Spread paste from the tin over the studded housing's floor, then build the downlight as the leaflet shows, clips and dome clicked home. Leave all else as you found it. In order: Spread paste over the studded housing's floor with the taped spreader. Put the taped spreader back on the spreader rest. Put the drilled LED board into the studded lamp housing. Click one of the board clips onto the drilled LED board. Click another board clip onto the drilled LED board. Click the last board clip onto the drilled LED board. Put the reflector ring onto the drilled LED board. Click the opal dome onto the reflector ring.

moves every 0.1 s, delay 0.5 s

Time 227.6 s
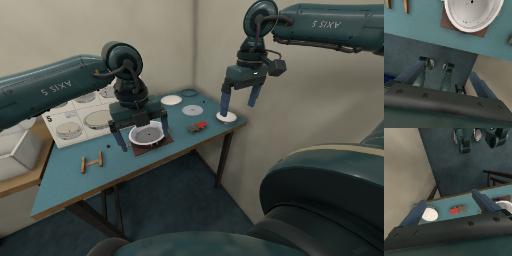C538 R537553339500600500414500449110e602505302 L466567319500600501586499551110e411529271 E470538

hold
B504502497
B514507488
B529514476
B542520466
B550524459
B552525456
B551523457
B544520463
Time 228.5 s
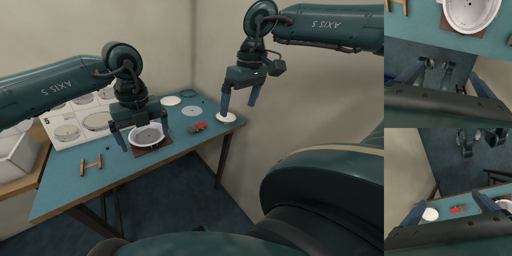C538 R537553339500600500414500449110e602505303 L466567319500600501586499551110e411529269 E470538

B534516472
B520510483
hold
hold
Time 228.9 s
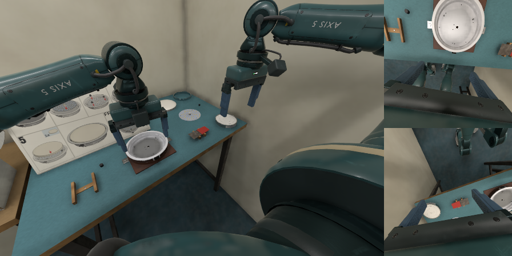C538 R537553339500600500414500449110e604505302 L466567319500600501586499551110e413529268 E470538

hold
hold
hold
hold
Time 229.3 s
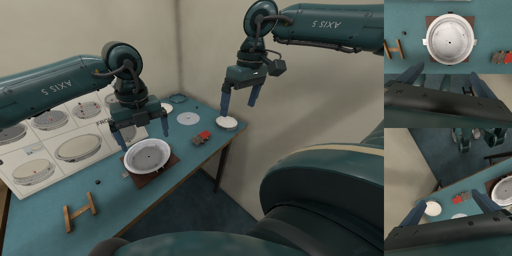C538 R537553339500600499414500449110e603505302 L466568319500600501586499551110e412529270 E470538

hold
hold
R502500501499501501500
R504501502499503502500
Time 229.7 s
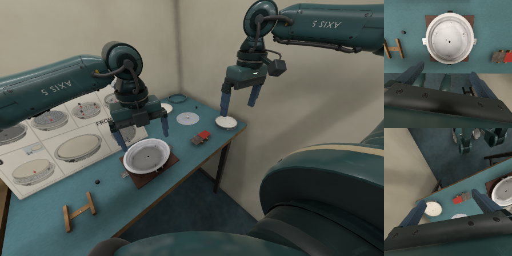C538 R537553339500600500414500449110e602505302 L466567319500600501586499551110e411529271 E470538

R506502504498505504500e507507497
R508502505497507505500e509510496
R509503505496508507500e510513496
R510505506495509508500e512518496
R510507507494510509500e512520496
R510509508493511510500e512524497
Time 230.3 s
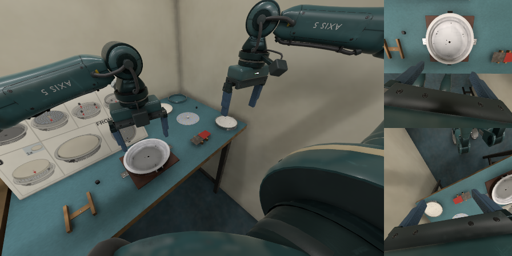C538 R538553339498600498412498452110e603507302 L466567319500600501586499551110e411529271 E470538

R508511508492511511500e511527499
R505514507491511512500e510530500
R502516507490510512500e507533503
R497518508488508512500e504535506
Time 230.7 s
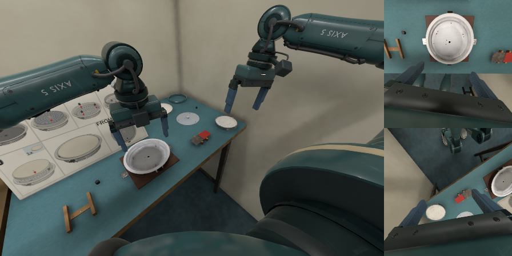C538 R542555342487599493408485464110e607512300 L466568319500600501586499551110e411529271 E470538

R491520508487507513500e500535510
R485521507487506512500e495536513
R479520506487503511500e490535517 Le501501500
R473520505486501510500e485532521
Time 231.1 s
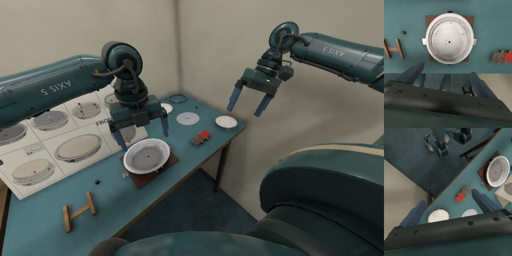C538 R545560345468594485408466482110e612524300 L466567319500600501586499551110e411529271 E470538

R466516504486499509500e480526524
R461515502487498506500e475524526
R457512501488496504500e471520527
R455510500490494502500e467513528
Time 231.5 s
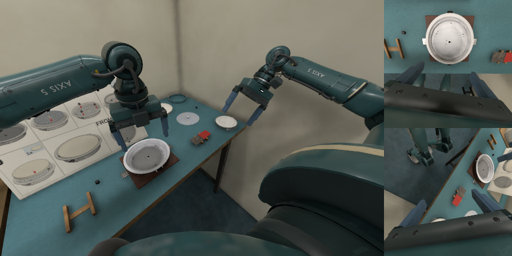C538 R540568348450582472415448499110e612539304 L466567319500600501586499551110e411528271 E470538

R455507500493493500500e465504528
R457505500496493497500e465496526
R461505502500493495500e465491524
R466505506506492493500e464487522
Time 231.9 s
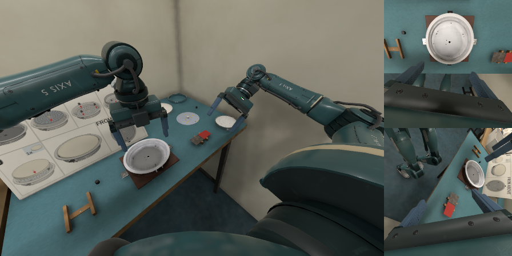C538 R525575349442568456421439509110e603551314 L466567319500600501586499551110e411529271 E470538

R473504511511491492500e467482518
R480503517516491491500e470476515
R486502523519491491500e473474512
R491499527521491490500e475473508
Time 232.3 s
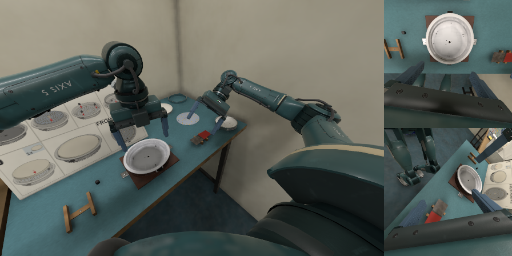C538 R507578349448564443419441507110e589554326 L466568319500600501586499551110e411529271 E470538

R496495529521491490500e479473505
R500491530521491490500e483474502
R503489530520492490500e484474501
R505487528518493490500e486478500
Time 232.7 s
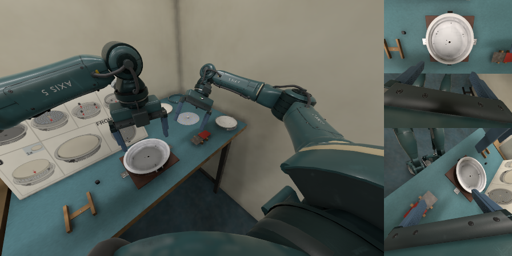C538 R496580355465579450413452486110e574546334 L466567319500600501586499551110e411529271 E470538

R505485525516494492500e490482499
R505486521513496493500e492483498
R505488517511497494500
R504489513508497495500
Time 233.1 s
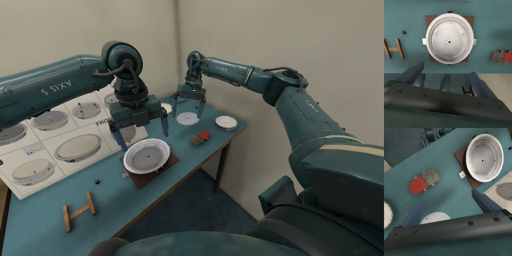C538 R495578367483595473411473462110e564535337 L466567319500600501586499551110e411529271 E470538

R503493508505498497500
R501497504
R500499501501500499500
hold
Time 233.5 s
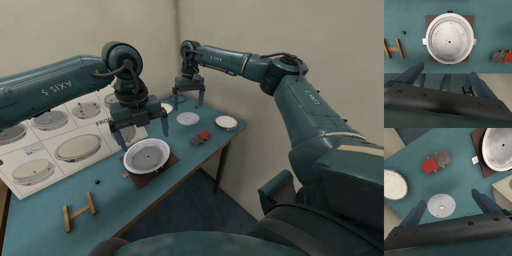C538 R497572377496600493413493452110e559526337 L466567319500600501586499551110e411529271 E470538

hold
hold
E508501
E532504
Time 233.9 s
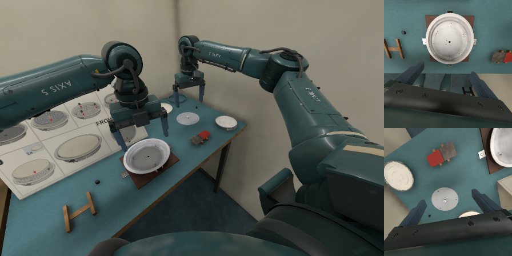C538 R498569381500600500414499449110e558524336 L466567319500600501586499551110e411529271 E470538

E562508
E585511
E588511
E569509
hold
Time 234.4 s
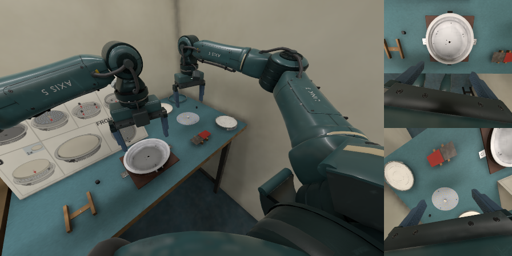C538 R499569381500600500413500450110e558524336 L466567319500600501587499550110e411529271 E470538

hold
hold
hold
hold
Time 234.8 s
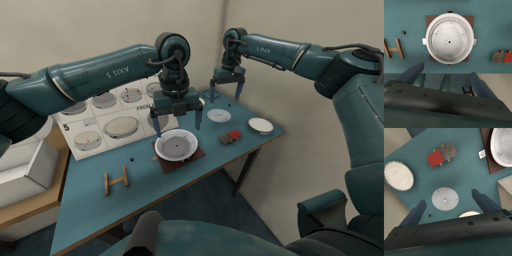C540 R543568375500600500403500477110e587523315 L494567325500600501597499523110e428528295 E487540

hold
hold
R503505493497510500460 L490502499e489494498
R506510487493521500460 L478504499e477491496
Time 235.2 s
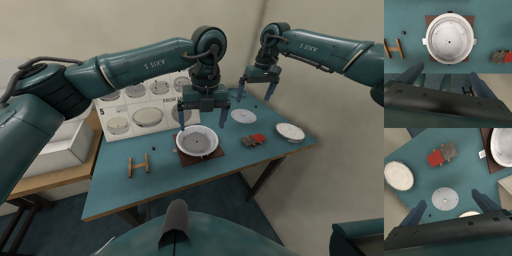C541 R563568367500600500400500491110e598522302 L508566325501600501600499509110e438528305 E495541

R507513484491527501460 L465505499e465495494
R507513483491528502460 L457507498
R508513482491529503500 L452508497499500500500
R508514483491529504500 L451508497
R508514483492529505500e517506488 L451508497
R508515483492528506500 L451509497
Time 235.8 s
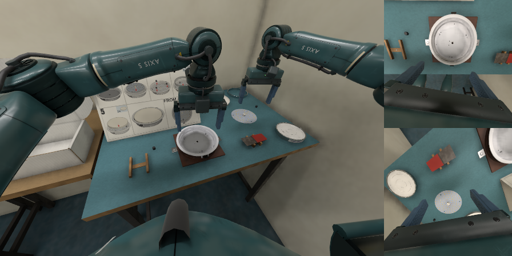C541 R564570365500600495400500506099e599523301 L504567325500600501600499509110e433526304 E495541

R508515482493528506500 L451509497
R508517483494529507500 L451508498
R507518483495529508500 L452508497
R508520483495528508500 L455507497499500501500
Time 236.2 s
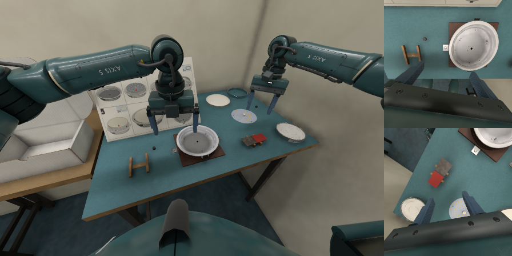C541 R567575358493599485409500542067e604527298 L487570324501600501600499509110e415528300 E495541

R506521486496522507500 L464506498
R504520490497516505500 L474505499
R502512495499508503500 L487503500
L496500500
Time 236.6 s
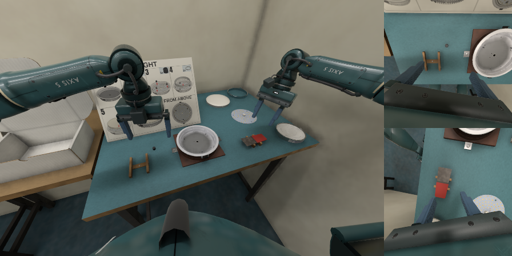C541 R571583350475595481438500579059e613531291 L464574323501600501600499509110e397532291 E495541

R501500501500500500500
L500500500
R500500500
hold
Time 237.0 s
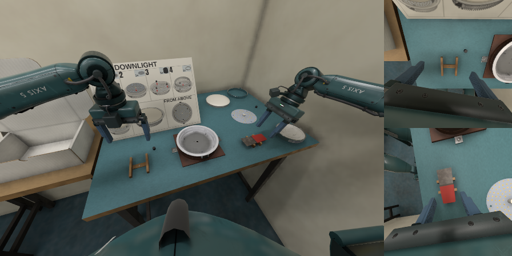C541 R573591344460591487468500595059e621536281 L448577322500600500600500509110e386535282 E495541

hold
hold
R502507501
R503514503501500500500
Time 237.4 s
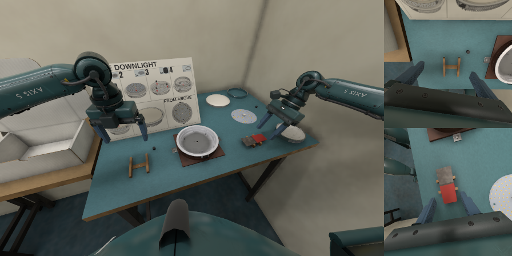C541 R574592344459590487470500595059e622537280 L447577322500600500600500509110e386535281 E495541

R502517502
R500515501
R500512500
R500510500
hold
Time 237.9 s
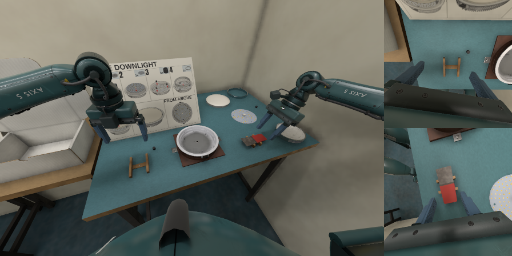C541 R574593344459591487470500595059e622537280 L447577322500600500600500509110e386535282 E495541

hold
hold
R500500500500500500475
hold
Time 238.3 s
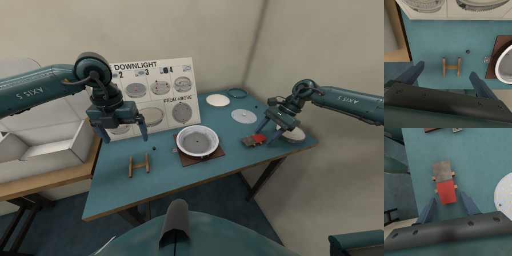C541 R574599344459591488470500595059e622539281 L447577322500600500600500509110e386535281 E495541

hold
hold
hold
hold
hold
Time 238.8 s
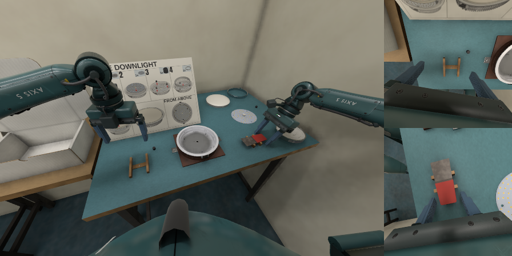C541 R574601344460591488470499595058e622539281 L447577322500600500600500509110e386535281 E495541

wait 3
R501492500
R503484502500503499500
R508479508501511497500e502490496
R513478512501519494500e503488494
R516480513501524493500
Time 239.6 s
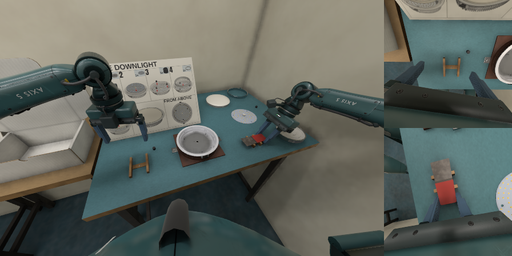C541 R574601344459591488470499595037e622539281 L447577322500600500600500509110e386535281 E495541

R517483512500526492500
R517486510500527492500
R516487507499528492500
R514489504498528492500
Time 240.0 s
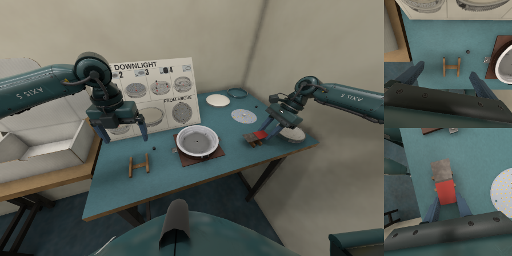C541 R576595346461592491477500597037e622537280 L447577322500600500600500509110e386535281 E495541

R513490501497528492500
R512491499496528493500
R511492497496528494500
R510493495495527494500e499491499
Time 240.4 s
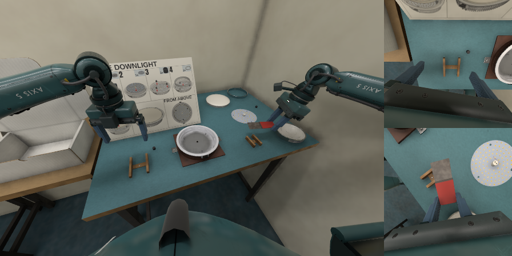C541 R583588351471595504513500599037e624534277 L447577322500600500600500509110e386535281 E495541

R510493493494527494500
R510493492494528494500
R510494491493528495500
R510495489492528497500
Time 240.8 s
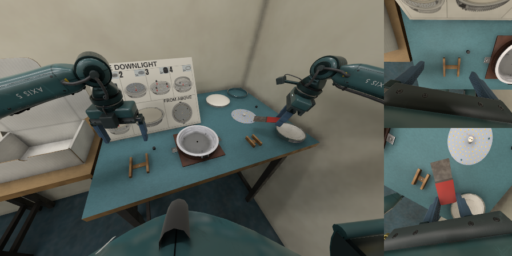C541 R589583352485598510552500585037e624532276 L447577322500600500600500509110e386535282 E495541

R511496488492528497500
R512497487492528498500
R513498486492527499500
R514500484492527499500
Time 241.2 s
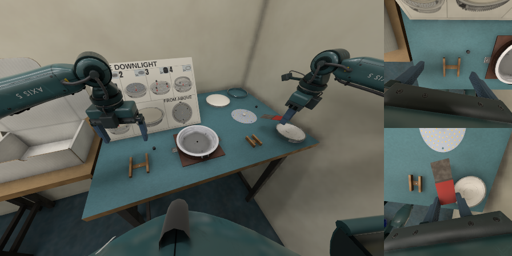C541 R593580349497600506582499558037e624529276 L447577322500600500600500509110e386535282 E495541

R515503484492526500500
R512506487494520501500
R508508492496513500500
R504506496498506500500
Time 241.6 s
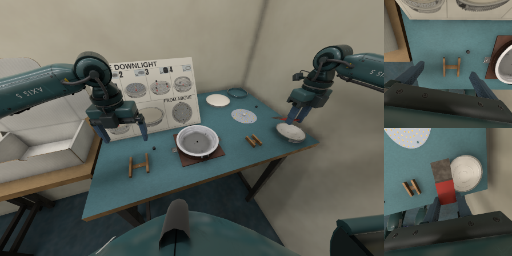C541 R598578344501600494598500520037e623528277 L447577322500600500600500509110e386535281 E495541

hold
hold
hold
hold
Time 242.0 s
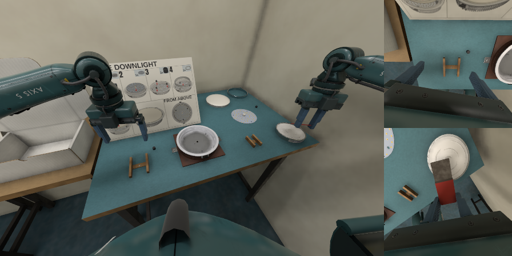C541 R604579338497599484599500484037e625529274 L447577322500600500600500509110e386535281 E495541

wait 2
R497507504497500501490
R495514507495500501500
R498516505496500501500
R502512498498500500500
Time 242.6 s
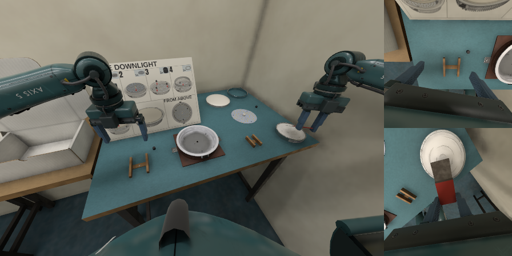C541 R605581337496598482598500479037e625530274 L447577322500600500600500509110e386535281 E495541

R503506489e505500491
R500502484499500500500
R495500484
R492500487498500501500
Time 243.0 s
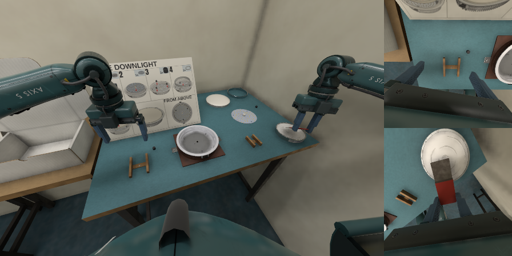C541 R603585338495597477598500479037e624530277 L447577322500600500600500509110e386535281 E495541

R491500498
R493500509498500501500
R498500516
R504500516499500500500
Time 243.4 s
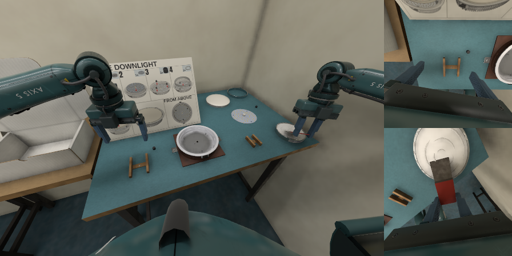C541 R604587334495597476598500479037e625531275 L447577322500600500600500509110e386535282 E495541

R508500509499500500500
R510500500499500500500
R507500490499500500500
R502500485499500500507
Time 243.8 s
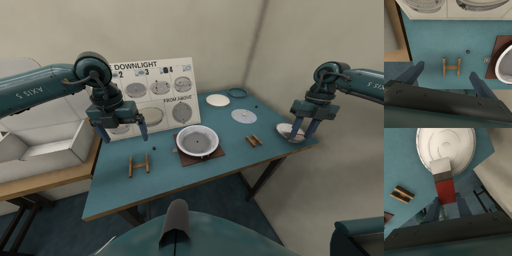C541 R601587334494596474598500479037e625531275 L447577322500600500600500509110e386535282 E495541

R495499485498500500500
R490497488
R489487493499500501500
R487478497499499501500
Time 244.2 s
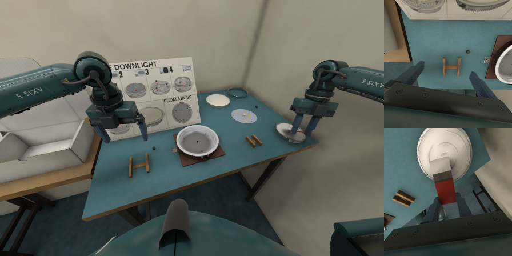C541 R604587337494596473598500479037e622530279 L447577322500600500600500509110e386535281 E495541

R474476498499498500500
R459480498498497500500e490487513
R451484497498496500500e487486517
R449488497497496501500e484487520
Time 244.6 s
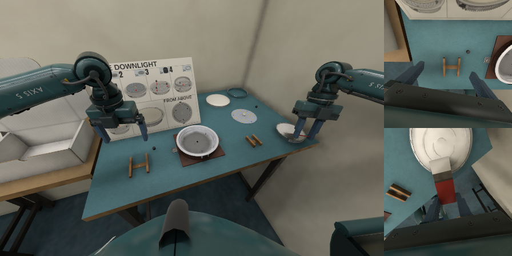C541 R601586331494595471598500479037e625531275 L447577322500600500600500509110e386535281 E495541

R448492497497496501500
R448493498498496501500
R448495498498496501500
R448496497498496500500
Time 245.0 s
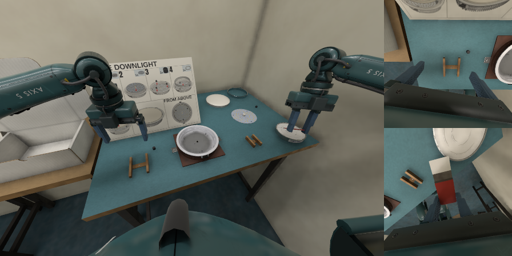C541 R589576330495595469598500482037e623528277 L447577322500600500600500509110e386535282 E495541

R448497497498496500500
R447497497498496501500
R448498498498496501500e466491523
R448499498498496501500
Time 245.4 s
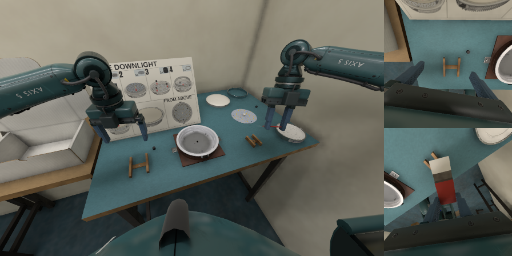C541 R567573329496594465599500488037e615523287 L447577322500600500600500509110e386535281 E495541

R448500498498496500500
R448502498498496500500
R448504498498496500500
R450505498498496501500
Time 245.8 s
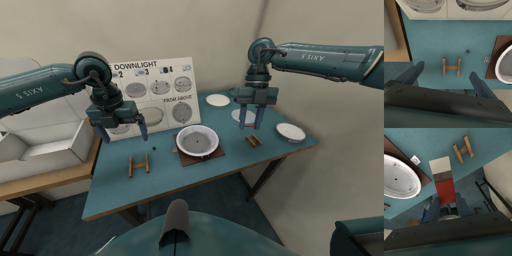C541 R544571328498593462600500495037e603520297 L447577322500600500600500509110e386535282 E495541

R459508498498497501500
R471510499
R486507499500499500500
R496503500
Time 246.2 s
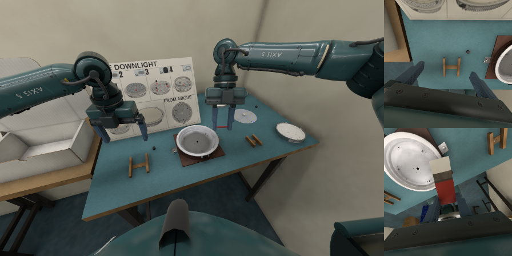C541 R522572327501591459600499501037e586518307 L447577322500600500600500509110e386535281 E495541

R500500500
hold
hold
hold
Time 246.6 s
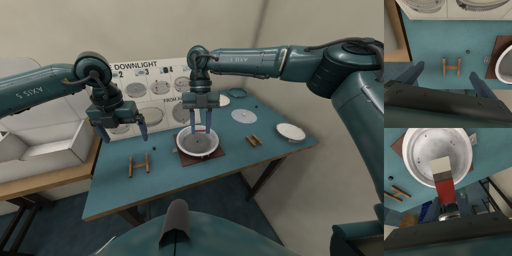C541 R507575326502590457600500505037e571520312 L447577322500600500600500509110e386535281 E495541

hold
R500508507497500500490
R500515513495500500500
R500519511
R502516504499500500500
R508510493
R513504485499500500500e518496496
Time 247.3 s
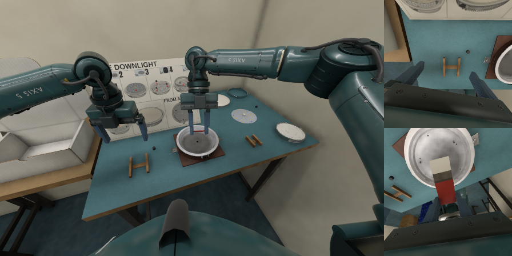C541 R506576326502590457600500505037e570520312 L447577322500600500600500509110e386535282 E495541

R512500479
R507500475
R502500474499500500500
R497500475
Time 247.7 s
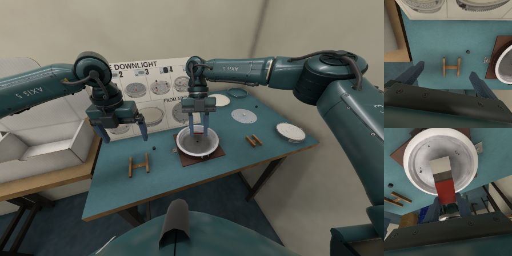C541 R506582330502588453600500505037e567525314 L447577322500600500600500509110e386535281 E495541

R491500478498501500500
R485500484
R483500498
R484500512499499500500
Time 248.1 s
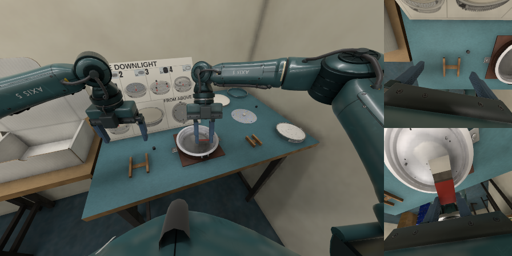C541 R511583322502588452600500505037e575524312 L447577322500600500600500509110e386535281 E495541

R488500521
R493500524499500500500
R498500525
R503500525
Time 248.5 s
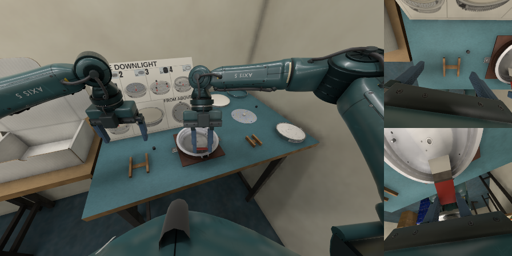C541 R507583313502587451600500504037e575523312 L447577322500600500600500509110e386535282 E495541

R510500522500500500500
R515500516499500500500
R517500502
R516501488
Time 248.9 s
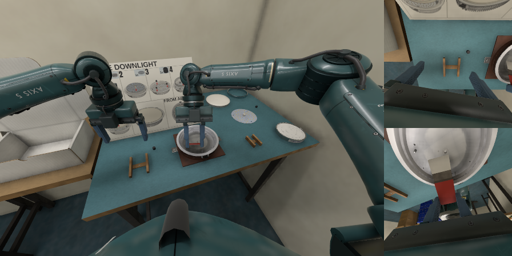C541 R502583320502586450600500505037e567525314 L447577322500600500600500509110e386535282 E495541

R512500479499500500500
R507500476
R501500474
R497500474
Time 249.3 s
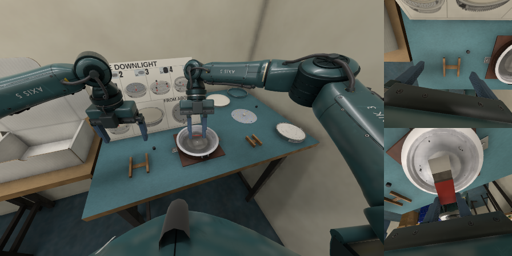C541 R506583329502586449600500505037e566526314 L447577322500600500600500509110e386535282 E495541

R491500478499500500500e500495499
R485500485498500500500
R482500498
R483500512
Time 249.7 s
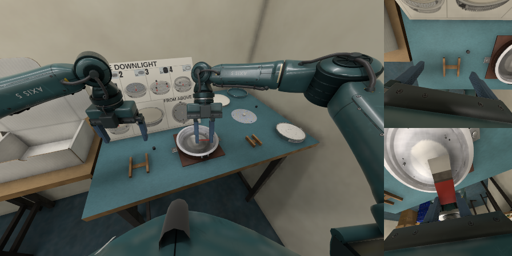C541 R511583322502586448600500505037e574525313 L447577322500600500600500509110e386535281 E495541

R489500522499500500500
R494500525
R499500525
R503500525500500500500
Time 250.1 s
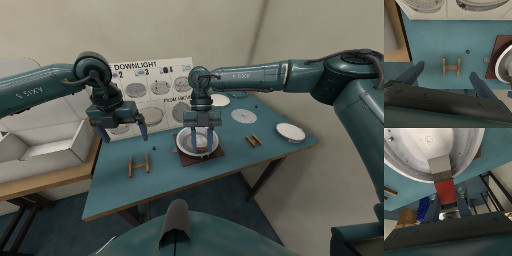C541 R507583313503585447600500505037e574524313 L447577322500600500600500509110e386535282 E495541

R510500522499500500500
R515500515
R517500501
R516501487499500500500
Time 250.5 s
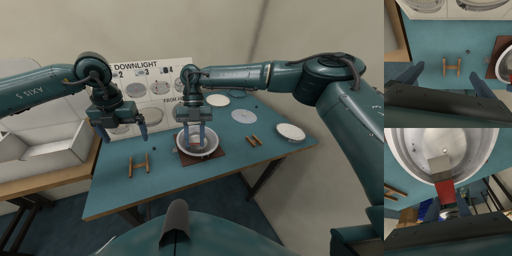C541 R502583320503584446600500505037e566526314 L447577322500600500600500509110e386535282 E495541

R512500479
R506500476
R501500475499500500500
R497499475
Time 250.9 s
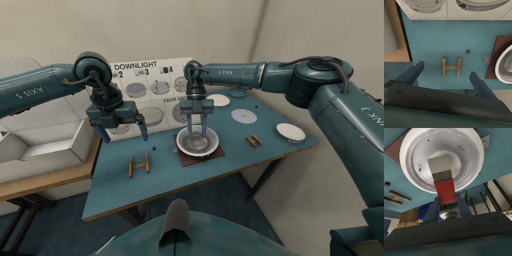C541 R506583329503584445600500505037e565527315 L447577322500600500600500509110e386535281 E495541

R490500478499500500500
R485500484
R483500499498500500500
R484499513
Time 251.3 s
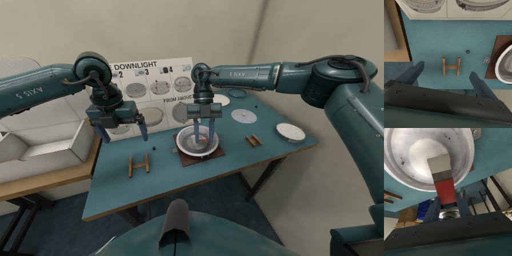C541 R511583322503583445600500505037e573527313 L447577322500600500600500509110e386535281 E495541

R488500522
R493500524
R499500525500500500500
R504500525499500500500
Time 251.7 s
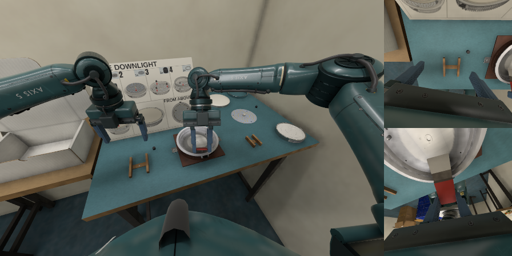C541 R507583313503583444600500505037e573526313 L447577322500600500600500509110e386535282 E495541

R510500522
R515500515
R517501501499500500500e513496498
R516501487
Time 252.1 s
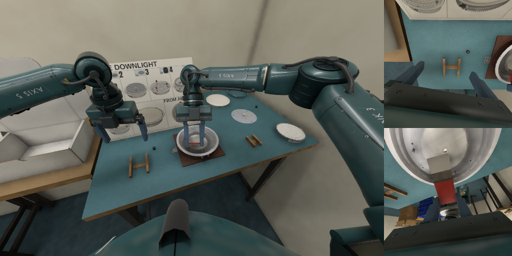C541 R502583320503582442600500505037e565528315 L447577322500600500600500509110e386535282 E495541

R512500478
R506499475
R501499475499500500500
R497500475
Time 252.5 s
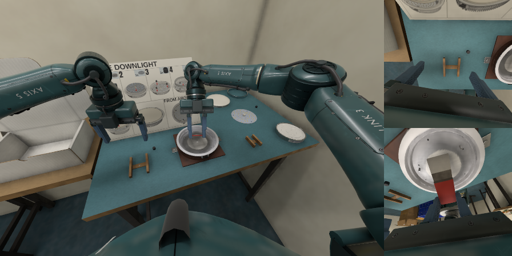C541 R506583329503581442600500505037e563529315 L447577322500600500600500509110e386535281 E495541

R490500479499500500500
R484500485
R482500499498500500500
R484500513
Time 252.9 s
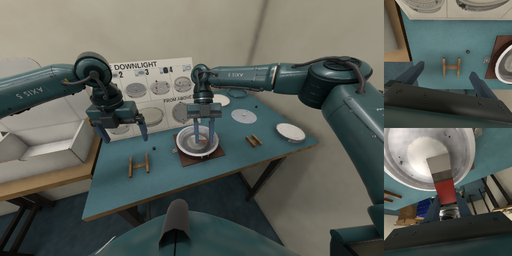C541 R511583322503581441600500505037e572527314 L447577322500600500600500509110e386535281 E495541

R489500522
R494500524
R499500525499500500500
R503500525
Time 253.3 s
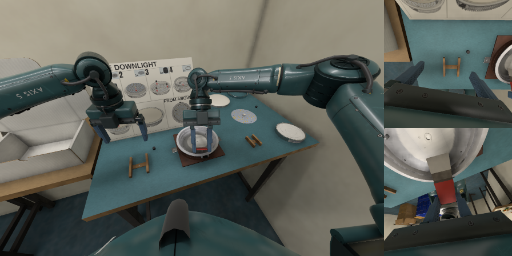C541 R507583313503580440600500505037e572527313 L447577322500600500600500509110e386535281 E495541

R509501522
R512501516
R509500509
R504500503
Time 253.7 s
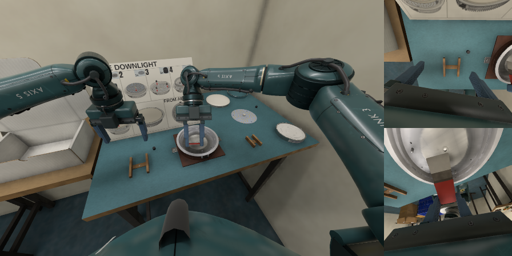C541 R502583320503579439600500505037e564528315 L447577322500600500600500509110e386535282 E495541

hold
hold
R500490500
R501479500500499500500
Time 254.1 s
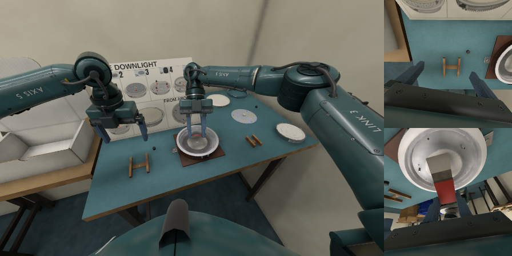C541 R505583329503579438600500505037e561530316 L447577322500600500600500509110e386535282 E495541

R509474498502494500500
R520477495505487500507e513474493
R532484494508479502500e521466489
R541491495510474503500e530470487
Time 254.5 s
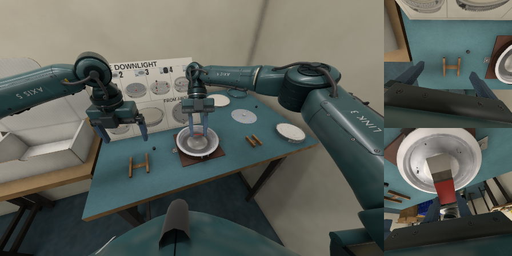C541 R506583330503579438600500505037e561530316 L447577322500600500600500509110e386535281 E495541

R545497497511472504500e537480486
R546501499511472504500e538480483
R545503501510472506500e540485481
R544504503509471507500e543494480
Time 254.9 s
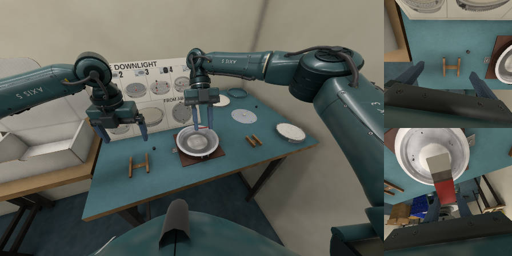C541 R512573329510582443598500518037e564523314 L447577322500600500600500509110e386535281 E495541

R543507506508471508500
R542508509507472509500
R540510511506472509500
R538511513506472510500
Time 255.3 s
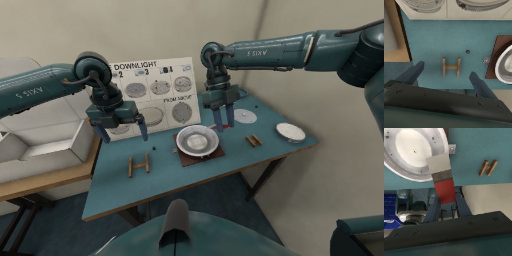C541 R531572328524590465583500556037e578513308 L447577322500600500600500509110e386535281 E495541

R536513514505471511500
R534515515503471511500
R531517516502471511500
R528519517501471512500
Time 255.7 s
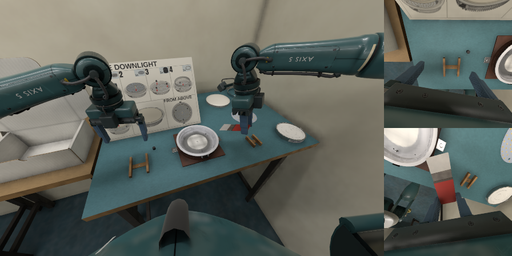C541 R549575331522597486553501585037e597513299 L447577322500600500600500509110e386535281 E495541

R525525517499472512500
R521529515498474510500
R514527511499482507500
R507521506500490504500
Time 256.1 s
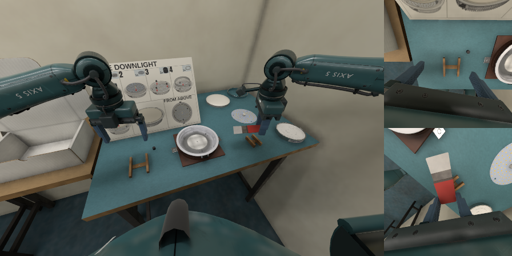C541 R564581337509600499513500599037e613521288 L447577322500600500600500509110e386535281 E495541

R502512502
hold
hold
hold
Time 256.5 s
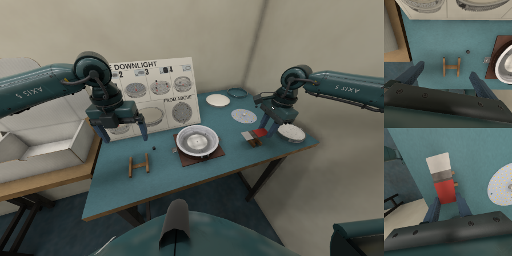C541 R574592343493600497475501597037e620530283 L447577322500600500600500509110e386535281 E495541

hold
hold
hold
R499504501500499499500
R499508501
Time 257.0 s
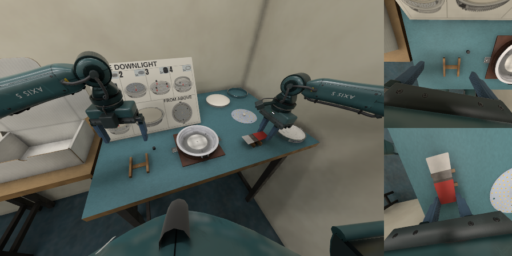C541 R575596344491600497470500595037e620532283 L447577322500600500600500509110e386535281 E495541

R500510501501499499500
R500508500
R500505500
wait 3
R500500500500500500517
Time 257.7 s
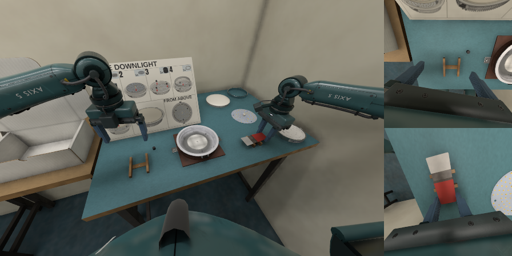C541 R575599344492600498469500595037e620533283 L447577322500600500600500509110e386535281 E495541

hold
hold
hold
hold
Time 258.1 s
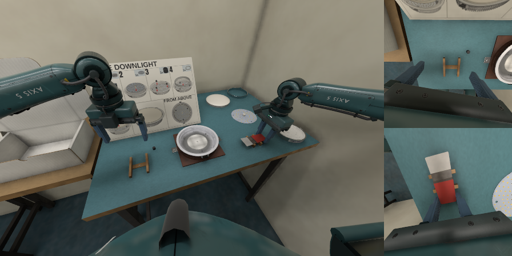C541 R575600344492600498469499595037e620533283 L447577322500600500600500509110e386535282 E495541

hold
hold
hold
R500490500 L507504505495497499460
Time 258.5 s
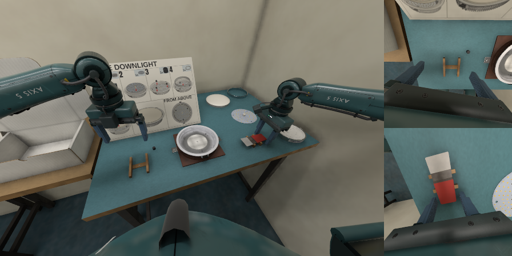C541 R575600344492600498469499595054e620533283 L447577322500600500600500509110e386535282 E495541

R500480501500500499474 L515509510491494499460
R499475510500499499500 L520514514488493498460
R497476522500498499500e486488516 L521516515486492498460
R494481536500496498500e476487526 L522518517485491497460
R492486547501495498500 L522520516487491497460
R491493553501494498500 L517520512490493497460
R491498554501494497500 L512517508493496498467
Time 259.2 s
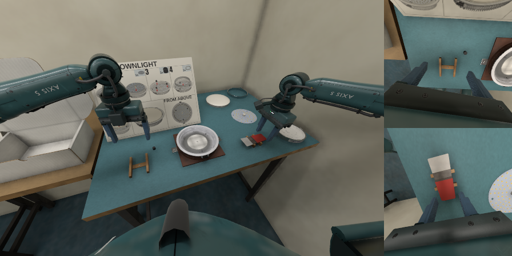C541 R575594345493600498469500595046e620532283 L451579325501600491599500514090e389536285 E495541

R491505551501495497500 L506510504497498499500
R492510547502495497500 L502504501
R495515535502496498500
R497517522
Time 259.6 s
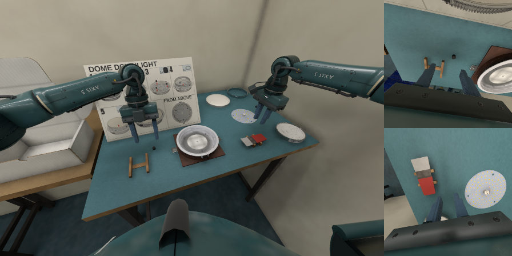C541 R572587361495600498463500593028e610528293 L460587331508595471596500526054e401540295 E495541

R499512510501499499500
hold
hold
hold
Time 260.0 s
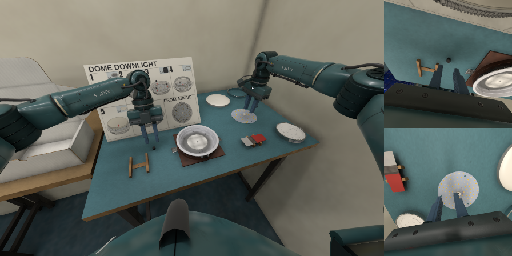C541 R569589380499600499457501590028e590530308 L462591333510594467596500529026e406543297 E495541

hold
hold
hold
R503506505
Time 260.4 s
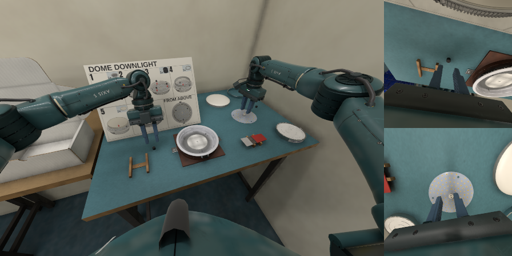C541 R568593386500600500454500589028e582534312 L462591333510594467596500529026e405543297 E495541

R505511508
R503516507
R501516504
R501514502 L500500500
R500510501
R500506500
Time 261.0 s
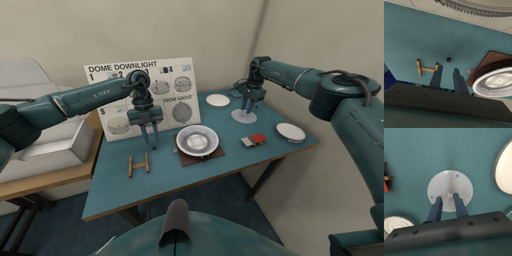C541 R569595387500600500455500589028e581535312 L462591333510594467596500529026e405543297 E495541

hold
hold
hold
R500500500500500500472
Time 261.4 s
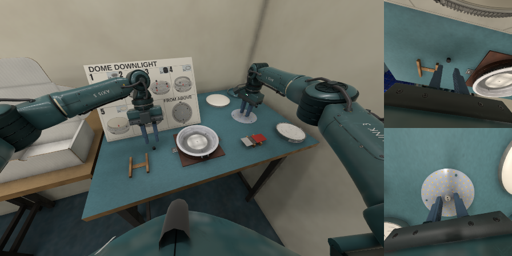C541 R570601388500600500455500589028e576539314 L462591333510594467596500529026e405543297 E495541

hold
hold
hold
hold
hold
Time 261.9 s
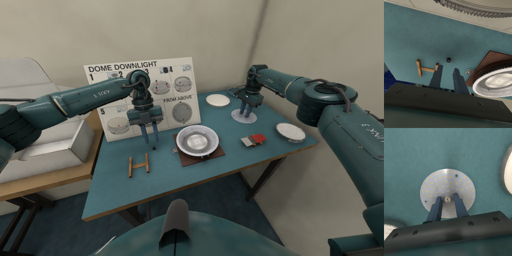C541 R570602388500600500455500589028e576540314 L462591333510594467596500529026e405543297 E495541

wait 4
R499491498
R497482495
R493477486
R488479476500501500500
R482481467500502501500
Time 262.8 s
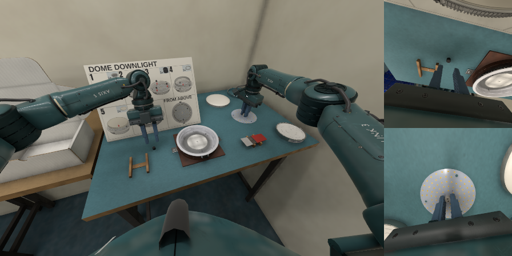C541 R570602388500600500455500589013e576540314 L462591333510594467596500529026e405543297 E495541

R475484460500502501500e532480482
R469487457500502500500
R465490456499503500500
R462493458
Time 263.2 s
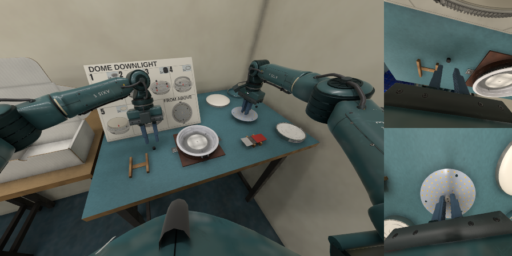C541 R568596386500600500455500589013e582535312 L462591333510594467596500529026e405543297 E495541

R460495461499502501500
R457497464499503501500
R453498467499503500500e486491506
R451499471500502500500e479491510
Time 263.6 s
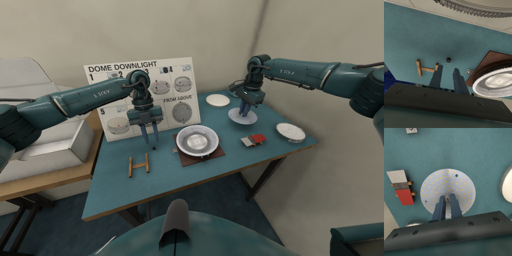C541 R558589370500600501457499590013e596527305 L462591333510594467596500529026e405543297 E495541

R450500475500502500500e474493512
R450503478500503501500e470496513
R449506481e466497513
R456507486500502500500e467500512
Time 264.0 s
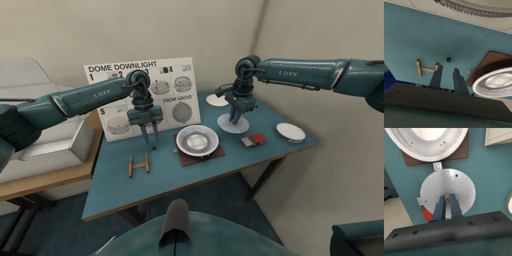C541 R542587354500600500460499592013e597524303 L462591333510594467596500529026e405543297 E495541

R468509491e474503509
R481508496
R492504498500500501500
hold
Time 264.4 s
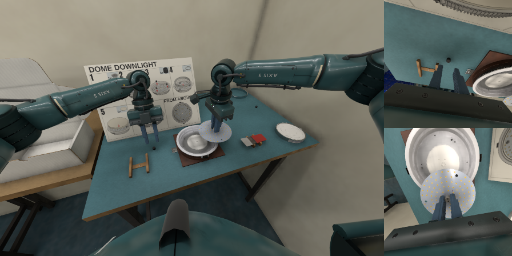C541 R520587342500600500464500593013e586521308 L462591333510594467596500529026e405543297 E495541

hold
hold
hold
hold
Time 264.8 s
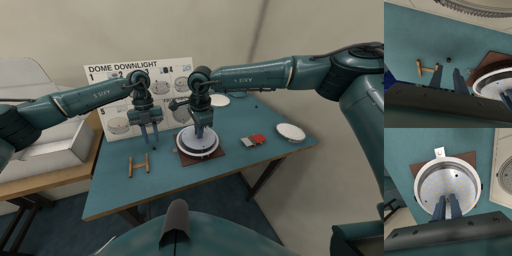C541 R506590338500600500466500594013e575522312 L462591333510594467596500529026e405543297 E495541

hold
R501506500
R501512500
R501513500
R500510500
R500509500
R500508500
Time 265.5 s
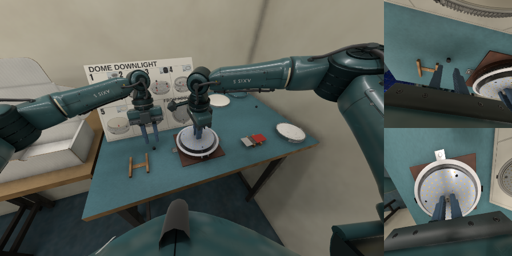C541 R506590338500600500466500594013e575522312 L462591333510594467596500529026e405543297 E495541

hold
R500501500
hold
hold
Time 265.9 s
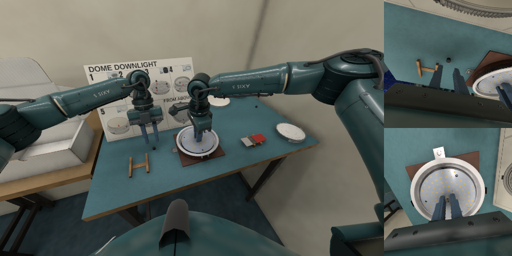C541 R506595338500600500466500594013e575524312 L462591333510594467596500529026e405543297 E495541

hold
hold
hold
hold
R500500500500500500513
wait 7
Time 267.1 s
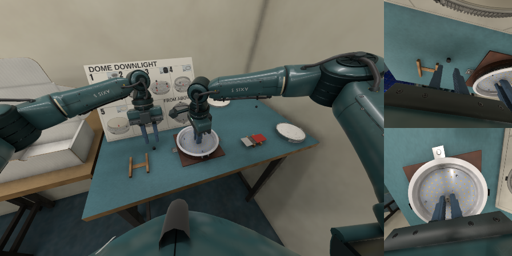C541 R506597338500600500466500594013e575525313 L462591333510594467596500529026e405543297 E495541

hold
hold
R500491500 L500511499
R501482501500501500500 L500521497e497506498
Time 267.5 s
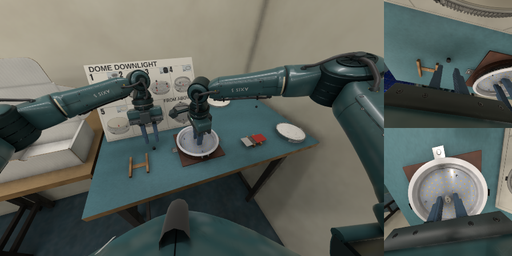C541 R506597338500600500466500594026e575525313 L462591333510594467596500529026e405543297 E495541

R506480505500505501500 L499523497
R513485510499510502500e513493495 L499517499
R524489519499518504500e522495493 L500509500
R532492525499524506500e528500491 L500503500500500500474
R537494529499528507500e530503489
R538495531500529507500
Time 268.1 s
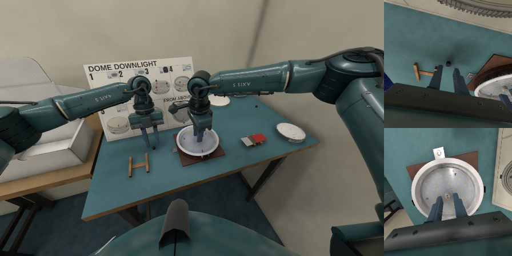C541 R506591338500600500467500594026e575523312 L462596332510594467596500529026e405544297 E495541

R538497531501529507500
R539498530502529507500
R539498530503530507500
R538498530504530506500
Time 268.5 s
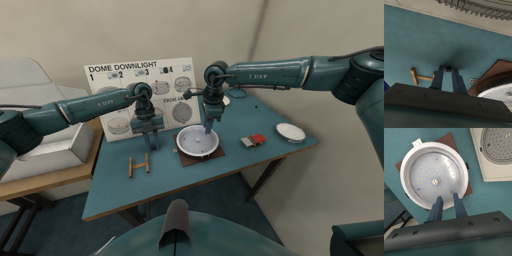C541 R517588347493600500495500600026e584522309 L462600332510594467596500529016e405546296 E495541

R538499531504529506500
R538499531505529505500
R538499531505529505500
R538499531506529504500e508501494
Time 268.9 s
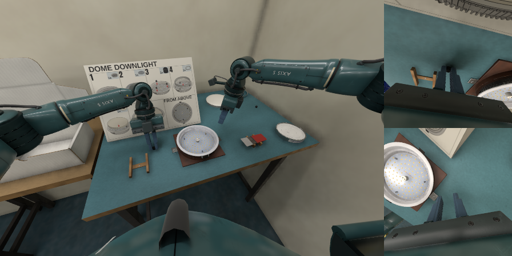C541 R534587360484598507538500593026e595524304 L462600332510594467596500529011e405546296 E495541

R538501530506529504500e505499496
R538501530507529503500
R539501531507529502500
R539502531507529501500
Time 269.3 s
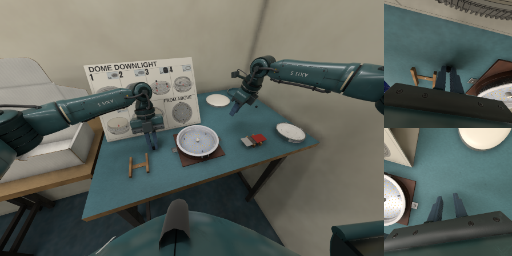C541 R550586373482596520573500568026e602527300 L462600332510594467596500529011e405546296 E495541

R538503531507529501500
R538503530508529500500
R537505530508529499500
R535506529507528498500
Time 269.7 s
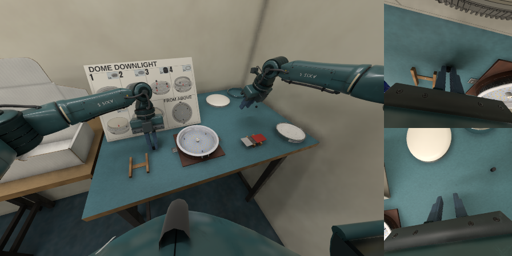C541 R566586386489593536595500531026e604527298 L462600332510594467596500529011e405546296 E495541

R527508523505522498500
R518509515504514499500
R509506507502507499500
R503502502
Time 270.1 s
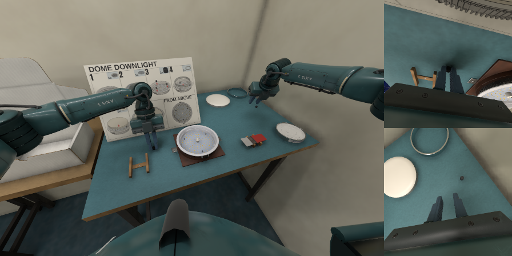C541 R583588399506588546599500488026e601528301 L462600332510594467596500529011e405546296 E495541

hold
hold
L501491501
L502481501500498500500
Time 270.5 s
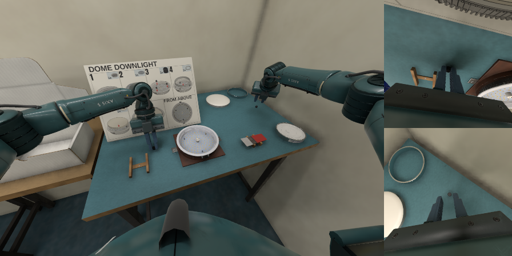C541 R593591407520585549592500461026e594532306 L462600332510594467596500529011e405546296 E495541

L509474503500491500500
L517474505500483500500
L524479507500477500500
L527485508500474500500
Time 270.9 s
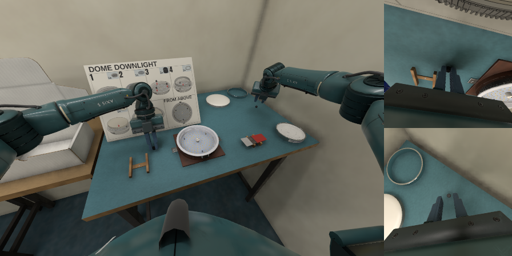C541 R594591407521585548592500460026e593533307 L462600332510594467596500529011e405546296 E495541

L527491508500473500500
L528494508500473500500
L528497508500473500500
L528499508500473500500
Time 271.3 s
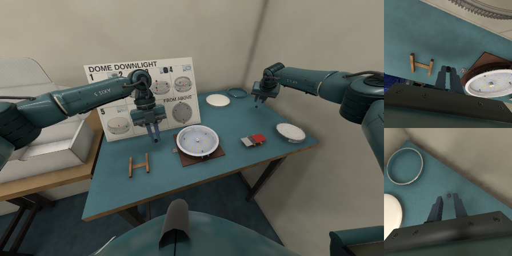C541 R594591407521585549592499461026e593533307 L467589334515594469589500545011e406542297 E495541

L527502508501472500500
L526505508501473500500
L521509507500479500500
L515511505500485500500
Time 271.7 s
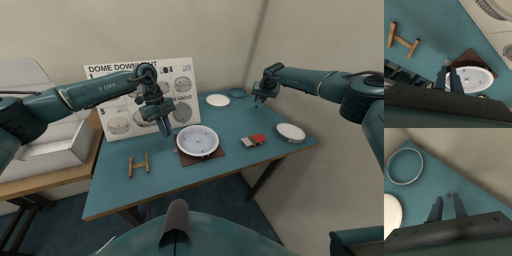C541 R594591407521585549592499461026e593533307 L479585337526594477565500576011e409540299 E495541

L507508503500492500500
L503503500
hold
hold
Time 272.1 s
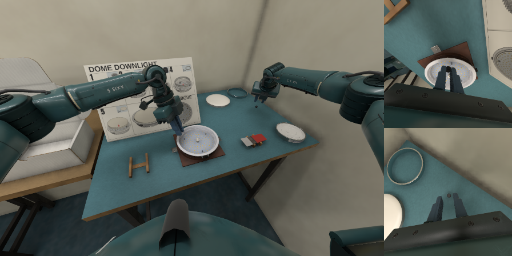C541 R594591407521585549592499461026e593533307 L490586340532594489532500595011e413540301 E495541

hold
hold
hold
L499504501
L499509501
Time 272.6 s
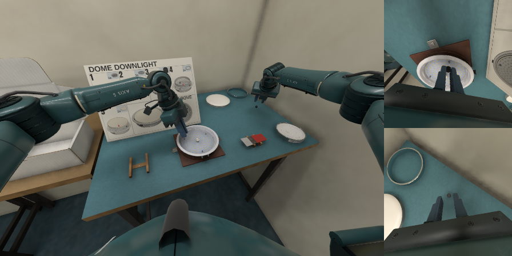C541 R594591407521585549592499461026e593533307 L493589341533594492522500598011e415541301 E495541

L500511501
L500509500
L500506499
hold
L500500500
hold
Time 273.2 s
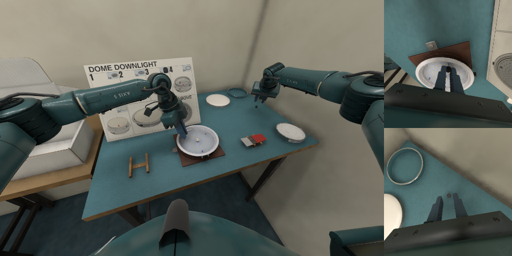C541 R594591407521585549592499461026e593533307 L493592342533594492522500598011e415542301 E495541

hold
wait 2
L500504500
L500508500
L500510500
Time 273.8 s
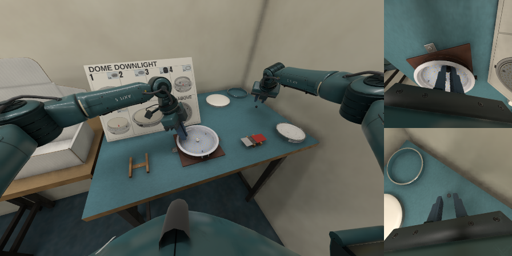C541 R594591407521585549592499461026e593533307 L493594342533594492522500598011e415543301 E495541

L500511500500499500500
L500512500
hold
hold
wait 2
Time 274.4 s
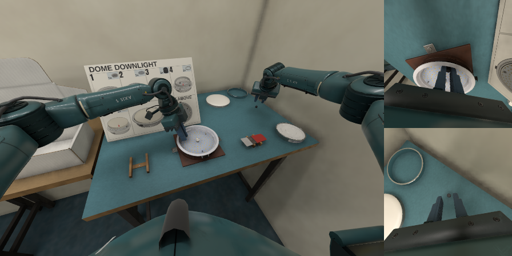C541 R594591407521585549592500461026e593533307 L493595342534594492522500598011e415544301 E495541

L500504500
L500498500
L500496500
hold
hold
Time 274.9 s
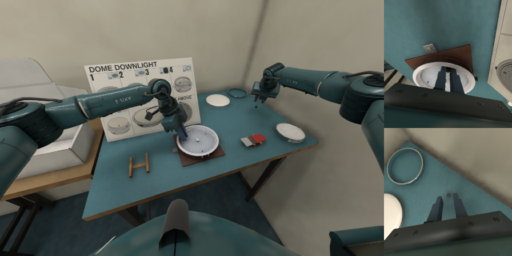C541 R594591407521585549592500461026e593533307 L493595342534594493521499598011e414544301 E495541

hold
hold
hold
hold
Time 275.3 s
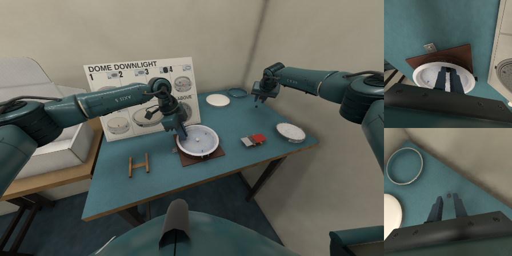C541 R594591407521585549592499461026e593533307 L493594342534594493521500598011e415544301 E495541

L500501500
L500503500
hold
L500501500500500500510
L500500500500500500508
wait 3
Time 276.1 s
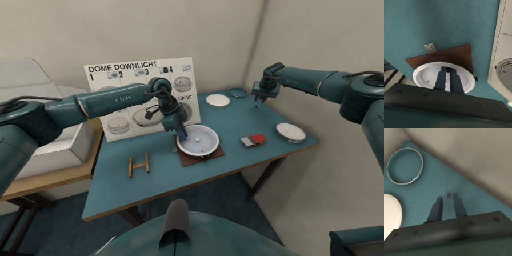C541 R594591407521585549592499461026e593533307 L493594342534594493521500598011e415544301 E495541

hold
hold
hold
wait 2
R502506505 L500491500
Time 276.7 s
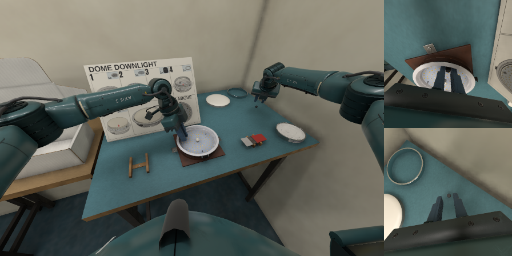C541 R594591407521585549592499461026e593533307 L493595342534594493521500598018e415544301 E495541

R503512509 L499482500
R503517508 L493478498500502501500
R502517505 L485480494501505503500
R501515503 L473481488502509506500
R499511501 L462483483502511508500
R500506500 L456486481503513509500
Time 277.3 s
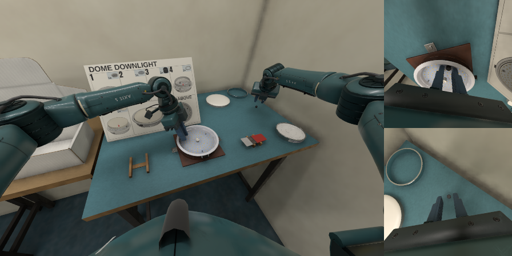C541 R594593409521585548592499461026e592533308 L493592342534594493521500598019e415543301 E495541

R501502500500500500474 L454489480503514509500e472487483
L453491480503514509500e472488481
L453492480504514509500e471489478
L454494480505514509500
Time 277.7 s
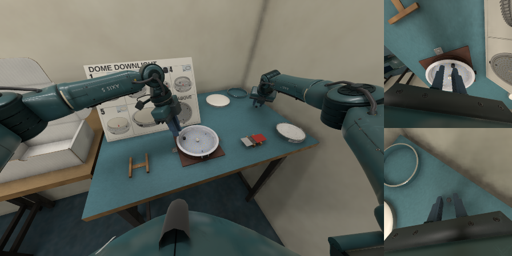C541 R595600410521585548592499461026e588539310 L484584338527596492530499595019e411538300 E495541

L457495482505513508500
L465496485504510507500
L475497489503507505500
L487499494501504503500
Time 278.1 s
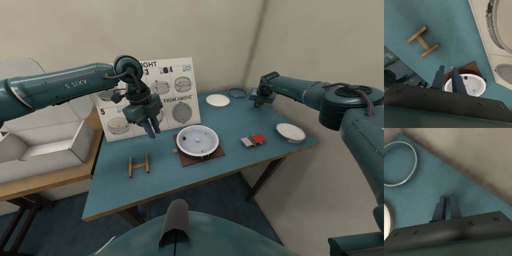C541 R595601411521585548592500461011e587540310 L465579330513599494548499588019e399533292 E495541

hold
hold
hold
hold
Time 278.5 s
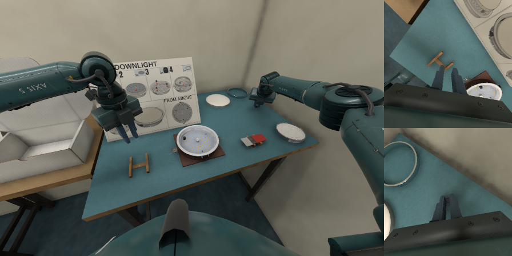C541 R595601411521585548592499461011e587540310 L449577323502600500562499578019e387531282 E495541

R499491499
R497482498
R488477491500502500500
R478479482500503500500
R469481474500504500500e515471489
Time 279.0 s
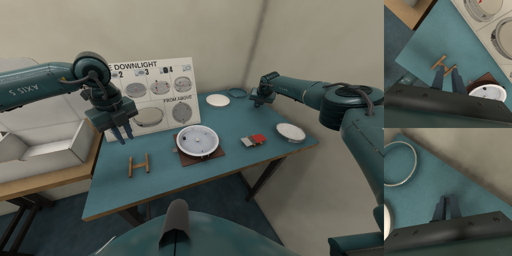C541 R595601411521585548592499461011e587540310 L447577322500600500564500577019e385531280 E495541

R463485470500505500500
R459489468500505500500
R458493467499505501500
R458494467499505501500
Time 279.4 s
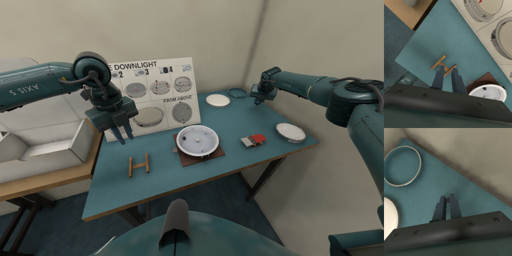C541 R593595409522585548592500460011e590535309 L447577322500600500564500577019e385531280 E495541

R457496467499505500500
R457497468500506500500
R458498468500506500500e485488504
R458498467499505500500e482487505
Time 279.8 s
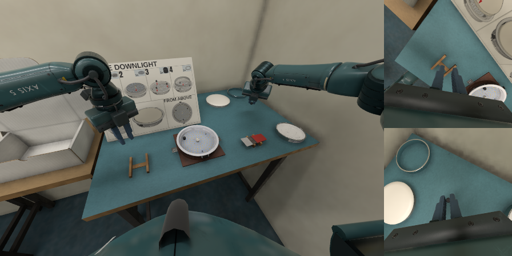C541 R578588397525584548589500454011e595524304 L447577322500600500564500577019e385531280 E495541

R458499467499505500500e479489506
R457500467500505500500
R457502467500505500500
R458502467500505501500
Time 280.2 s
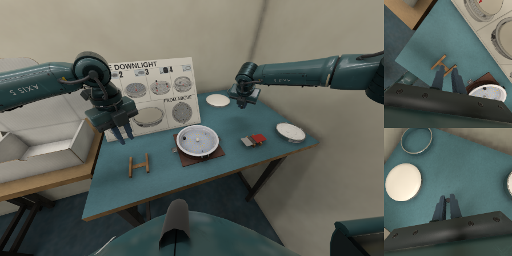C541 R560585383528585545585500447011e593519304 L447577322500600500564500577019e385531280 E495541

R459504468499505501500
R460506469499505500500
R462508471500505500500e466499507
R471509478500504500500e472500505
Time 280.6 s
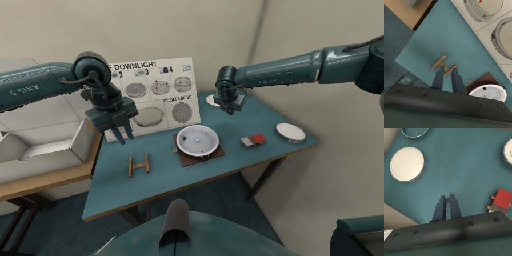C541 R544585371531585543581500442011e584514306 L447577322500600500564500577019e385531280 E495541

R482509486
R492507493
hold
hold
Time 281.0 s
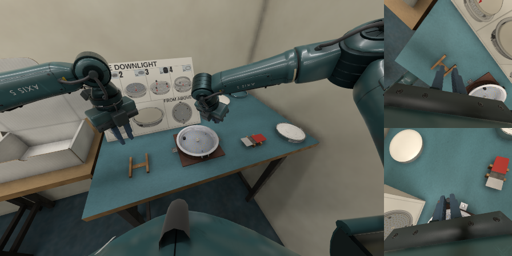C541 R524586356534585540576500435011e572513310 L447577322500600500564500577019e385531280 E495541

hold
hold
R500500500500501500500
hold
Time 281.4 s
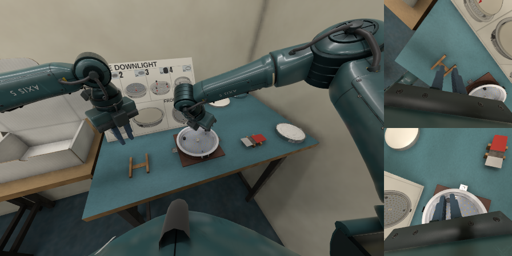C541 R516590349536585539574500432011e564514311 L447577322500600500564500577019e385531280 E495541

hold
hold
R501506500
R501511500
R501512500
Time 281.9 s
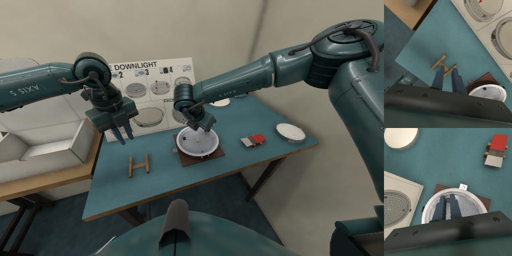C541 R516590349536585539573500432011e564514311 L447577322500600500564500577019e385531280 E495541

R500509500
R500506500
hold
hold
hold
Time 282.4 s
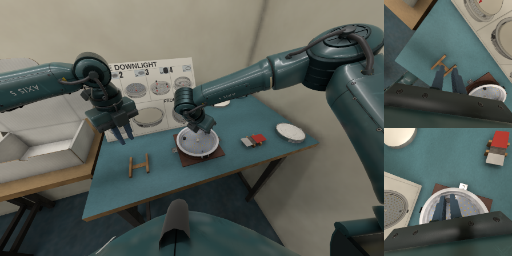C541 R516593348536585539573500432011e563516312 L447577322500600500564500577019e385531280 E495541

hold
hold
hold
R500503500
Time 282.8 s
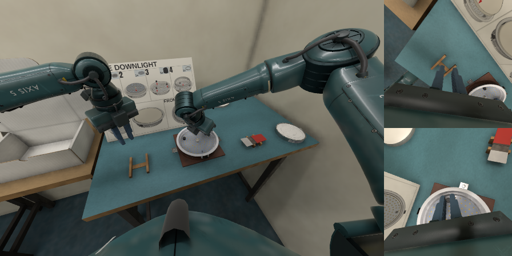C541 R516595349536585539573500432011e563517312 L447577322500600500564500577019e385531280 E495541

R500507500
R500511500
R500514500
R500514500
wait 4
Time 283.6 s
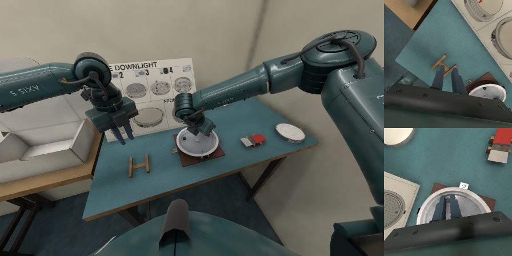C541 R516596349537584540573501432011e563518313 L447577322500600500564500577019e385531281 E495541

R500504500
R500498500
R500497500
hold
hold
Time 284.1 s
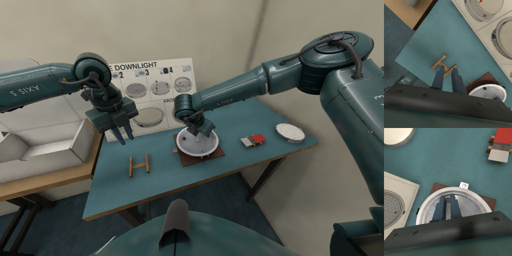C541 R516596349537584540573501431011e562518313 L447577322500600500564500577019e385531281 E495541

hold
hold
hold
hold
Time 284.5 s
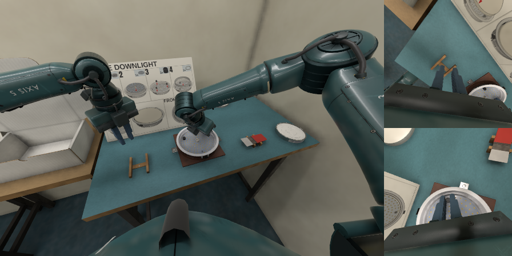C542 R516595349536585539573500432011e563517312 L447577322500600500564500577019e385531280 E495541

R500501500
R500503500
hold
R500501500500500500510
R500500499500500500508
hold
R500500500
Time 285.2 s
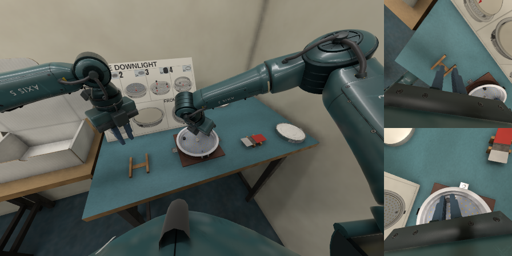C541 R516595349536585539573500432011e563517313 L447577322500600500564500577019e385531280 E495541

hold
hold
hold
R500491500
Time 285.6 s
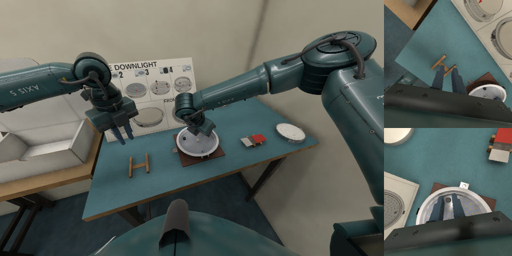C541 R516596349536585539573500432019e563518313 L447577322500600500564500577019e385531280 E495541

R499482499499500501500
R497475494497500503500
R495474488493500506500
R493476482490500509500
R491482479488500511500
R490486477488499511500e516496495
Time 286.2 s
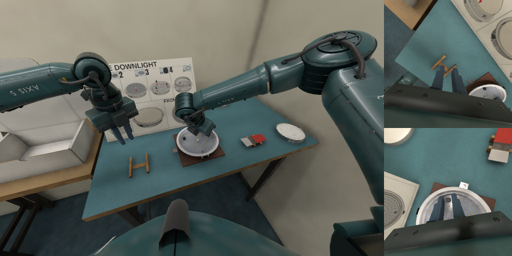C541 R516595349536585539573500432019e563517312 L447577322500600500564500577019e385531280 E495541

R490489477488500511500
R491491478487500512500
R491493478487500512500
R491495479488500510500
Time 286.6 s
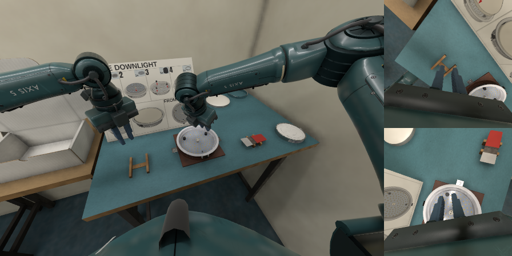C541 R514585345531589533573500432019e568513310 L447577322500600500564500577019e385531280 E495541

R492496482490500509500
R495497490494500506500
R499499496
R500500499499500500500
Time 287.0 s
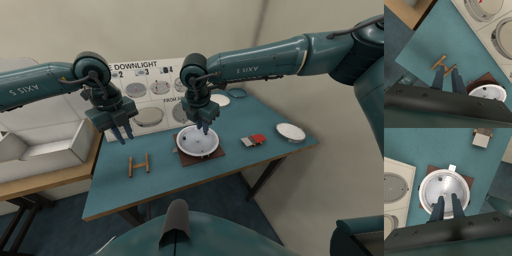C541 R510579335513598514573501432019e575512309 L447577322500600500564500577019e385531280 E495541

hold
B500499501
B501496505
B505491514
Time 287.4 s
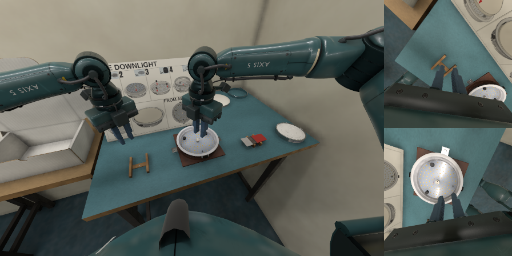C541 R507577328500600501573501432019e579515308 L447577322500600500564500577019e385531280 E495541

B509485525
R500501501 B513478534
B516473542
B518470548
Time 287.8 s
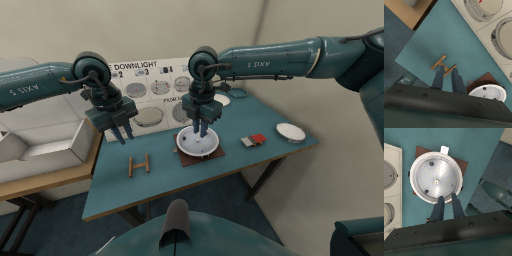C541 R507577327500600500573500432019e580515308 L447577322500600500564500577019e385531280 E495541

B520467553
B521466555
B521466555
B520467553
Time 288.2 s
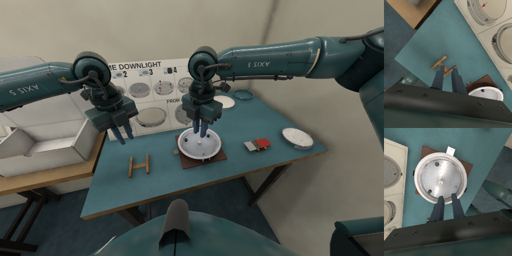C541 R507577327500600500573500432019e580515308 L447577322500600500564500577019e386531280 E495541

B519470549
B517473543
B513478535
B509484527
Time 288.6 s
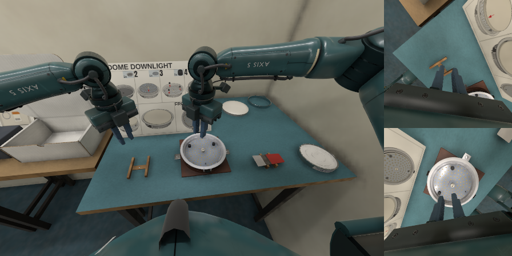C541 R507577327500600500573500432019e579515311 L447577322500600500564500577019e386531279 E495541

B506490517
hold
hold
hold
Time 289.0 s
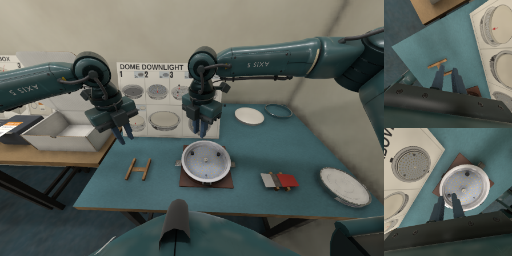C541 R507577327500600500573500432019e579515308 L447577322500600500564500577019e385531280 E495541

hold
hold
R505492500500499500507
R511484500501499499500
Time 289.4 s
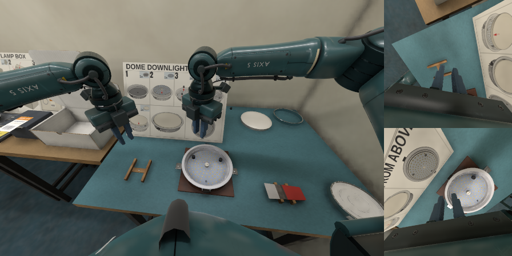C542 R507577327500600500573500432019e579515308 L447577322500600500564500577019e385531280 E495541

R525480502503498497500
R538480504505496496500
R547482506506496495500
R551485508506497495500
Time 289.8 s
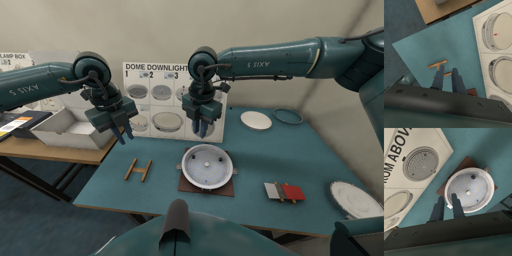C541 R507577327500600500573500432019e579515308 L447577322500600500564500577019e385531280 E495541

R552489512506498494500
R552492515507499494500
R550494518507501493500e527502480
R549495522507502493500e522502482
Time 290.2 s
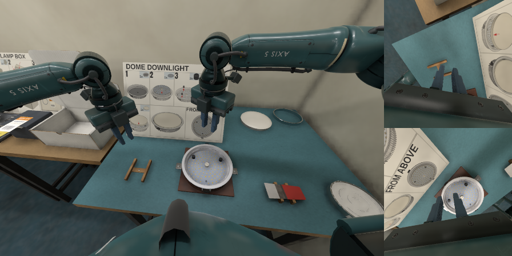C541 R517569328503600504576500435026e587512304 L447577322500600500564500577019e385531280 E495541

R546497527508502493500
R543499531509503493500
R539502536509502492500
R535504541509499492500
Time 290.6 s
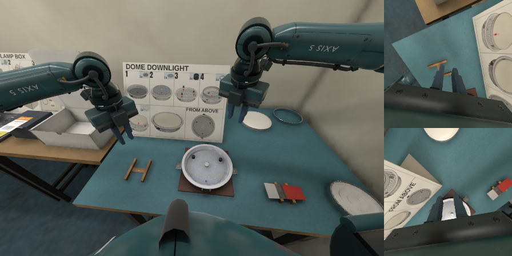C541 R538564333510598514578501437026e602513295 L447577322500600500564500577019e385531280 E495541

R530507544509495493500
R524509547509491493500e499506504
R518512549509486493500e498507505
R513514551509481494500e499510505
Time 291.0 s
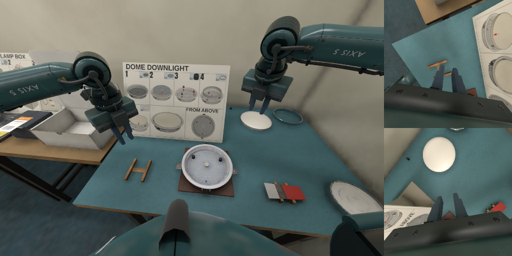C541 R558563344520595525576501435026e610515289 L447577322500600500564500577019e385531280 E495541

R507517551510476495500e500513505
R501519550510473496500
R489521546509473498500
R478520542509474499500
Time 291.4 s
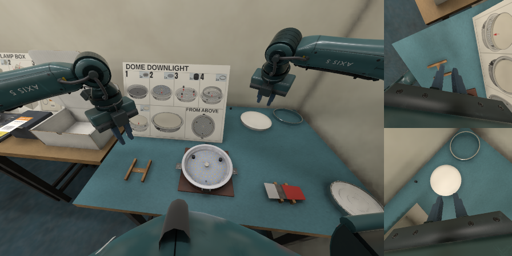C541 R572566362528588537580500440026e611518290 L447577322500600500564500577019e385531280 E495541

R468520538508478499500
R463521534507483500500
R464523528506488501500
R471524521504493501500
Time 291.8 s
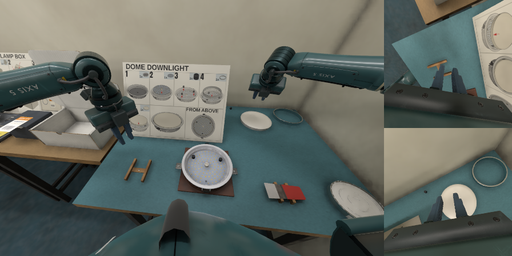C541 R576573383519580556595500468026e610523292 L447577322500600500564500577019e385531280 E495541

R482521512503496501500e485509512
R490516505
R496508501
R499503500500500500500
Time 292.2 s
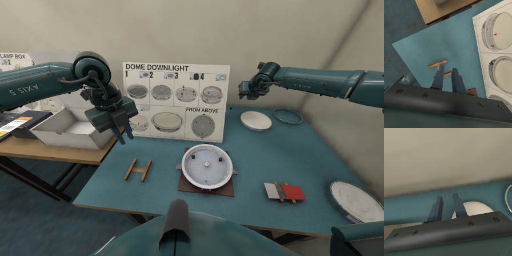C541 R565582399501574567600500499026e604529299 L447577322500600500564500577019e385531280 E495541

hold
hold
hold
hold
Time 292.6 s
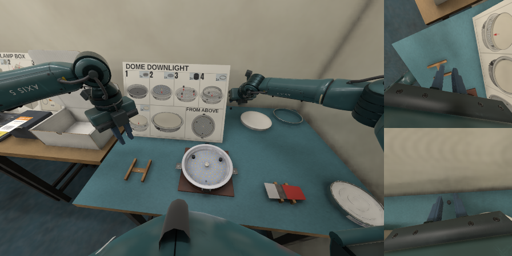C541 R557590405496571571600500506026e598533304 L447577322500600500564500577019e385531280 E495541

hold
R498510503
R497521504
R497524503
R499517501
R500509500
R500503500
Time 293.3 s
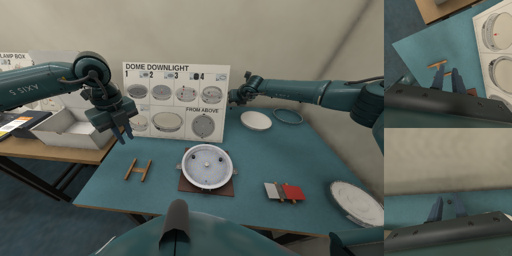C541 R557591405496571571600500506026e598534304 L447577322500600500564500577019e385531280 E495541

hold
R500500500500500500474
hold
hold
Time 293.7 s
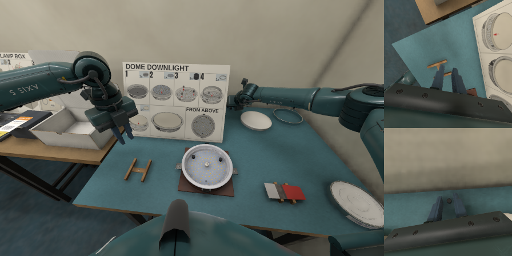C541 R556599406496571570600500505026e595538306 L447577322500600500564500577019e385531280 E495541

hold
hold
hold
hold
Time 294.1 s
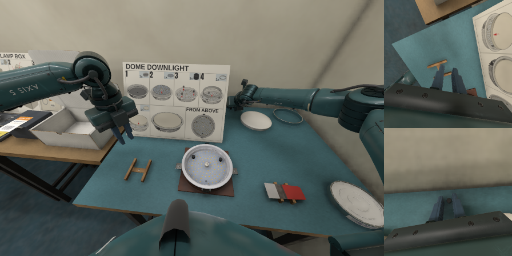C541 R556600406496571571600500506016e595538306 L447577322500600500564500577019e385531280 E495541

hold
R500492499
R500485497500498500500
R499481488499490500500
R499484478498481500500
R498487472497475499500
R496490472496472499500
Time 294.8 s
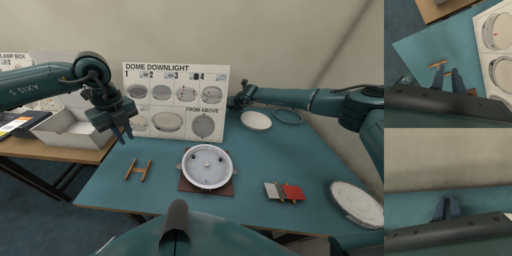C541 R556600406496571571600500506011e595538306 L447577322500600500564500577019e385531280 E495541

R493492474497470499500
R492492475497469499500
R492492475498470499500
R491492476499470499500
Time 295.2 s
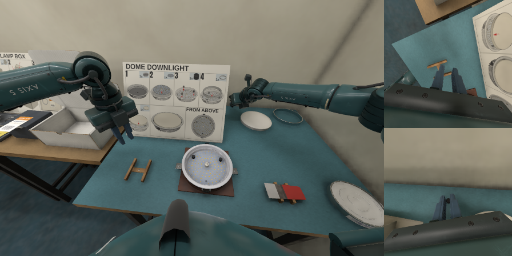C541 R556592400483572567597500524011e602535302 L447577322500600500564500577019e385531280 E495541

R491493475499470499500
R492492475499469499500
R493492473499469499500
R493493471499470499500e497499502
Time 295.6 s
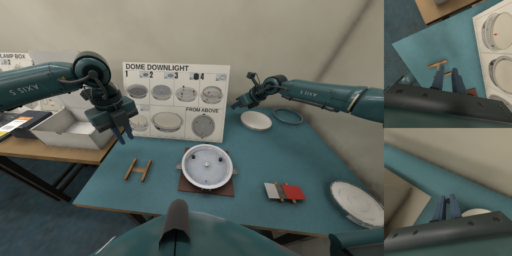C541 R553589389459575552578500562011e610536295 L447577322500600500564500577019e385531280 E495541

R495493469500470499500
R496492468500470499500
R497492465500470499500
R497492462500470499500
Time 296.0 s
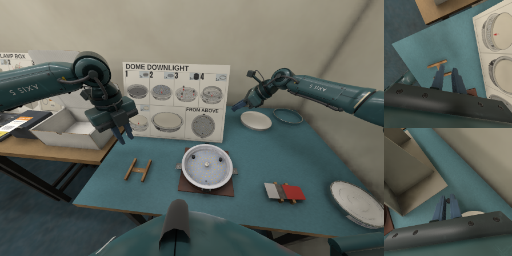C541 R549585378442576529545500590011e612539294 L447577322500600500564500577019e385531280 E495541

R497492459500470499500
R496493456499471499500
R495493452499471500500
R493494448499471500500e505495494
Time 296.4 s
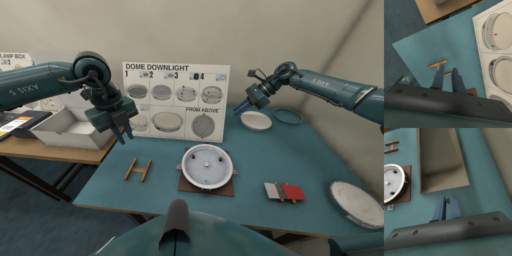C541 R547582365436577502502500600011e611539294 L447577322500600500564500577019e385531280 E495541

R490496447499473500500
R486498448499475501500
R482500449499477501500
R478503451498479501500
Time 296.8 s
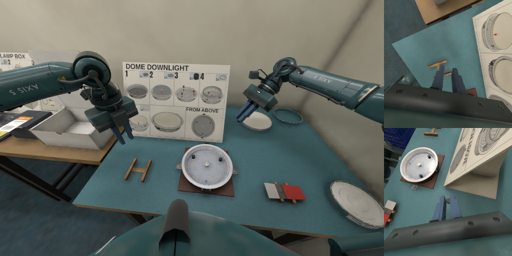C541 R546578347442577475460500592011e611539294 L447577322500600500564500577019e385531280 E495541

R473505454498480501500
R469508458498480501500e483501516
R466511462498480501500
R463514467497481501500
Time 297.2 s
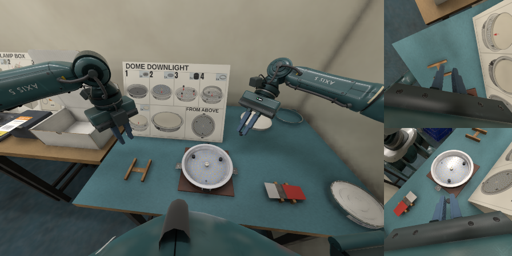C541 R541576325455576454428500570011e613537292 L447576322500600500564500577019e385530280 E495541

R461517476497482501500
R463519483497484501500
R472518488498487501500
R482515492498490501500
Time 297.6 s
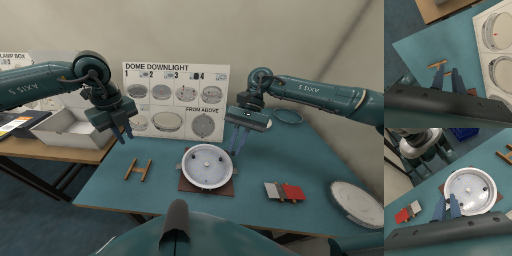C541 R529579306470575441411500545011e609539296 L447576322500600500564500577019e385530280 E495541

R491508496499495500500
hold
R500500500501500500500
hold
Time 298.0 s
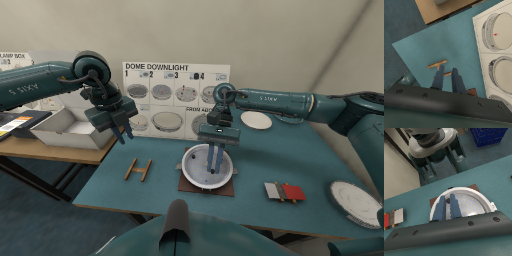C541 R513586296485571431402500521011e594543307 L447576322500600500564500577019e386530280 E495541

hold
hold
hold
R502505501
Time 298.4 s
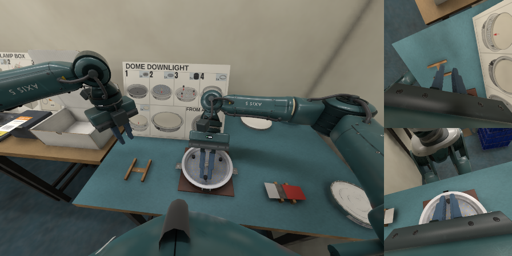C541 R510589295490570430401500514011e587546310 L447576322500600500564500577019e385530280 E495541

R503510501
R503512500e502501499
R501510500e499502500
R500506500e499503500
Re500501500
hold
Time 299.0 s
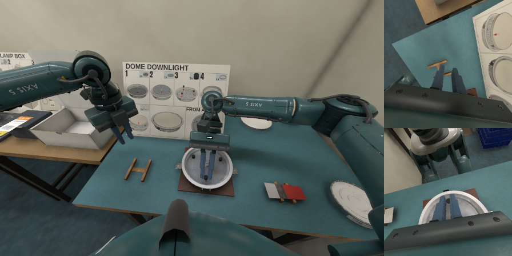C541 R510590295490571430401500514011e587546310 L447576322500600500564500577019e385530280 E495541

hold
hold
hold
hold
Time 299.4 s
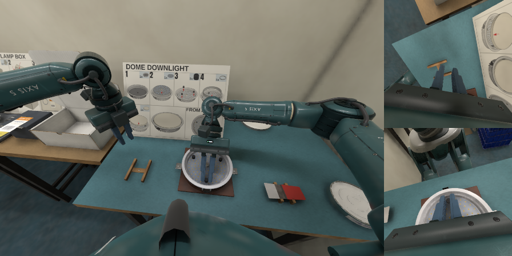C541 R511594295490571430401500514011e587547310 L447577322500600500564500577019e385531280 E495541

R500505500
R500509500
R500512500
R500515501
hold
R500512500
hold
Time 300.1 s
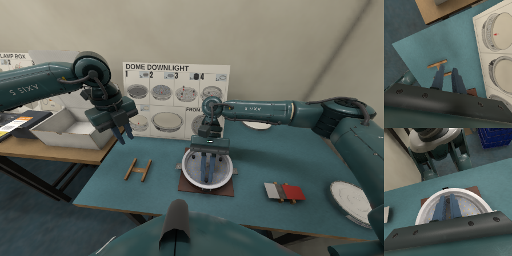C541 R511594295490570430401500514011e587547310 L447577322500600500564500577019e385531281 E495541

hold
hold
R500504500
R500498500
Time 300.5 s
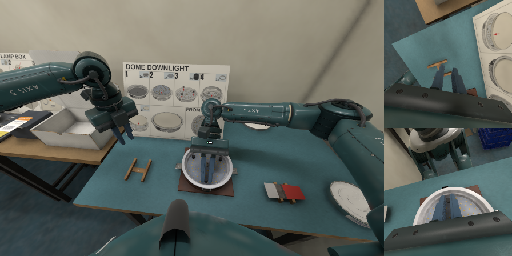C541 R511595295490570429401500514011e587548310 L447577322500600500564500577019e385531281 E495541

R500497500
hold
hold
hold
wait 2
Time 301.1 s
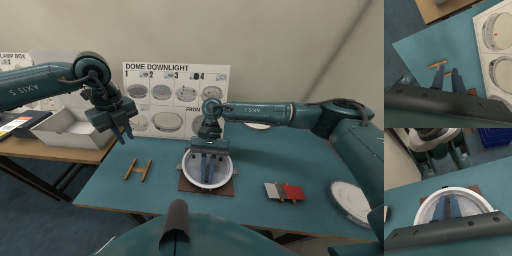C541 R511595295490571430401500514011e587548310 L447577322500600500564500577019e385531280 E495541

hold
R500501500
R500503500
hold
R500501500500500500510
R500501500500500500508
hold
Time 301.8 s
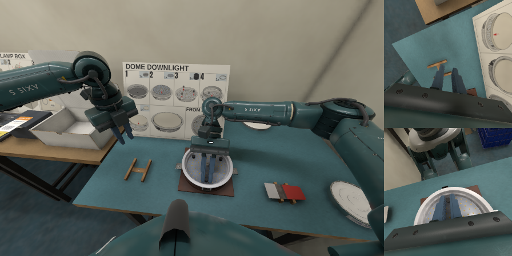C541 R511594295490571430401500514011e587548310 L447577322500600500564500577019e385531280 E495541

hold
hold
hold
R500490500
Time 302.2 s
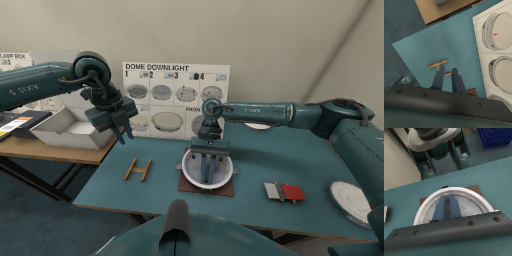C541 R511595295490571430401500514011e587548310 L447577322500600500564500577019e385531280 E495541

R501478501
R506467508502502500500
R512463516504503499540e511477497
R520464525507505499540e515475493
R526469532508506498540e518476490
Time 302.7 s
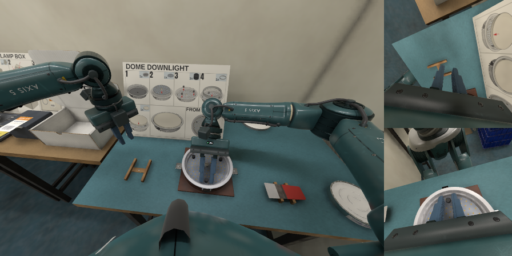C541 R511595295490571430401500514019e587548310 L447577322500600500564500577019e385531280 E495541

R531475537509507498540
R533480539510507497540
R535484539511508497539
R536487539510508497500
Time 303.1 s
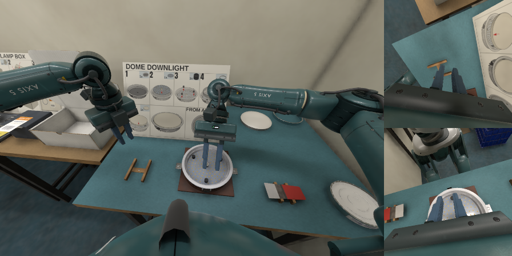C541 R514581300488574433401500517029e590542309 L447577322500600500564500577019e385531280 E495541

R537490539510508496500
R538492538511508496500
R540494537511508495500e511490490
R541495537511508495500
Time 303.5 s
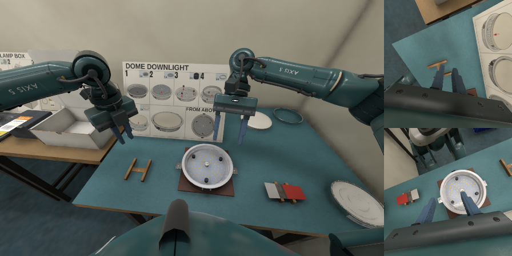C541 R528570315484583446404500527065e598533304 L447576322500600500564500577019e385530280 E495541

R541497536511508495500
R542499535510509494500
R544500534510509494500
R544501534510508493500
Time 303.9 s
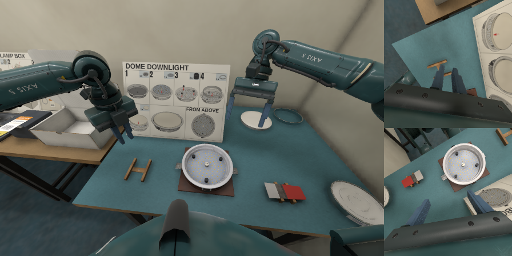C541 R544566332483591461408499539090e603530300 L447576322500600500564500577019e385530280 E495541

R545503533510508493500
R545505532510508493500
R546507530510508493500
R546508529510508492500
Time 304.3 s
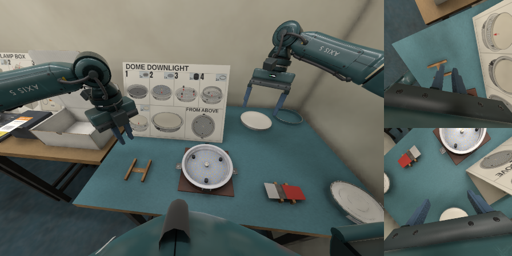C541 R562565347487596477414500551090e607528297 L447577322500600500564500577019e385531280 E495541

R546510529509509492500
R546512528509509492500
R546516526509508492500
R546519525508507492500
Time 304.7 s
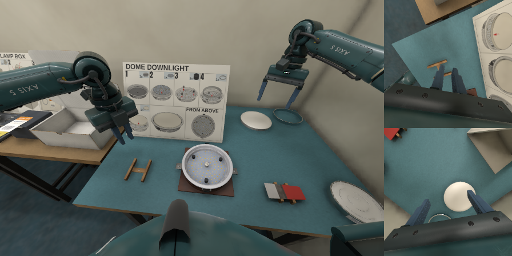C541 R581567360494599492420500560090e608528295 L447577322500600500564500577019e385531280 E495541

R545523523507507492500
R542528521507507492500
R534533517506506493500
R524534513505504495500
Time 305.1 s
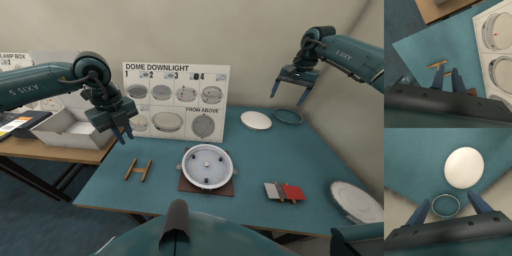C541 R601571372505600505429500570090e608529296 L447577322500600500564500577019e385531280 E495541

R513528508503502497500
R505519504
R501509501
hold
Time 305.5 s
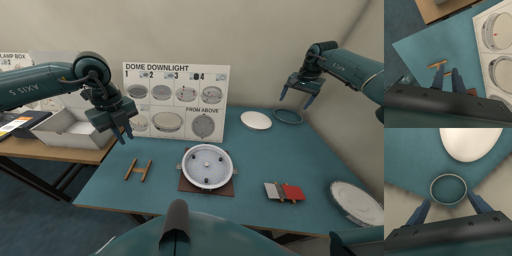C541 R620581380516598513437500577090e606532298 L447577322500600500564500577019e385531280 E495541

hold
hold
hold
hold
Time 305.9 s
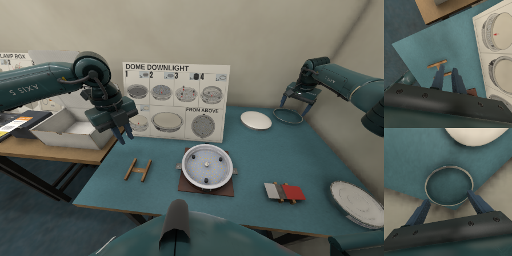C541 R625591383520597516439500579090e604537300 L447577322500600500564500577019e385531280 E495541

hold
R500508504
R500515507
R499519506
R500517502
R501514500
R500511500
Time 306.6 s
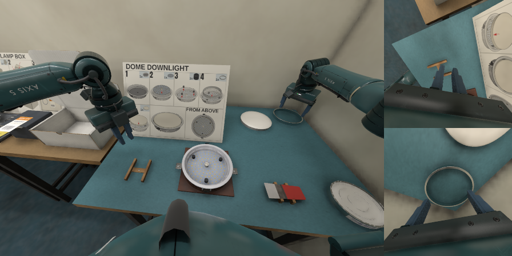C541 R625591383520597516439500579090e605538300 L447577322500600500564500577019e385531280 E495541

hold
R500501500500500500520
R500500500
hold
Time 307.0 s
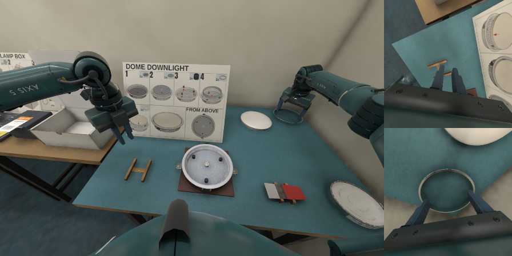C541 R625598385520597516439500579090e601541302 L447577322500600500564500577019e385531280 E495541

hold
hold
hold
hold
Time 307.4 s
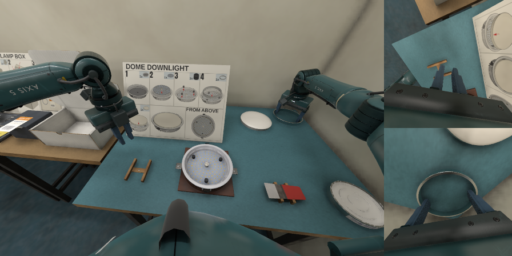C541 R625601385520597516439500579094e601542302 L447577322500600500564500577019e385531280 E495541

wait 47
R499492500
R497483498500501500500
R487475491500505500500e514483488
R477474483500508500500
R467476476500511500500
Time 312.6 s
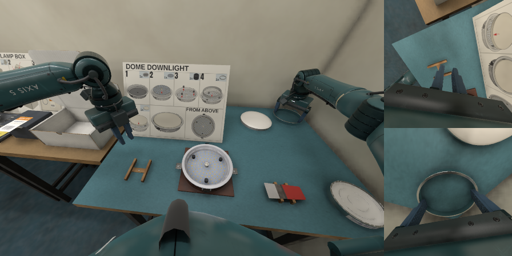C541 R625601385520597516439500579106e601542303 L447577322500600500564500577019e385531280 E495541

R461481472500513500500
R457485470500515500500
R456488470499515500500
R456491470499515500500
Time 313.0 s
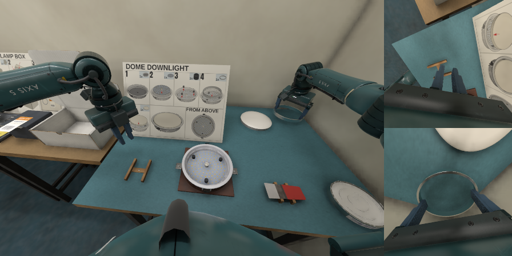C541 R621593383521597515442500582106e604539300 L447577322500600500564500577019e385531280 E495541

R455493470500515500500
R455494470500516501500
R455495470499516501500
R454496469499515501500e493494506
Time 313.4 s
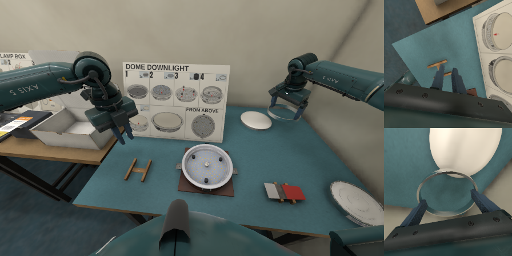C541 R604586371524596511459499591106e612533293 L447577322500600500564500577019e385531280 E495541

R454497469500515500500e491494508
R454498469500515500500e488494510
R454499470499515501500e486497512
R455499470499515501500
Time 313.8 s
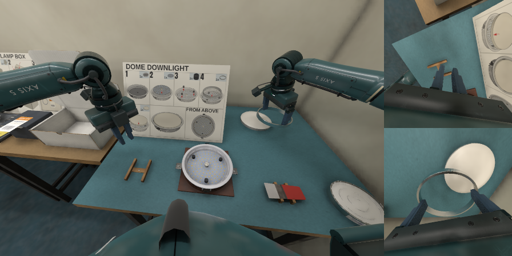C541 R586583358526596506480499598106e612532292 L447577322500600500564500577019e385531280 E495541

R454500470500515500500e481492514
R454502469500516500500e478487514
R455502470500516500500e477489514
R455503470499515501500e475495515
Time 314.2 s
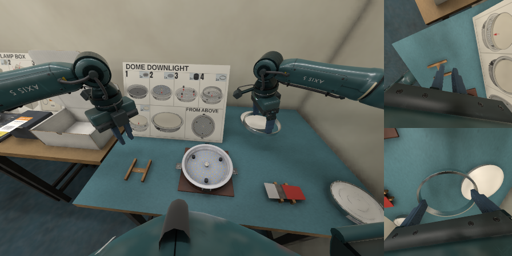C541 R566581345526596500502499600106e609529295 L447577322500600500564500577019e385530280 E495541

R455504470499515501500e473497515
R455505470500515500500
R456507470500515500500
R457510471500514501500
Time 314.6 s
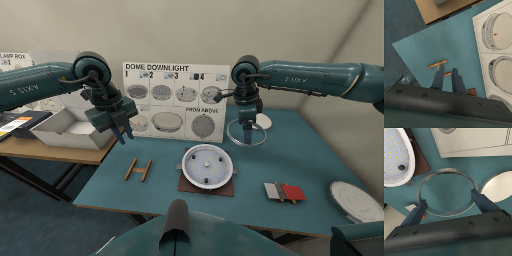C541 R547581333526596494524499597106e601526301 L447577322500600500564500577019e385531280 E495541

R461512474500513501500
R472514481500510501500
R483514489500506501500
R493509496500503500500
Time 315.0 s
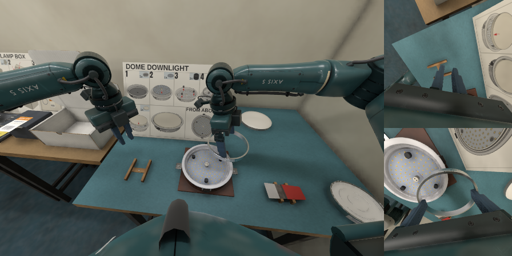C541 R528583320524596489545499589106e589524307 L447577322500600500564500577019e385531280 E495541

hold
R500500500
hold
hold
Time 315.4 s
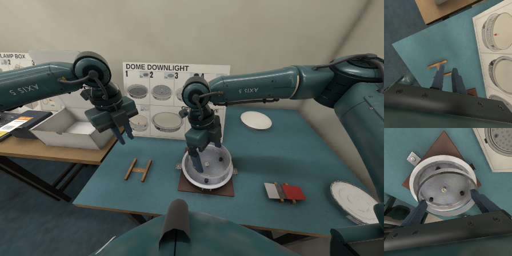C541 R514588310521597485559500581106e577526312 L447577322500600500564500577019e386531280 E495541

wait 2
R500501500501500503500
R500503501503500506500
R500505501504500506500
R500506500503500505500
R499506500502500503500
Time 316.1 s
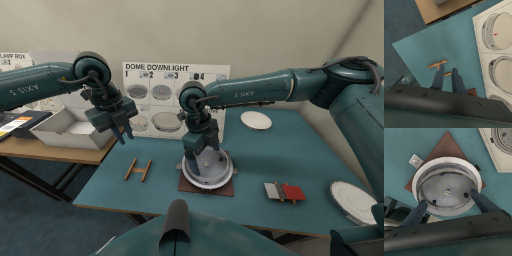C541 R513590309521596485560499580106e575527313 L447577322500600500564500577019e385531280 E495541

R500504500
R501502499501500501500
R503501499
R503501499499500499500
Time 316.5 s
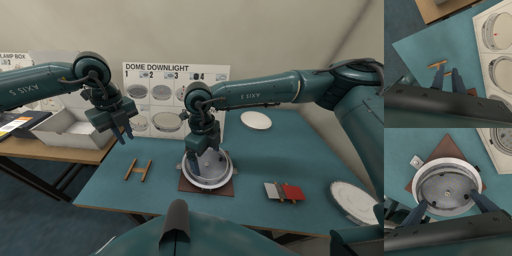C541 R513591310515598488560500580106e579528312 L447577322500600500564500577019e385531280 E495541

R501502499498500498500
R501504499498500496500
R501505499497500496500
R501505500496500496500
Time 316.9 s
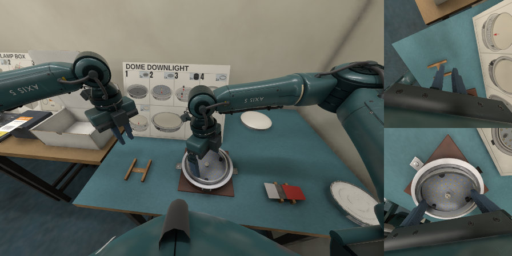C541 R513593309512599490561500580106e581529312 L447577322500600500564500577019e385531280 E495541

R500505500497500496500
R500504500498500496500
hold
hold
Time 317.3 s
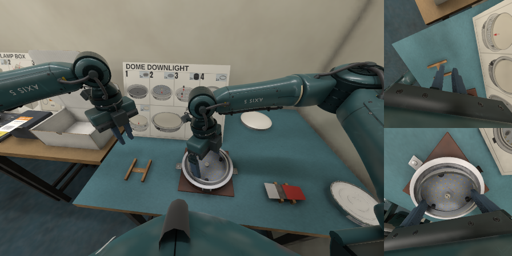C541 R513594309514598489561500580106e580529312 L447577322500600500564500577019e385531280 E495541

R500501500
hold
hold
R500501500500500500490
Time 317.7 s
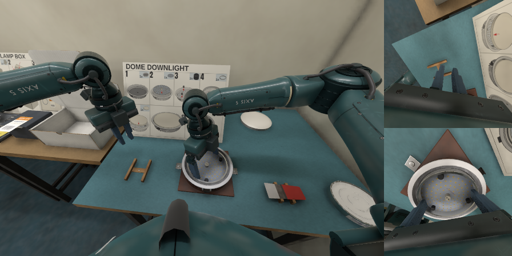C541 R513595309520597485561500580106e576530313 L447577322500600500564500577019e385531280 E495541

R500501500500500500490
R500501500500500500490
hold
hold
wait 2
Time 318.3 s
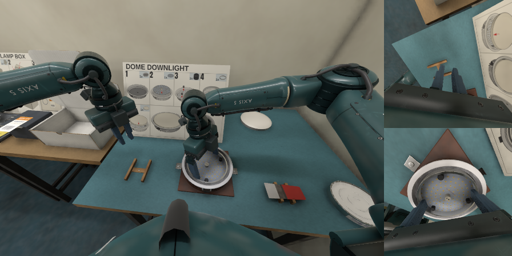C541 R513595309520597484561500580106e576530313 L447577322500600500564500577019e385531280 E495541

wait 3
R500489500
R499478500500500501500
R491471500502500503500
R481469501504500506500
R468471502507500509500e487481499
R460476503509500512500
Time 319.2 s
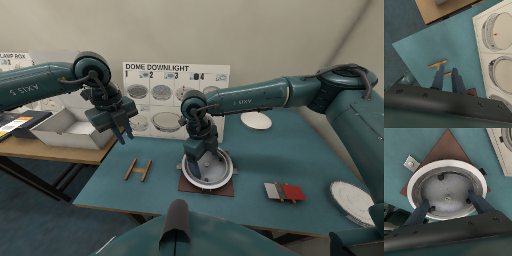C541 R513596309521597484561500580094e576530313 L447577322500600500564500577019e385531280 E495541

R462483502509500511500
R472490502507500509500
R484495501
hold
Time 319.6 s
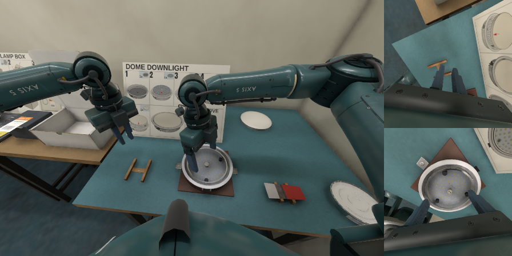C541 R509585310516598487561501580094e575525313 L447577322500600500564500577019e385531280 E495541

hold
hold
B500501497
B500501490
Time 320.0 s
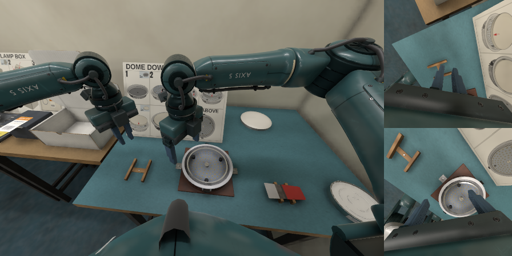C541 R494577311501600499561500579094e569520313 L447577322500600500564500577019e385531280 E495541

B499502479
B499503468
B499504458
B499505449
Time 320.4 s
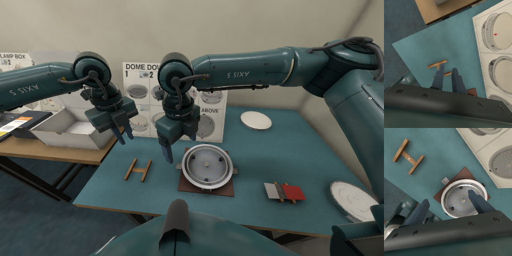C541 R493577311500600500561500579094e568520313 L447577322500600500564500577019e385531280 E495541

B499506440
B499507433
B499508427
B499508423
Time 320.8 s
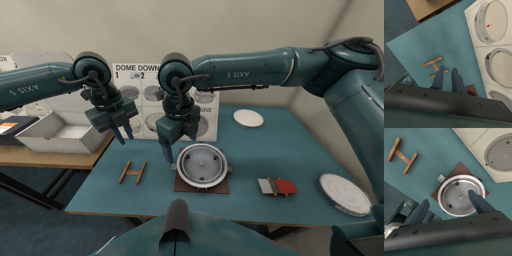C541 R493577311500600500561500579094e567520314 L447577322500600500564500577019e385531279 E495541

B499508420
B499508419
B499508419
B499508422
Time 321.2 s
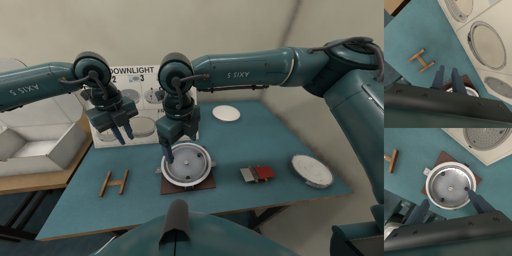C541 R493577311500600499561500579094e566520315 L447577322500600500564500577019e384531277 E495541

B499507426
B499507431
B499506437
B499506445
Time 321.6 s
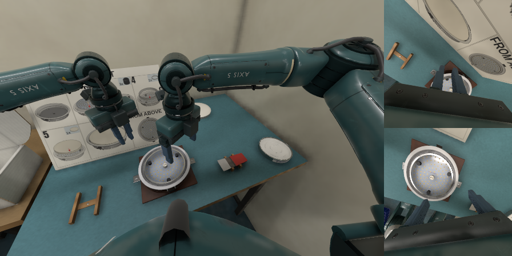C541 R493577311500600499561501579094e566520315 L447577322500600500564500577019e384531277 E495541

B499505454
B499503464
B500502475
B500501486
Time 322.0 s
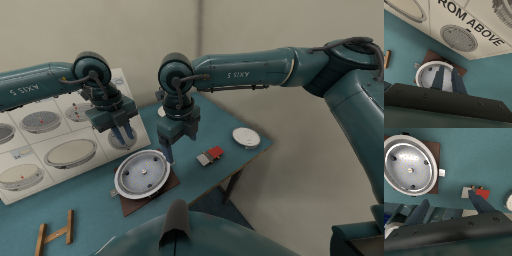C541 R493577311500600499561501579094e566520314 L447577322500600500564500577019e384531278 E495541

hold
hold
hold
hold
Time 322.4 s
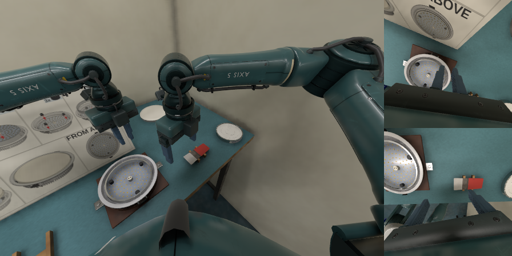C541 R493577311500600499561500579094e567520313 L447577322500600500564500577019e385531279 E495541

R499500510500498500500
R498500522500495500500
R499500534500491500500
R500500543500489500500
R505500548500488500500
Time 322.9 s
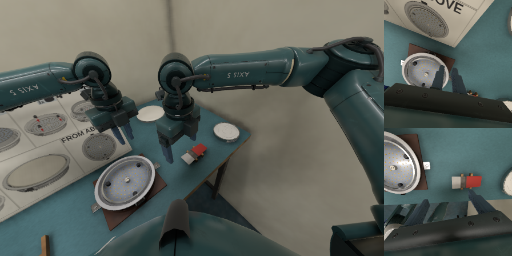C541 R493577311500600499561500579094e568520313 L447577322500600500564500577019e385531280 E495541

R509501549500487500500 L501500502500500500540
R516500548500486500500 L506500509501500502540
R521500545500486500500 L512501519503501503540
R527500543501486500500 L518501531505502505540
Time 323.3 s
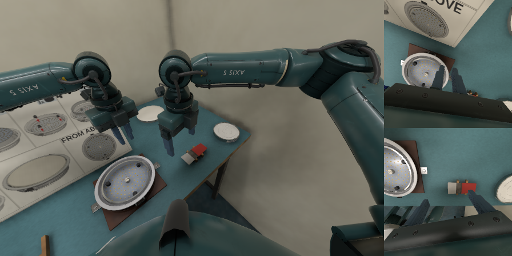C541 R493577319500600499555500584094e567521313 L447577322500600500564500577019e385531280 E495541

R531500539501486500500 L521501540506502507540
R534500535501487500500 L521501547507502508540
R535500530501488500500 L518502550508502509540
R529500522500491500500 L513502552509503509540
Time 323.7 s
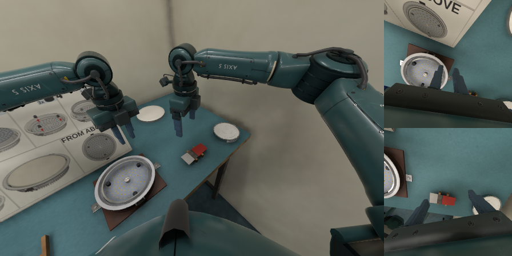C541 R495577337500600499541501591094e567525314 L447577323500600500564500577024e387530282 E495541

R521500514500494500500 L509502553510503509537
R511500507 L502503553510503509500
R504500502 L496504553510503510500
L490504553510503510500
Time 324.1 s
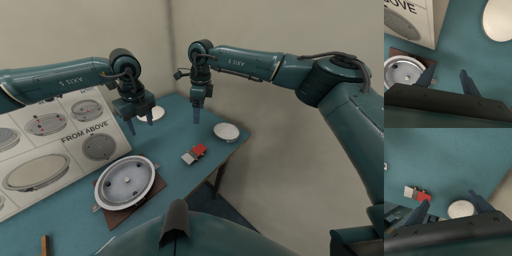C541 R509577356500600499519501598094e571527314 L456577339490599508566500575064e400529293 E495541

R500500500500499500500 L484505551510503509500
L478506549510503509500
R500499500500500500500 L473507547510503509500
L469508544510503508500
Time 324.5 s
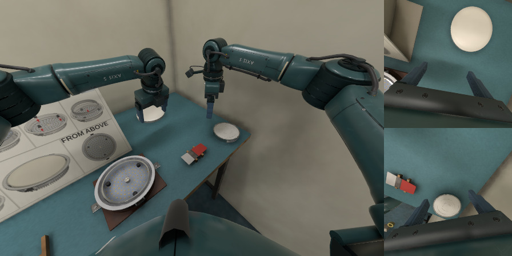C541 R519577363500600499509501600094e574528313 L460578361478595521569500573100e416528301 E495541

L466509541510503508500
L465511537509502507500
L467514531507502506500
L475515522505502505500
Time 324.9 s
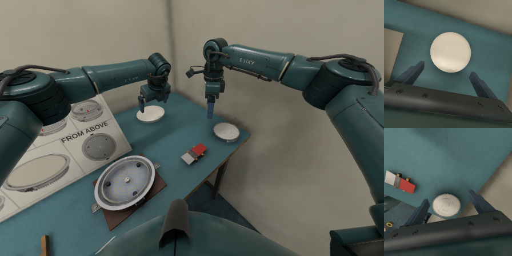C541 R519577363500600499508501600094e574528313 L454581382466588534571501570110e427531304 E495541

L484514513504501503500
L492509506
hold
hold
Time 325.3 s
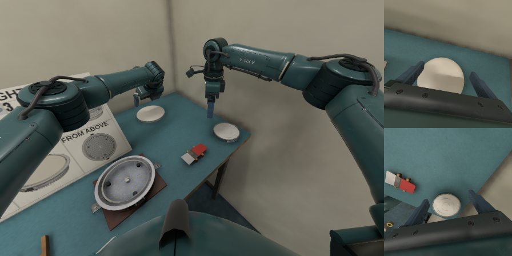C541 R519577363500600499509501600094e574528313 L440585399458579545574500568110e434536306 E495541

hold
hold
hold
hold
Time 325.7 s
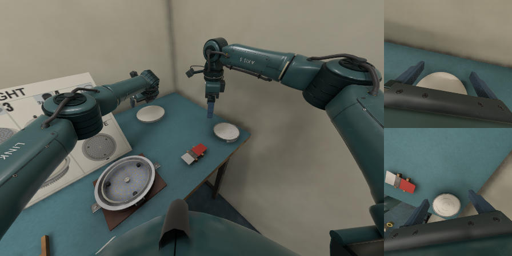C541 R519577363500600499509501600094e574528313 L433591406455574550574500567110e438542306 E495541

L501509499
L502518498
L502520497
L502515497
L503508495
L506503493
L508500491
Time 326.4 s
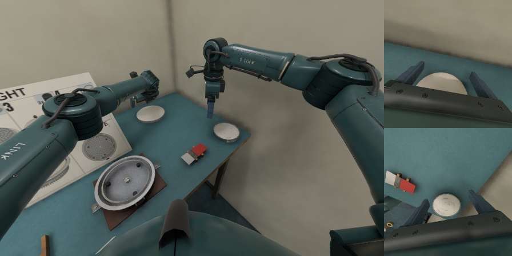C541 R519577363500600499509501600094e574528313 L433591406455574550574500567110e438543306 E495541

L509500489499501500500
L513501484
L519502479499500500500
L523502474
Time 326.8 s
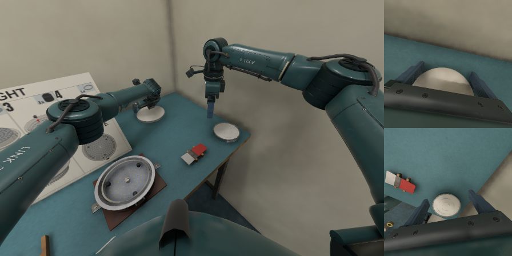C541 R519577363500600499509501600094e574528313 L434598404455574550575500567110e436545306 E495541

L525502472
L525503472
L526502472
L526502471
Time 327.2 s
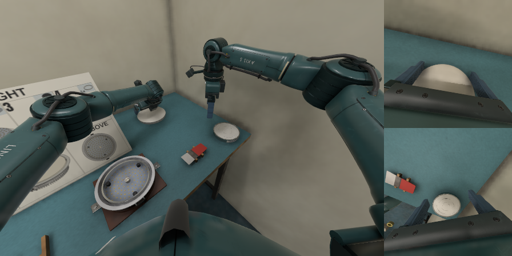C541 R519577363500600499509501600094e574528313 L438598399456574551575500566110e431542306 E495541

L526502471
L526502472
L525502473
L523502475
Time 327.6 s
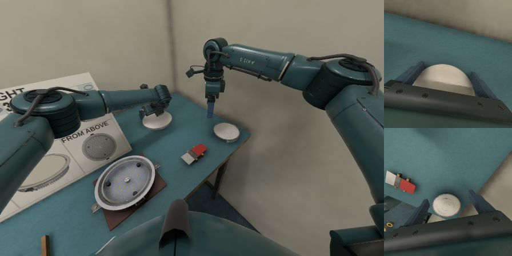C541 R519577363500600499509501600094e574528313 L448598389455574551575500566110e426539305 E495541

L519502479
L515502485
L511502489
L506502494
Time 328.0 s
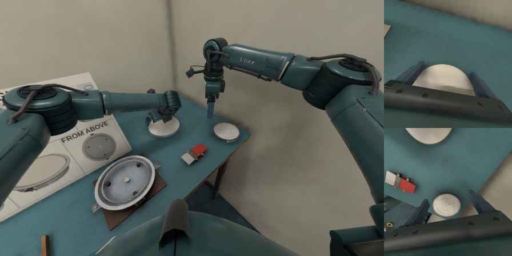C541 R519577363500600499509501600094e574528313 L459598377456574551575500566110e426537305 E495541

hold
hold
L501493500
L501484500498500499490
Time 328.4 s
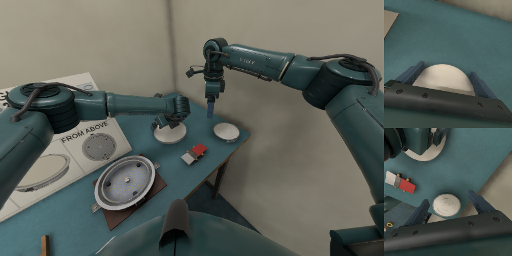C541 R519577363500600499509501600094e574528313 L467598368455574551575500566110e429536305 E495541

L500481503496501496460
L498487505492501493460
L497493506488502490460
L497496507486502489460
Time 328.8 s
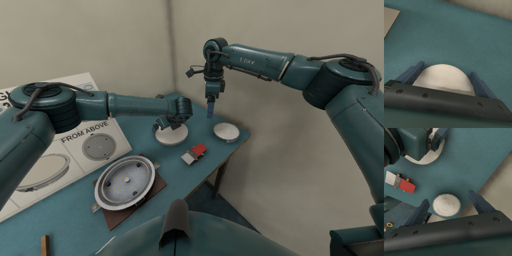C541 R519577363500600499509501600094e574528313 L468598366455574551575500566110e429536305 E495541

L497498507486502488460
L497499508486503488460
L497500507485503488460
R499499500500500500460 L498501507485503489460
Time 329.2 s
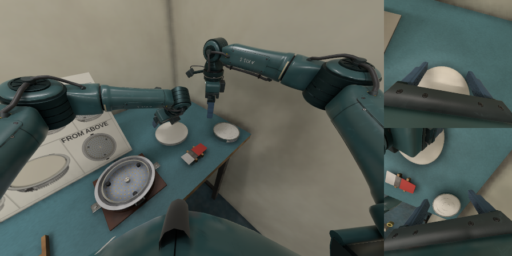C541 R519577363500600499509501600094e574528313 L468592367460579546576500565090e427533304 E495541

R499492499500498500460 L498501507486503489460
R497483497500493500460 L497502507486502489464
R494477493500484500460 L497504507486502489500
R490477489500476499460 L498506506488502491500
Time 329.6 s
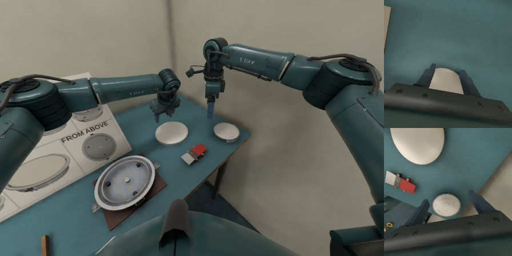C541 R519577363500600499509501600094e574528313 L467590370476592530578500562054e424534304 E495541

R489481487500472499460 L499505504493502495500
R488487487500471499460
R489492488500471500460 L499500500500500500500
R488494487500471500462
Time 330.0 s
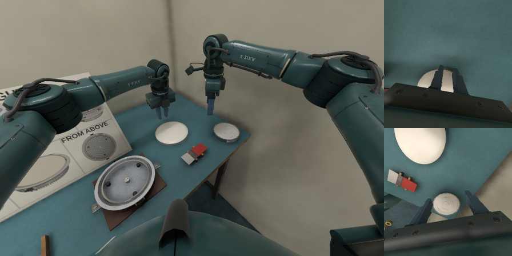C541 R518573363500600500505500600074e574526313 L465591373493599509581500559018e429537305 E495541

R489497487500471500500
R488498487500471499500e497496499
R489500488500471499500
R488501488500471500500
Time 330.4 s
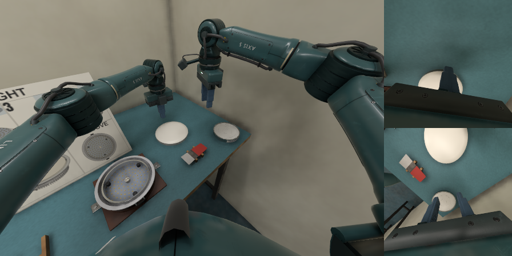C541 R514565358501600500467500594038e572523313 L465593375502600497582500557000e437539306 E495541

R489504487500471500500
R489505487500471500500
R488507487500471500500
R488509488500471500500
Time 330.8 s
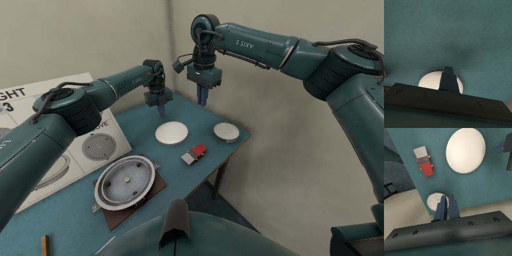C541 R509563352501600501430500572002e571522313 L465593374502600497582500557000e437539306 E495541

R488511488500471500500
R489513487500471500500
R489516487501471500500
R489521487501472500500
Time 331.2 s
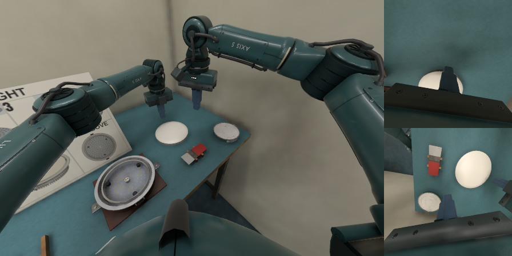C541 R504565347501600501407500536000e570522313 L465593374502600497582500557000e437539306 E495541

R488529488500472500500
R489536488500473500500
R492539491500479500500
R495538494500487500500
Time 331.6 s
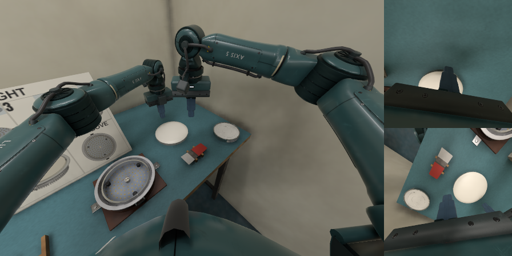C541 R499569342500600502400500494000e568525314 L465593374502600497582500557000e437539306 E495541

R497528497500493500500
R499517499
R500506500
R500502500
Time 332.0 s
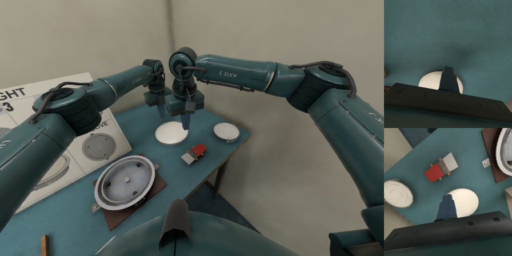C541 R494581336499600502411500454000e567532315 L465593374502600497582500557000e437539306 E495541

hold
R500500500
hold
hold
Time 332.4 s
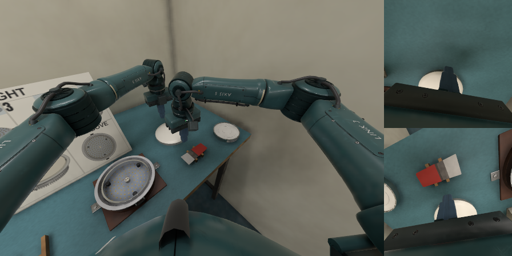C541 R493593334498600502418500443000e567538316 L465593374502600497582500557000e437539306 E495541

hold
R497507503 L500507498
R494514505 L500514496
R494518505 L499518496
R497516503501500501500 L500515498
R498510503 L502508497
R497503504 L504503495
R496500505 L504500495
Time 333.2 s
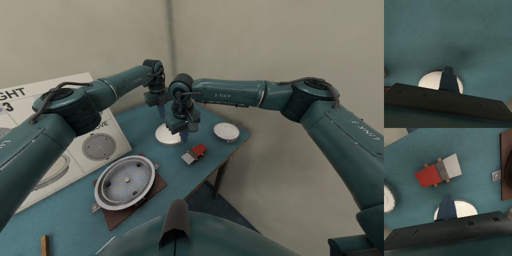C541 R492594335498600502418500443000e566539316 L465594374502600497582500557000e436540306 E495541

R497500505 L503500496
R498500503 L502500497
hold
hold
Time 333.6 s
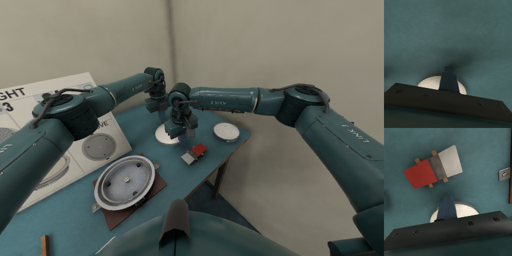C541 R491601336497600503418499443000e565542316 L465599373502600497582500557000e434543306 E495541

R499491502 L503492497
R498482501 L503482496
R497473495501501501500 L503474491499501499500
R496471488501502500500 L504472485499503499500
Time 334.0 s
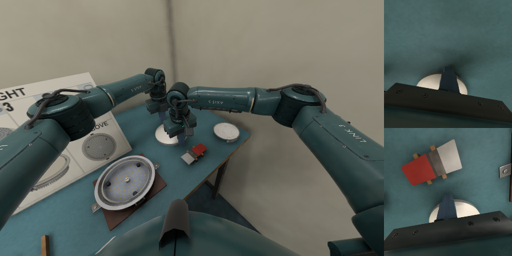C541 R490601338498600502418500443000e563542316 L465599372501600498582500558000e432543306 E495541

R495473481501504500500 L503474478498504499500
R493476474501505501500 L502478472498505499500
R492480470501505501500e498485499 L501482469498505499500
R490484468501506501500 L500485467498506499500
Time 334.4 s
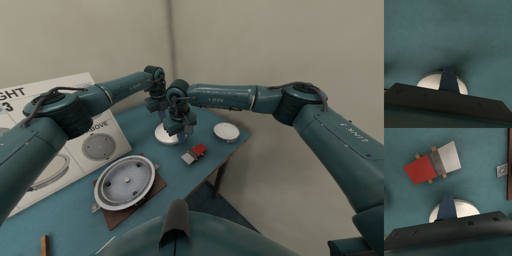C541 R490597337498600502418500443000e563541316 L465596371501600498582500558000e431541305 E495541

R488488467501506501500 L499489466498506499500
R487491467501506501500 L497491465498506499500
R485492467501506501500 L495493465498506499500
R484494467501506500500 L494495465498507500500
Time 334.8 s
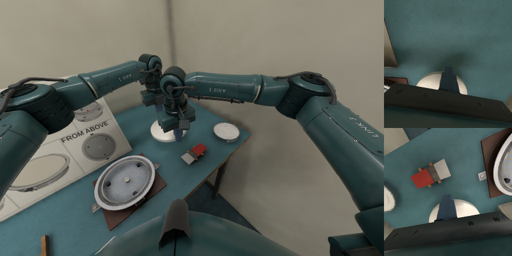C541 R488587329499600502416500446000e563535316 L465586364501600498584500554000e422536304 E495541

R482496467501507500500 L493497465498507500500
R481498468501507501500 L492498465498507499500
R479500469501506501500 L490500466498506499500e476499484
R478502470501506501500 L488503467498506500500
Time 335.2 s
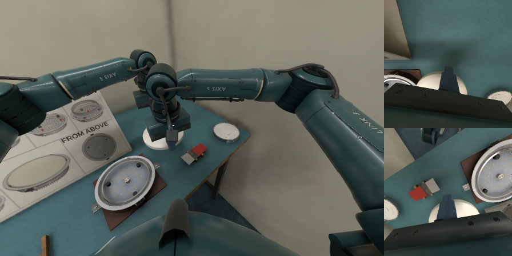C541 R484582314498600502412500453000e559531316 L464581351501600498588500547000e411534299 E495541

R477504471501506501500 L487505467498507500500
R477506472501506501500 L487507468498507499500
R477510475501506501500 L486511471498506499500
R479514479501506501500 L487515474498505500500
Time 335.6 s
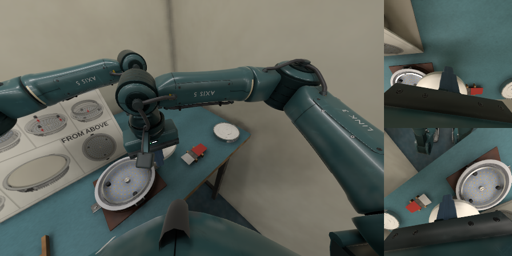C541 R477580299499600503408500461000e550529315 L460579338501600498592500539000e401534294 E495541

R484516487 L491516481498504500500
R491514494501503500500 L495515488
R496508500 L498510493
hold
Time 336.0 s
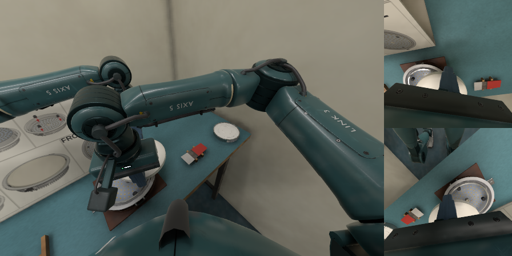C541 R467582286499600503405500468000e537528313 L454580326501600498595500531000e391534287 E495541

hold
hold
hold
hold
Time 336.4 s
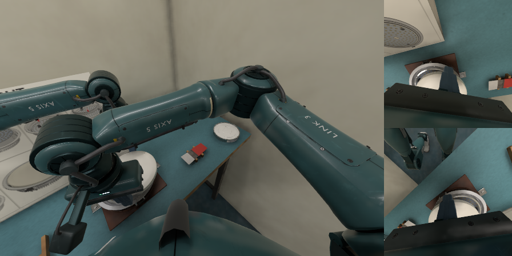C541 R461588278499600502404500474000e529530310 L450586319501600498596500527000e386537282 E495541

hold
R493502502 L495502495
R488503501 L489504494
R487505501 L489506493
R491507502 L493507494
R496508503 L497508496
R498507504 L499508496
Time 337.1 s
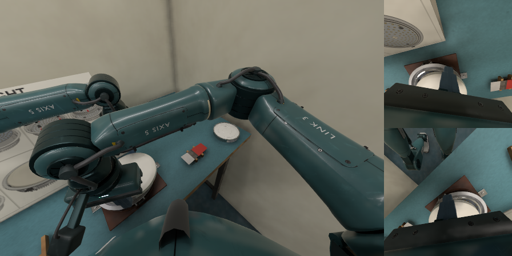C541 R460588278499600502403500474000e528531310 L450587318501600498596500527000e385538281 E495541

L500505497
hold
L501501497
hold
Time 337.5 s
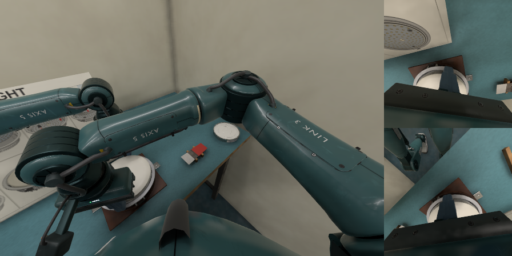C541 R456591277500600502403500474000e524532309 L446589317501600498596500527000e383539278 E495541

hold
R500500502 L500501499
R501500501 L500501501
R501500498 L500500502
R501500497 L499500504
R501500497
hold
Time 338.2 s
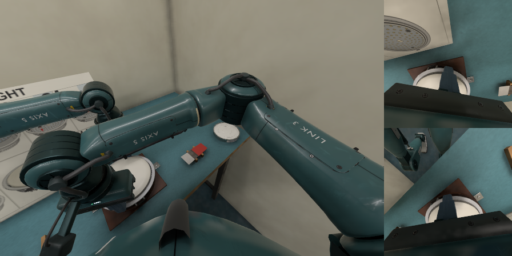C541 R456592277499600502403500474000e524533309 L445591317501600498596500527000e382540278 E495541

hold
hold
L500490500
L502480501500500500540
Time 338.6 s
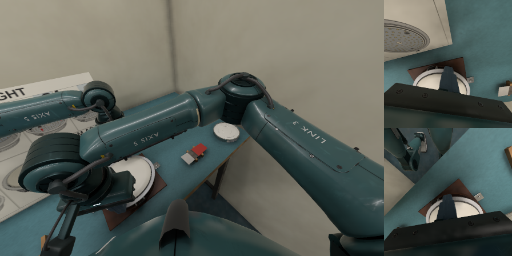C541 R456593276499600503403500475000e523533308 L445591318501600497597500526000e383540278 E495541

L509472505500500500540
R500498500 L517469511500500500540e514484515
R500492500 L525471519501500500540e523482522
R499486501 L530476526501500501540
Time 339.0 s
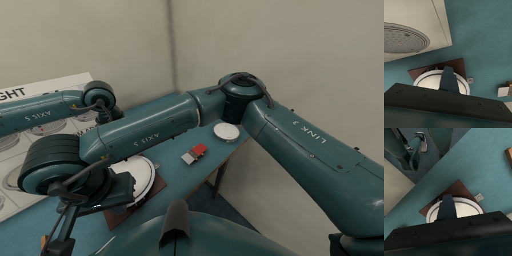C541 R456593276499600503403500474000e523533308 L445591318501600496597500526000e383540278 E495541

R498486509 L529483534501500501540
R496488518499500500500 L525487540502500500540
R493492525 L516493545502500500540
R492496529499500500500 L507498548502500500540
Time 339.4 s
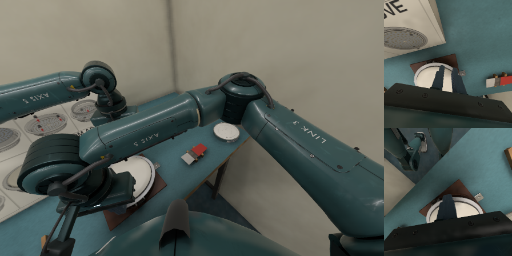C541 R456592276499600503403500474000e524533308 L450580321501600497597500526023e386535282 E495541

R491499531499500499500 L497504547502500500540
R491502531498500499500 L491508543502500500538
R493505525 L490511532
R495507519 L492512519
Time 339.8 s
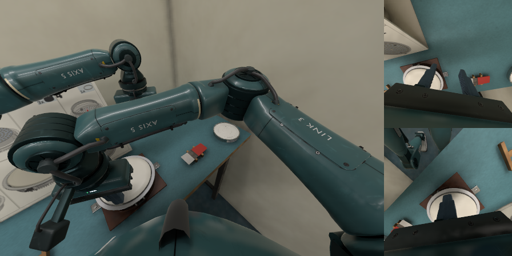C541 R455586281499600503403500474000e524530309 L461572336500600498597500526059e400530293 E495541

R497505510 L495508509
hold
hold
hold
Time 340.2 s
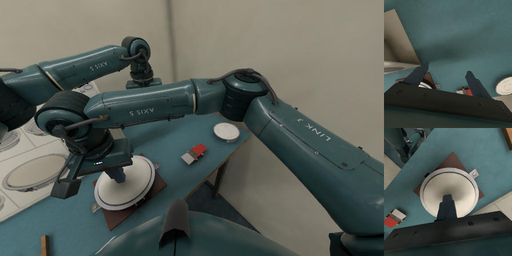C541 R451586294500600500403500474000e525531309 L460574355501600499596500526095e411530299 E495541

hold
hold
hold
R501504499
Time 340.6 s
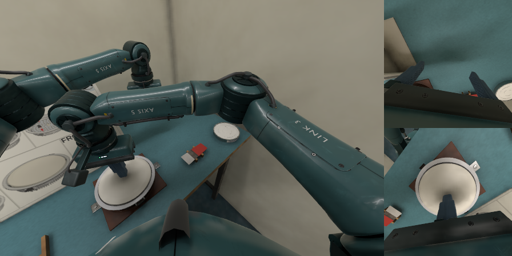C541 R450588297500600500403500474000e525533309 L459576358500600500597500526110e413532300 E495541

R501508498
R501511498
R500511499
R500515499 L500501500
R500518499
R500518499
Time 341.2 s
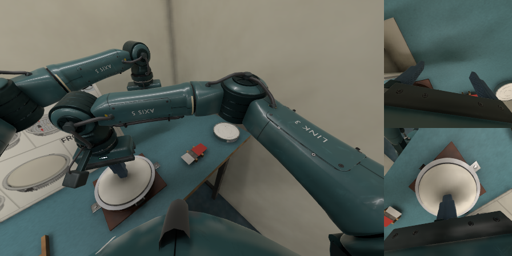C541 R451589297500600500403500474000e525533309 L459576358500600500597500526110e413532300 E495541

hold
hold
hold
hold
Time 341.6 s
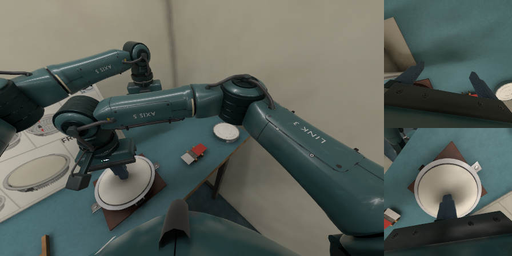C541 R450590297499600501403499474000e525534310 L459577358500600500597500526110e412532300 E495541

R500511499
R500504499
R500497499
R500491499
R500491500
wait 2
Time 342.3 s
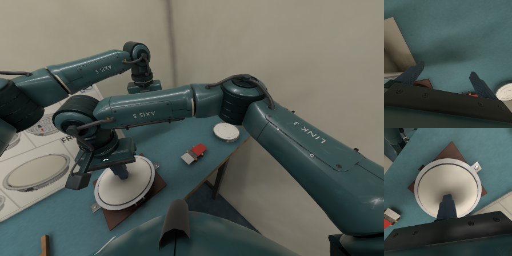C541 R450590297500600500403500474000e525534309 L459577358500600500596500526110e413532300 E495541

hold
hold
R500500500
hold
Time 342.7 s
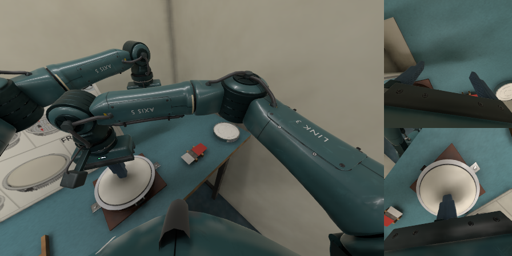C541 R451588297500600500403500474000e525532309 L459576358500600500597500526110e413532300 E495541

hold
R501492500500500500540
R504482502500500500540
R513472506500500500540
R524466510499500500540
R534467516499500500540
R540472521500500500540
R543477525500500500540
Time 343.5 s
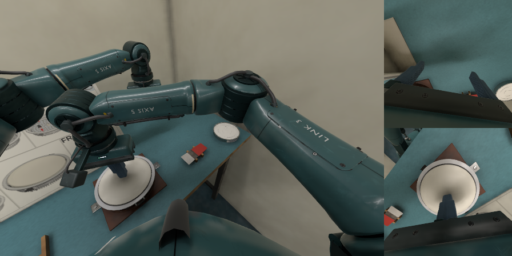C541 R451586297500600500403500474002e525532309 L459577358500600500597500526110e413532300 E495541

R545482527500500499540
R545487530500500499540
R543490532500500499540
R542493535499500500536e539498499
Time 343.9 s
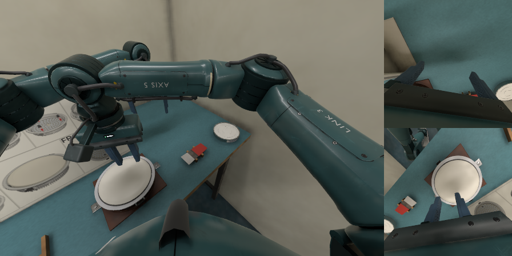C541 R460573301500600500403500474038e534526312 L459577358500600500596500526110e413532300 E495541

R540495538e538490495
R539497540e532493495
R536500541e525500496
R534504544500500499500
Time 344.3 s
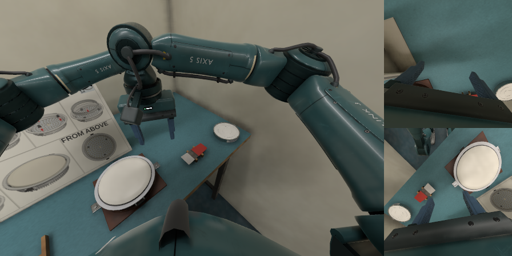C541 R479565312500600500403500474074e553523314 L459577358500600500597500526110e413532300 E495541

R532506546
R529509546
R527513546
R523519543
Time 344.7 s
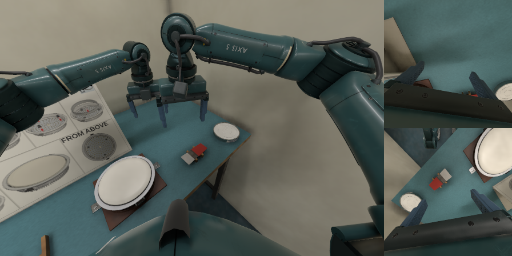C541 R496563328499600499403499474110e569521313 L459577358500600500597500526110e413532300 E495541

R518523538
R510523526
R504519513
R501511504
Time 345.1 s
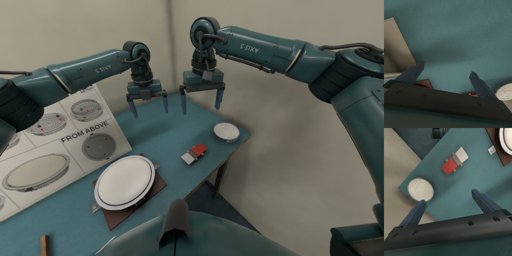C541 R510565347500600499403500474110e575524312 L459576358500600500596500526110e413532300 E495541

hold
hold
R499500500
hold
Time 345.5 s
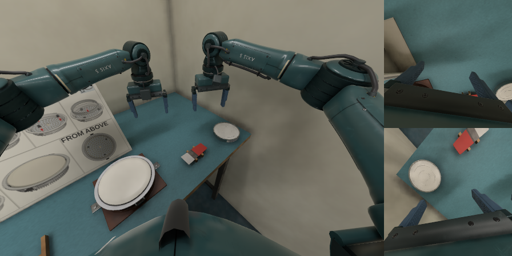C541 R518574362500600499403500474110e574529313 L459577358500600500597500526110e413532300 E495541

hold
hold
hold
hold
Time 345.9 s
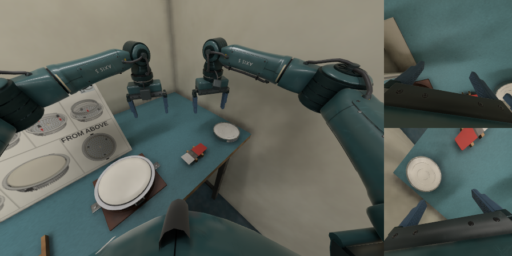C541 R518577364500600500403500474110e574530314 L459577358500600500597500526110e413532300 E495541

hold
hold
hold
hold
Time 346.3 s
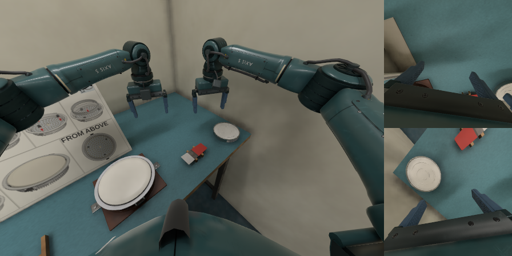C541 R518577364500600500403500474110e574530314 L459577358500600500597500526110e413532300 E495541

hold
hold
hold
hold
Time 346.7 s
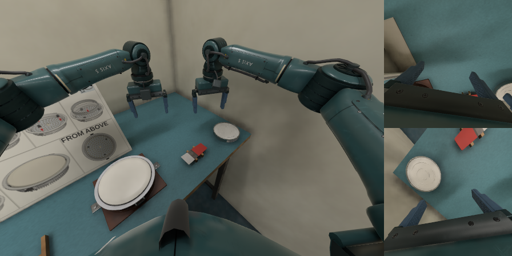C541 R518577364500600500403500474110e574530314 L459577358500600500597500526110e413532300 E495541

done
